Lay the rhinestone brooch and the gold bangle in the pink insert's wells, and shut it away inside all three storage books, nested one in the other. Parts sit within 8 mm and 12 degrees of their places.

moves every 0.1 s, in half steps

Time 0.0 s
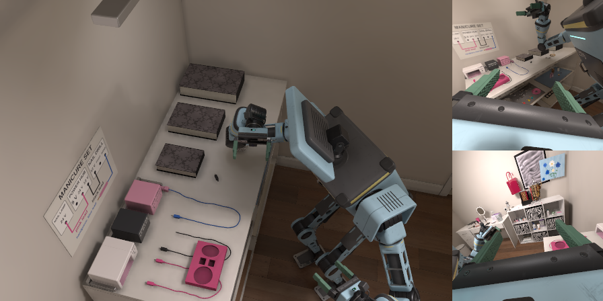C550 R519804496488507401401504512110e505867581 L581852410441506580576536553110e661899398

hold
R500494500e501490507 L500494500
R503478500e501472517 L500478500e500480500
R504462502498500501500e505454522 L501462502498500501500e499464498
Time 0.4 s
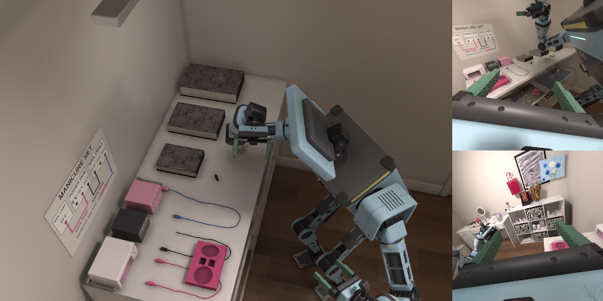C550 R519800496488507401401504512110e505864582 L581848410441506580576536553110e661897398

R503450503e504444520 L501452502e499456496
R498448501e503440516 L500448500e498454494
R500454500e506448513 L499454498e499456498
R499464498e510456515 L499464498e501460504
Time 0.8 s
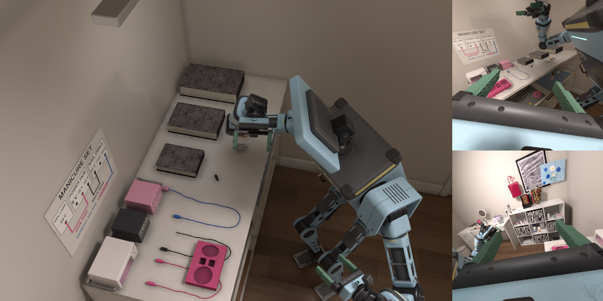C550 R519790496488507401401503512110e506852586 L581838410441507580576537553110e660887397

R497480500e514470520 L500478500502500499500e506468511
R496494498502500499500e510486515 L500494500e505484509
R499502498
hold
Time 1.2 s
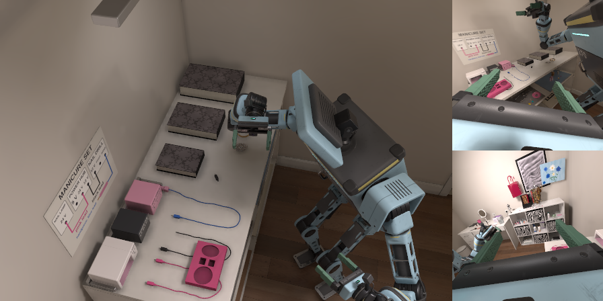C550 R519788496488507401401504512110e508848589 L581837410441506580576536554110e661884399

hold
hold
L500498500
B501502497
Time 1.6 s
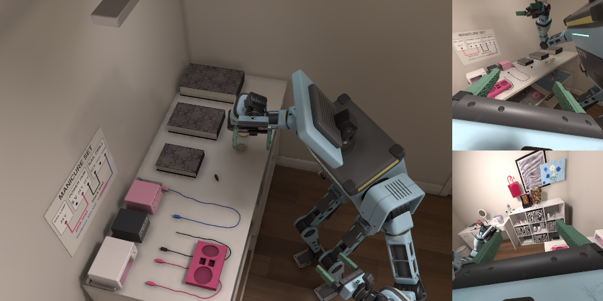C550 R519788496488507401401504512110e508848589 L581836410441506580576536553110e661883399

R500500500 B503506492
B506510486
B508513481
B510517476
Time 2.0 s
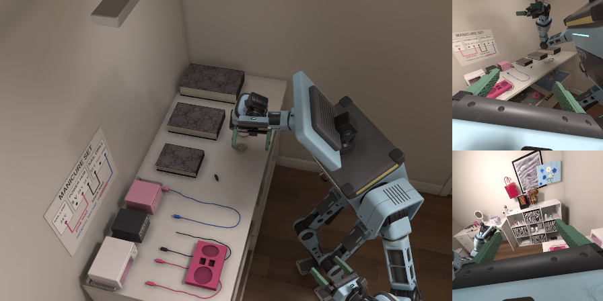C550 R517788496484507402401504517110e510848589 L575836407445506583579536550110e656883393

B512520471
B514523467
B516525464
B518528460
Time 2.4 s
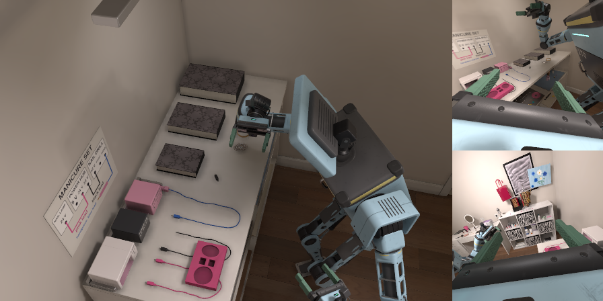C550 R515788495473507404404504527110e517848589 L563836401454506588584536541110e642883379

B520530456
B521532453
B521533451
B522535449
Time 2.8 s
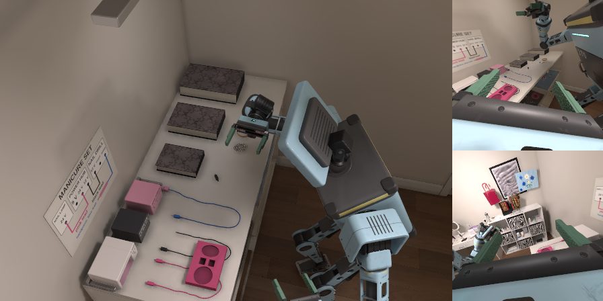C550 R510788495460507409409504541110e526848588 L544836395467506594589536529110e620883362

B523536447
B524537446
B525537445
B525537445
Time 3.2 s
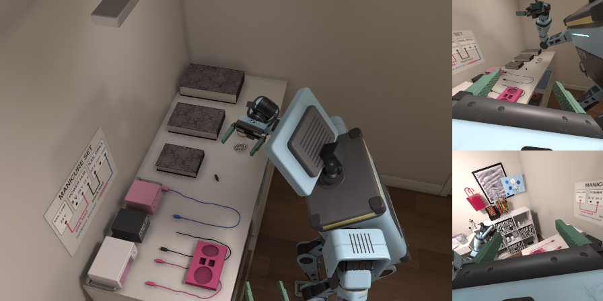C550 R505788496445507417417504555110e536848585 L522836391483506598592536513110e592883347

B524537446
B523536447
B523536447
B522534449
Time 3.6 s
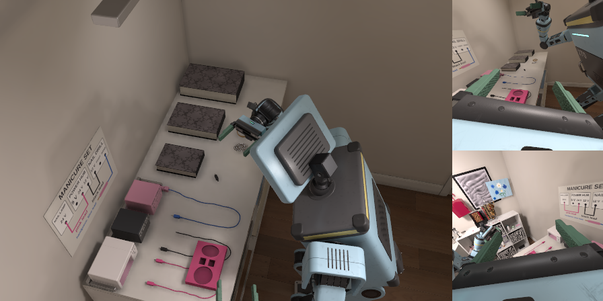C550 R501788497432507427427504568110e545848580 L500836391499506600593536498110e562883336

B521533451
B520531455
B519529458
B517527461
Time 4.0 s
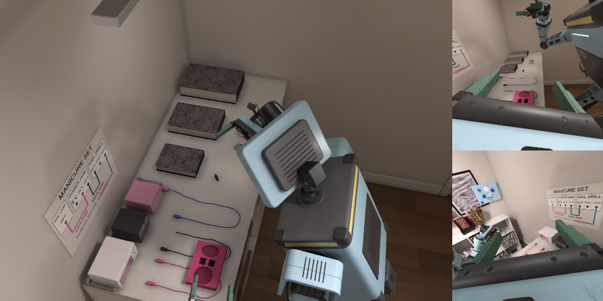C550 R497788499423507437437504577110e552848575 L482836394513506599592536486110e535883331

B515524465
B513521470
B511517474
B509514479
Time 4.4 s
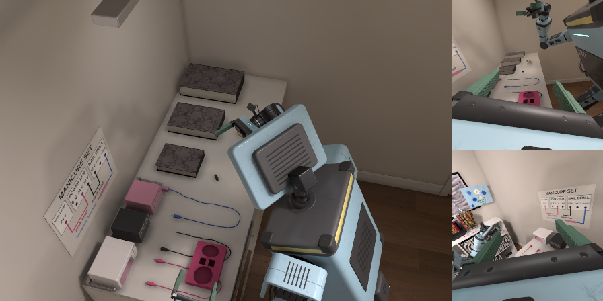C550 R494788501418507444444504583110e557848571 L471836397522506597591536478110e516883330

B506511484
B504508489
B502504494
hold
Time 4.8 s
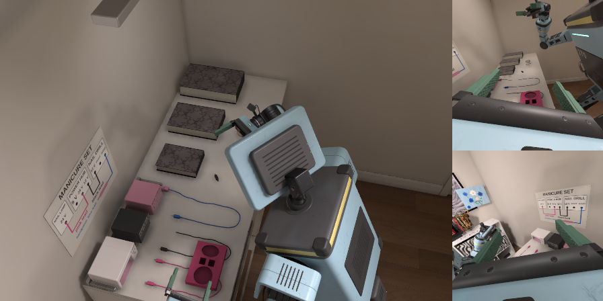C550 R494788501416507446446504584110e559848569 L467836398524506597590536475110e509883330

hold
hold
hold
hold
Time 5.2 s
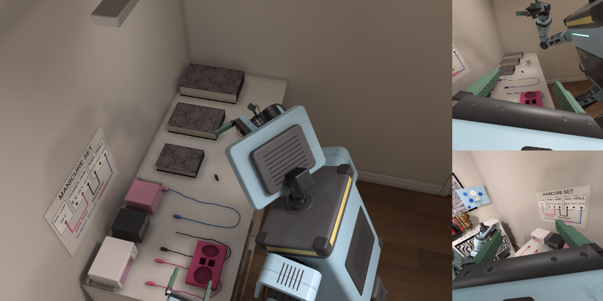C550 R494788501416507446446504584110e559848569 L467836399524506597590536475110e510883330

R498502504
R488506517497506497500
R470514545496514493500
R451528579494522487500e516518500
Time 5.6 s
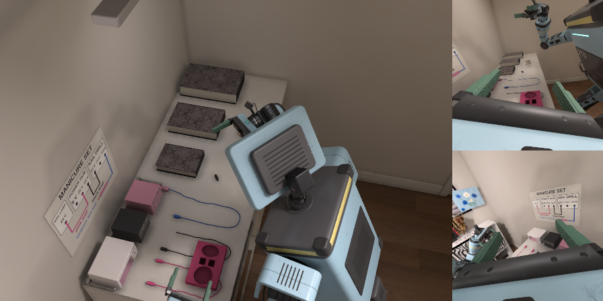C550 R489790508413510452453507588110e560849570 L467836398524506597590536475110e510883330

R438546613491530479500e520528499
R432568641488538473500e528530500
R435596670489546468500e538532502
R449624693489550462500e545534502
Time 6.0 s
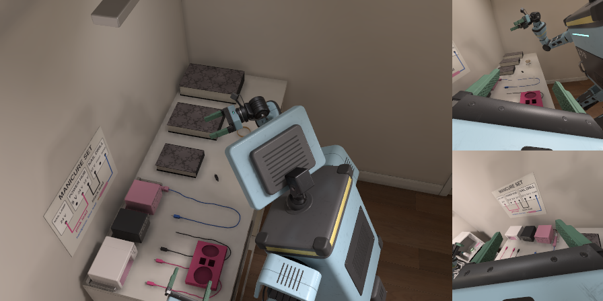C550 R475808541406526478483522596110e566856569 L467836398524506597590536475110e510883330

R470654706492554455500e548534499
R499676713492556450500e553532498
R533694706491556445500e553528498
R567696691493552444500e553524498
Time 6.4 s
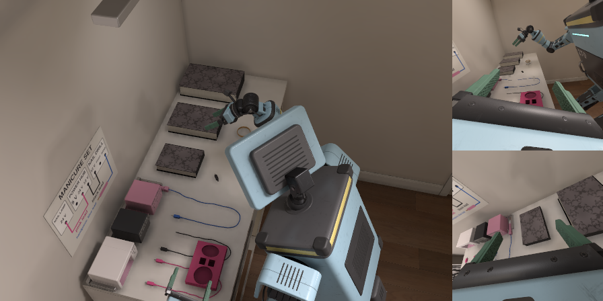C550 R478846585420560510531526591110e578863569 L467836399524506597590536475110e510883330

R594690671494550443500e551520496
R615676646495544444500e547514497
R621652618495538450500e543510498
R619626591494532455500e536508499
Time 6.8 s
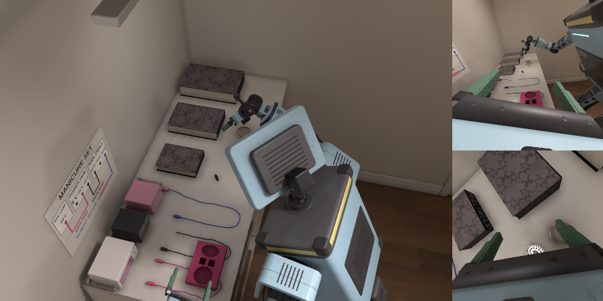C550 R502882615455585526564511576110e588866568 L467836399524506597590536475110e510883330

R603594565496526464500e527504498
R577564543498518473500e519502498
R547536526499512483500
R520514509
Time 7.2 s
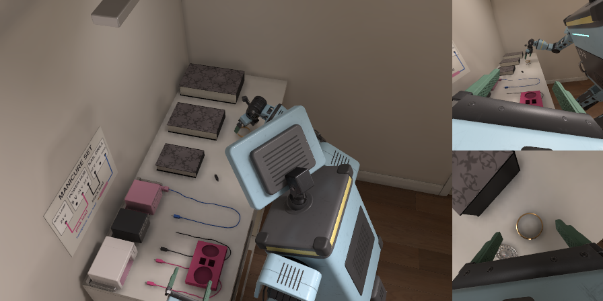C550 R516894623473592528574501567110e593867568 L467836399524506597590536475110e510883330

hold
hold
hold
R497514503500500500491
R494528505500500500479
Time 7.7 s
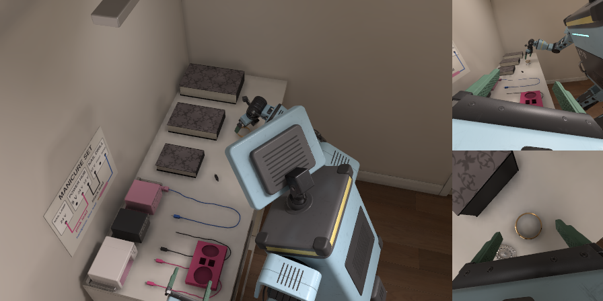C550 R516895623473592529574501567110e593867568 L467836399524506597590536475110e510883330

R491540505
R491542505501498502492
R493538504
R495528504
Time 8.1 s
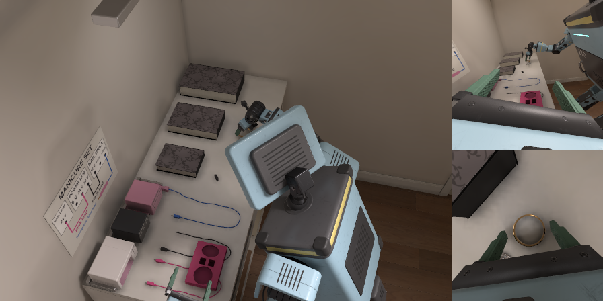C550 R514904624472592529573501568088e592870566 L467836399524506597590536475110e510883330

R497520503
R497516503
hold
hold
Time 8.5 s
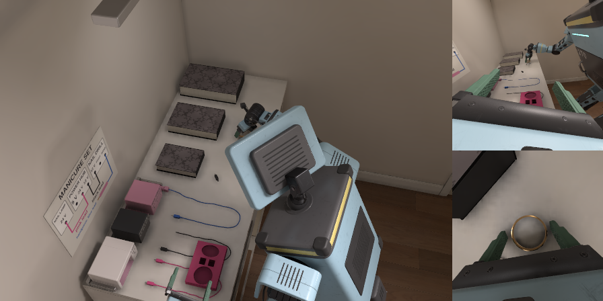C550 R514907625472592529573501568088e591871566 L467836399524506597590536475110e510883330

R500502500500500500479
hold
hold
hold
hold
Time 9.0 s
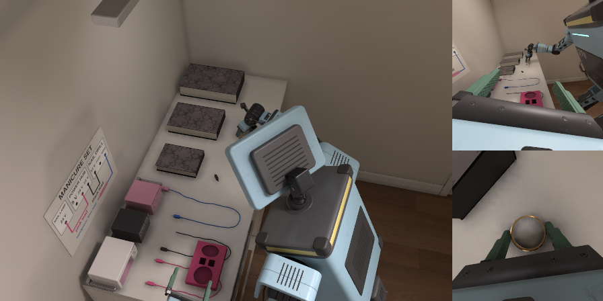C550 R514907625472592529573500568071e591871566 L467836398524506597590536475110e510883330

hold
R500482500
R497460497
R493438479500496500500e498490507
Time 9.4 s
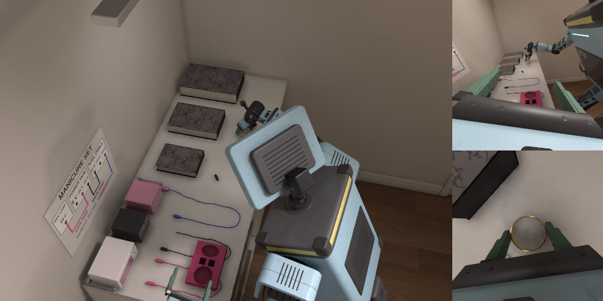C550 R513901624472592529573501568071e591869567 L467836399524506597590536475110e510883330

R486436452500490500500
R479456421498482501500
R475478401498478501500
R472490391499476498500
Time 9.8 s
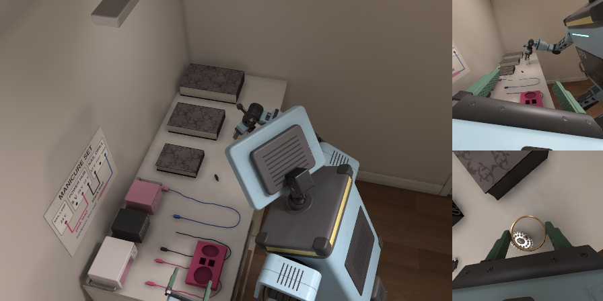C550 R509893606468591525563501577071e593870566 L467836399524506597590536475110e509884330

R471492389499474498500e496520485
R471492389500474500500e492522484
R471492389498476501500e486520486
R470492388498476501500e480518488
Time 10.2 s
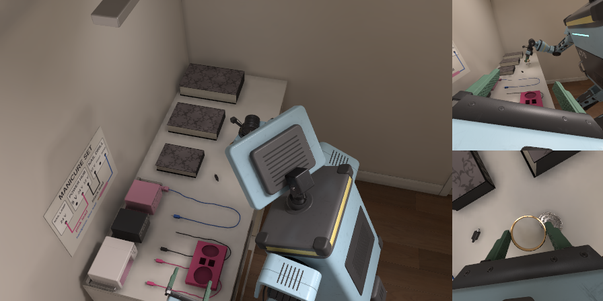C550 R503891582464592518548501588071e592874563 L467836399524506597590536475110e510883330

R470490388500474500500e479506497
R471490389500474500500e476496502
R472492391499474498500e470498499
R471494389497476500500e464494501
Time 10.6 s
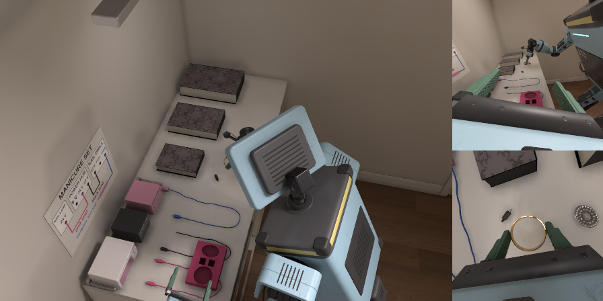C550 R496889558462592512530500595071e586875563 L467836399524506597590536475110e509883330

R471492389498476501500e457496499
R472494388500474500500e452494498
R472494391500474500500e444496492
R471494389498476501500e440492490
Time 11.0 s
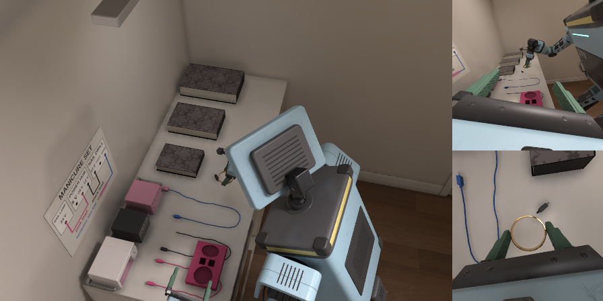C550 R490888533460592504512500599071e575873562 L467836399524506597590536475110e509883330

R472498388498476501500e435498481
R474498389500474500500e431496476
R474498389500474500500e429494473
R474496389500476500500e428496466
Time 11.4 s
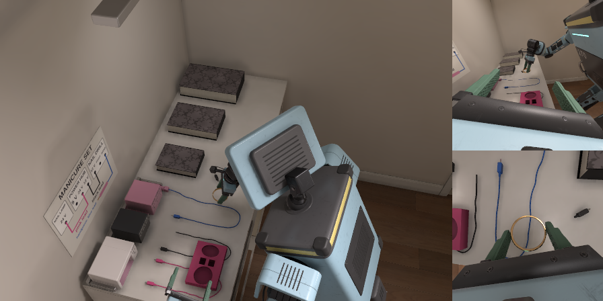C550 R485887509460592497493500600071e560872557 L467836399524506597590536475110e509883330

R474500389499476498500e427488465
R474500389500476500500e430488459
R474502389498474501500e433498447
R474502389498474501500
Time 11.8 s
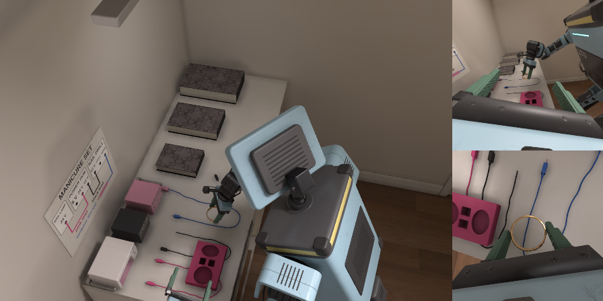C550 R479888485461592489474500597071e544871547 L467836399524506597590536475110e510883330

R475502391500476500500
R475502388500476500500
R475504388500476500500
R474506389498476501500
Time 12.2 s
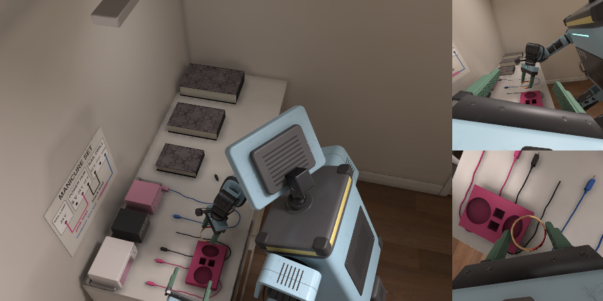C550 R473889461464592483457500590071e531870532 L467836399524506597590536475110e509883330

R475506391498474501500
R475506391498474501500
R475506391500476500500
R477504397500478500500
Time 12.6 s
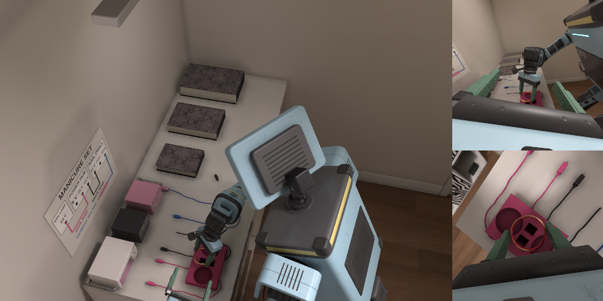C550 R468890437468592476441500581071e522867515 L467836399524506597590536475110e509883330

R480504410498480501500
R486502439498486501500
R492502465498492501500
R496500483
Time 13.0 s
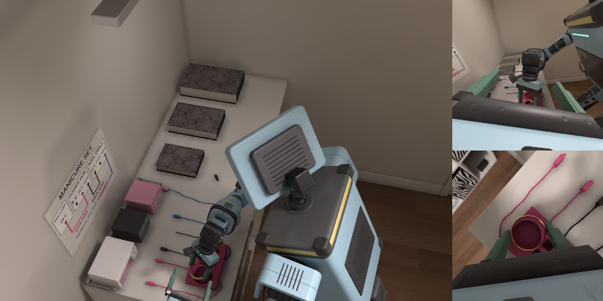C550 R465891425470591473434500575071e518864504 L467836399524506597590536475110e509883330

R496500493500498500500
hold
R500500500
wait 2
R508512501
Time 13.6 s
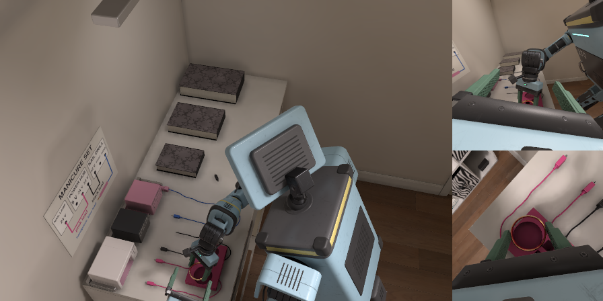C550 R465891424470592473433500574071e518864503 L467836399524506597590536475110e510883330

R514522501501500502500
R515528503
R515528503
R510524502
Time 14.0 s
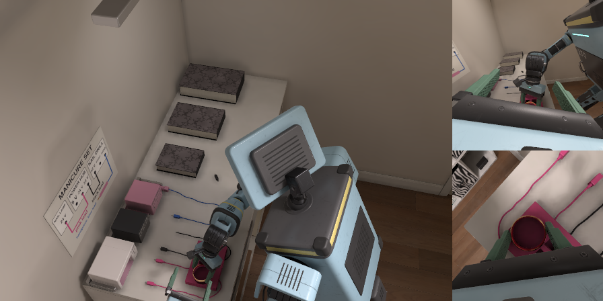C550 R468896424469591473433499574071e520867504 L467836399524506597590536475110e510883330

R503518500e507514496
R500514500
R500510500500500500511
R500506500
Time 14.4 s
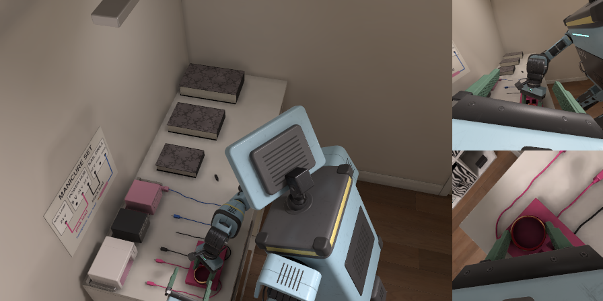C550 R468899425470591473433499574080e521869504 L467836399524506597590536475110e509883330

hold
hold
hold
hold
R500480500
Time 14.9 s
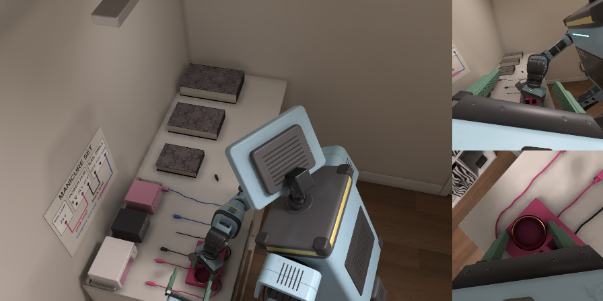C550 R469899425470592474433499574082e521870504 L467836399524506597590536475110e509883330

R501460504
R507448528500502500500
R513450557500506500497
R519470586502508499500
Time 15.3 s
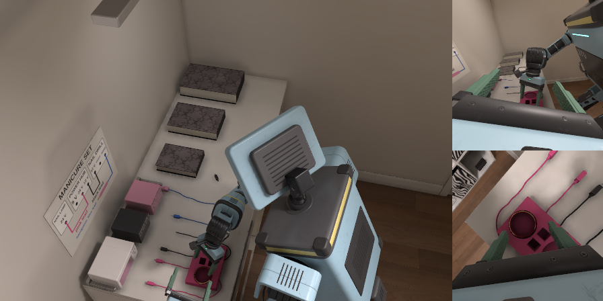C550 R471889433468591474435499576082e520866509 L467836398524506597590536475110e509883330

R523490600502508499500
R524500607502508499500
R527502608500508497500
R527502608499510498497
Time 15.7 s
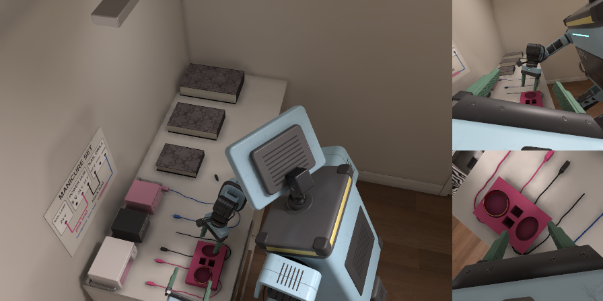C550 R476888456467592477440499580076e528868528 L467836399524506597590536475110e510884330

R525502609500510500495e558512579
R525502609502510499500
R525502609500508497500
R525502609500508497500
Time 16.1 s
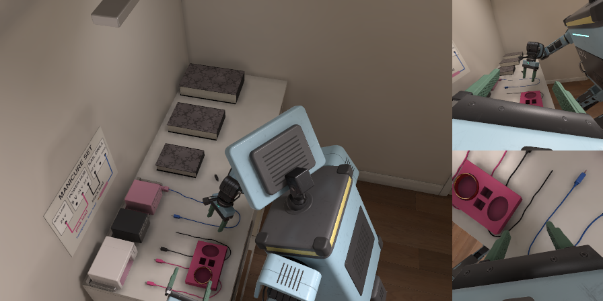C550 R482889480466592479446500584074e541870545 L467836398524506597590536475110e509884330

R525502606502510499497
R525504606500510500500
R525504609500508500500
R526504611500508497500
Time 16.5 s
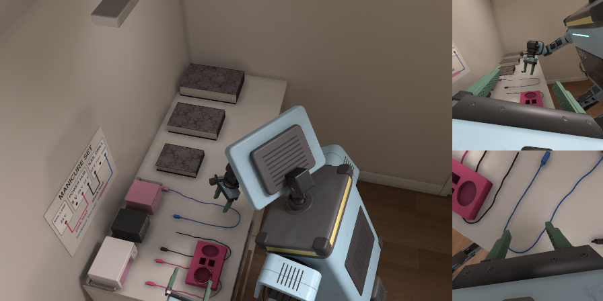C550 R487889504465592481452500588071e558867560 L467836399524506597590536475110e509884330

R527504608500510497500
R525506606500510500500
R525506606500508500497
R525508609500508500500
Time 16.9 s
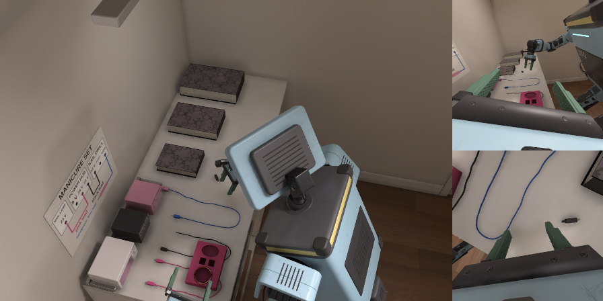C550 R493890527465592483458500591068e576861570 L467836398524506597590536475110e509884330

R525508609502510499500
R527508608502510499500
R525508606500510500500
R527510608500510500500
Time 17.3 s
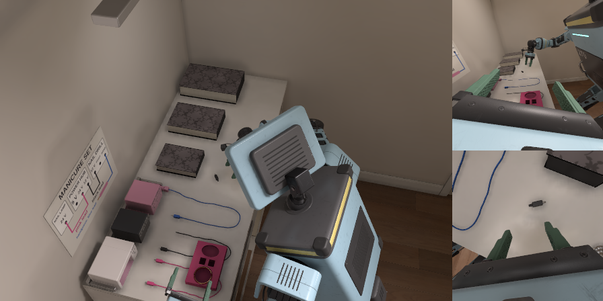C550 R498892551464592486465500594068e591854574 L467836398524506597590536475110e509884330

R527510608500508500500
R527510608500508497500
R525512606500510497500
R525512606500510500500
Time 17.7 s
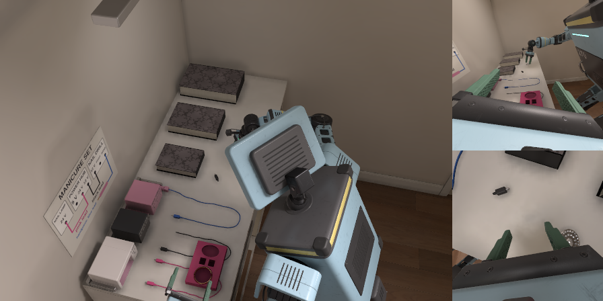C550 R504895574464593488471501596068e600848576 L467836399524506597590536475110e509884330

R525512606500510500500
R524510602502508499500
R523510587502506499500
R516506560500506500500
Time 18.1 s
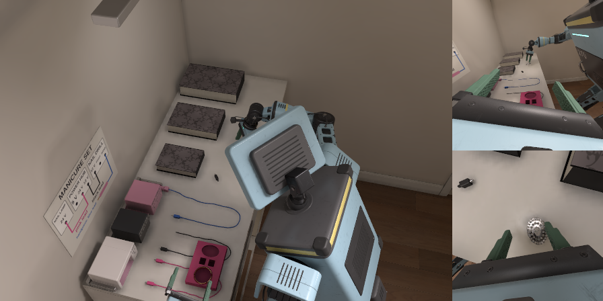C550 R509897594464593490477501597068e602845576 L467836399524506597590536475110e509884330

R508504535
R504502517
R502500509
hold
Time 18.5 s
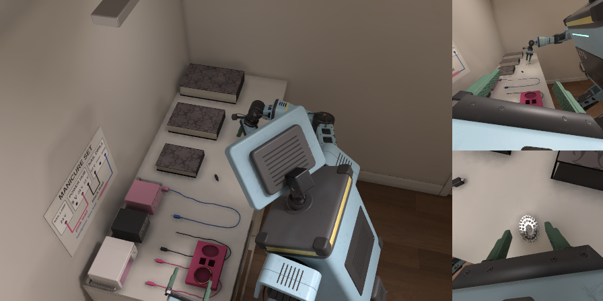C550 R510897598463593490478501597068e602846576 L467836399524506597590536475110e509883330

hold
hold
R500518500502498499497
R500534500502496499497
R499540498500496500500
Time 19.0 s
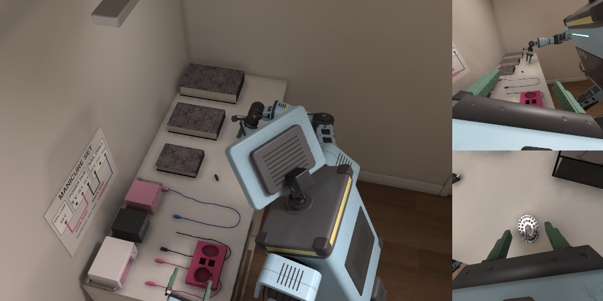C550 R510901598464593491476501597068e602847576 L467836398524506597590536475110e509883330

R497534500
R496528498
R496520498
R497512500
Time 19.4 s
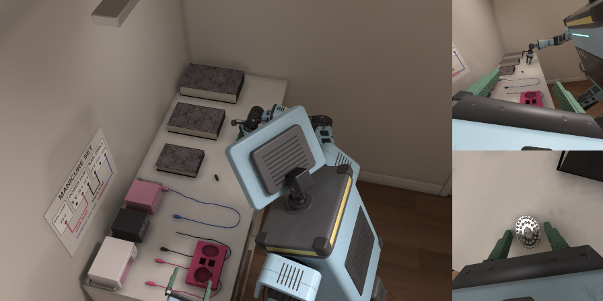C550 R509907598464593490475501597065e600850575 L467836399524506597590536475110e509883330

hold
R500502500500498500500
R500502500500498500480
R500502500500500500500
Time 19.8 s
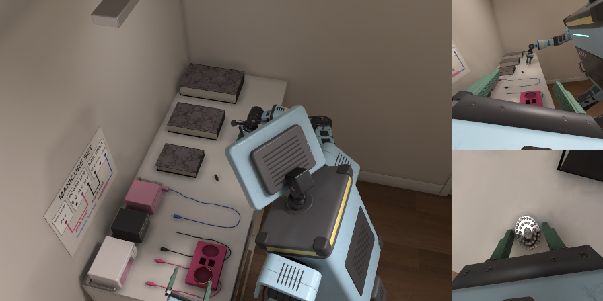C550 R509907598464593490475500597052e600850575 L467836398524506597590536475110e509883330

hold
hold
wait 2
R500482500
R499462496
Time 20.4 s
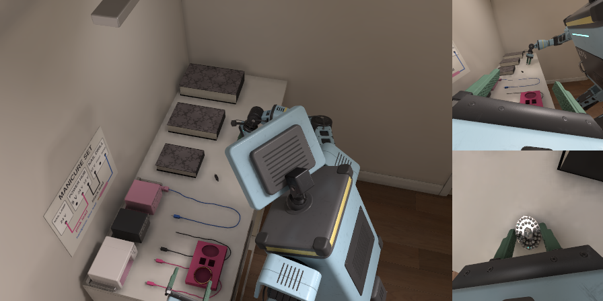C550 R509906598464593490475501597049e600849575 L467836399524506597590536475110e509884330

R495438481500502500500
R489432462500504500500
R482448434500506500500
R476476408498508501500
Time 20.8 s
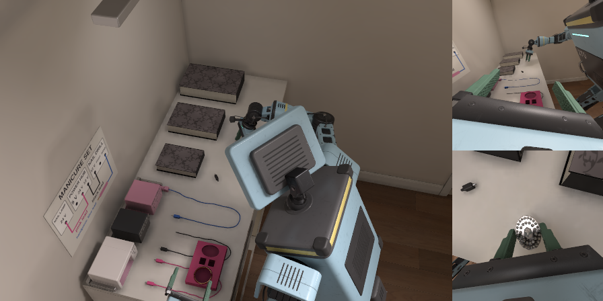C550 R507894589464593492478500597049e602845576 L467836399524506597590536475110e509883330

R473490395500510500500
R472492394500510500500e480512498
R472492394498510501500
R472490394497510500500
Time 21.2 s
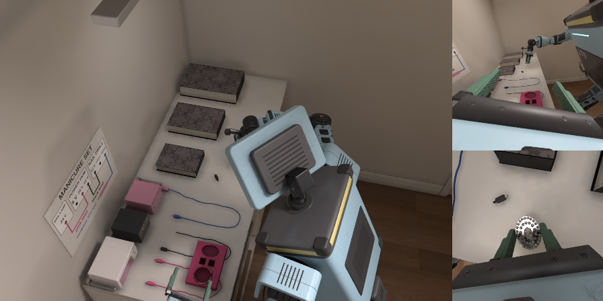C550 R501891566463593494485500599049e598848576 L467836399524506597590536475110e510883330

R473494395499510498500
R473492395500510500500
R473494395500510500500
R473494395500510500500
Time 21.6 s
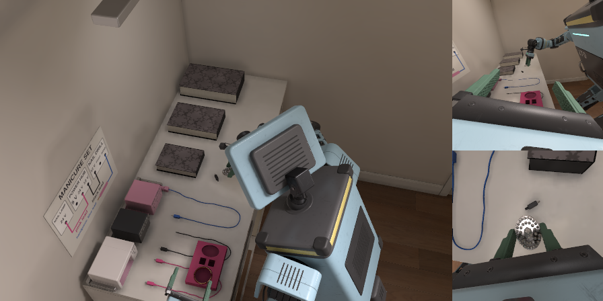C550 R495890543463593497493500600049e585856573 L467836399524506597590536475110e510883330

R472496394500510500500
R472498394500510500500
R473500395500510500500
R475500394500510500500
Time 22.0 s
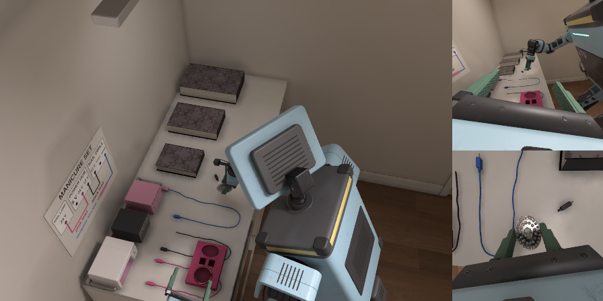C550 R489890520463593500501500600049e567865565 L467836399524506597590536475110e510883330

R473500395500510500500e409520446
R473502395500510500500e408496451
R473502395500510500500e408474457
R475504394498510501500e409460456
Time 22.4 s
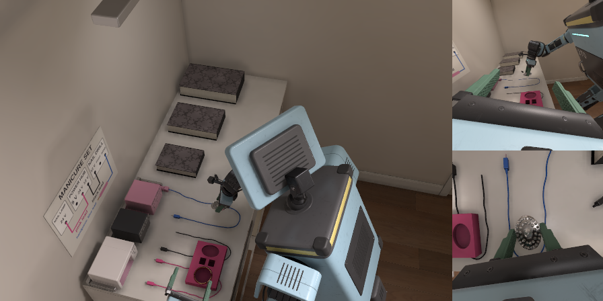C550 R483890497463593503509500600049e546865554 L467836399524506597590536475110e509883330

R476506395497510500500e413458448
R474506397499510498500e415462435
R474506397500510500500e422468424
R474508397500510500500e429466421
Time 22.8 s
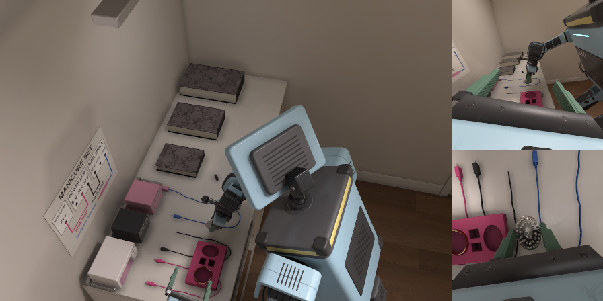C550 R478891474464593506517500599049e528857540 L467836399524506597590536475110e509883330

R477508403498510501500e443476418
R480506416498508501500
R487504441500506500500
R493502467
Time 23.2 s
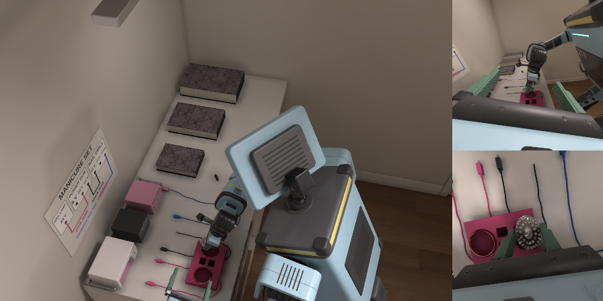C550 R473893456464593509523500597049e518854524 L467836398524506597590536475110e510883330

R496502483
R498500491498500501500
hold
hold
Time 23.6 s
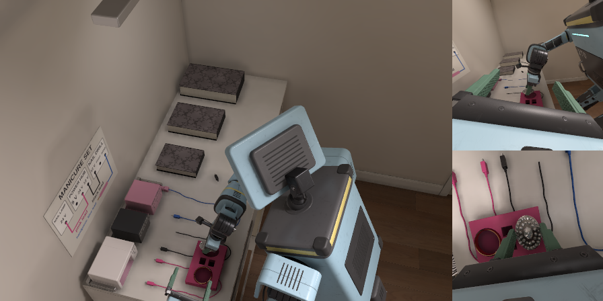C550 R473893454464593509524500597049e517854521 L467836399524506597590536475110e510883330

hold
R503510497498502491500
R508518494496502483500
R509520492495502481500
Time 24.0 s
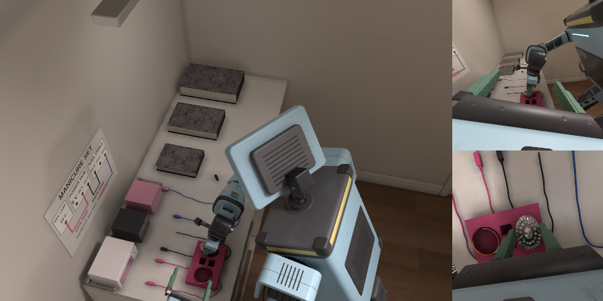C550 R474896453472596507525500597049e517855520 L467836399524506597590536475110e510883330

R509520495497502484500
R506518498
R502514499
R500512500
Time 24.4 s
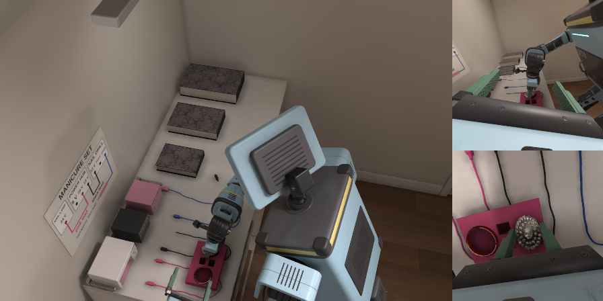C550 R475899453477597507525500597049e518857519 L467836399524506597590536475110e510883330

R500510500499500498511
R500506500
hold
hold
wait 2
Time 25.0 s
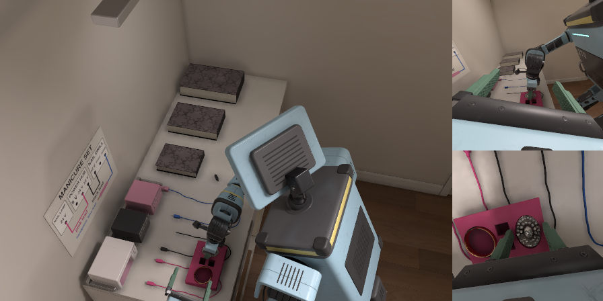C550 R475900453477597506525500597060e518858519 L467836399524506597590536475110e510883330

R500480500
R500462497500494500495
R498464491503476497500
R499476486505458493496
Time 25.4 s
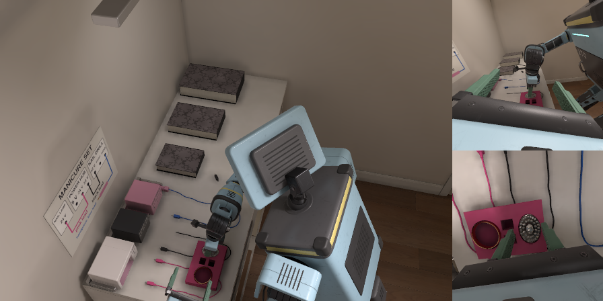C550 R475894451478597505513498599051e517855519 L467836399524506597590536475110e510883330

R497486484504448492500
R497496484505444491495
R496500483505444491500
R498502481505444493496
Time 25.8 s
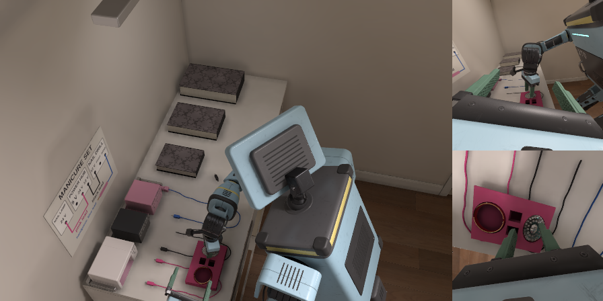C550 R474893448484599500472495596042e515850517 L467836399524506597590536475110e510883330

R499500483505444493500
R499500486505444491495
R497500484504444492500
R497500484504444492496
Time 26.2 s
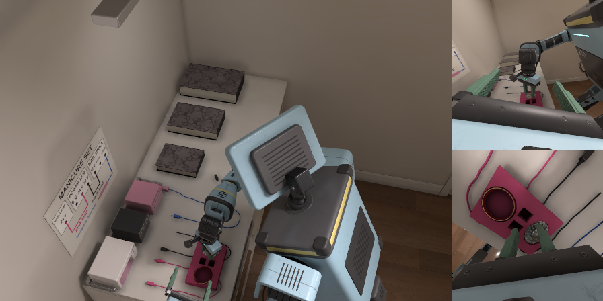C550 R474893444490599498434495575033e513847515 L467836399524506597590536475110e510883330

R499500486505444491500
R497500484506444492495
R499500483505444493500
R499500486504448492500
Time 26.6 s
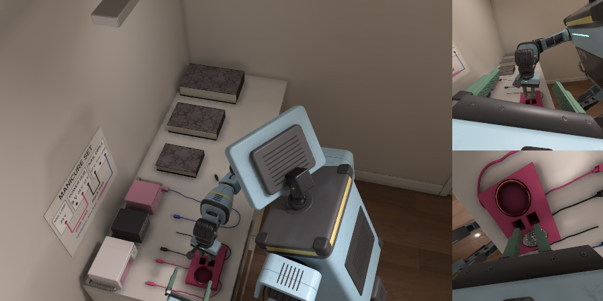C550 R473893441497600499409498541028e511844510 L467836399524506597590536475110e510883330

R500500490502462493500
R498500494502476496500
R500500497502486499500
R500500497500492500497
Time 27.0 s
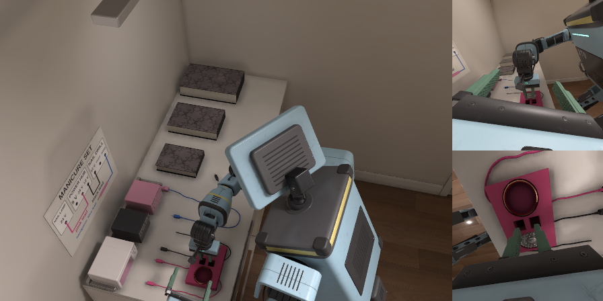C550 R473893440500600500403500525028e510842507 L467836399524506597590536475110e510883330

R500500500500498500497
R500500500500500500500
hold
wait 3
R500512500
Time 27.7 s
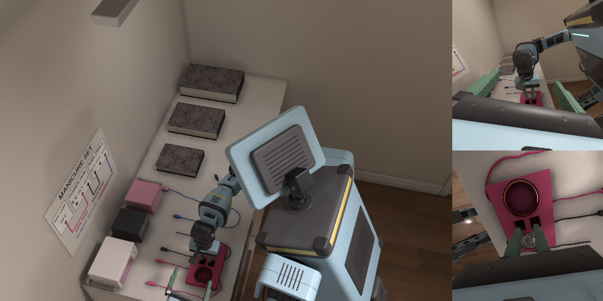C550 R473893439500600500403500524025e510842507 L467836399524506597590536475110e510883330

R500524500
R501534502
R503538500
R502536499
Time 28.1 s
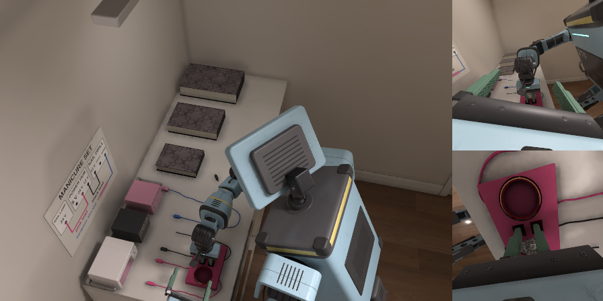C550 R473901439500600500403500524025e511845507 L467836399524506597590536475110e510883330

R500530500
R500524500
R500518500
R500510500
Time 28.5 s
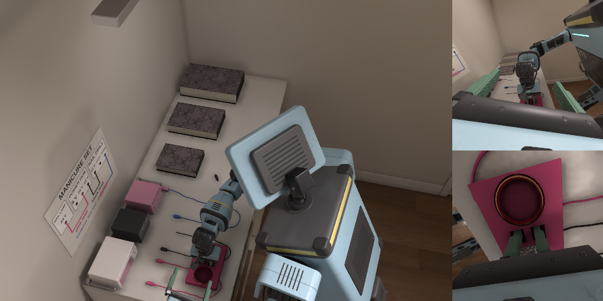C550 R473905439500600500403500524025e512848506 L467836399524506597590536475110e510883330

hold
hold
R500498500500500500475
hold
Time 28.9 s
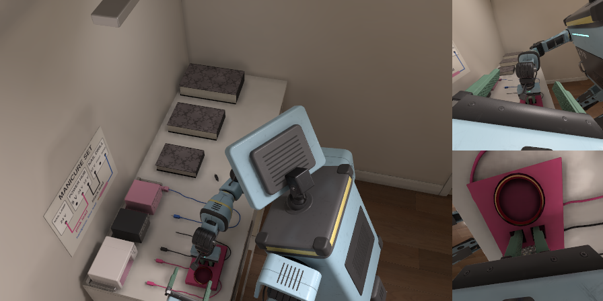C550 R473906439500600500403500524015e512848507 L467836399524506597590536475110e510883330

hold
hold
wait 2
R500482500 L500500500500500500486
R500462500 L500500500500500500462
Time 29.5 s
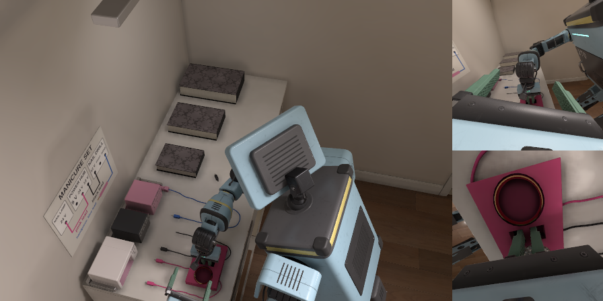C550 R473904439500600500403500524013e512848507 L467836399524506597590536475109e510883330

R500444500
R502436506500506500500 L500500500500500500460
R505446532500530500500 L500500500500500500469
R510466559499552498500 L500500500500500500460
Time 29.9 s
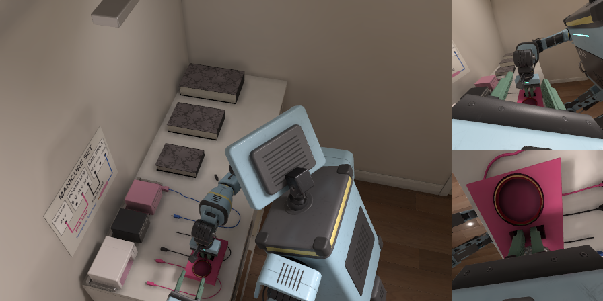C550 R474892442499600500406499534013e511842510 L467836398524506597590536475051e510883330

R513482575499564498500 L501500502500500500474
R515488578500570500500e522516567 L501500502500500500474
R514490577500570500500 L500500500
R512492578499570498500
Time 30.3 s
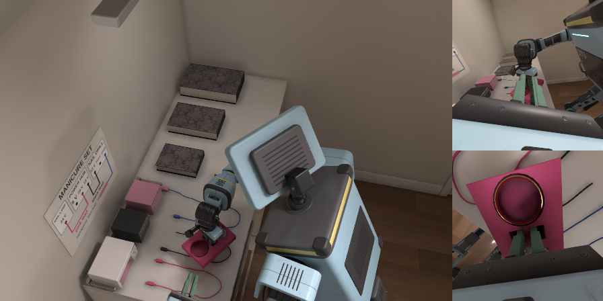C550 R477889459499600499434500575013e516845525 L467836399524506597590536475011e510884330

R512492578500570497500e529492567
R514492577502570499500e529478567
R512490578500570500500e532486561
R514492579500570500500e538498559
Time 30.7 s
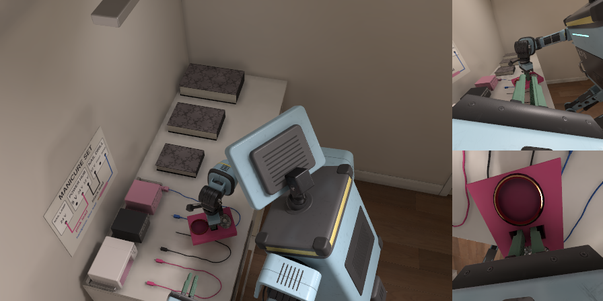C550 R480887476500600499482501598013e523843540 L467836398524506597590536475011e510884330

R512492578500570500500
R512492578500570500500
R511490579499570498500
R511492579499570498500
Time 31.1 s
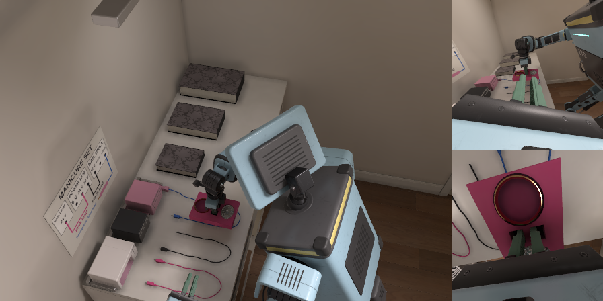C550 R482886493500600499535501594013e532843552 L467836399524506597590536475011e510883330

R510492578500570500500
R510490578502570499500
R510490578502568499500
R510492578500568500500
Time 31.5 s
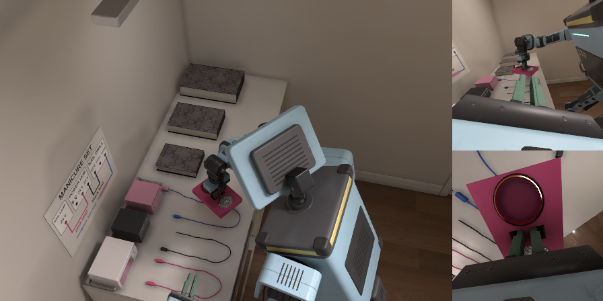C550 R485884510500600500578500563013e542843560 L467836399524506597590536475011e510883330

R511492579500570500500
R511492576500570500500
R510492575500566500500
R508492569500560500500e535488523
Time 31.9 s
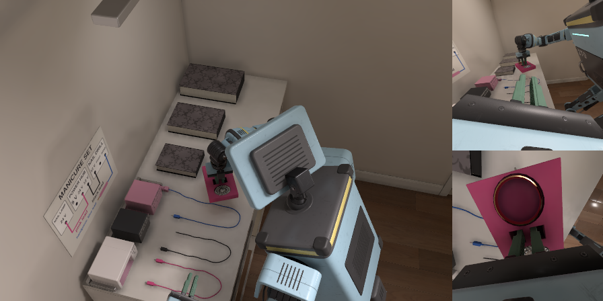C550 R487882527499600500599501516013e551842567 L467836399524506597590536475011e510883330

R506494552500546500500
R504494530500528500500
R501496514500512500500
R501498504500504500500
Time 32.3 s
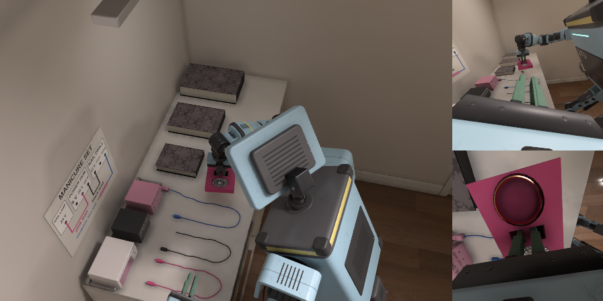C550 R488881535500600500600500491013e555841570 L467836399524506597590536475011e510884330

R500500500
hold
hold
B500498500
B501496500
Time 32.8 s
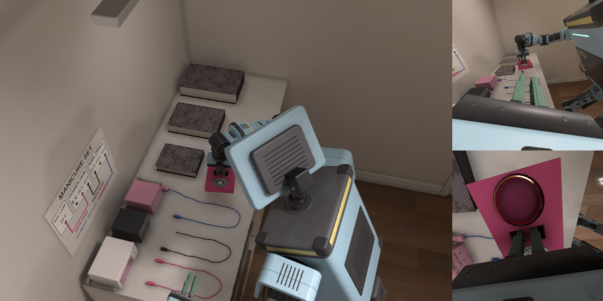C550 R488881535500600500600500491013e556841570 L467836399524506597590536475011e510884330

B501493499
B502490499
B503488499
B503485499
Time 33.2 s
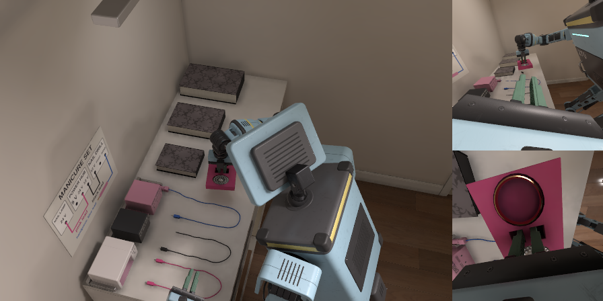C550 R489881539499600500600500491013e557841574 L468836403524506597590536475011e510884334

B503482498
B504480498
B505478498
B505476498
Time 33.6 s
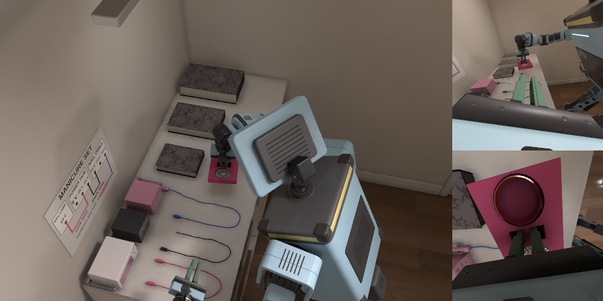C550 R491881549499600500600501490013e559841582 L470836412525506597590536475011e511884343

B505473497
B506471497
B506470497
B506468497
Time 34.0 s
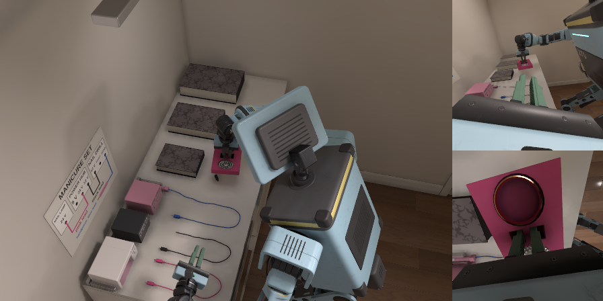C550 R495881562499600500599500489013e563841595 L472836426526506596589536474011e513884356

B507466497
B507465497
B507463497
B508462497
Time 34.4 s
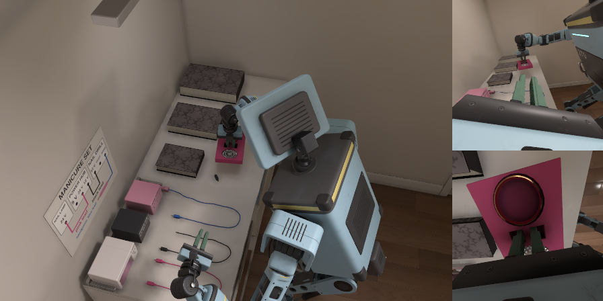C550 R500881578500600500599500488013e568841611 L476836442527506596589536473011e516884372

B508462496
B508462496
B508461496
B508460497
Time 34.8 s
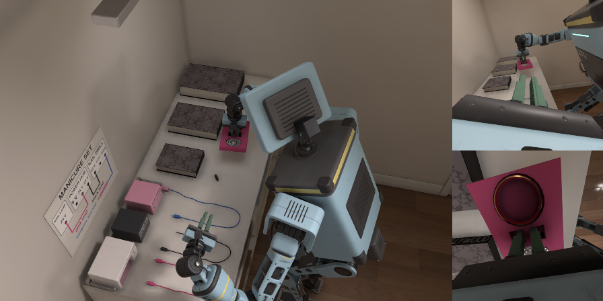C550 R505881596499600500599500487013e574841628 L479836460528506596589536472011e519884390

B508460496
B508460496
B508461496
B507462497
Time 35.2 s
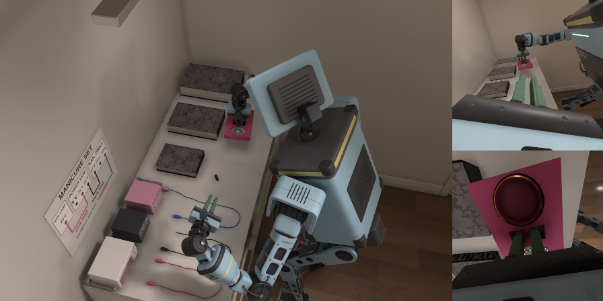C550 R510881614499600499599500486013e580841645 L483836479529506596589536471011e522884408

B507462497
B507463497
B507464496
B507465496
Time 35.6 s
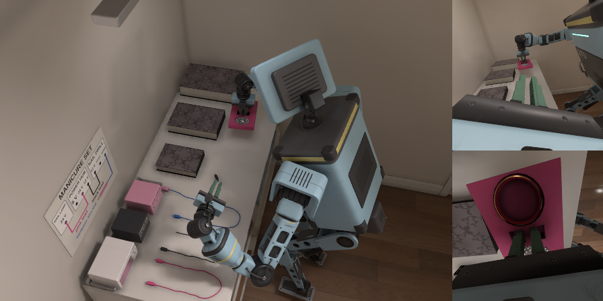C550 R516881631499600499599500485013e586841661 L487836496530506595588536470011e525884424

B507467497
B507469498
B506470497
B505472497
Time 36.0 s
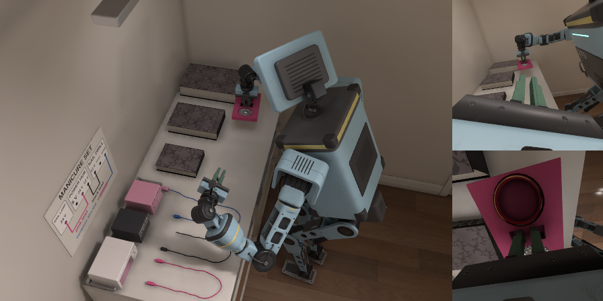C550 R520881646499600500599500484013e590841675 L491836511531506595588536469011e528884439

B505475498
B505477498
B505479498
B504481498
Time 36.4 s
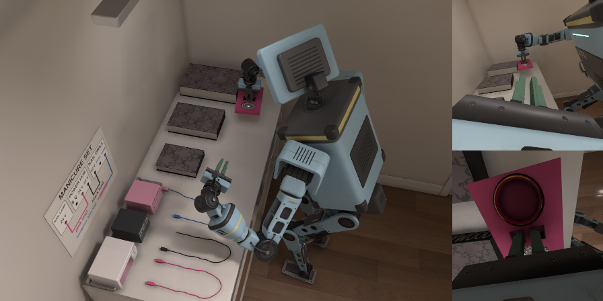C550 R524881656499600500599500484013e594841685 L493836522531506595588536469011e530884450

B503484498
B502486499
B502489499
B502492499
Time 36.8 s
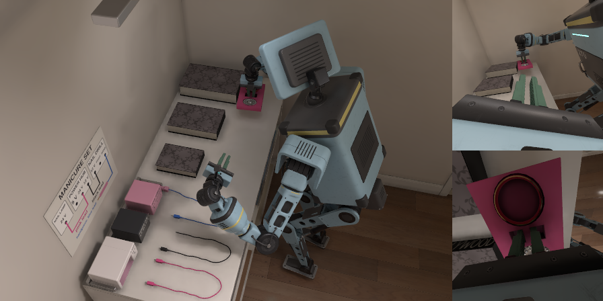C550 R527881663499600499599500483013e597841692 L495836528532506595588536468011e532884456

B501495499
hold
hold
hold
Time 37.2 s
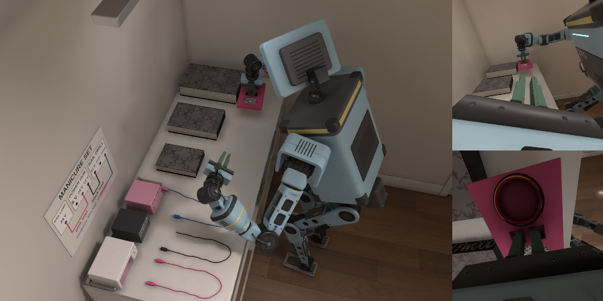C550 R527881664499600500599500483013e597841693 L496836530532506595588536468011e532884457

hold
hold
hold
hold
hold
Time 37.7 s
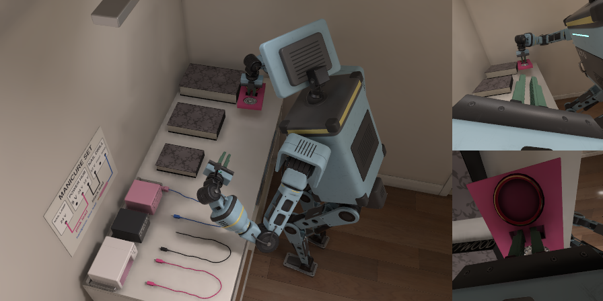C550 R527881664499600500599500483013e597841693 L496836529532506595588536468011e532884457

L497502503497500497500
L489504509495498491500
L480508517493494482500e491496502
L471512524490492475500e488496505
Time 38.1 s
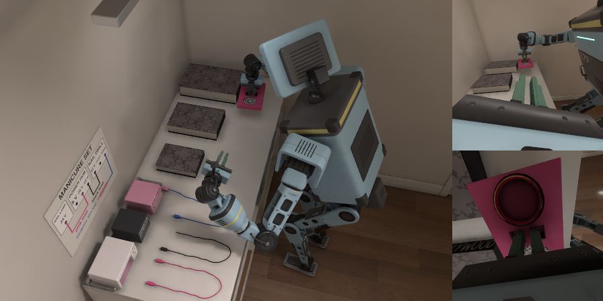C550 R527881664499600500599500483013e597841693 L493837532530507595591526469011e531883457

L463518531485490466500e483490501
L455524537481486458500e480486498
L449532542480482454500e479484499
L443538544476480449500e477482501
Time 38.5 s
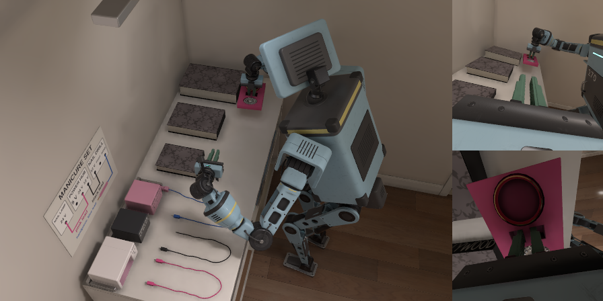C550 R527881664499600500599500483013e597841693 L482843541523513596597491478011e527880457

L440548544474476446500e474480500
L436556542473472445500e475478498
L435564538471468443500
L434568533473464445500
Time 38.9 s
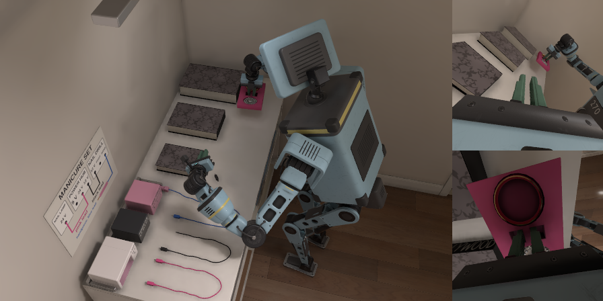C550 R527881664499600500599500483013e597841693 L469856550512526596586450503011e521875457

L436574527472462448500
L437578518475460451500e481472495
L438576507476460455500e481470492
L443574497478460458500e484474493
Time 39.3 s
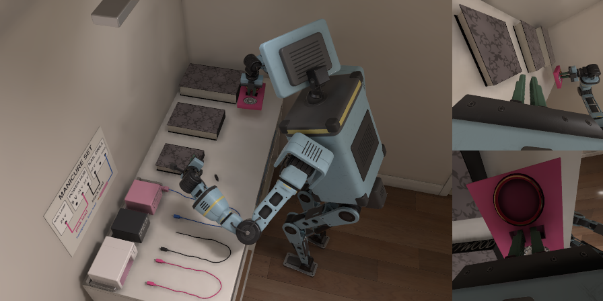C550 R527881664500600500599500483013e597841693 L456873553497542591557426536011e516869457

L448570491481460464500e486476493
L453564487484464471500e489478493
L460554483487468477500e491480495
L468546483489472480500e493484495
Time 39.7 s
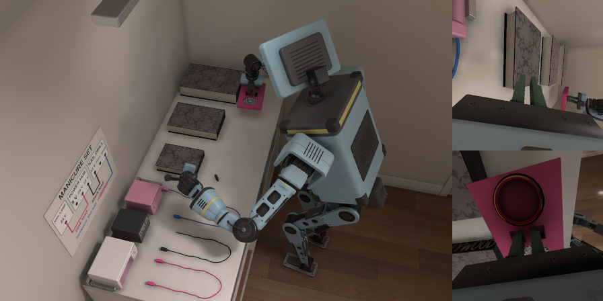C550 R527881664499600500599500483013e597841693 L446886551485554583529422556011e513865456

L473534483491478486500e495486497
L481526487492484491500e496490495
L490514490496490495500
hold
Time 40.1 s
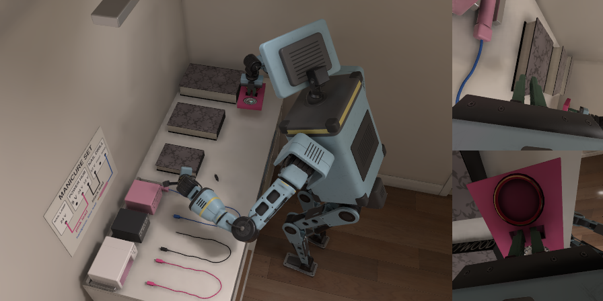C550 R527881664499600500599500483013e597841693 L443891548480558579518423561011e513863455

L500500500500498500500
hold
hold
L501520504
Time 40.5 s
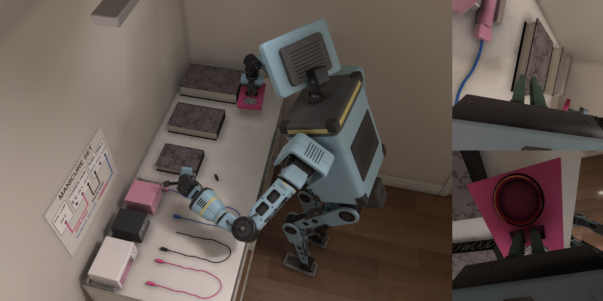C550 R527881664499600500599500483013e597841693 L443891548480558579518423562011e513863455

L504540507
L505556512500500497500
L504558515
L508542519
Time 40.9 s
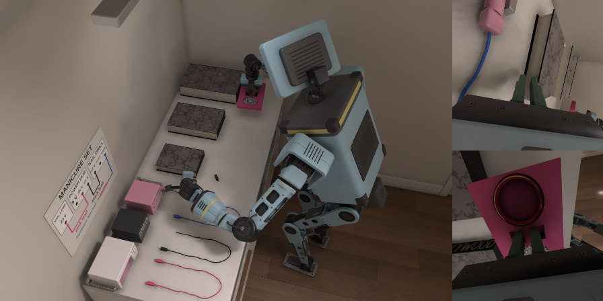C550 R527881664500600500599500483013e597841693 L444903551481558579517423561011e514868458

L508518522
L504500517500500500500
L503490513503500497500
L504478515516500494500
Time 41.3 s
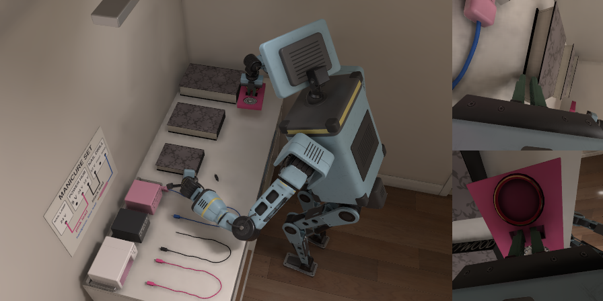C550 R527881664499600500599500483013e597841693 L445902555481557580516421560011e513869460

L506468516528500493500
L506464516535500492500
L504464517536500491500
L504470517532500492500
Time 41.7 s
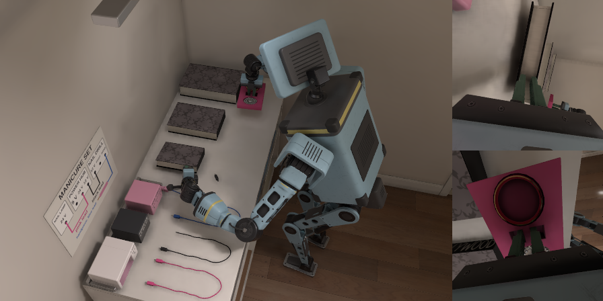C550 R527881664499600500599500483013e597841693 L446895559484536592510408538011e516874462

L503476516526500494506
L503490510515500496500
L503500503506500498505
L500504500
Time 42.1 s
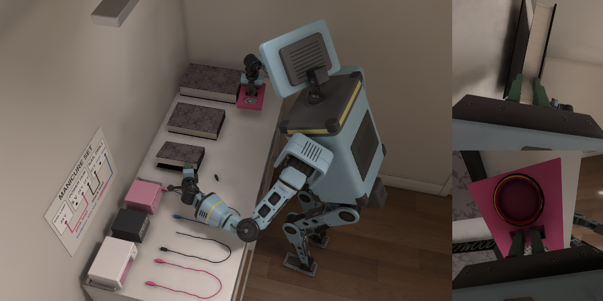C550 R527881664499600500599500483013e597841693 L446893560485528595507405529021e518878464

L500506500500500500505
L500506500
L500506500500500500506
L500508500
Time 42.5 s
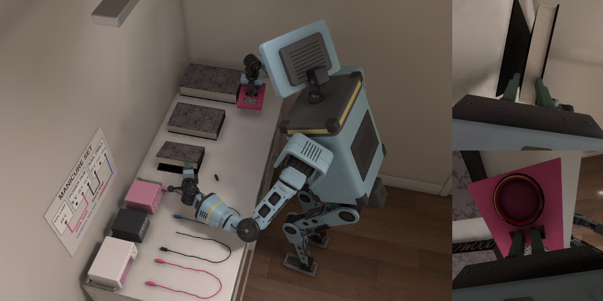C550 R527881664499600500599500483013e597841693 L446894560485528595507405529032e518879465

L502506499
hold
L500500500
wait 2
L502484512504500499500
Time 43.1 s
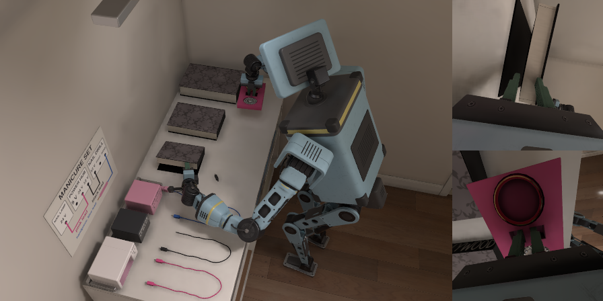C550 R527881664499600500599500483013e597841693 L446895560485528595507405529032e518879465

L505466525507500499500
L512452539512500498500
L515448550513500497500
L516450560513502497500
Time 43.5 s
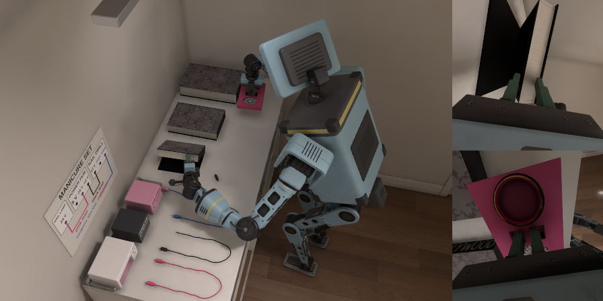C550 R527881664499600500599500483013e597841693 L448886568485521597506403522032e517879467

L518456566515504496500
L520466569515504496500
L519478570515504496500
L518488568513506494500
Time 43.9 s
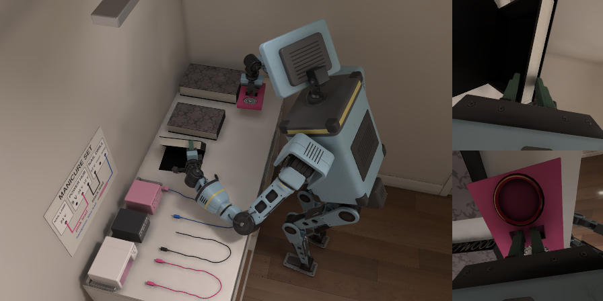C550 R527881664499600500599500483013e597841693 L452878583489510599503401511033e514882476

L518496563512506495500
L517506556510504497500
L517510548510502497500
L515510537506500498500
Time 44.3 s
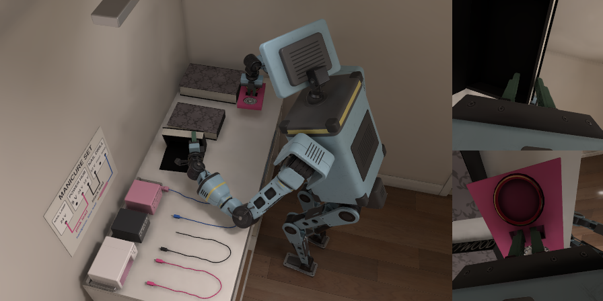C550 R527881664499600500599500483013e597841693 L456876595492501600500400501033e514886486

L510508525502500499489
L506496511
L501486502
L500492497
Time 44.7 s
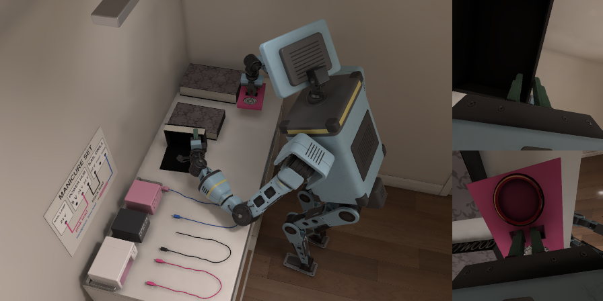C550 R527881664500600500599500483013e597841693 L457875599491500600499400500022e514887488

L500494497500500500500
hold
L499500498500500500478
hold
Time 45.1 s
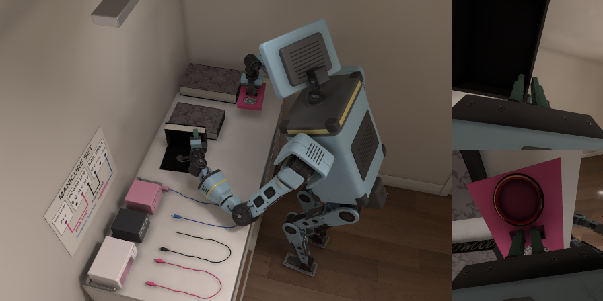C550 R527881664499600500599500483013e597841693 L457874599492500600499400500009e514886488

hold
L500504500500500500500
hold
hold
L509494495496504501500
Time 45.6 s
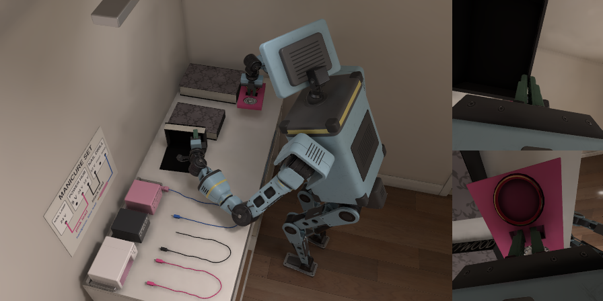C550 R527881664499600500599500483013e597841693 L457874598492500600500400499004e514886488

L524484491488510505500
L544480482479522509500
L565484472472530513500e477458459
L574488467470534517500
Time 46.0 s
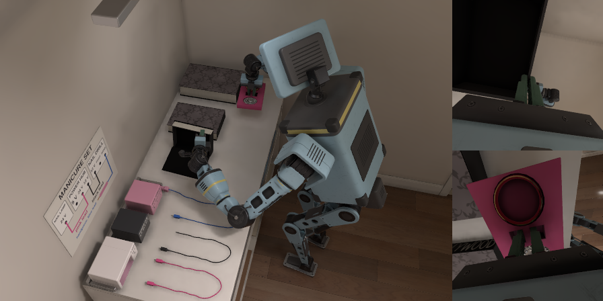C550 R527881664499600500599500483013e597841693 L468871594508517598508402517004e509879480

L577492468470534517500
L577492468470534520500
L576494466471534521500
L574496467474536524500
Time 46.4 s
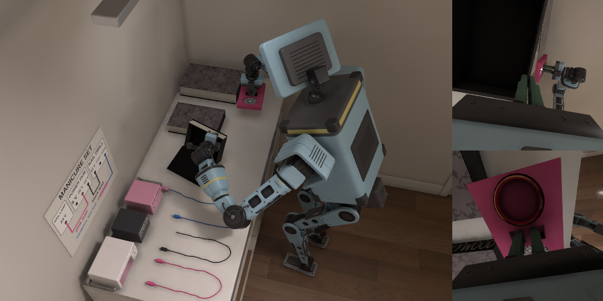C550 R527881664500600500599500483013e597841693 L485870586528541587528410534004e505870474

L575498469475536526500
L575502472476536528500
L574504473479534528500
L572506477480534529500
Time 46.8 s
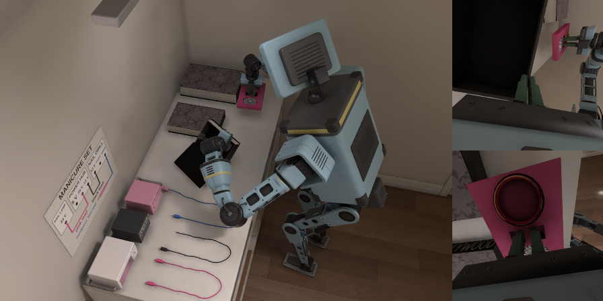C550 R527881664500600500599500483013e597841693 L501871580537562569555425538004e501863472

L570508481481534531500
L565512488483536530500
L562514493486536530500
L558520501488536533500
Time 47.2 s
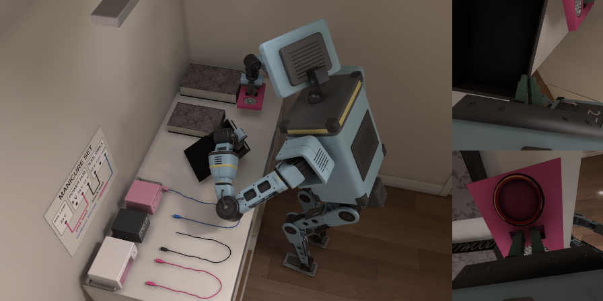C550 R527881664500600500599500483013e597841693 L515874578537578550579445528004e498860477

L553524508490534535500
L548530517492534535500
L544534526495536535500
L541544534497534534500
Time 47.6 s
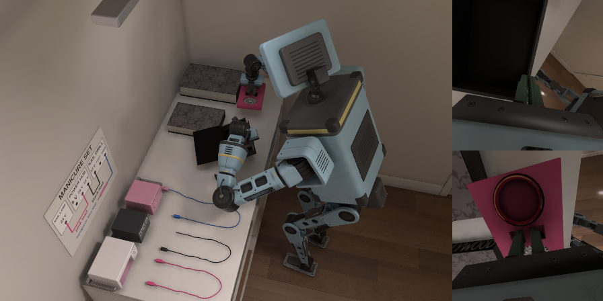C550 R527881664500600500599500483013e597841693 L526881582526589537595469507004e494861490

L540554539498532535500
L539564541501532536500
L537568539502528534500
L530562530503520526500
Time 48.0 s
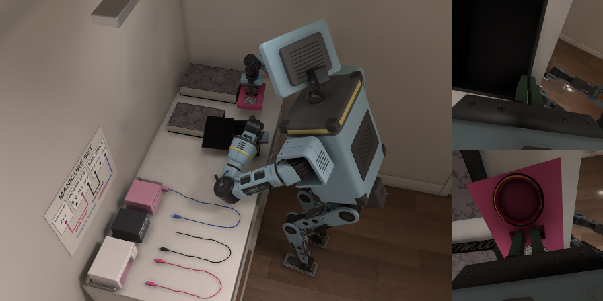C550 R527881664500600500599500483013e597841693 L534896590511594533599494485004e496866505

L519550520504512517500
L508534509502506509500
L504522502501502502510
L502516499502500499500
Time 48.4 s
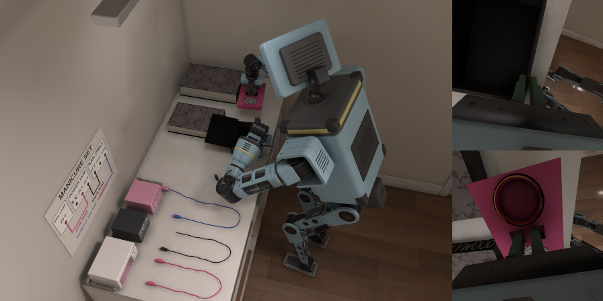C550 R527881664499600500599500483013e597841693 L536902592507594533598500481015e498870508

hold
hold
hold
hold
L500480500
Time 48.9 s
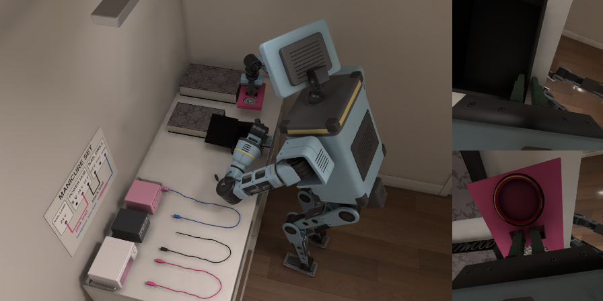C550 R527881664499600500599500483013e597841693 L536903592507594534598500481015e498870507

L499460498502498499507
L481442492506492495500
L460438483512486490521
L435452471520476486500
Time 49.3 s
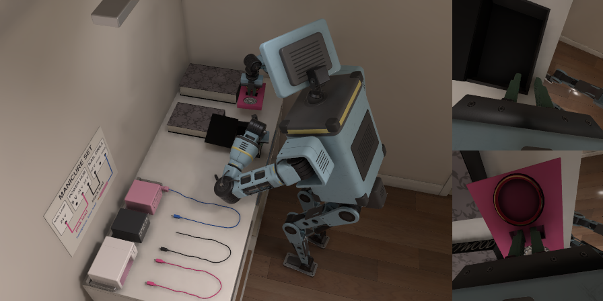C550 R527881664499600499599500483013e597841693 L532891591508592539599497486036e495866503

R499500496 L413472463526468481517
R499500483 L404484462531464477500
R496502464 L400488466531464477510
R495506437 L400494473531462477500e534484400
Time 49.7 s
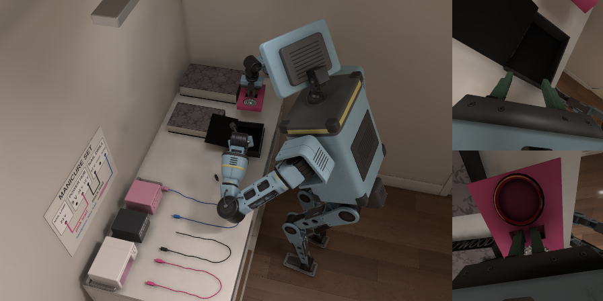C550 R527882660499600500599501483013e596842692 L511887583509580559598481510062e500864476

R492510415499500498500 L398502480532462476505
R492512403 L399512487533462478500
R491512398496500498500 L400518495532460479500
R490514400494500499500 L409522503529462479500
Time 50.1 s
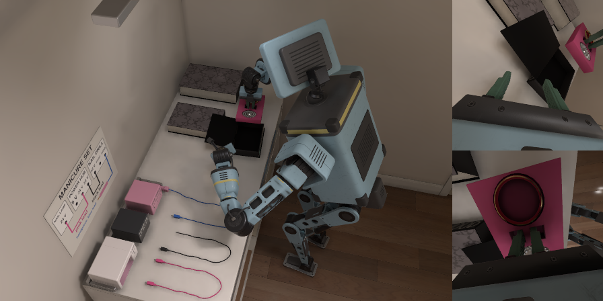C550 R525884640500600499598499483013e585845686 L489888581502562578586459531067e507864463

R491514401493500498500 L418526508528468480500
R491514398493500498500 L441522507521476485500
R491514401494502499500 L464512504512484493500
R493514413496500498500 L484506503505492496500
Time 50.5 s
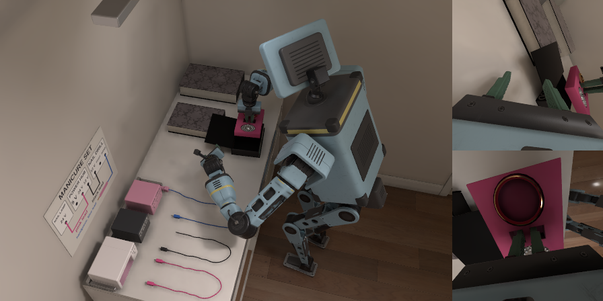C550 R523887618501600494598498482013e574850676 L475893582493550586574445538067e510868463

R494514427496500498500
R496512449
R497508471
R498504488
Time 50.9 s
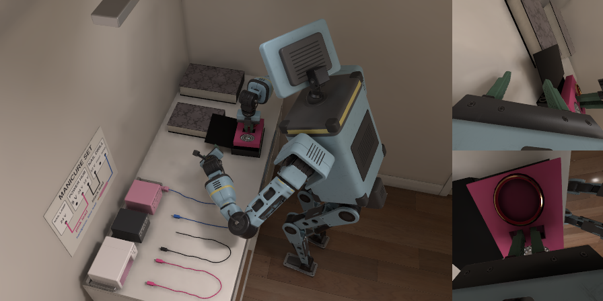C550 R522890606502600493598496482013e568852669 L475893582492550586573444539067e510869464

R501502494
R500500497
hold
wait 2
R500500500
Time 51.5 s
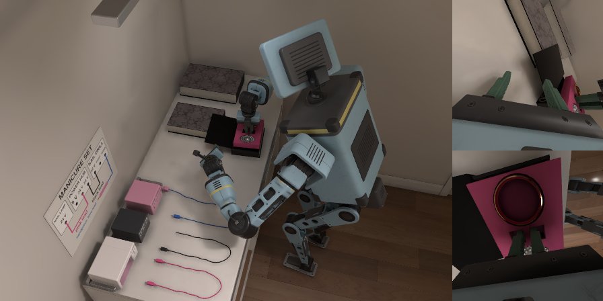C550 R522890606502600492598497482013e568853668 L475893582492550586573444539067e510869464

R498504501
R500508503
R500510503
R500510503500498500500
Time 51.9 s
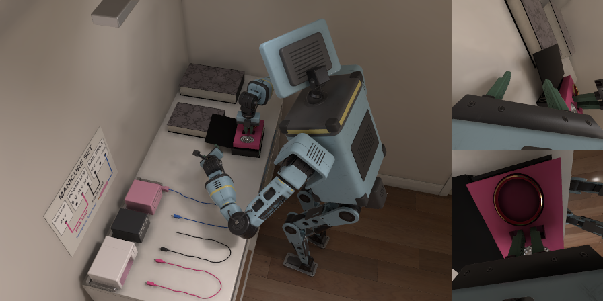C550 R522892606502600492598497482013e568853669 L475893582492550586573444539067e510869464

R498510501
R496508501
R494506502
R493506504
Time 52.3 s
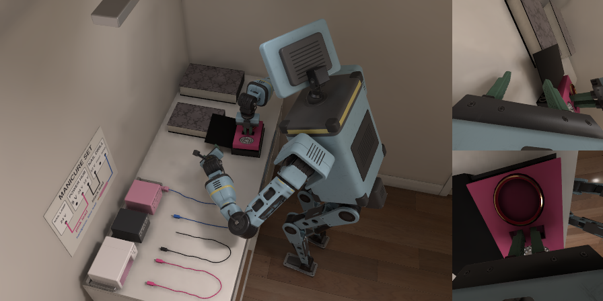C550 R521894607502600492598496483013e568854668 L475893582492550586573444539067e510869464

R495508504
R498506504
R501506507
R501506507503500500500
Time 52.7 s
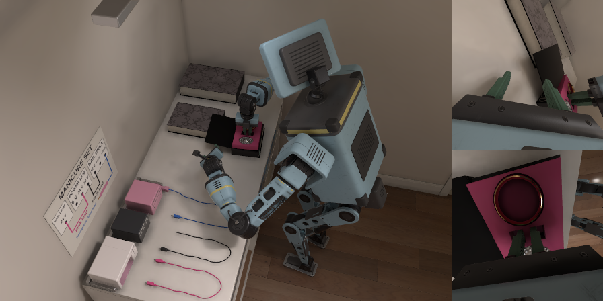C550 R520896608502600493598497483013e569855669 L475893582492550586573444539067e510869464

R501508504507500502500
R501508502508500504500
R500510500508500504500
R500510500
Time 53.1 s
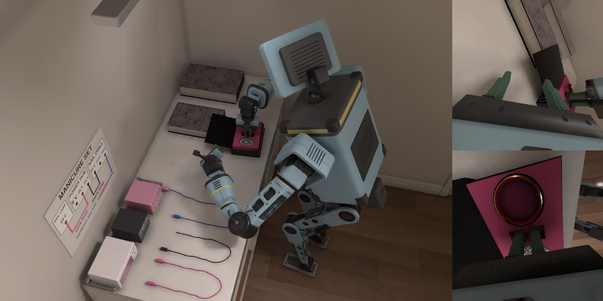C550 R521898608500600498599500483013e569855668 L475893582492550586573444539067e510869464

R500510500503500500500
R500510500
R502510499
R502510499
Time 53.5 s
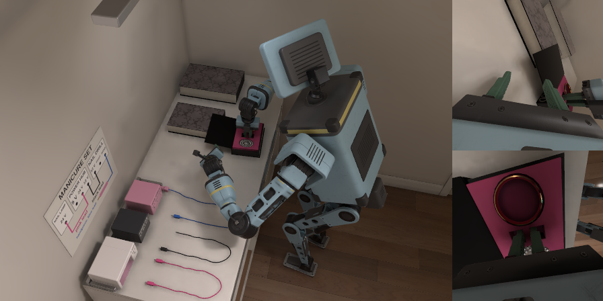C550 R521901608500600499599500483013e569856668 L475893582492550586573444539067e510869464

R500512500
R500512500
R500510500e500498503
R500508500
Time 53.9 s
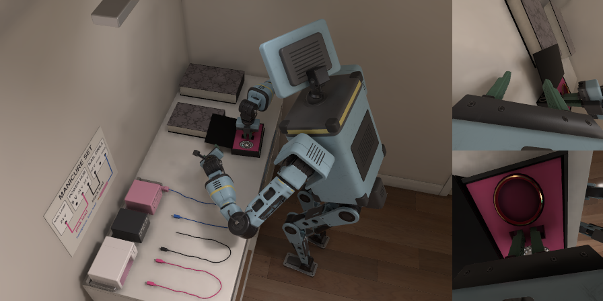C550 R521903608500600499599500483013e569856668 L475893582492550586573444539067e510869464

R500508500
R500508500
R500506500
hold
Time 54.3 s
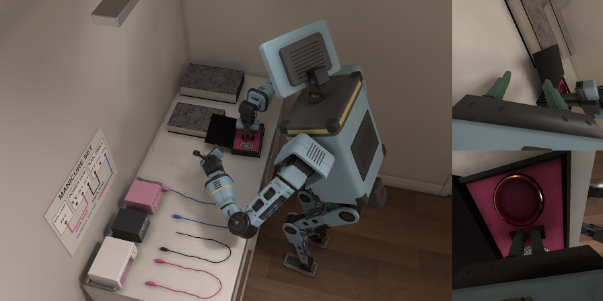C550 R521905608500600500598499483013e569857668 L475893582492550586573444539067e510869464

hold
R500502500498500501513
hold
hold
hold
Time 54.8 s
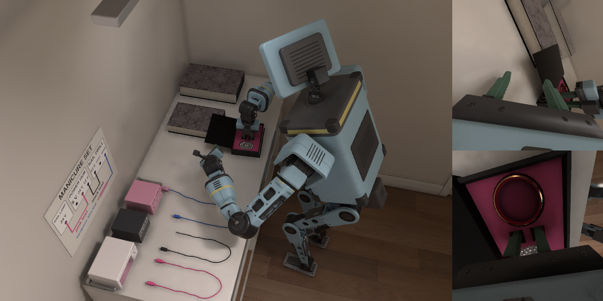C550 R521905608500600499598500483026e569857668 L475893582492550586573444539067e510869463

R499498498
R502482499
R501464502500498500500
R501444507501492502500
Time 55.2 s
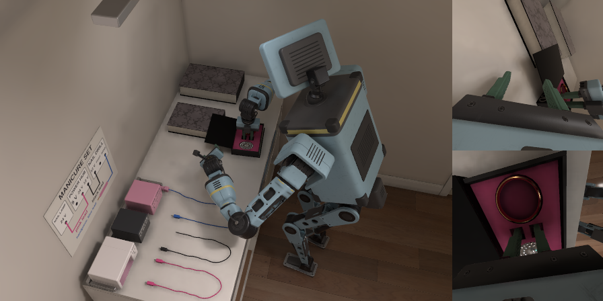C550 R521901608500600499599500483026e569855668 L475893582492550586573444539067e510869463

R502436519501482504506
R506452542498458510500
R511478566496436514505
R511492576496428517500
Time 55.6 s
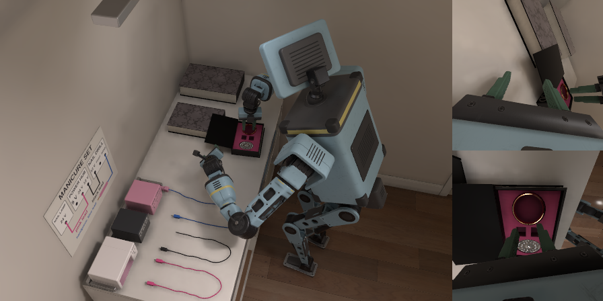C550 R522891617493600497599507513037e574850677 L475893582492550586573444539067e510869463

R511494576495424519500
R513498575495422519500
R515500575497424518503
R515504575497424518500
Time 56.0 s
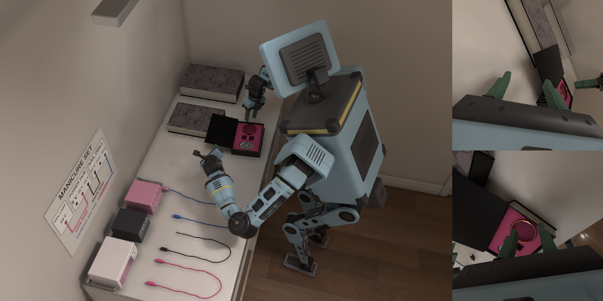C550 R525890633484598486574521564040e593847689 L475893582492550586573444539067e510869463

R513504572497424518500e576486533
R512506568496428517500e566486526
R513506559497438515500
R508506545499454511500
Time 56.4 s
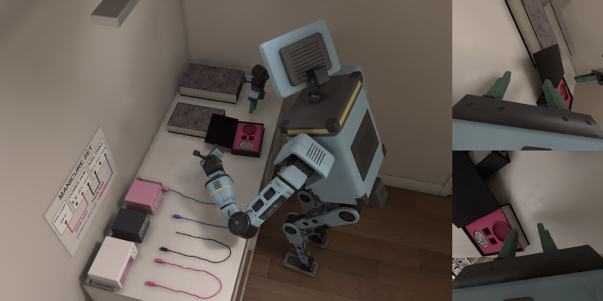C550 R528892648482595474529531591040e607845695 L475893582492550586573444539067e510869464

R504502527499472506500
R502502512500488503500
hold
hold
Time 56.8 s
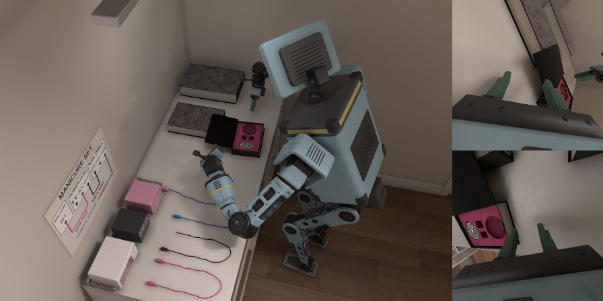C550 R528892651482594471517532593040e610845696 L475893582492550586573444539067e510869463

R500500500500500500500 L504500517
L508500535
L511500551
L513500557500498500500
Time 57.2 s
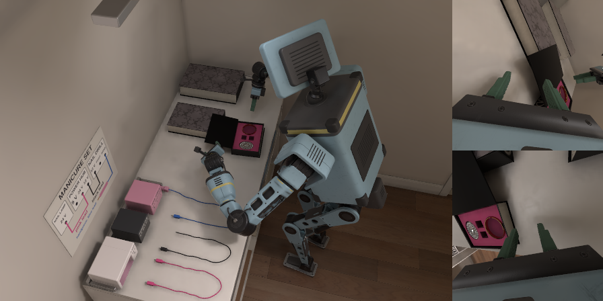C550 R528892651482594471516532593040e610845696 L476893589492550586573444539067e509872469

L510500554e489516546
L510498546500500500490
L510484534499506508500
L515470521498514517482
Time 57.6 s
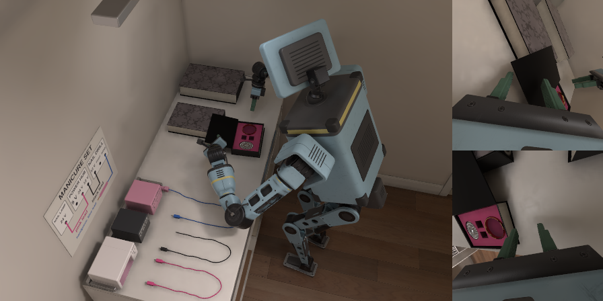C550 R528892651482594471517532593040e610845696 L479892599492550586575446538057e506875478

L521454506499524527500
L527444496498532535489
L535442489497536541500
L544446487497536541489
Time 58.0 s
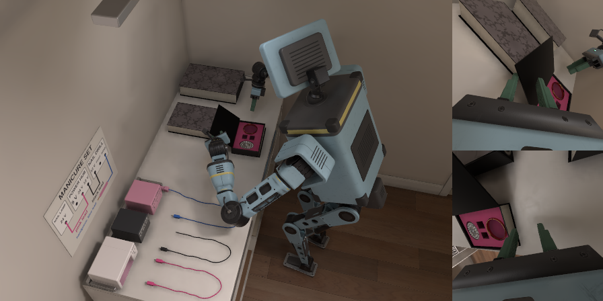C550 R528892651482594471517532593040e610845696 L485880598498550587592467520037e503869477

L554456487499536540500
L558464486502536540491
L561474486502536540500
L562482488502536540500
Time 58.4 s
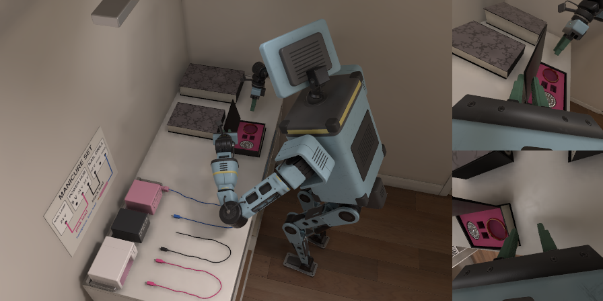C550 R528892651482594471517532593040e610845696 L497872595506550587600498494017e501864473

L558492489503534542500
L554500490506534542500
L552506491506534542500e501490489
L552510494506534542506
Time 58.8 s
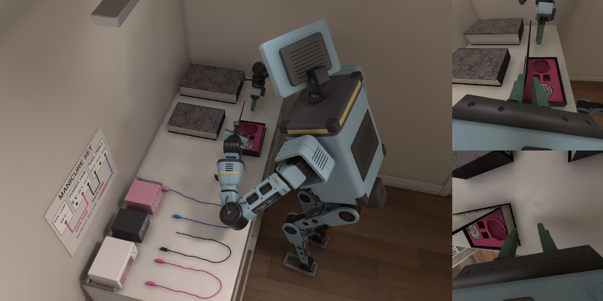C550 R528892651482594471517532593040e610845696 L509872593513549586590530470017e502862470

L552516494506534542500
L553524492507534540504
L549530493507532540500
L546536493507532540500
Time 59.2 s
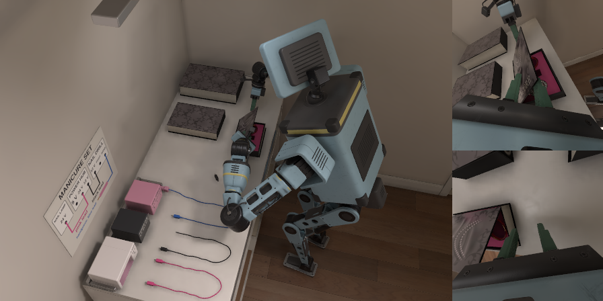C550 R528892651482594471517532593040e610845696 L521877591518549585566557452026e503862468

L540538493509532539500
L533540493509530536503
L526536497507524531500
L519532498505520525500
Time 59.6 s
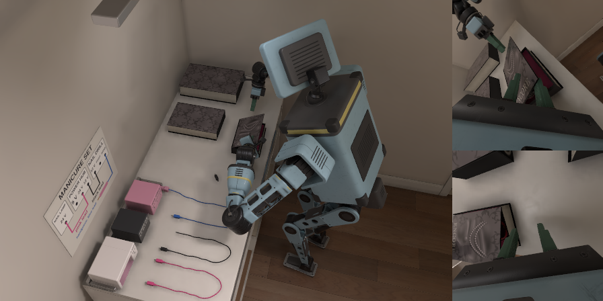C550 R528892651482594471517532593040e610845696 L528885590523549584537575446030e505864467

L514528499505518522500
L512526498504514517500
L509522498504512515500e499496498
L509518498505510512500
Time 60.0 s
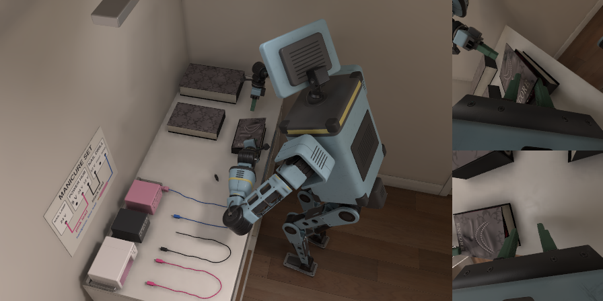C550 R528892651482594471517532593040e610845696 L531891589526550583520581445030e505865467

L504510499502506506500
hold
hold
hold
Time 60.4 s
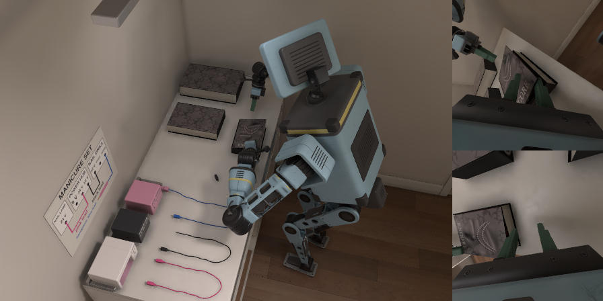C550 R528892651482594471517532593040e610845696 L532892589526549583516582446030e505864467

L496490485
L490480469
L486472455
L482470450499498498500
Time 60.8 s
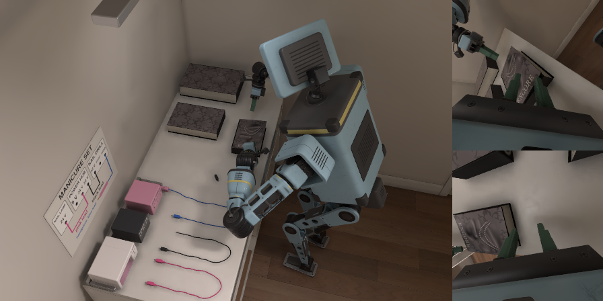C550 R528892651482594471517532593040e610845696 L529887582526549583516582446029e506859461

L470470460497488487500
L452476480494476471500
L431488510488458451500
L414498540485444432497e481516531
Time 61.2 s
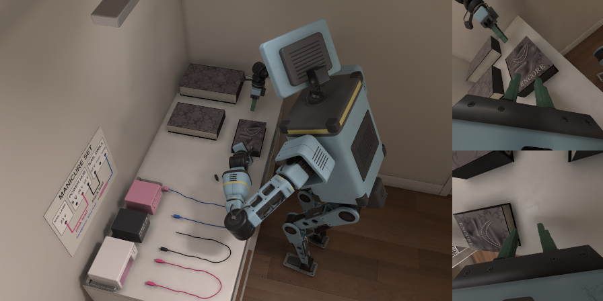C550 R528892651482594471517532593040e610845696 L517883580520549585551569448029e507852455

L408500552488436422500e479526543
L410498548489436421500e483528545
L413496546491436420500e484528544
L415494544494436417500
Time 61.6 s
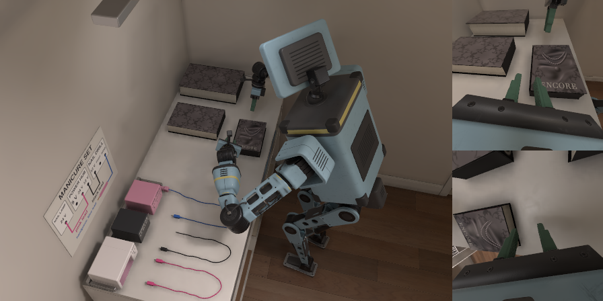C550 R528892651482594471517532593040e610845696 L498883591509548587596518480026e503858465

L418494542498436419500
L420494538499436418500
L424494534504438417500
L429494530505442418500
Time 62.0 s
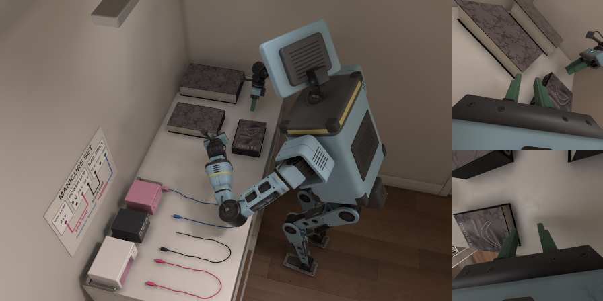C550 R528892651482594471517532593040e610845696 L481881600498546589586456525026e501864475

L441494526504450427500e494514536
L451492522504458439500
L466496515504468458500
L479498507502480475500
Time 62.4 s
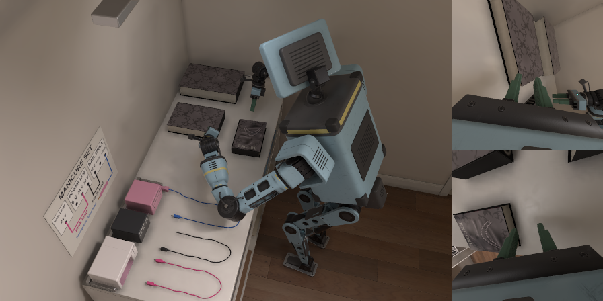C550 R528892652482594471517532593040e610845696 L471880604492546588552427543026e500867482

L491498502
L497500500500498497500
hold
L500500500
hold
L493500504500498500500
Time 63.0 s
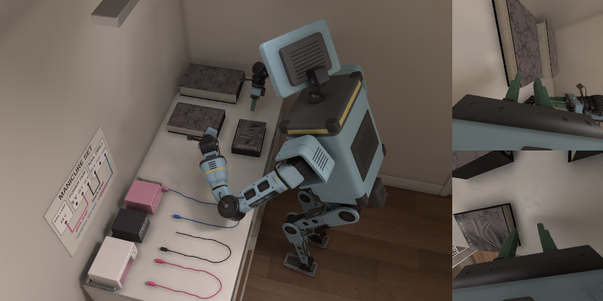C550 R528892651482594471517532593040e610845696 L470880604491546588549425544026e500868483

L476502509500494497500
L456504518502488493500e500516534
L439506524503484487500e505528550
L431514526502480483500e507530562
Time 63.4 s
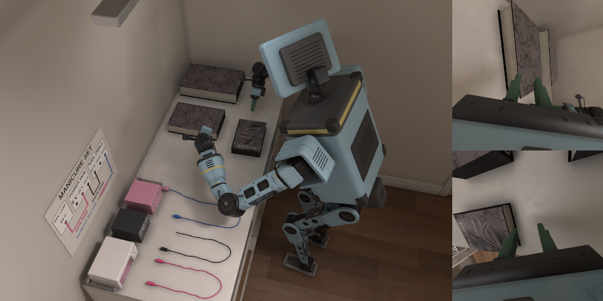C550 R528892651482594471517532593040e610845696 L462881607487546588541422547026e500871490

L434522526501478479500e508526563
L442532524502478477500e511526561
L456534518502482477500e512522552
L470530514500488482500e512516542
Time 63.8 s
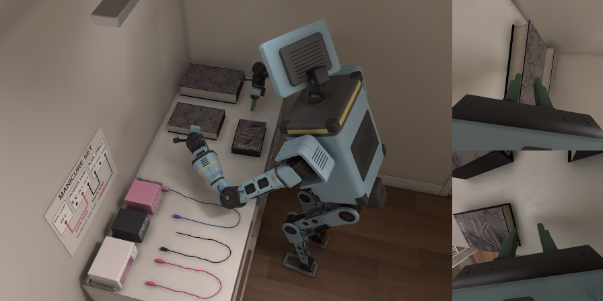C550 R528892651482594471517532593040e610845696 L449887613482548586521416551026e502876503

L484518508500492490500e506508526
L494508502499496496500e503504510
L500502500
hold
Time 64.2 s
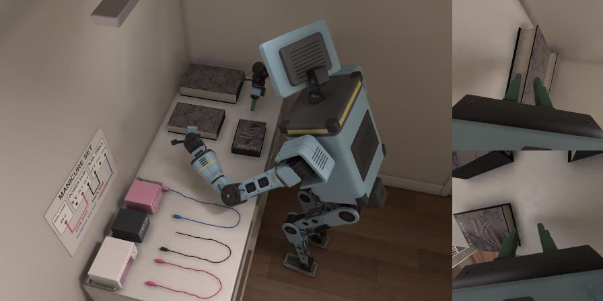C550 R528892651482594471517532593040e610845696 L447889614482549585514415551026e503877506

hold
L500516503
L501534504
L501550507
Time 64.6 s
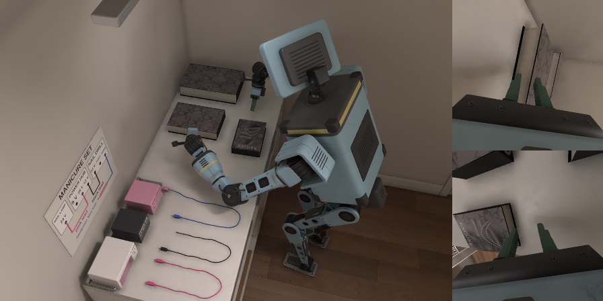C550 R528892651482594471517532593040e610845696 L447894615482549585515416551026e504878507

L502554509
L503540513
L505518519
L504502517
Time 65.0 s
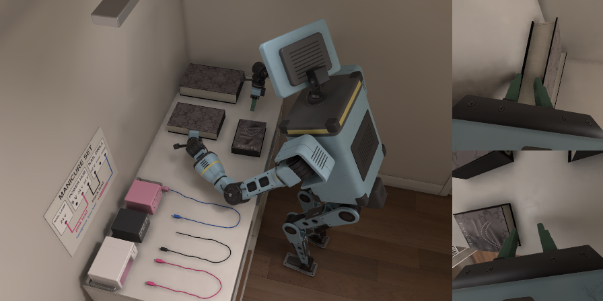C550 R528892651482594471517532593040e610845696 L448901618482549585515415551026e506880510

L503494513503498500500
L503480513512498498500
L506470516522500495500
L507466521529500491500
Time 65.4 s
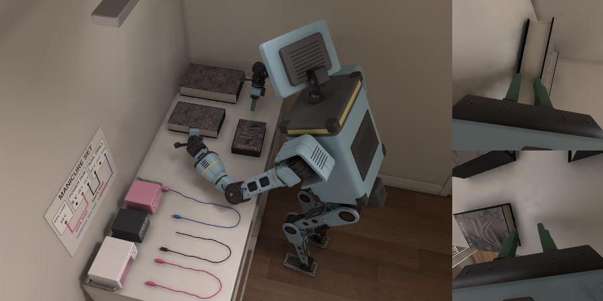C550 R528892651482594471517532593040e610845696 L449897621482540590512410542026e507882511

L505466522531500490500
L504466520529500491500
L503474516523500494504
L502488509513500497500
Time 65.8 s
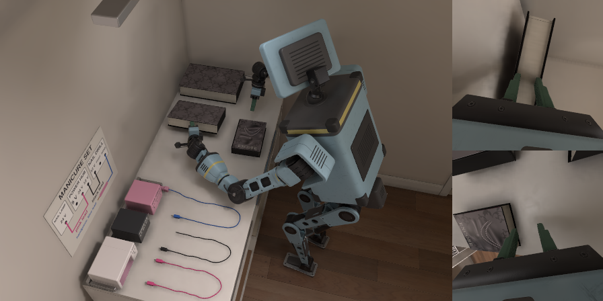C550 R528892652482594471517532593040e610845696 L450891625484523596506403524030e510884515

L503498503506500501506
L501504502
L500506500500500500505
L500508500
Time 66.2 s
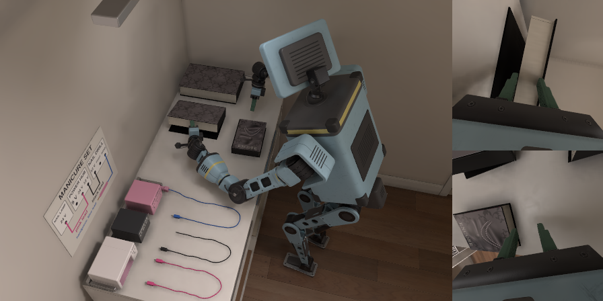C550 R528892651482594471517532593040e610845696 L450891625484522596507403523040e511885515

L500506500500500500506
L501508502
L500506500
hold
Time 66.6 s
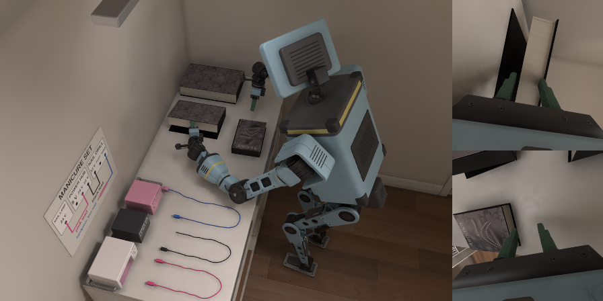C550 R528892651482594471517532593040e610845696 L450893625484522596507403523046e511885516

hold
L503486510502500499500
L507470521504500499500
L511454535507500499500
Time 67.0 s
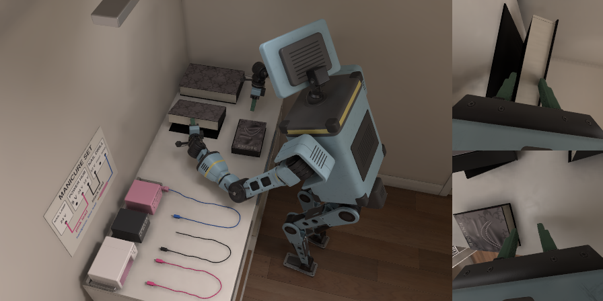C550 R528892651482594471517532593040e610845696 L451889628484520597506402521046e511885517

L512448542509500498500
L512446549509500498500
L515452553506500498500
L516456557506500498500
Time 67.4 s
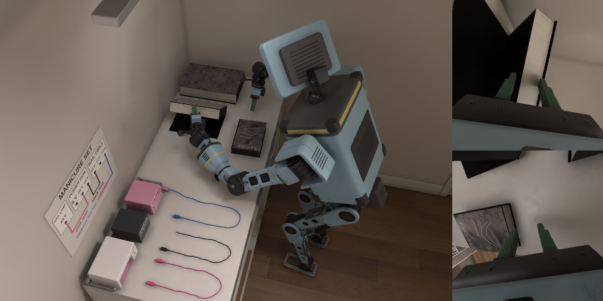C550 R528892651482594471517532593040e610845696 L454878639485515598504401515046e509881524

L517462558509500498500
L518470563509500498500
L518478566509500498500
L518486566509500498500
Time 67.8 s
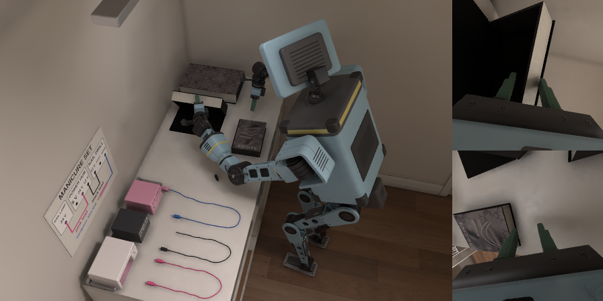C550 R528892651482594471517532593040e610845696 L457871653485508599503400508047e510878535

L517492564506500498500
L516500560506500498500
L513504554506500498500
L513508547504500499500
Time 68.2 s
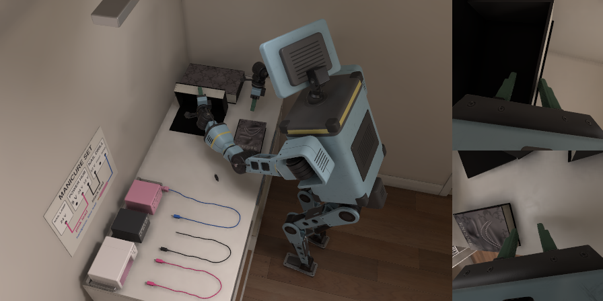C550 R528892651482594471517532593040e610845696 L461869665485502599501400503047e514873547

L512512542504500499500
L510514541
L510514534502500499497
L505502519
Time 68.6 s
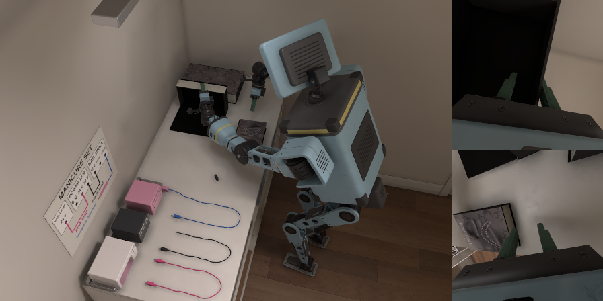C550 R528892652482594471517532593040e610845696 L463870674485499599500400499044e518867557

L501490507500500500487
L497478500
L499480498
L500484500
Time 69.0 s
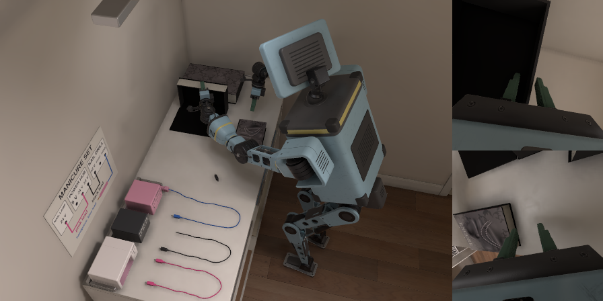C550 R528892651482594471517532593040e610845696 L463866674485499599500400499032e517866557

hold
hold
L499500498500500500468
hold
L500500500
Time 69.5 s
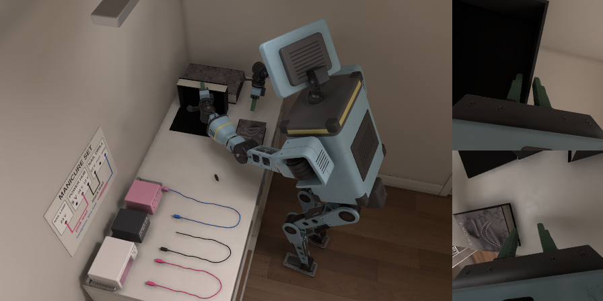C550 R528892651482594471517532593040e610845696 L463866674485499599500400499015e517866557

hold
hold
hold
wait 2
L505492491496506501500
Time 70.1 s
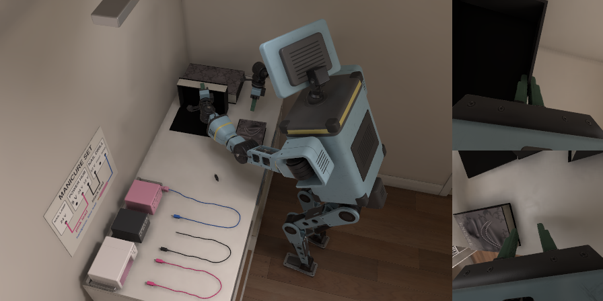C550 R528892651482594471517532593040e610845696 L463866674485499599500400499005e517866557

L513482479490512503500
L524476460484524508500
L537480444479536512500
L541488433476540515500e461498447
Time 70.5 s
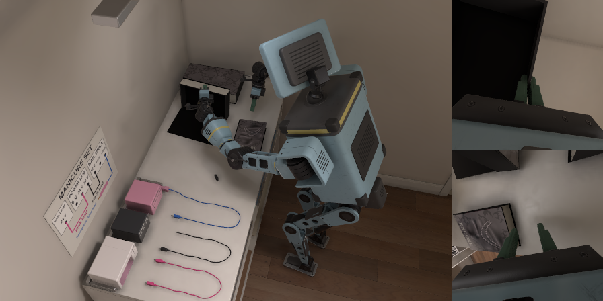C550 R528892651482594471517532593040e610845696 L468863666501512599506401512005e509867547

L542492432476542515500
L542496432476542518500
L541498430478542521500
L537502428479540522500
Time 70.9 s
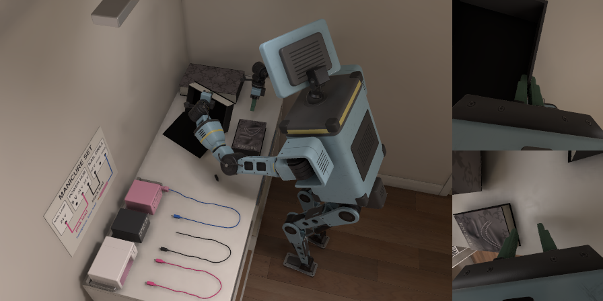C550 R528892652482594471517532593040e610845696 L477863651528532590524406526005e502864537

L534506428481540524500
L531508428482540525500
L531512428483540527500
L528518427486540530500
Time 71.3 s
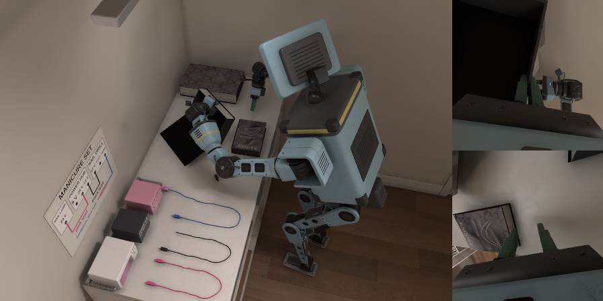C550 R528892652482594471517532593040e610845696 L484866635544551574548417528005e497861530

L524520428487540531500
L520524427488540533500
L517528426490538535500
L513532427492536535500
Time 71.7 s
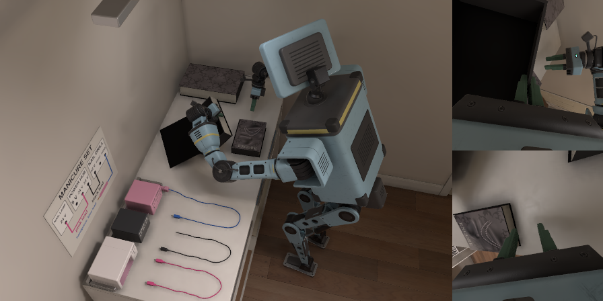C550 R528892652482594471517532593040e610845696 L488873619548569554573434518005e494859523

L507534427494536536500
L500538428496534537500
L494542430499532540500
L487548431500530541500
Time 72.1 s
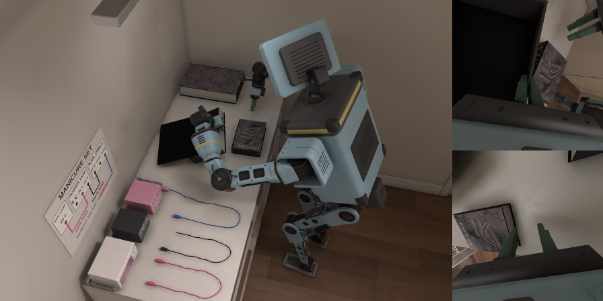C550 R528892652482594471517532593040e610845696 L489882603539582541591458497005e492860511

L480550431502528543500
L471554433504524543500
L466556437507522543500
L469552450505516535500
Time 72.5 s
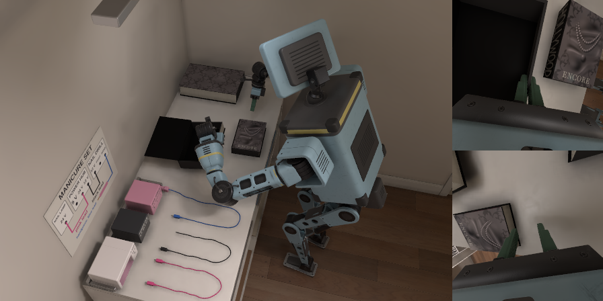C550 R528892651482594471517532593040e610845696 L483894589520590539597488478005e494862496

L478546467505510525500
L489534483503504513500
L496522495502502506510
L497508500501500504509
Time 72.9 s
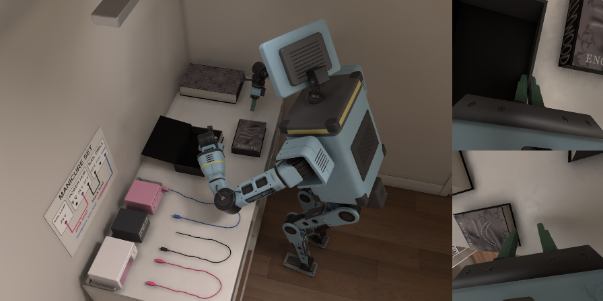C550 R528892651482594471517532593040e610845696 L480902584512591540596499473006e496865490

hold
L500502500500500500500
L500502500
hold
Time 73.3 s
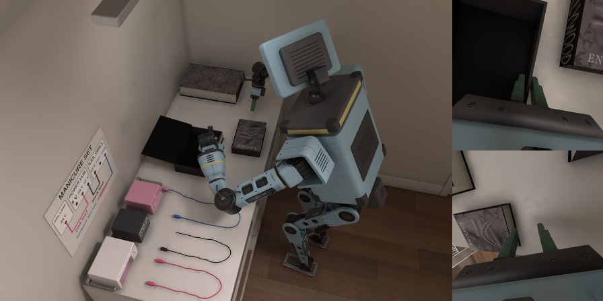C550 R528892651482594471517532593040e610845696 L480902584512591540596500473014e496865489

hold
R508498491500502500500 L500482500
R515498480500504500500 L502462499500498500500
R516498479500506500500 L509444498499488498500
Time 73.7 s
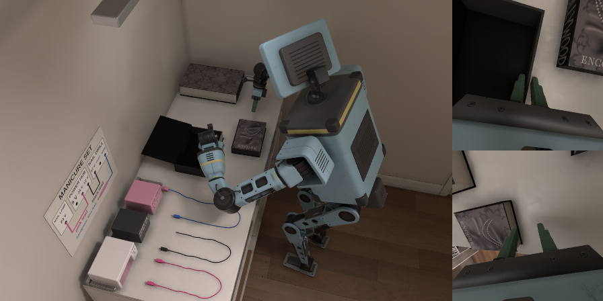C550 R530892649481594472518532593040e610845696 L480897584511591540597500474014e495863489

R514498483500506500500 L520438496496476495503e494488502
L529450494495462491500
R503500497 L538472492495454488504
L539486491493450488500
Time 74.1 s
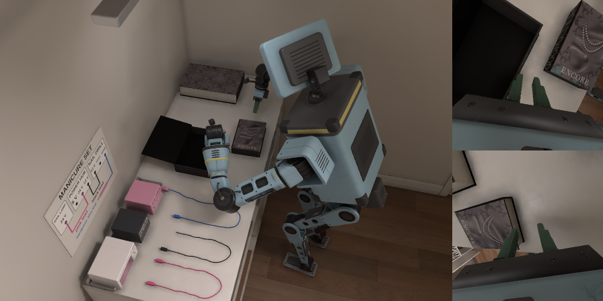C550 R532892647481594472520532593040e612845696 L487888583505592539600493504021e495862489

L539488491493448488503
L539492491494448489500
L541494490494448489503
L542496488493448488500
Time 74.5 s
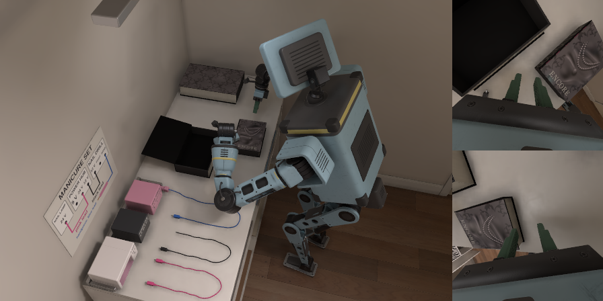C550 R532892647481594472520532593040e612845696 L496886580498594535589486542027e496864489

L541498490493448488503
L541502490493448488500
L541506490494448487504e500506513
L541508490494446489500e491488508
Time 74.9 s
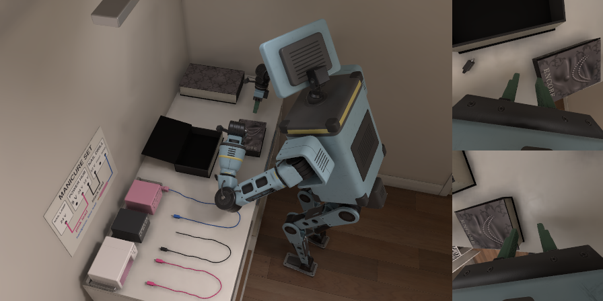C550 R532892647481594472520532593040e612845696 L505887578494596529564481574034e496866492

L541510490494448489503e486478509
L541510490494448489500e485476510
L539512488493450488503e486476511
L532510492495462491500e486476509
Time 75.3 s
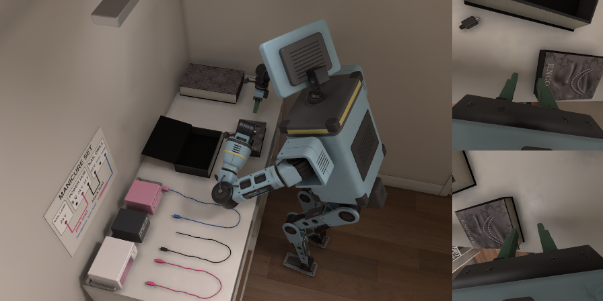C550 R532891647481594472520532593040e611845696 L513889575492597521531482593040e493861494

L522506495498476494500e488478505
L509502498499488496500e494486502
L502500499
hold
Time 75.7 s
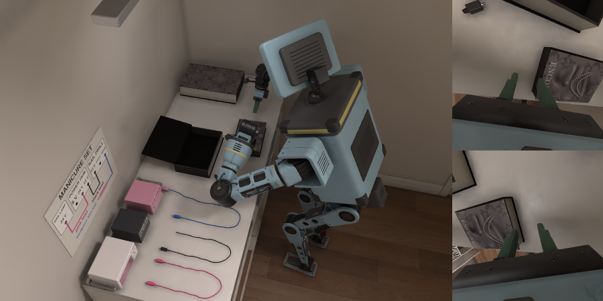C550 R532891647481594472520532593040e612845696 L515890575493598520523482596040e492858495

hold
R495516494 L500518503
R491532486 L499536506
R492542484 L498544510
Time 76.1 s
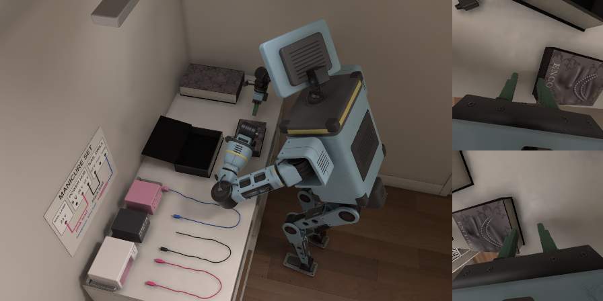C550 R531896645481594472520532593040e610847695 L515895576493598520523482596040e493860494

R490544485 L498544510
R490542485 L499542511500498500500
R493534485 L497536513
R494518487 L501520514
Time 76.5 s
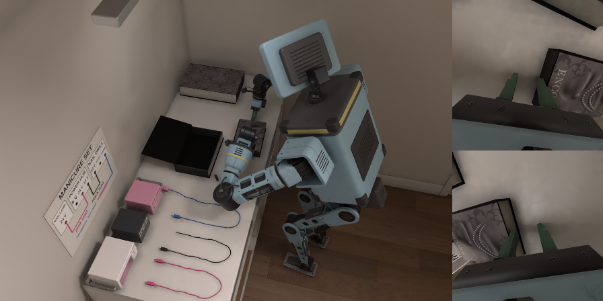C550 R529904642481594472520532593040e608851693 L515903578493598519522483596040e495864495

R496506485 L503506513
R497502487 L503500513
R497502487 L503500513
hold
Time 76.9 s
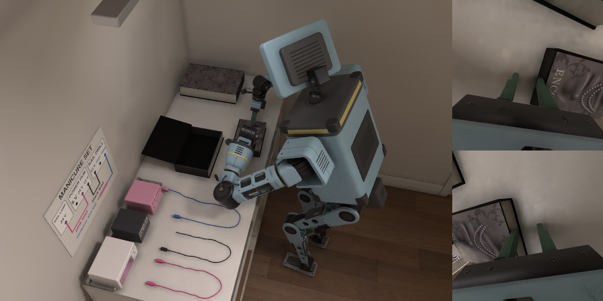C550 R529904641481594473521531593039e607852693 L515903580493598518522484596038e495865497

R498502488
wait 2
R498492488 L502490512
R498478488 L502476512
R497454487 L502454509
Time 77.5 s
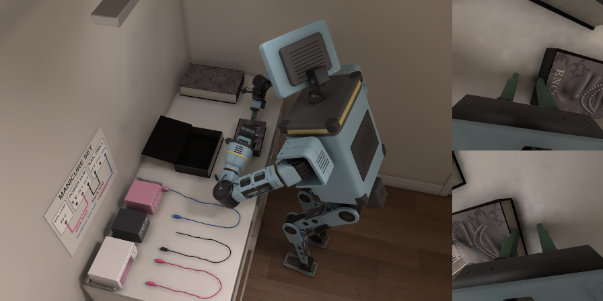C550 R528902641481595473521530593038e606851693 L515901580493598518522484596038e495864499

R499436486 L502436509
R496426485e485468504 L499426508e477456513
R486430483e476468502 L489426506e473436504
R460450473 L462448495504502499500e481446477
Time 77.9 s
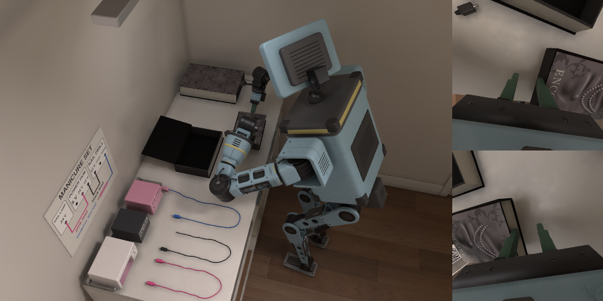C550 R527889641481595474521530593038e604845694 L514888579492598517523485596038e490855500

R433472462496500501500 L433470485e492466455
R416488458 L417488481
R412494456 L414494480506502501500
R413494458497500503500 L414494480506504501500
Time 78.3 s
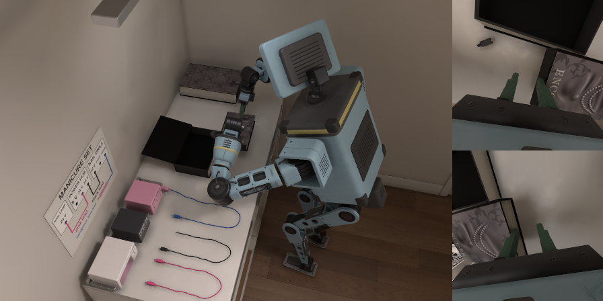C550 R511885635481595474522530593038e588845688 L497885574493598517523485596038e489849490

R415498456 L414494480
R412498456 L414496480
R412498456497500503500 L414498480
R413498455 L414498480506502501500
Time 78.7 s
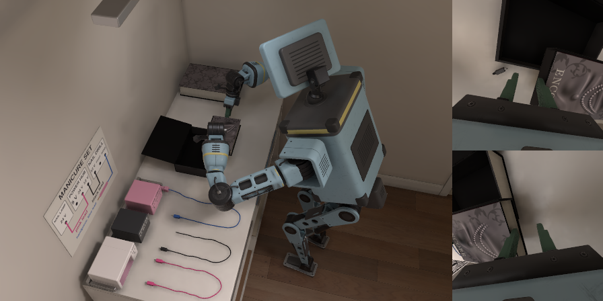C550 R493886629481595474523530592038e572844676 L478885568493598517524485596038e491847483

R415498456497500503500 L415498479506504501500
R418500457 L419498481
R420500457 L424498483
R433498462497500503500 L436498488
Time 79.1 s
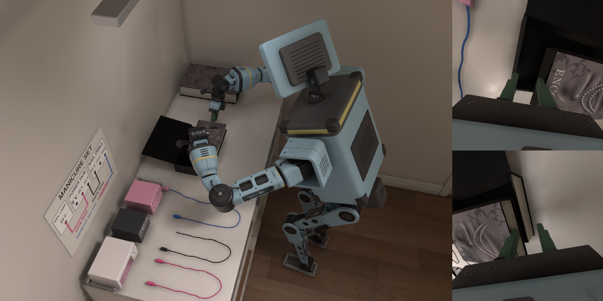C550 R475886622481595474524530592039e558841661 L459886562493598518525484595038e491846481

R446498469 L450496492
R464498475 L467496498
R478496479 L480496504504502499500
R489496483
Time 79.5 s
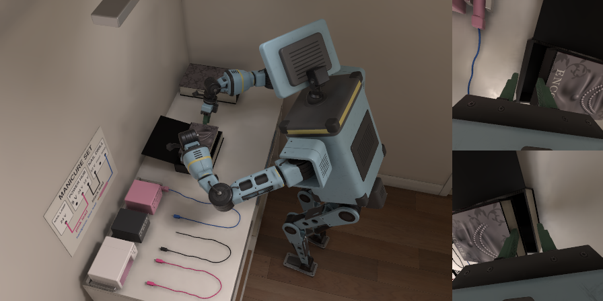C550 R467887619480595474525530592039e553839652 L451886559493598518526484595038e490845482

L500494510
hold
hold
hold
R497504487 L508504509506500501500
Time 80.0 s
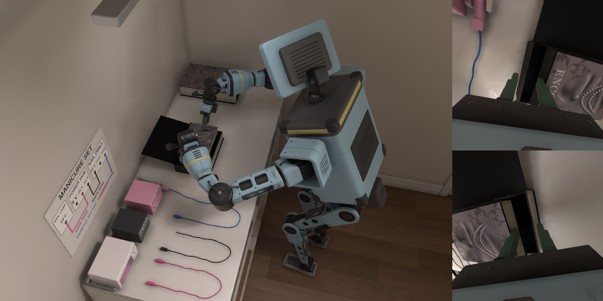C550 R466887619480594474525530592039e552839651 L450886559493598518526484595038e490845482

R494516487498496504500 L509514508505500503500
R496530485 L508528509504500502500
R499538486 L505538509
R499542486 L505542512
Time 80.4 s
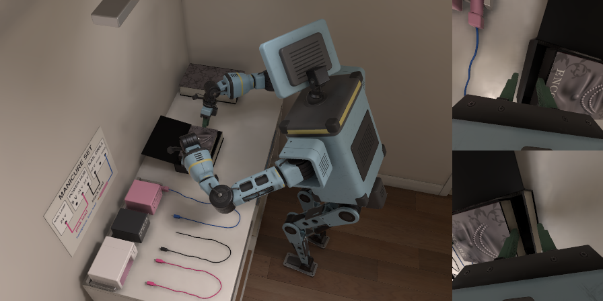C550 R466893619479594475523530592039e553842650 L451893559492598518525484596038e491847480

R499540486 L505538512
R499530486 L505530512
R499520486 L503520510
R498514488 L503514510
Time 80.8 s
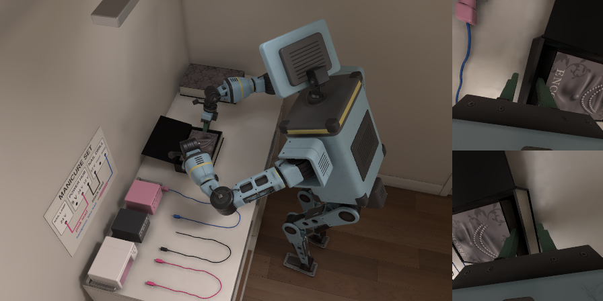C550 R466901619479594474523530592039e553845649 L451900559492598518525484596038e492850481

R498510488 L505510509
R501504494 L502504506
R502500499 L501498502
R503498503 L502496499
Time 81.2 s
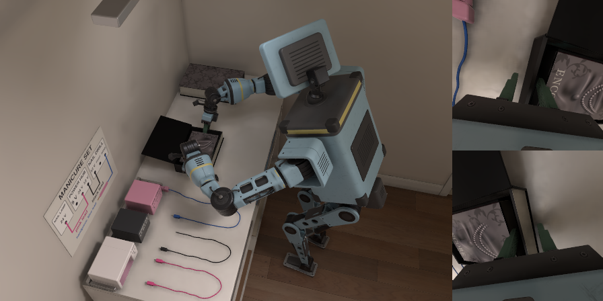C550 R466902619479594474523531592040e553846649 L451902558492598519525484595039e493851480

R501498504 L499496496
R501496504
hold
R500500500
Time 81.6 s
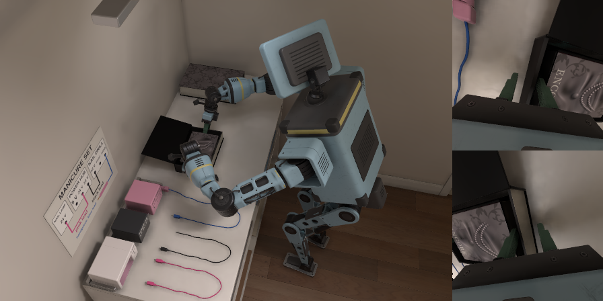C550 R466902620479594473523532592040e554847650 L451902558492598520525483595040e493851479

hold
R500498500 L502496499
R503486503 L503484497
R505470503 L503466497501500502500e496480493
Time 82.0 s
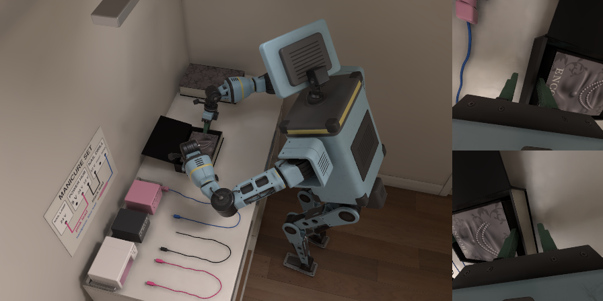C550 R467900620479594473523532592040e554846651 L451899558492598520525482595040e493851479

R509452505 L496444495505500503500
R515438506500498500506 L482428491512502508506
R536442515 L454438489524506517500
R553454524500500500508 L430456490536510522509
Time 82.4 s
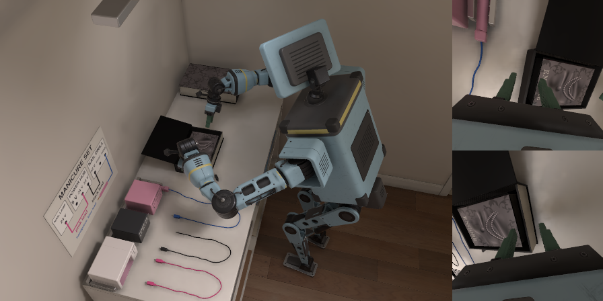C550 R473888623479594473522531592052e557842658 L444886556484593534530472591051e493846474

R561470527 L419474497542510525500
R559482524499500498500 L420486507543510530506
R545492520 L423502520543510530500
R527496511 L429516530541510528505
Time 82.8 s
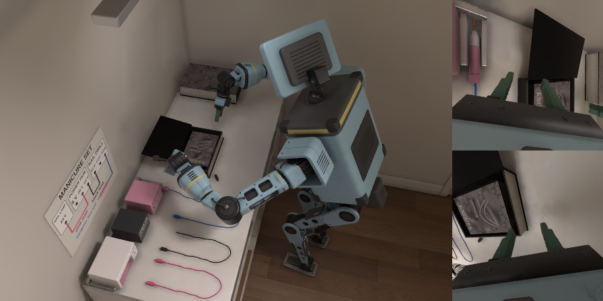C550 R484884628479594473522532592052e566842670 L427884559471573562545453576062e497849469

R512498505 L437528539540508527500
L446532542535506523506
R500500500 L463526533525504518500
L479518522516502510500
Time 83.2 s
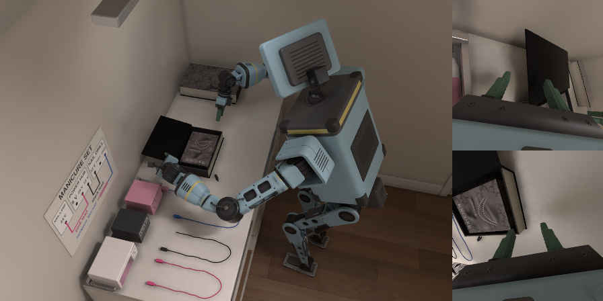C550 R484884628479594473522532592052e567842672 L417890566465552578555445562068e498859476

L492510512507502505500
hold
hold
hold
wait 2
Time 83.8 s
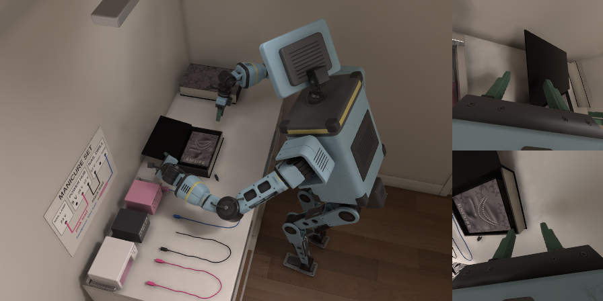C550 R485884628479594473522532592052e567842672 L416890567465550579556444561068e498861477

R503502500
R508506501
R516514500500498500500e514520507
R524520501498496501500e520534509
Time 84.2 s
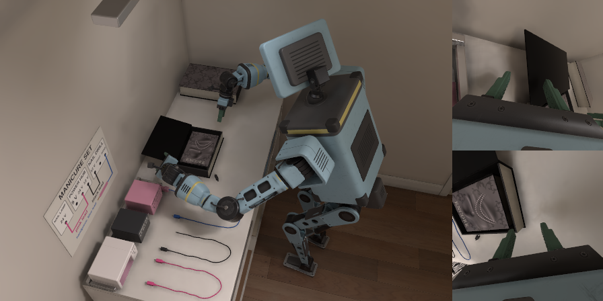C550 R487886628479594472521532592052e568844673 L416891567465550579556444561068e498861477

R532524505498496501500e529542513
R539526507500496503500e536548515
R546528509501496504500e544554516
R552528516502498506500e552558516
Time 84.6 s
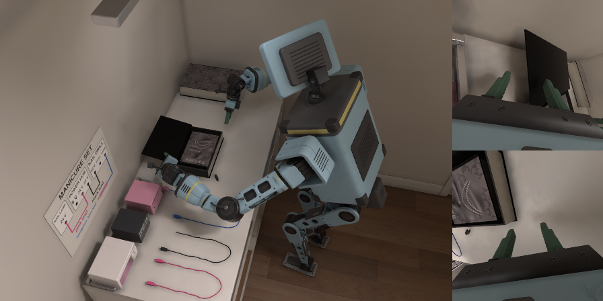C550 R496892630477593472518532593052e576854676 L416891567465550579556444561068e498861477

R558528523502500506500e561560514
R561526527505500506500e567560512 L500500500
R564522533509502508500e571556511
R570520538510504510500e579554510
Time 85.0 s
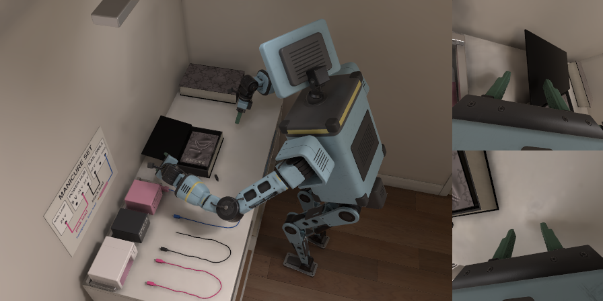C550 R510897636471593477517529594052e591867679 L416891567465550579556444561068e498861477

R571514542513506510500e583546509
R574510545515508509500e585538505
R572506547518510509500e583532504
R571502545519510508500e579524502
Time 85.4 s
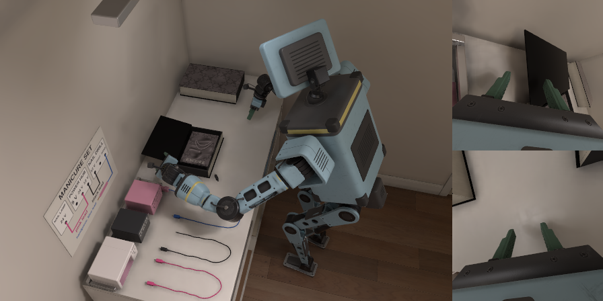C550 R526899646463592490521519596052e609876680 L416891567465550579556444561068e498861477

R568496542519508508500e574518501
R563492539518508506500e565510501
R555492532517508504500e557506500
R549490527517506504500e548502499
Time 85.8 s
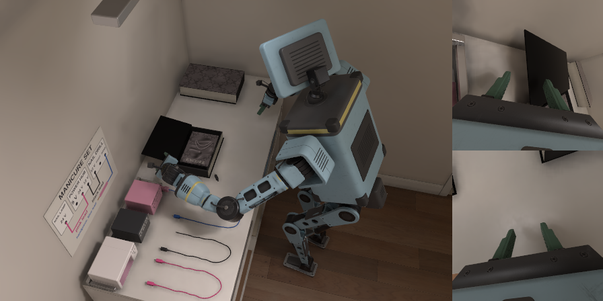C550 R539897654458591505526507596052e624879680 L416890567465550579556444561068e498861477

R541490521514506504500e538500499
R530492514510504502500e527500501
R518494509506502501500e516500500
R507496505
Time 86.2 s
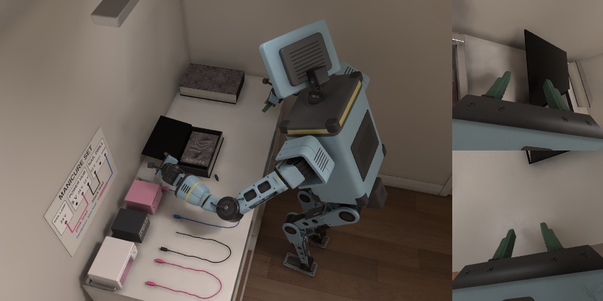C550 R545895657457590511528501596052e631879681 L416890567465550579557444561068e498861477

R501500502502500499500
hold
hold
hold
L504500515
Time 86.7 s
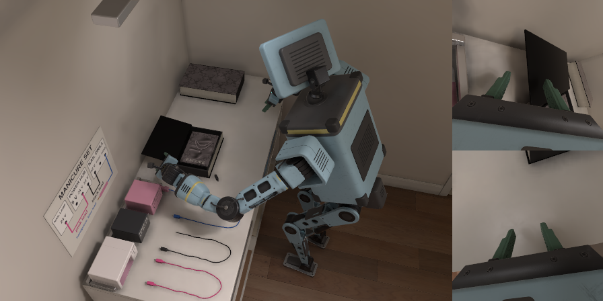C550 R545895657457590512528501596052e631879681 L416890567465550579556444561068e498861477

L510500531
L513500541
L511494538500502503490
L508478525496518514500
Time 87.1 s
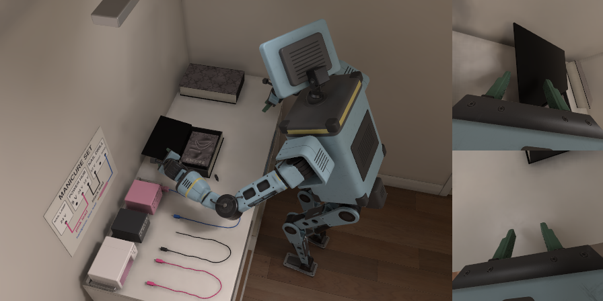C550 R545895657457590512528501596052e631879681 L419890574465550579557445561067e497862481

L506464508490534526484
L507456496490542532500
L509456492490542535490
L515454490490544535500
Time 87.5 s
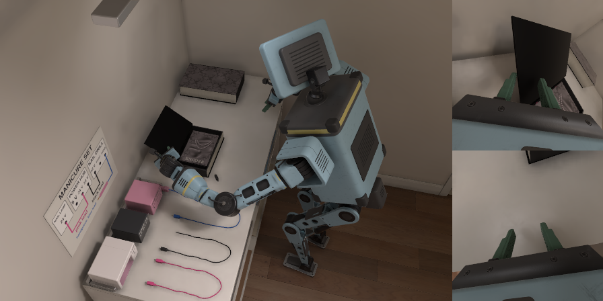C550 R545895657457590512528501596052e631879681 L420882574477549584583465544042e495859482

L522456489492544535489
L530458486495544535500
L537464485495544535492
L541468484496544537500
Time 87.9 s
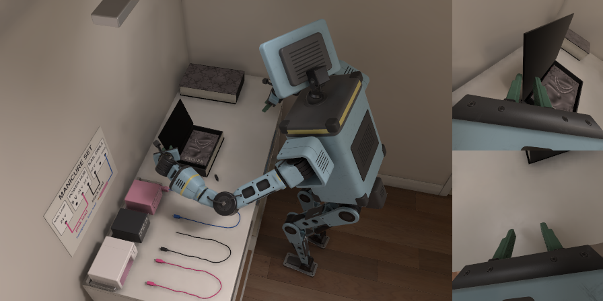C550 R545895657457590512528501596052e631879681 L426873571492549587598491515023e494856481

L544474484496544537494
L547482485499542537500
L548488486501540538500
L550494485503540539500
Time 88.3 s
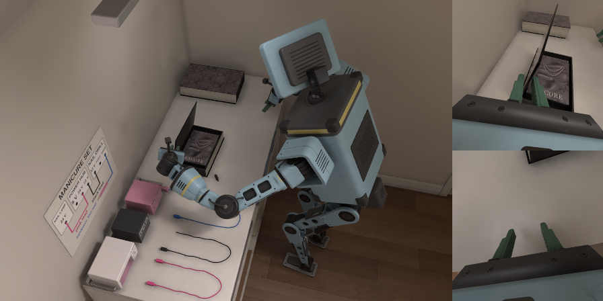C550 R545895657457590512528501596052e631879681 L437868568505550587597519483017e496856476

L550498485503540539504
L554506487503542539500
L554512487506540539507
L554518487508540538500
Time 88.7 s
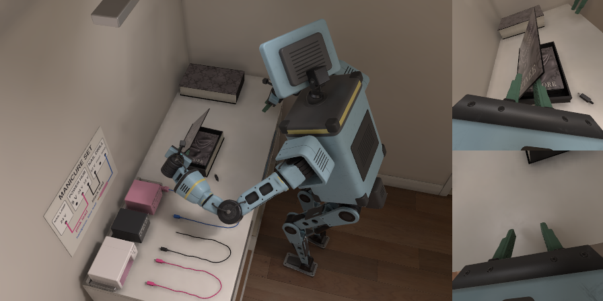C550 R545895657457590512528501596052e631879681 L448869565516550585577547458025e499858471

L554524487508540538503
L551530489511540538500
L549536491511540535500
L542536491511536532500
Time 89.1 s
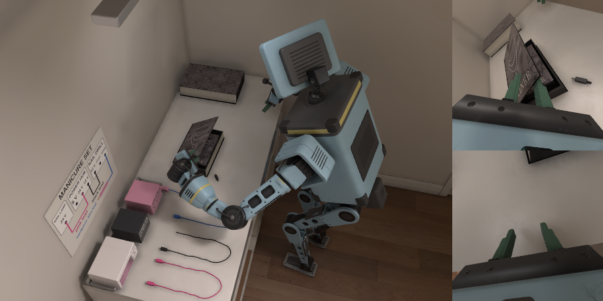C550 R545895657457590512528501596052e631879681 L459876562527549582545569444028e503862468

L533536493510530528500
L526534494508524522500
L520528496507520518503
L516526497507518515500
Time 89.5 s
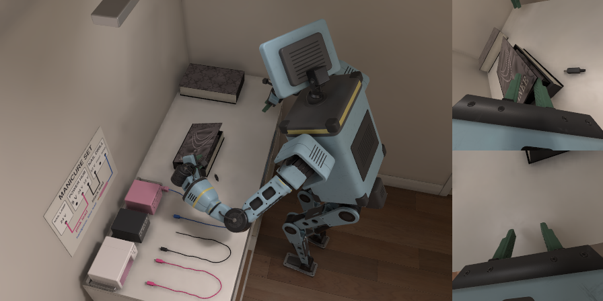C550 R545895657457590512528501596052e631879681 L466883561534549580521579442031e505865467

L513526497505514512500
L510522497503512510500
L509518498505510509500
L506510498
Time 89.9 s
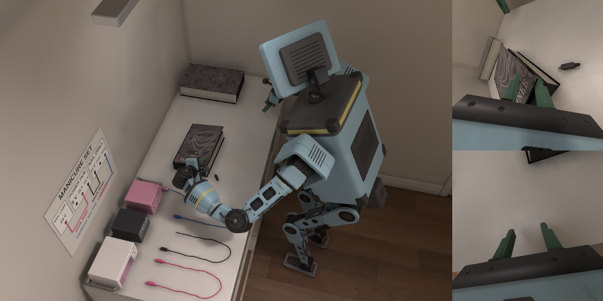C550 R545895657457590512528501596052e631879681 L468888560537549579508583444031e506868468

L503504500
hold
hold
L493490485
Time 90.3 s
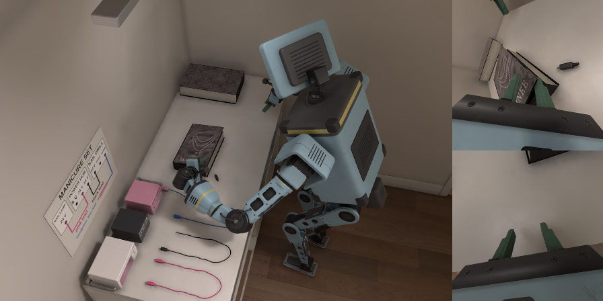C550 R545895657457590512528501596052e631879681 L468888560538549579508583445031e507868468

L486480470
L480472457
L475468451499498498500
L471472459493488488500
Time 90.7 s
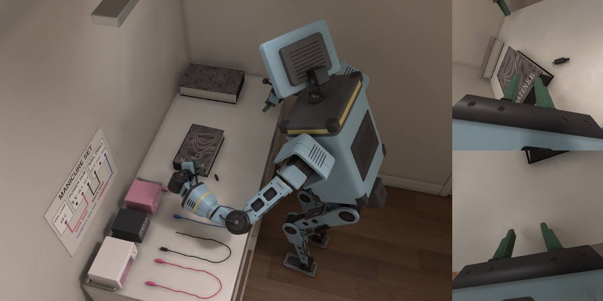C550 R545895657457590512528501596052e631879681 L463882550537549579510582444031e506864464

L470478473486474470500
L470492499476454452500
L468504518469438437500
L469506525470432429500
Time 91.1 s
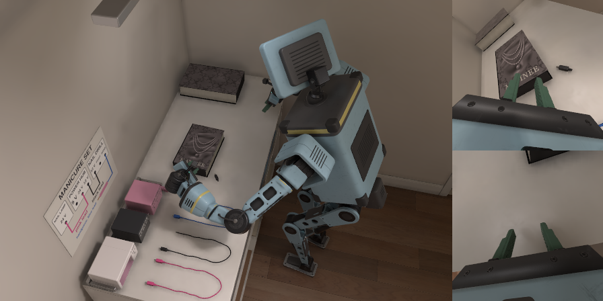C550 R545895657457590512528501596052e631879681 L456881551527552581560557443031e505860463

L470502527471430428496e490480500
L469498525476430429500
L469494525481428430495
L471492524486428429500
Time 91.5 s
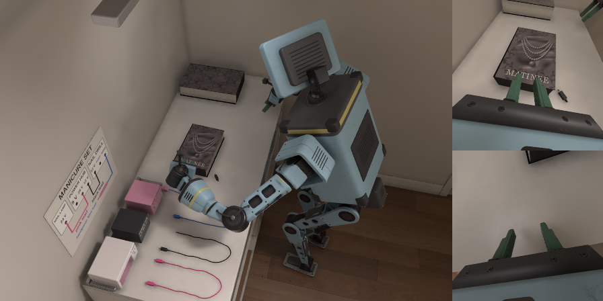C550 R545895657457590512528501596052e631878680 L450880557513556582598505481025e503857463

L469488523488430429500
L471490524493428428500
L471492524497428430500
L471492524500428430500
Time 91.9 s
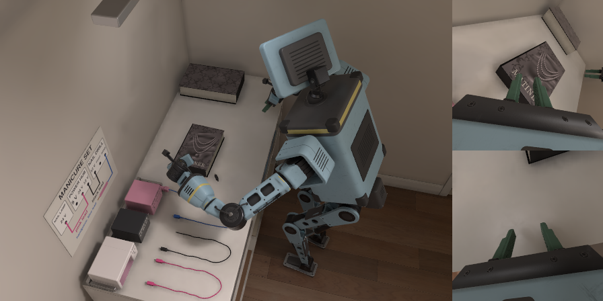C550 R545895657457590512528501596052e631878680 L443878562499557582582454533025e501854465

L471492524504428429500
L472494523510430430500
L472496523515430430500
L475498523516434435500e491486505
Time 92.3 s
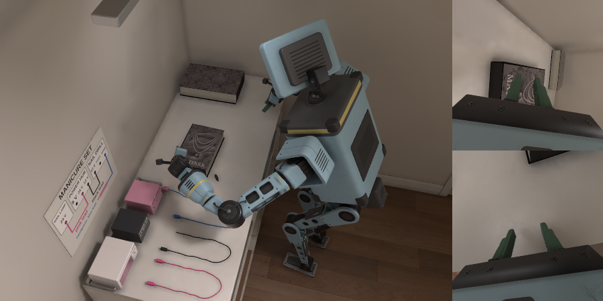C550 R545895657457590512528501596052e631878680 L437877567486555582523421557025e499853467

L478498521517442442500e491484505
L481498515513454456500
L488502510509470470500
L494502505504484483500
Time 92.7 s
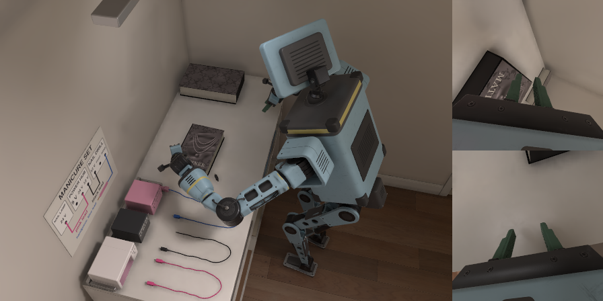C550 R545895657457590512528501596052e631878680 L434877571478554581482416551025e498851468

hold
L500498500502498499500
hold
hold
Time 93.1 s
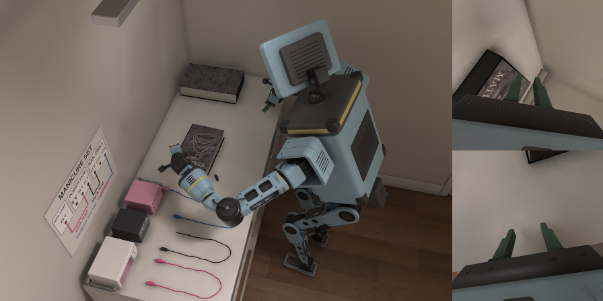C550 R545895657457590512528501596052e631878680 L434877571477553581480416550025e498851468

B500500497
B500499487
B500497474
R501500502 B500494460
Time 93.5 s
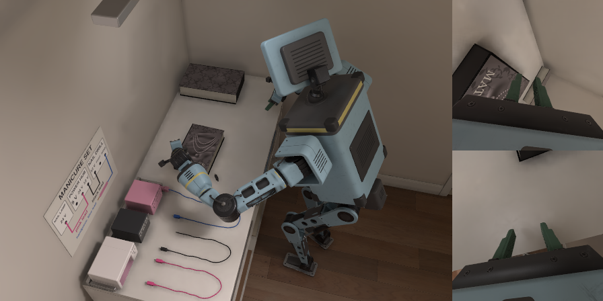C550 R551895661458590514533501594052e636878680 L435877581481553583483416551025e495851473

B501493448
B501492439
B500491433
B500491428
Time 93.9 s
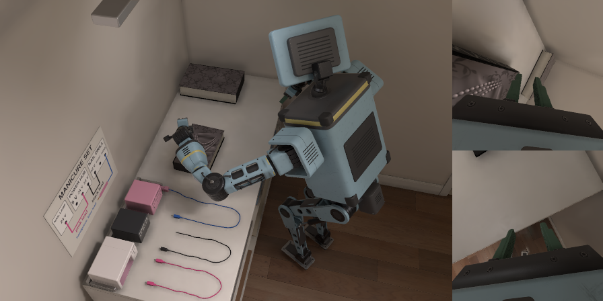C550 R574895674462590522551501586052e660878677 L445877617498553584493416553025e484851498

B500491426
B501491427
B501491432
B500492439
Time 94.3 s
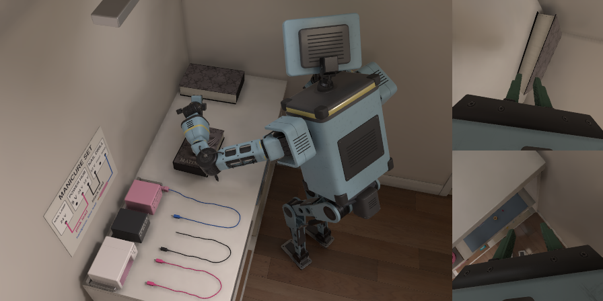C550 R603895683467590529568501573052e688878667 L465877655516554583504416554025e477851531

B500493448
B500495459
B500497472
B500498486
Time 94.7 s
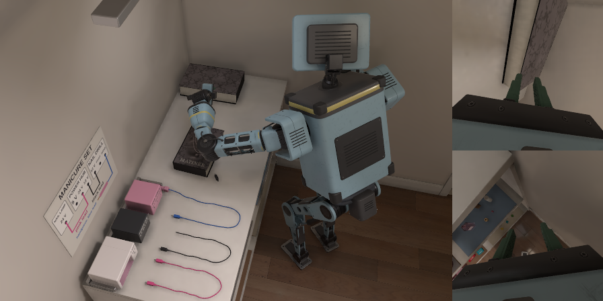C550 R618895685470590533576501565052e703878658 L478877672525554581510416553025e476851551

hold
hold
hold
hold
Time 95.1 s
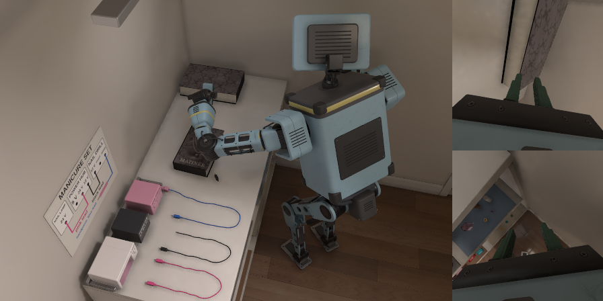C550 R618895685471590533576501565052e704878658 L478877672525553581510416553025e476851551

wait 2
L501502504501500502500
L503504516505498503500e508522509
L503508529511494507500e517542517
L502514534514492507500e524554519
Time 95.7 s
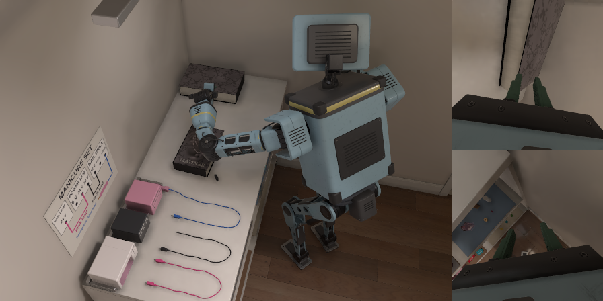C550 R619895685471590533576501565052e704878658 L479878676522551583512414549025e478855554

L497514534515488506500e528558518
L492518525515486506500e530556511
L490514516512488505500e526546507
L491510508507492502500e517528504
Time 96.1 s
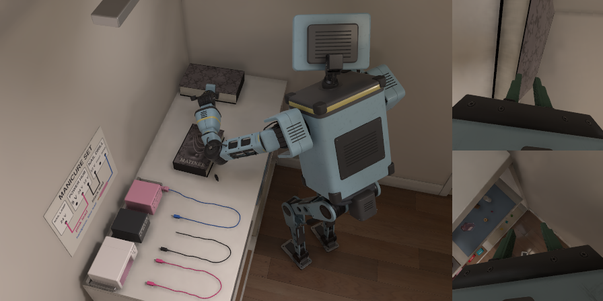C550 R618895685471590533576501565052e704878658 L478881681513542590511410541025e484867556

Le507512502
hold
hold
L502512506
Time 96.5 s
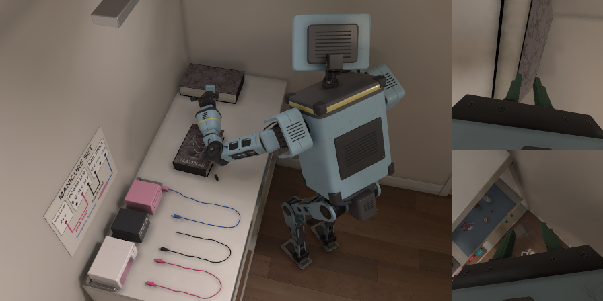C550 R619895685471590533576501565052e704878658 L477882682511541590511409540025e485868557

L503526510
L504538515
L504540517
L505530519
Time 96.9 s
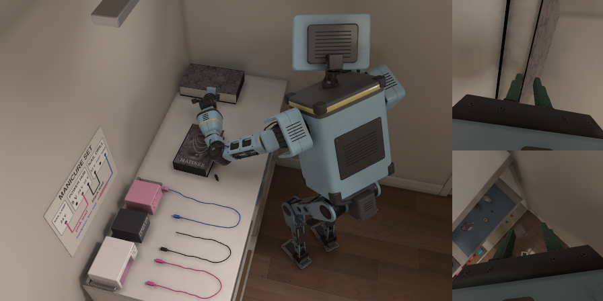C550 R619895685471590533576501565052e704878658 L478889685511541590511409540025e487871560

L504516517
L504506515
L502502512
hold
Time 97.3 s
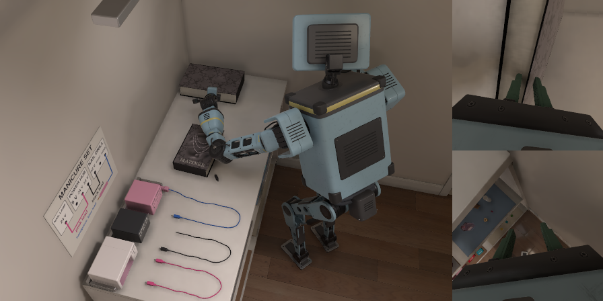C550 R619895685471590533576501565052e704878658 L479891688511541590511409540025e489872563

L501500502
hold
L501500502500500500475
hold
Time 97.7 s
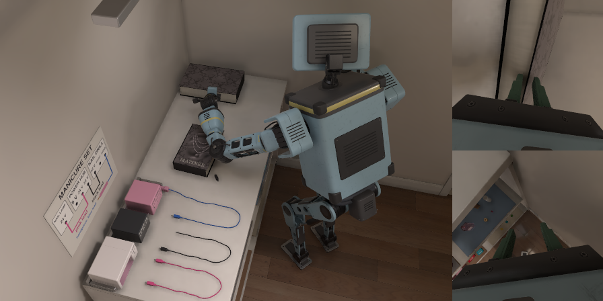C550 R619895685471590533576501565052e704878658 L479891688511542590511409540014e489872563

hold
hold
L500504500
hold
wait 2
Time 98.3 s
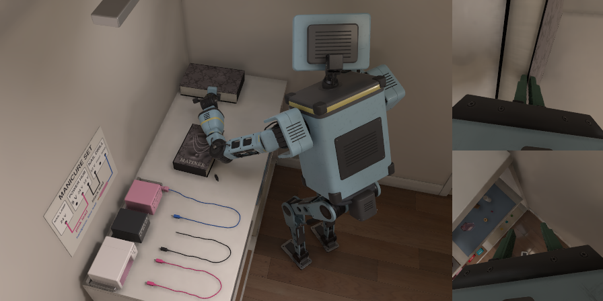C550 R619895685471590533576501565052e704878658 L479890688511541591510409540006e489872563

L505504491
L512504480
L520504465
L527504451
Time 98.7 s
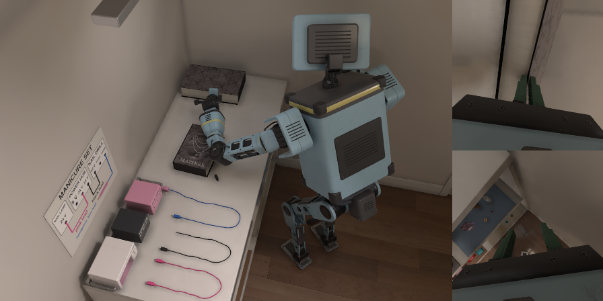C550 R619895685471590533576501565052e704878658 L481890685511540591509409539006e488873559

L531504446497502503500
L533504442
L533504442
L532504445
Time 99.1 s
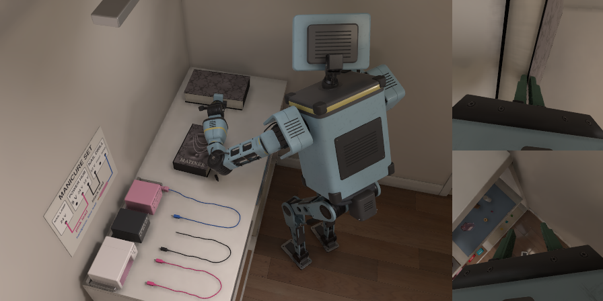C550 R619895685471590533576501565052e704878658 L487890673510540591509409540006e487873546

L529504450
L527504457
L519504469e494488471
L512504480497502503512
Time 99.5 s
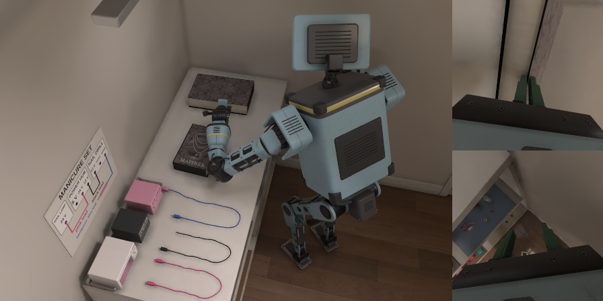C550 R619895685471590533576501565052e704878658 L493890664511540591509409540006e487872537

hold
hold
L500498500
hold
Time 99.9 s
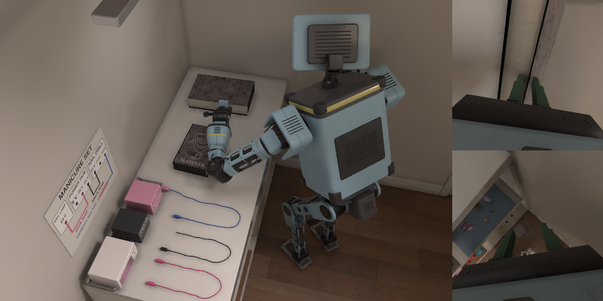C550 R619895685471590533576501565052e704878658 L493891663511542590510409541018e487872536

hold
hold
L497500487500500500518
L490504475500500500523
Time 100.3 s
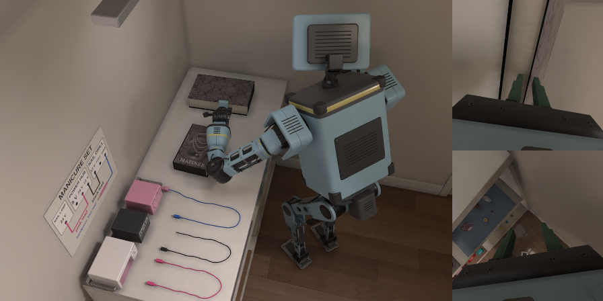C550 R619895685471590533576501565052e704878658 L493891661511542590511409541028e486871535

L469514479494502499500
L450524492487502500500
L440530503484502500500
L440534506484504500500
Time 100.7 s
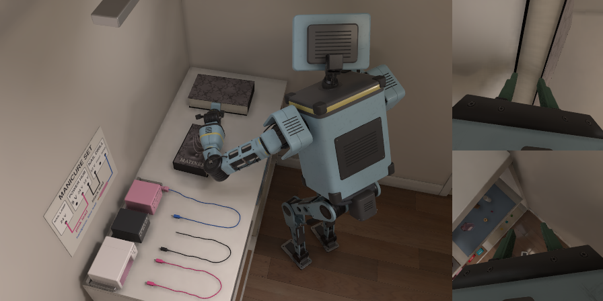C550 R619895685471590533576501565052e704878658 L482896660512550586511413549041e484867535

L458526512488504502500
L477516516493502501500
L491506518
L498498517
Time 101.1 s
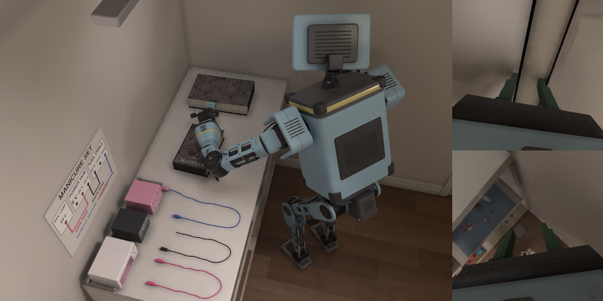C550 R619895685471590533576501565052e704878658 L477899663514554583513416552041e484867541

L503486516504498499500
L504474515512498498500
L504466517516500497500
L505462522520500496500
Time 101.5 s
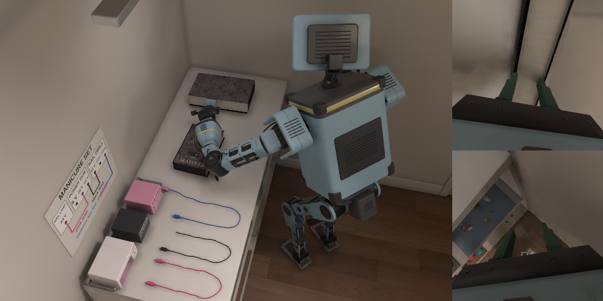C550 R618895685471590533576501565052e704878658 L478894667514546588511411545041e484868542

L506460526523500494500
L508462525523500494500
L506466523520500496500
L505474522517500496506
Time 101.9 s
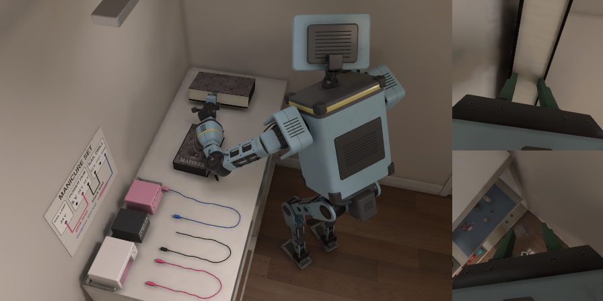C550 R618895685471590533576501565052e704878658 L479886672515531594507405531041e486871544

hold
L501500504504500499510
L500504500
L500506497500500500506
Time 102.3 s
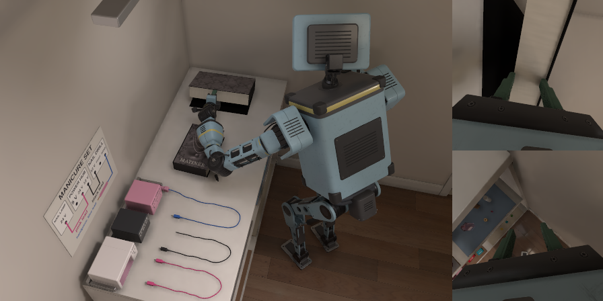C550 R618895685471590533576501565052e704878658 L479886673516528595506404527056e487873545

L502506499
L500506500500500500505
L500506500
L500506500
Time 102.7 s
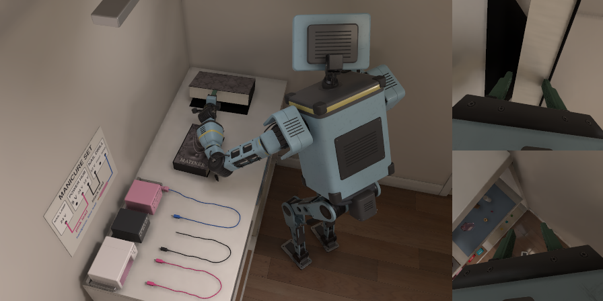C550 R619895685471590533576501565052e704878658 L479887672516528595506404527062e488874545

hold
hold
hold
L504484515503500500500
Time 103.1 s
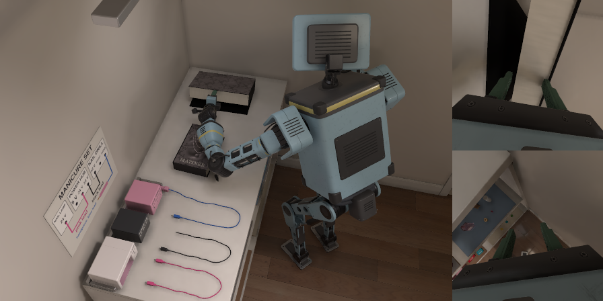C550 R618895685471590533576501565052e704878658 L479888673516528595506404527062e488874545

L507468528504500499500
L510454541506500498500
L512448549509500498500
L513448557509500498500
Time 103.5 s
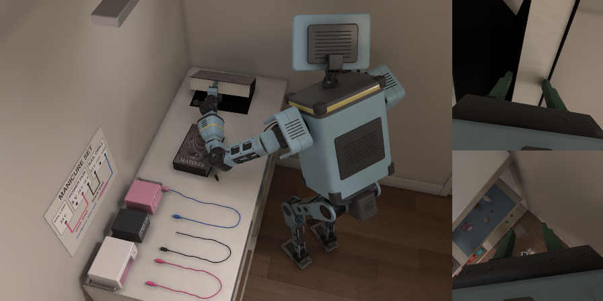C550 R619895685471590533576501565052e704878658 L482877682516522596505403522062e488873552

L514452561509500498500
L515458563509500498500
L517462564509500498500
L518470568509500498500
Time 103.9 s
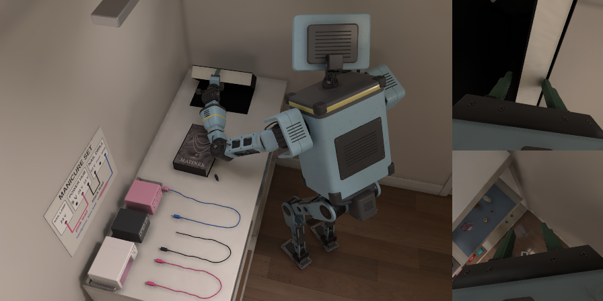C550 R619895685471590533576501565052e704878658 L485868696517516597504401515062e490872566

L517476571509500498500
L517484571509498498500
L519490573509498498500
L516498570507500499500
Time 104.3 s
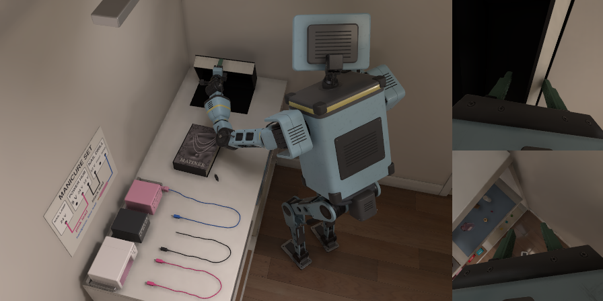C550 R619895685471590533576501565052e704878658 L489864712516508598502400508062e496871581

L515502565507500499500
L513508557506500498500
L511512551504500499500
L510514546504500499500
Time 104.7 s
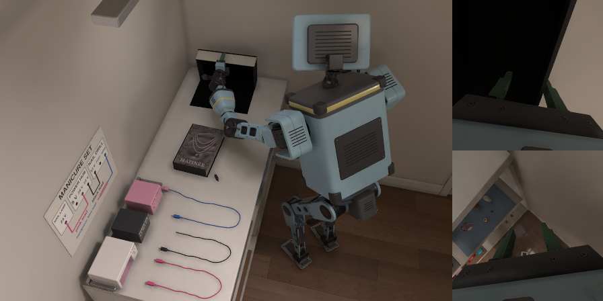C550 R619895685471590533576501565052e704878658 L492864724517503599500400503062e506869595

L507516543504500499500
L506516536504500499500
L504510527503500500496
L501494514
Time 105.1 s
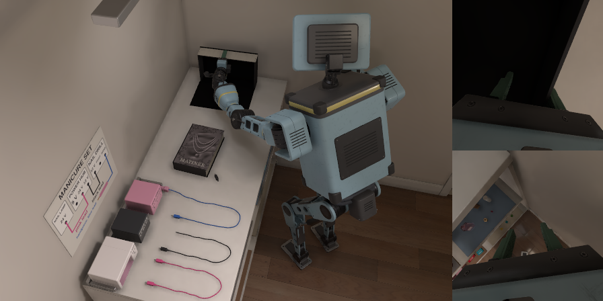C550 R619895685471590533576501565052e704878658 L494865732517499599500400499059e514864606

L498478501498498501485
L496466498
L499472498
L500484500
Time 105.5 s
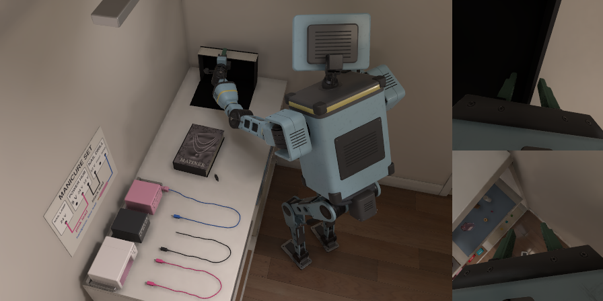C550 R619895685471590533576501565052e704878658 L494859732516500599500400500044e512863605

hold
hold
L500500500500500500460
L500500500500500500460
L500500500500500500463
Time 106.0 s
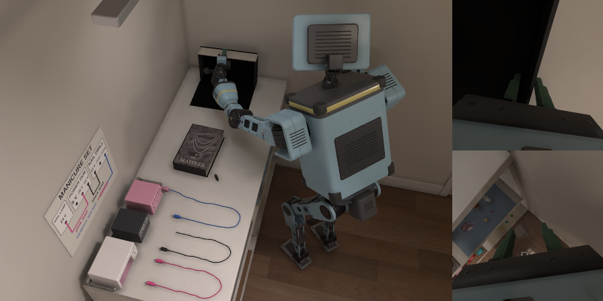C550 R619895685471590533576501565052e704878658 L494859732516500599500400500023e511862605

hold
hold
hold
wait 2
L508492494497508500500
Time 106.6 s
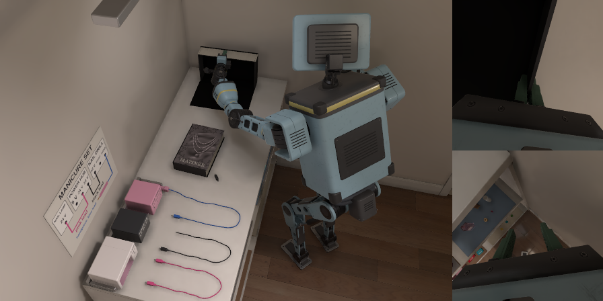C550 R619895685471590533576501565052e704878658 L494859732516500599500400500005e511862605

L519482485494516502500
L537476472488528505500
L549478459485540507500
L556484451482544510500
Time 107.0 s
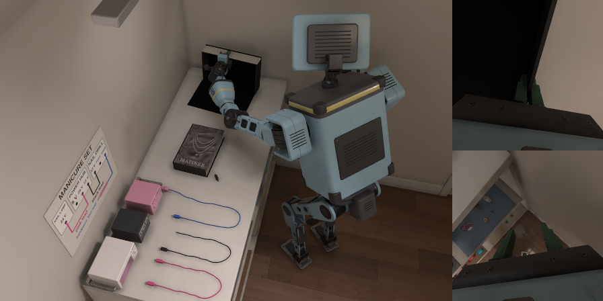C550 R618895685471590533576501565052e704878658 L501856726535510593504400509005e505860602

L555488450483544511500
L555490450485544513500
L551494452484544516500
L549496452486544517500
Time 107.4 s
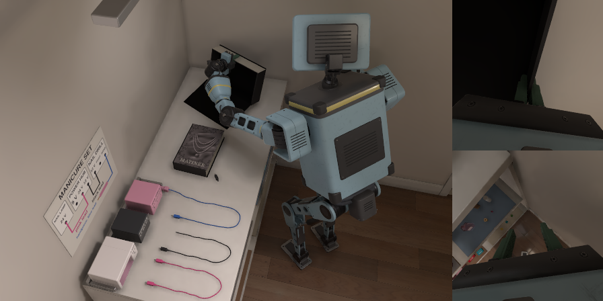C550 R618895685471590533576501565052e704878658 L512855715561527574519404519005e501854601

L546502452486544517500
L543506452485542520500
L542508450486542524500
L537514451488540526500
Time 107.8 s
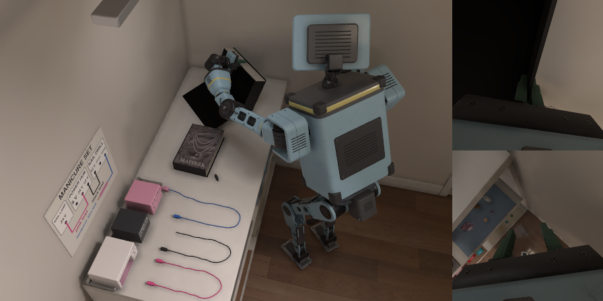C550 R618895685471590533576501565052e704878658 L521858704576544548540411520005e501846605

L533518452489540527500
L526522450491538530500
L522526448491536533500
L517534445494534536500
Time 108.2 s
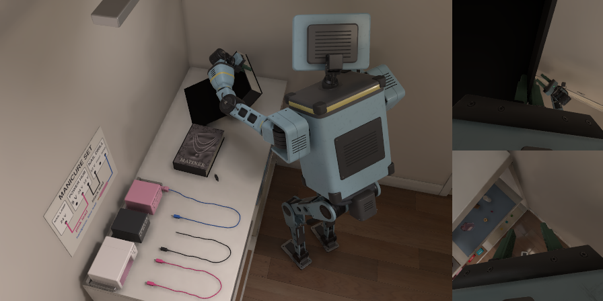C550 R618895685471590533576501565052e704878658 L527863693573564522563423511005e502842606

L513538443495532538500
L508544441496530539500
L506546441499528540500
L502552439500528541500
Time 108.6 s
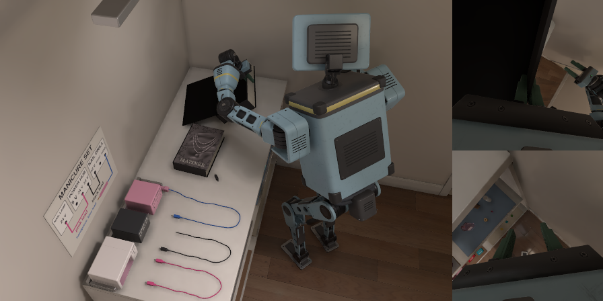C550 R618895685471590533576501565052e704878658 L530873681555583506583445495005e498845602

L497556437504526543500e476524465
L495560437506524545500e474526459
L493560435507524543500e473520458
L493564435509524542500e473518455
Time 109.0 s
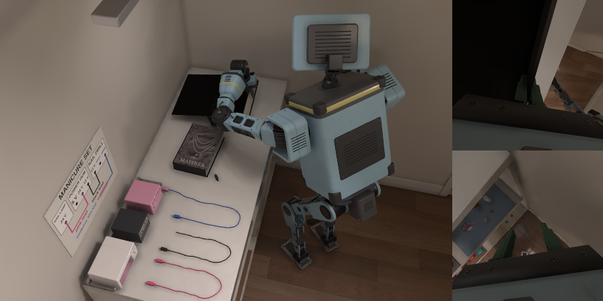C550 R619895685471590533576501565052e704878658 L529887667528596502593474476005e492850593

L494562440510522541500
L495556453507516533500
L496546470505512522500
L497532484503506513500
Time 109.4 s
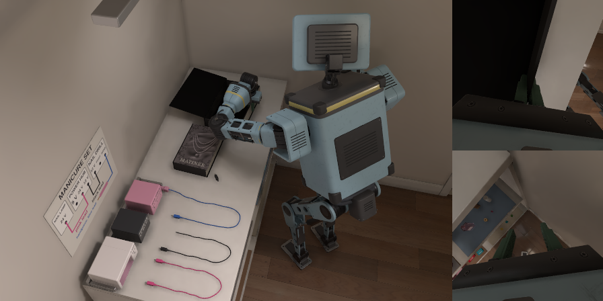C550 R619895685471590533576501565052e704878658 L528900656507600506593495462005e488854584

L498522494502502509510
L497510500501500507509
hold
hold
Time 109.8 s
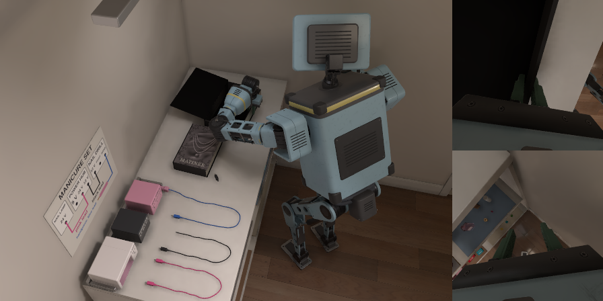C550 R619895685471590533576501565052e704878658 L528903655504600507592499461014e488855584

hold
hold
R500488500 L500478500
R500472500e498480520 L500456500
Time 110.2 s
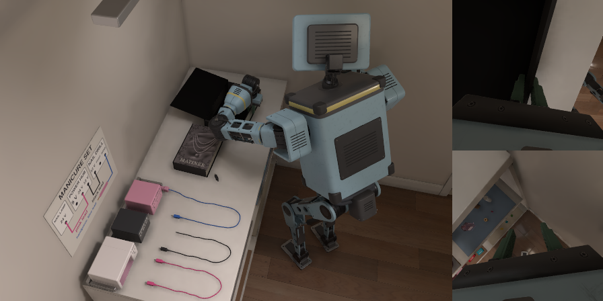C550 R619893685471590533576501565052e704878658 L528900656504600507592499461014e488855584

R500456500e501464533 L500432500
R500450500e499458537 L502422499
R500460500e499466530 L500434500
R500474500e501476520 L500458500
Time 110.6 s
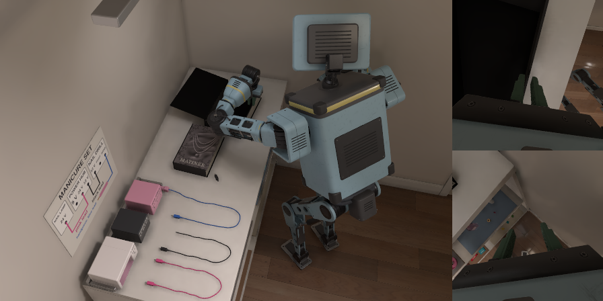C550 R619885685471590533576501565052e703870665 L528886655504600507592499461014e487848586

R500488500e500488510 L500480500500500500500
hold
hold
hold
B499502504
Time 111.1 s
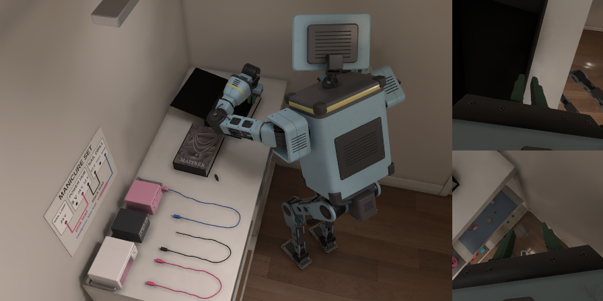C550 R619884685471590533576501565052e703869666 L527884655503600507592500461014e487847587

B497507515
B493514530
B489521545
B485526557
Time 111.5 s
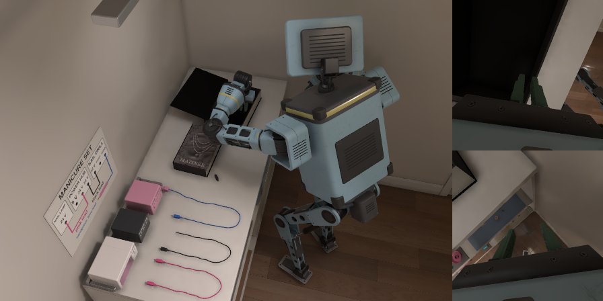C550 R601884678467590530569501573052e691869668 L514884639503600507596500471014e482847571

B483529565
B483531569
B483531569
B484529564
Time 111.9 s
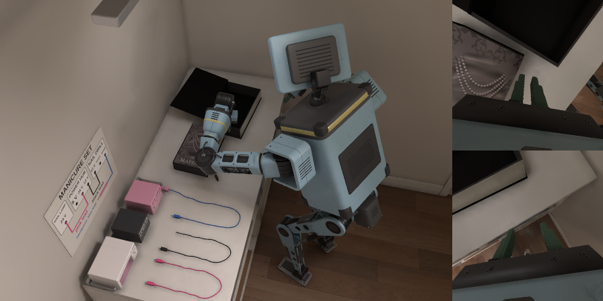C550 R570884658462590522552501585052e660869667 L492884602501600508600499492014e475847529

B486525557
B489520545
B492514531
B496507515
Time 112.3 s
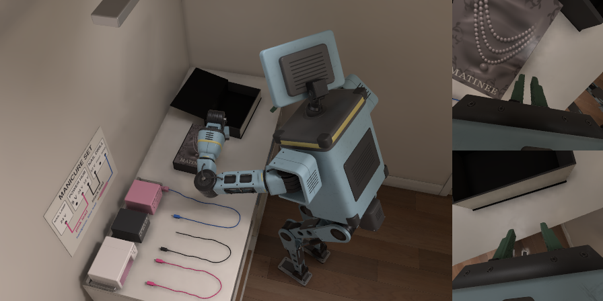C550 R554883643460590518541500591052e640869663 L484884578500600508600499504014e476847500

hold
hold
hold
hold
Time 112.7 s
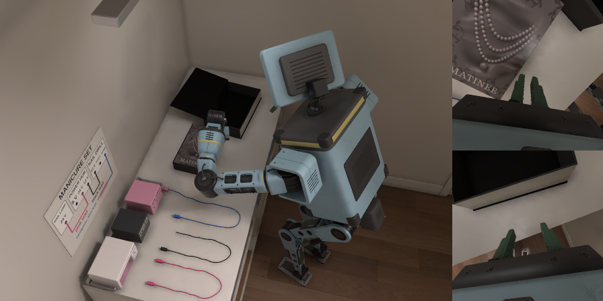C550 R554884644460590518541501591052e639869663 L484884579500600508600500504014e476847499

hold
hold
hold
R480496498498500501500 L488498489504486502500
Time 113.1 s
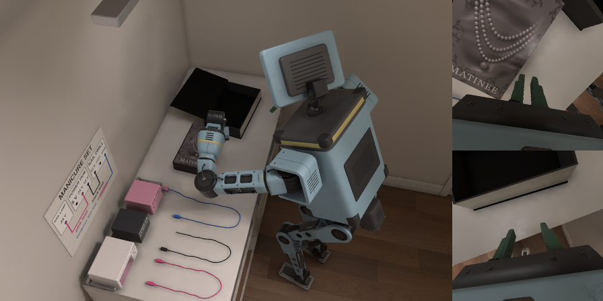C550 R554883644460590518541501591052e639869663 L484884579500600508600500505014e476847499

R458492493496498501500e456500503 L474496475510472502504
R429486489491496502500e431490510 L459494463514460501500
R405484488490496503500e413486507 L452494457517452502506
R392486485487496503500e402494495 L449496454517446502500
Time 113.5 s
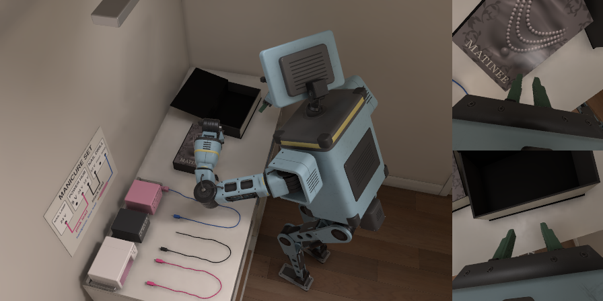C550 R537881641458590511539508592052e625868664 L475883570494598518593499537022e476848487

R391488484488494505500 L449496454517446504505
R394496484488494505500 L451502453517448504500
R392502485488496505500 L449506451518448503504
R392508485488496505500 L448508452518446503500
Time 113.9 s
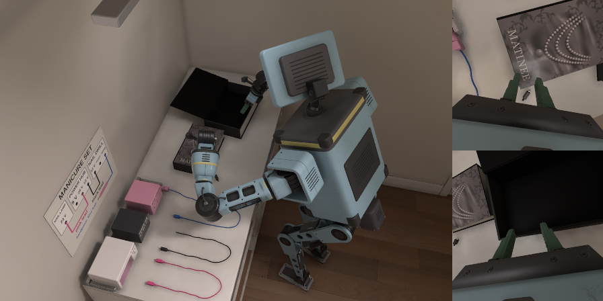C550 R513880638455590500535517592052e604868659 L464884560483595526571494570031e478848472

R392514485488494505500 L448512452518446503504
R393522487488494505500 L448514452517448504500
R395526486488496505500 L451516453515450503505
R403528486488496505500 L462514464513462503500
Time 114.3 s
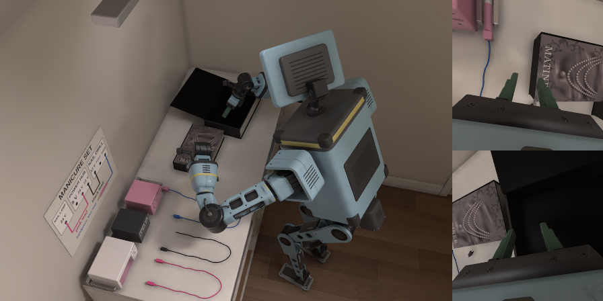C550 R490885635454588490531526591052e588866651 L453887550470591528539485591040e482849460

R416528489491496505500 L474510475510474502500
R442524493494498505500 L487506487
R465516495495500504500 L497502497500496500500
R484508500
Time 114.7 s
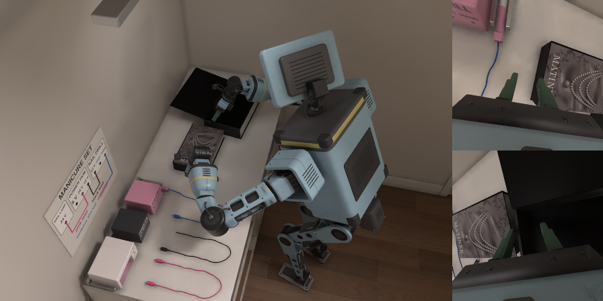C550 R479889633452587485529531590052e579864645 L450888548467590528532482593040e484849457

hold
R500500500
hold
R497504500 L498502501
R493514498 L494512505
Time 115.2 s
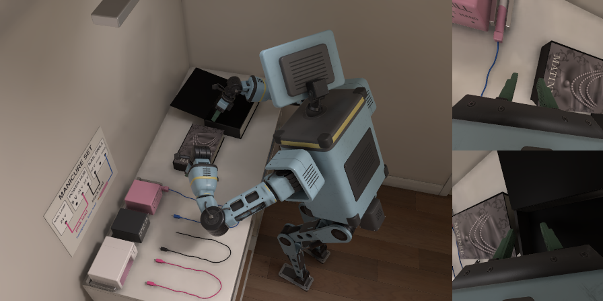C550 R478889634452586486529531590052e578864645 L450888548467590528532483593040e483849457

R486524496 L492524509
R482534494 L490534513
R479538494500500500503 L489538515
R480552491 L486540514
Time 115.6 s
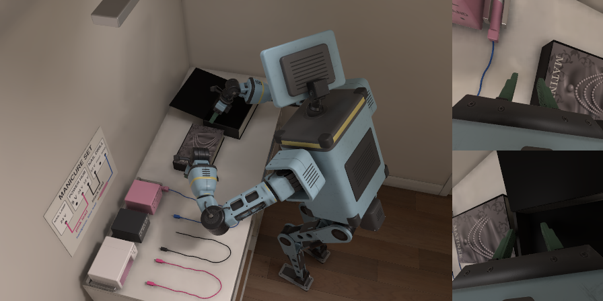C550 R475892633450585485528533590056e577864643 L449894550467590528532483593040e483852460

R478564489 L483536514
R483568488 L487528513
R487572487 L491518515
R487572485 L496510517
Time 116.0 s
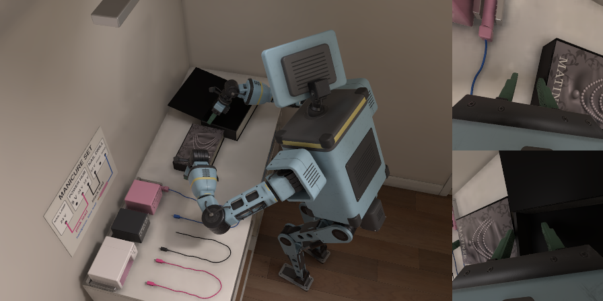C550 R472892631448583482527536589056e575864641 L448900553467590528532483593040e483855463

R489570483508502488497 L496506517
R489570483 L500506518
R488572482 L501506520
L501506517502502499500
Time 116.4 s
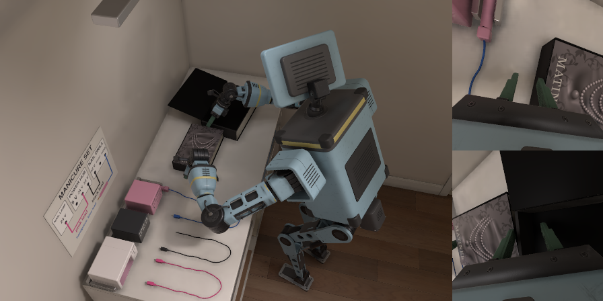C550 R471895629449584482527536589053e574865640 L447900554466590527531483594038e483856464

hold
hold
hold
hold
R494540492 L498506510
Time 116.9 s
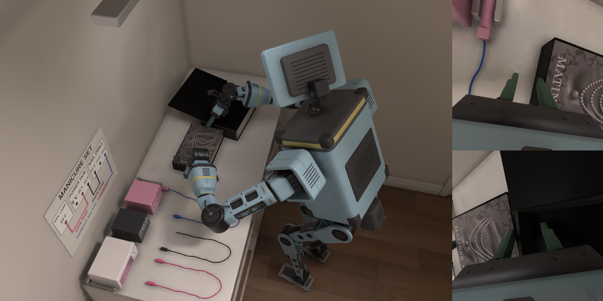C550 R471895629449584483527535590053e574865639 L447900554466590527531484594038e483856464

R495530494 L494506502
R496518495 L492504496
R497506497 L489504493
R499498498 L492502494
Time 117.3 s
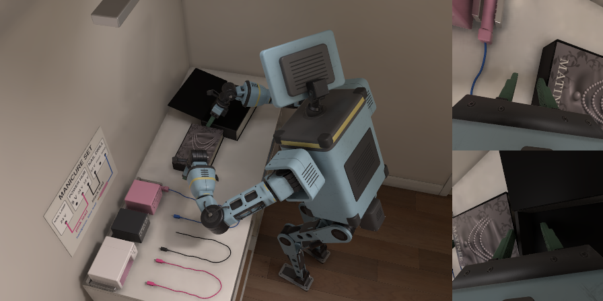C550 R471895629451586484529533590053e573864640 L446900553467590528532483593040e483855463

R499492498
R499492498
R501494502
R501500502 L500502500500498500500
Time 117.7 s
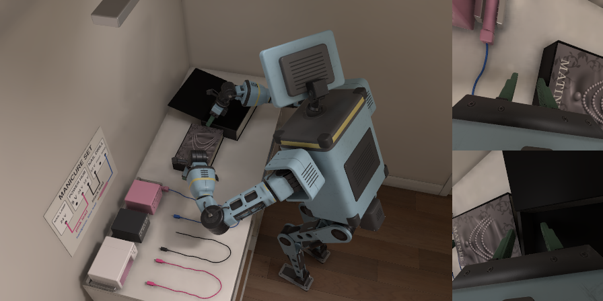C550 R471893629452586485529532590053e573863640 L446900552467590528532482593040e484855462

hold
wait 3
L501502502
hold
hold
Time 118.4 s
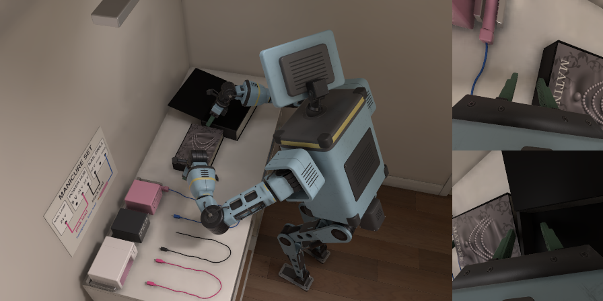C550 R471894629452586485529532590053e573863640 L446900552467590528531482593040e484855462

L500502500
R501502502
hold
R499502506
R499504514
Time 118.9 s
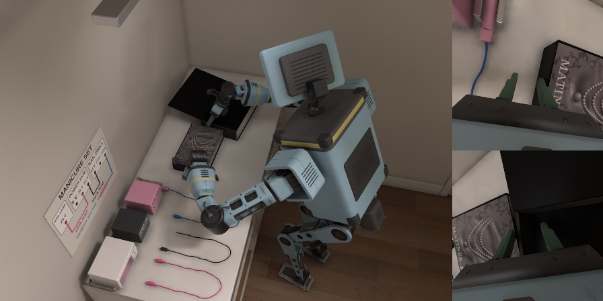C550 R471894630452586485529532590053e573863640 L446900553467590528531482593040e484855462

R498506520 L502500499
R498512517503500500500
R500518513503500500500 L499500498
R503526510
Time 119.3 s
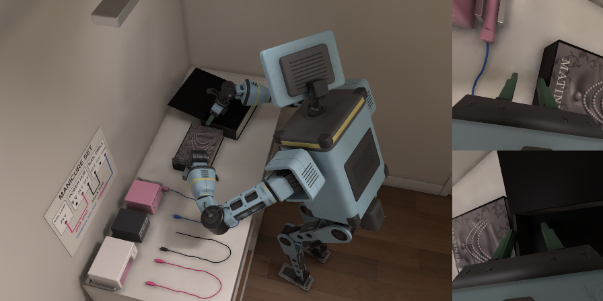C550 R471895632451586485528532591054e573863640 L446900552467590528531482593040e484855462

R503532510
R502530506
R502534506
R501528502
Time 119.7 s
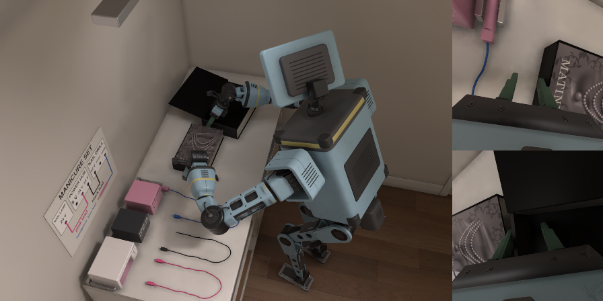C550 R471900632451586485528532590054e574864640 L446900552467590528531482593040e484855462

R500522497 L501500504
R498514491 L502500506e497494503
R495508488 L503500510
R494502484e493506488 L502500512
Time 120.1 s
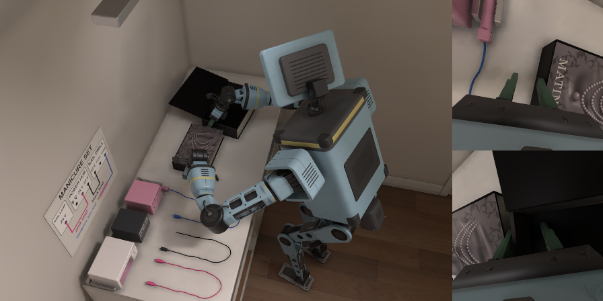C550 R470902631452587486529531591053e573865638 L446900554467590528531483593040e483855463

R496500485 L505502512
R494500484 L504502515
R494500484 L504502515
hold
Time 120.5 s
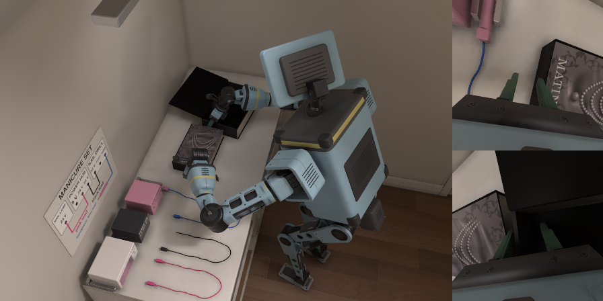C550 R470902630452587487530530591052e573866637 L446900554466590527530484594038e483855464

hold
R496488485 L505490512
R496472485 L505474512
R496444485 L506446513
R497424484 L507426512
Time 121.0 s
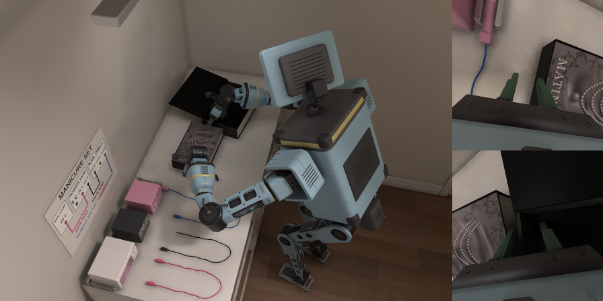C550 R470897630453587488530529591051e572864638 L446895554467591526530485594038e482854465

R496414485 L506416513
R500418490 L510420518
R514432514 L522436542506504501500
R532452539496500501500 L536456569
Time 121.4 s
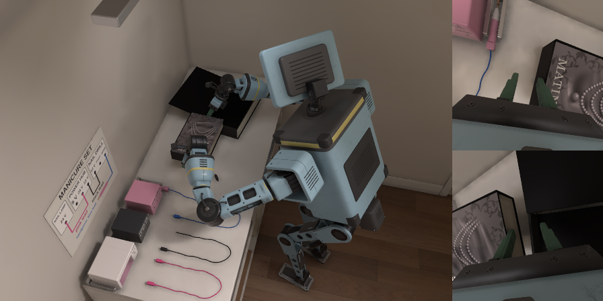C550 R472882632453587488530529591051e571857642 L447880556466591526531485594038e479849468

R546474558494502502500 L547474588504506499500
R550486567495502504500 L552486597504508499500e488504583
R553494570497502503500 L553496599
R552492569497502503500e548510533 L553494599507506499500
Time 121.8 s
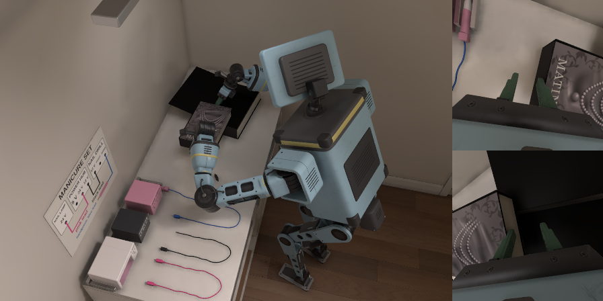C550 R483879649452587489533529590051e582858652 L457877574467591526533485593038e477850485

R552492569e548510530 L553496599507506499500
R553494570497502503500 L554496600504508499500
R553496570 L556496599504508499500
R551494572495502504500 L556494599
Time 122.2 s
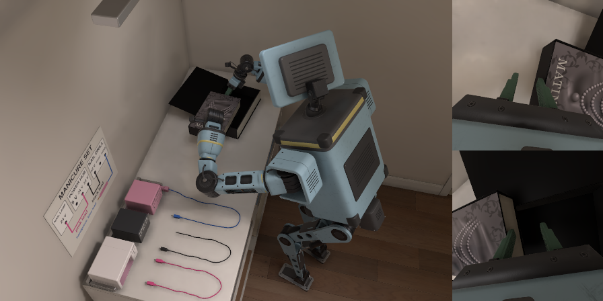C550 R496879667452587491535529589051e593859659 L467878593468591527536485592038e478851504

R550496570495502504500 L556496599507506499500
R550498570497502503500 L555496598507508499500
R552498569497502503500 L555498598
R549496566497502503500 L554498593504506499500
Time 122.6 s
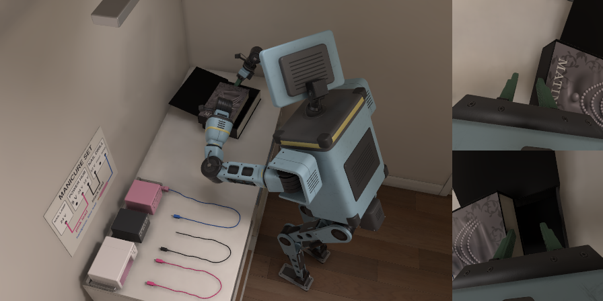C550 R508880685452587492538529588051e603858664 L477879612469591528538485591038e483850522

R540496555497502503500 L547496583504506499500
R530496543 L539496566507506499500
R518494524497500503500 L529494548507506499500
R509492511 L522492533
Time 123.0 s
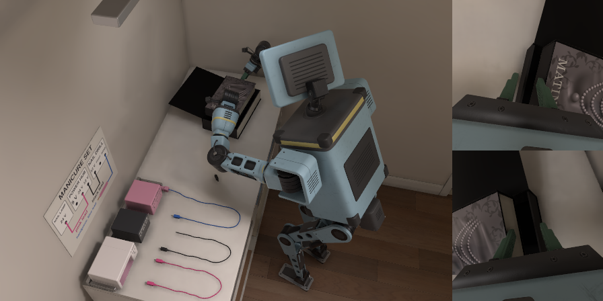C550 R516880697452587493540529587051e608856667 L483879624469591529541485590038e489849534

L515492521
R495494491 L511494514
hold
hold
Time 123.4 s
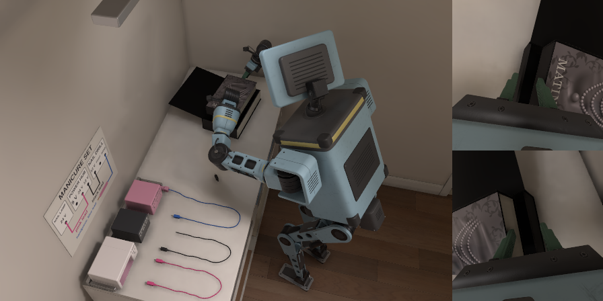C550 R517880698452587493540529587051e608855667 L484879626469591529541485590038e490848535

R490504488497496505500 L511502507506502501500
R489514486498496507500 L512512505505500503500
R489528486 L512526505
R490538488 L509536508
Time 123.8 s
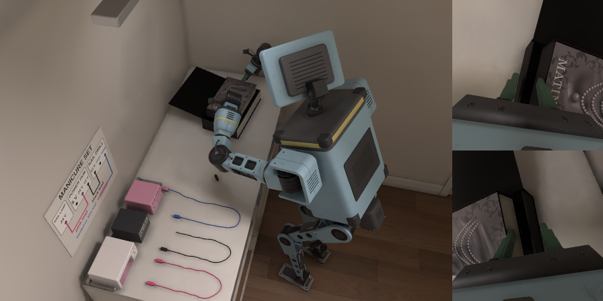C550 R517886698450586493539529587051e609857666 L485884625467590529540486590038e490850535

R491544486e497526487 L508542509
R493542488 L509542511
R493538488 L510538510
R493534488 L510534510
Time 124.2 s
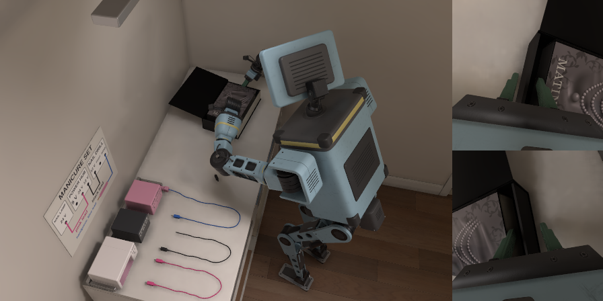C550 R517896698450586493539529587051e610862664 L485894625467590529540486590038e492855533

R493526488 L508524509
R493516488 L509516508
R493508488 L509508508
R494504489 L508504506
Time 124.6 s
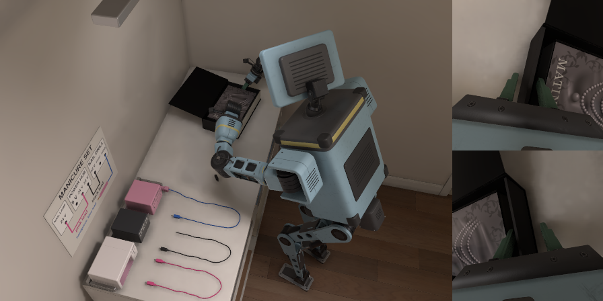C550 R517900698450586493539529587052e610864663 L485898625467590529540485590039e492858533

R496502495 L504500502
R498498501 L503498497
R499496506497498503500 L502496496
R499494506 L501496494
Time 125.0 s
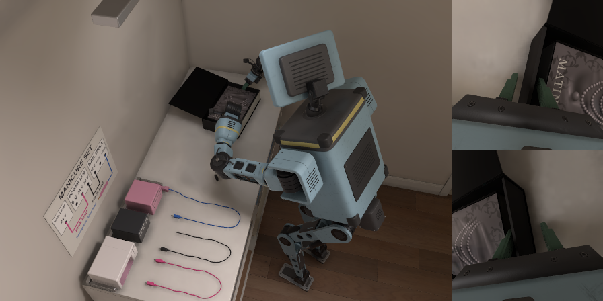C550 R517900699449586491537531588053e609863663 L485898624468589531541484590040e492858531

R501496504
hold
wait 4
R500498500
L499498498
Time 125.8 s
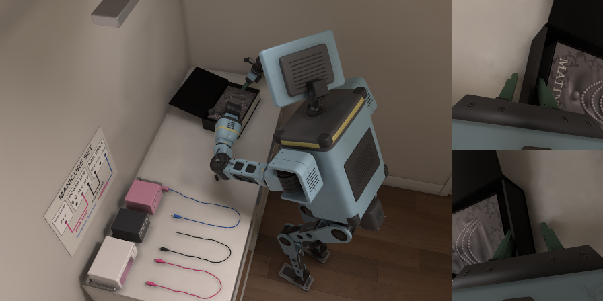C550 R517900700449586491537531587053e609863664 L485898624468589531541483590040e491858530

hold
hold
hold
R509484498 L506484498
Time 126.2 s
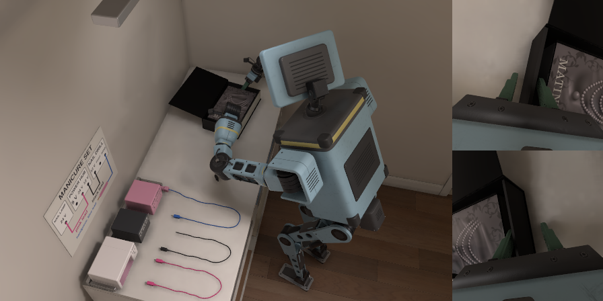C550 R517899699449586491537531587053e609863664 L485898624468589531541483590040e491858530

R517466496 L512464493
R529450497 L504442489506504501500
R539444497 L488430489514510501505
R560456500 L452438498523516502500
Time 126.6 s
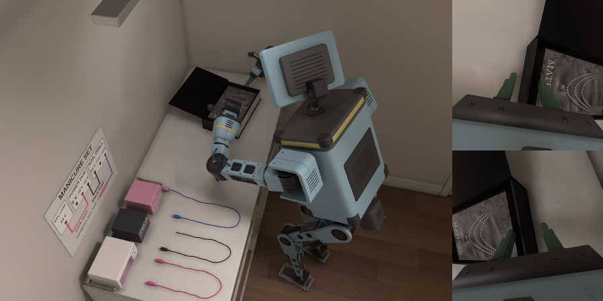C550 R524889699449586491537531588053e616861666 L484885622469586540546477586045e488855527

R582478505 L420456509530524501506
R587492508 L404474519535528502500
R582498508 L401486527539528504505
R559502506 L407502541539528504500
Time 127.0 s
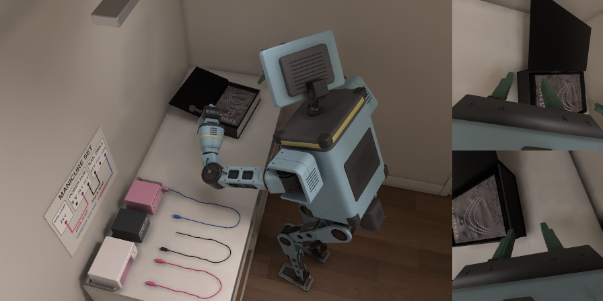C550 R542887700449586491537531587053e633860668 L463879627479572566562458566056e483856516

R535502505 L414514553539528504506
R515502503 L428526557535524502500
L442530553529520504506
L461526540521514503500
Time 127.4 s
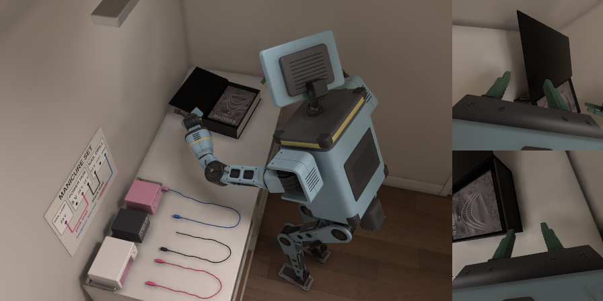C550 R545887701449586491537531587053e638860668 L449884638490554584572446543068e486858521

L478518526514508501500
L490510513508504501500
hold
hold
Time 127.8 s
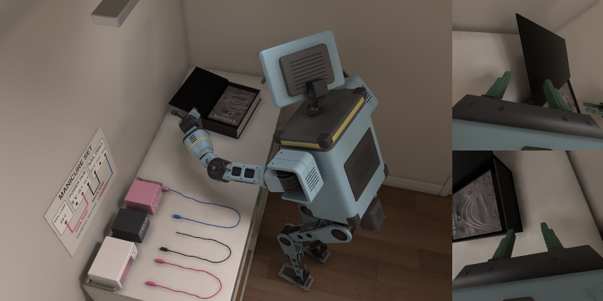C550 R545887701449586491537531587053e637860668 L447886641493549587573444538068e489859526

hold
L506500516
L513500531
L519498542
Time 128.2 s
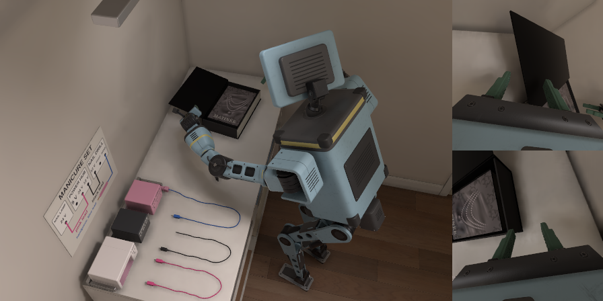C550 R545887701449586491537531587053e637860668 L449886645493550587573444538068e490858529

L518496537498504504487
L511474522498520517500
L504454502499534530478
L508442494501540536500
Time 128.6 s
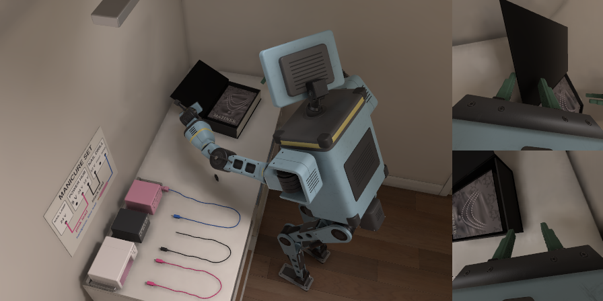C550 R545887700449586491537531587053e637860668 L451880648500550587587457525046e492853535

L512444490502542537489
L520444486502544537500
L530446483502544537490
L536450478505544537500
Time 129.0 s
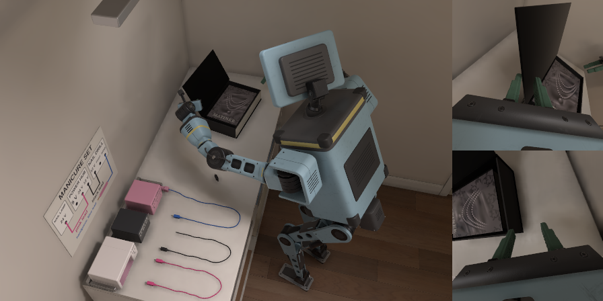C550 R545887701449586491537531587053e637860668 L456868645514550586598483494025e488848533

L545456476508544538492
L550464472509542536500
L554472471509542536500
L555482473511542538500
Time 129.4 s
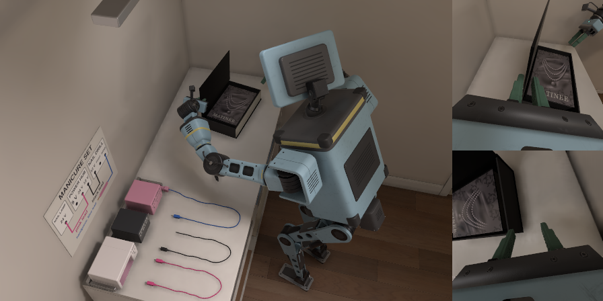C550 R545887701449586491537531587053e637860668 L467860639526550583592513463017e485849526

L555488475512542537503
L558498476514540535500
L559502474515540537504
L561510473518540537500
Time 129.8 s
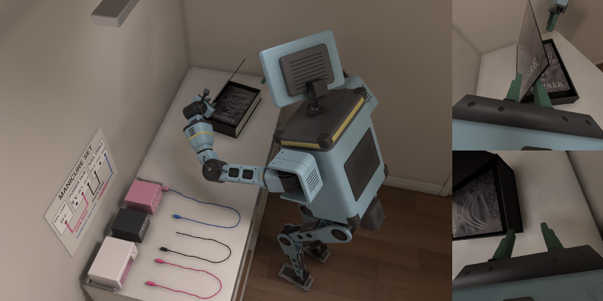C550 R545887701449586491537531587053e637860668 L479860633537550579569542441025e484853520

L561518476518540534500
L559526477517538533500
L552528478515534531504
L546532480514530527500
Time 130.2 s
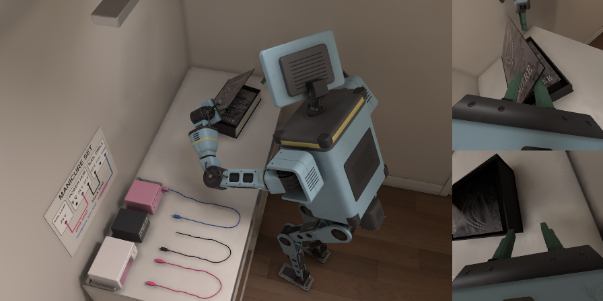C550 R545887701449586491537531587053e637860668 L492866628545550574538564433029e485859516

L538530484516528523500
L535532486515526521500
L533534486514524520500
L530534489512522518500
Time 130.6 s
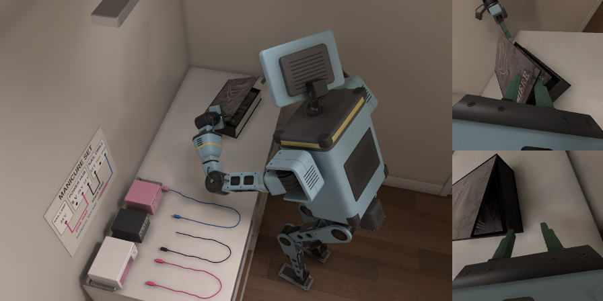C550 R545887701449586491537531587053e637860668 L499873625551550570515576436029e486865513

L524532491510520515503
L518530493509516511500
L515528496508512509500
L512526495506510508500
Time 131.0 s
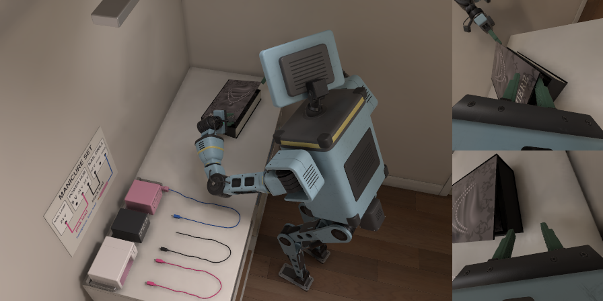C550 R545887701449586491537531587053e637860668 L503880623554550568500581441032e488868512

L512524495506510508500
L509522495505508506500
L507518496504506505500
L506512498503504503500
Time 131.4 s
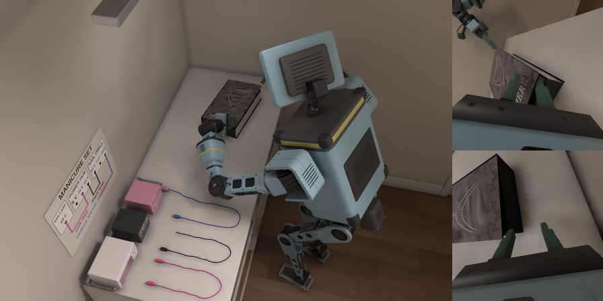C550 R545887701449586491537531587053e637860668 L505884622556549567494583444032e490871511

hold
hold
hold
R498486494500500500506e496504498 L491490489
R494470487500500500514 L481480477
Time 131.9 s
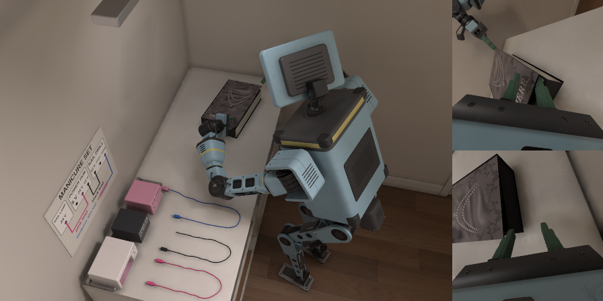C550 R545886700449586491537531587054e637860668 L504884621556549567493583444032e489871510

R492458481 L469472466
R491452479500500500508 L464470457497500500505
R491452479 L468470449489494496500
R491454479500500500505 L479472443480486491519
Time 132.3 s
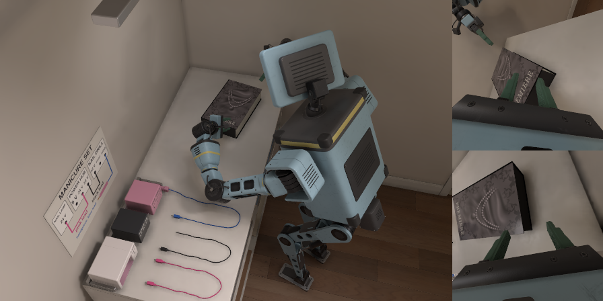C550 R543876696449586491537531587075e635858669 L497877612555551566495581441037e486867503

R492460481 L496478439465476482500
R493470485 L511486434450466477514
R496484493 L518490434443462475500
L519490435441462473511
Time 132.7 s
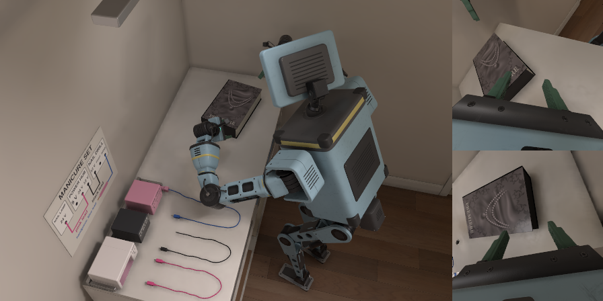C550 R542870693449586491537531587080e634856670 L498874598549565558522555420065e481861493

L519490438444464473500
L518492441450466477504
L513492456462474482500
L507496474475486489500
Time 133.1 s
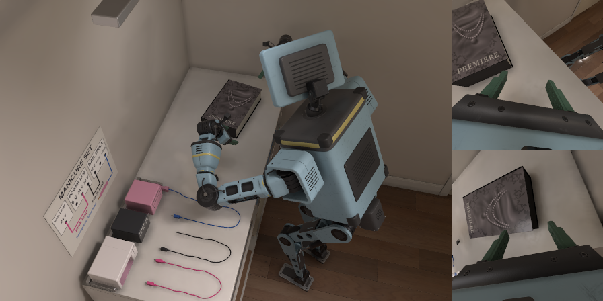C550 R542870693449586491537531587080e634856670 L502872586548575544549519415080e478855488

L504498489488494495500
L502500496
hold
hold
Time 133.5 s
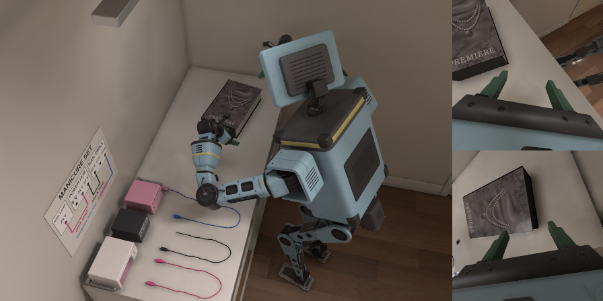C550 R542870693449586491537531587080e634856670 L502872584549577541552513415080e478854488

hold
hold
hold
hold
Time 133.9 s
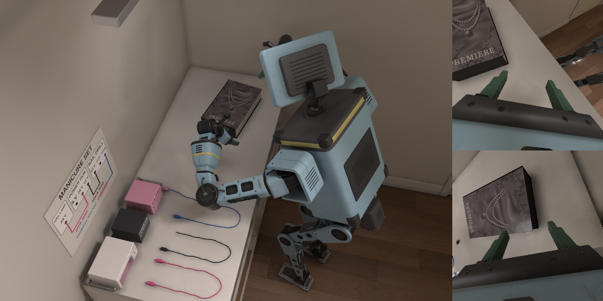C550 R542870693449586491537531587080e634856670 L502872584549577541552513415080e478854488

hold
hold
hold
hold
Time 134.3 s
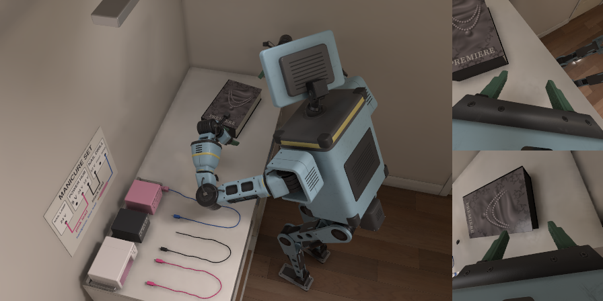C550 R542870693449586491537531587080e634856670 L502872584549577542552513415080e478854488

done
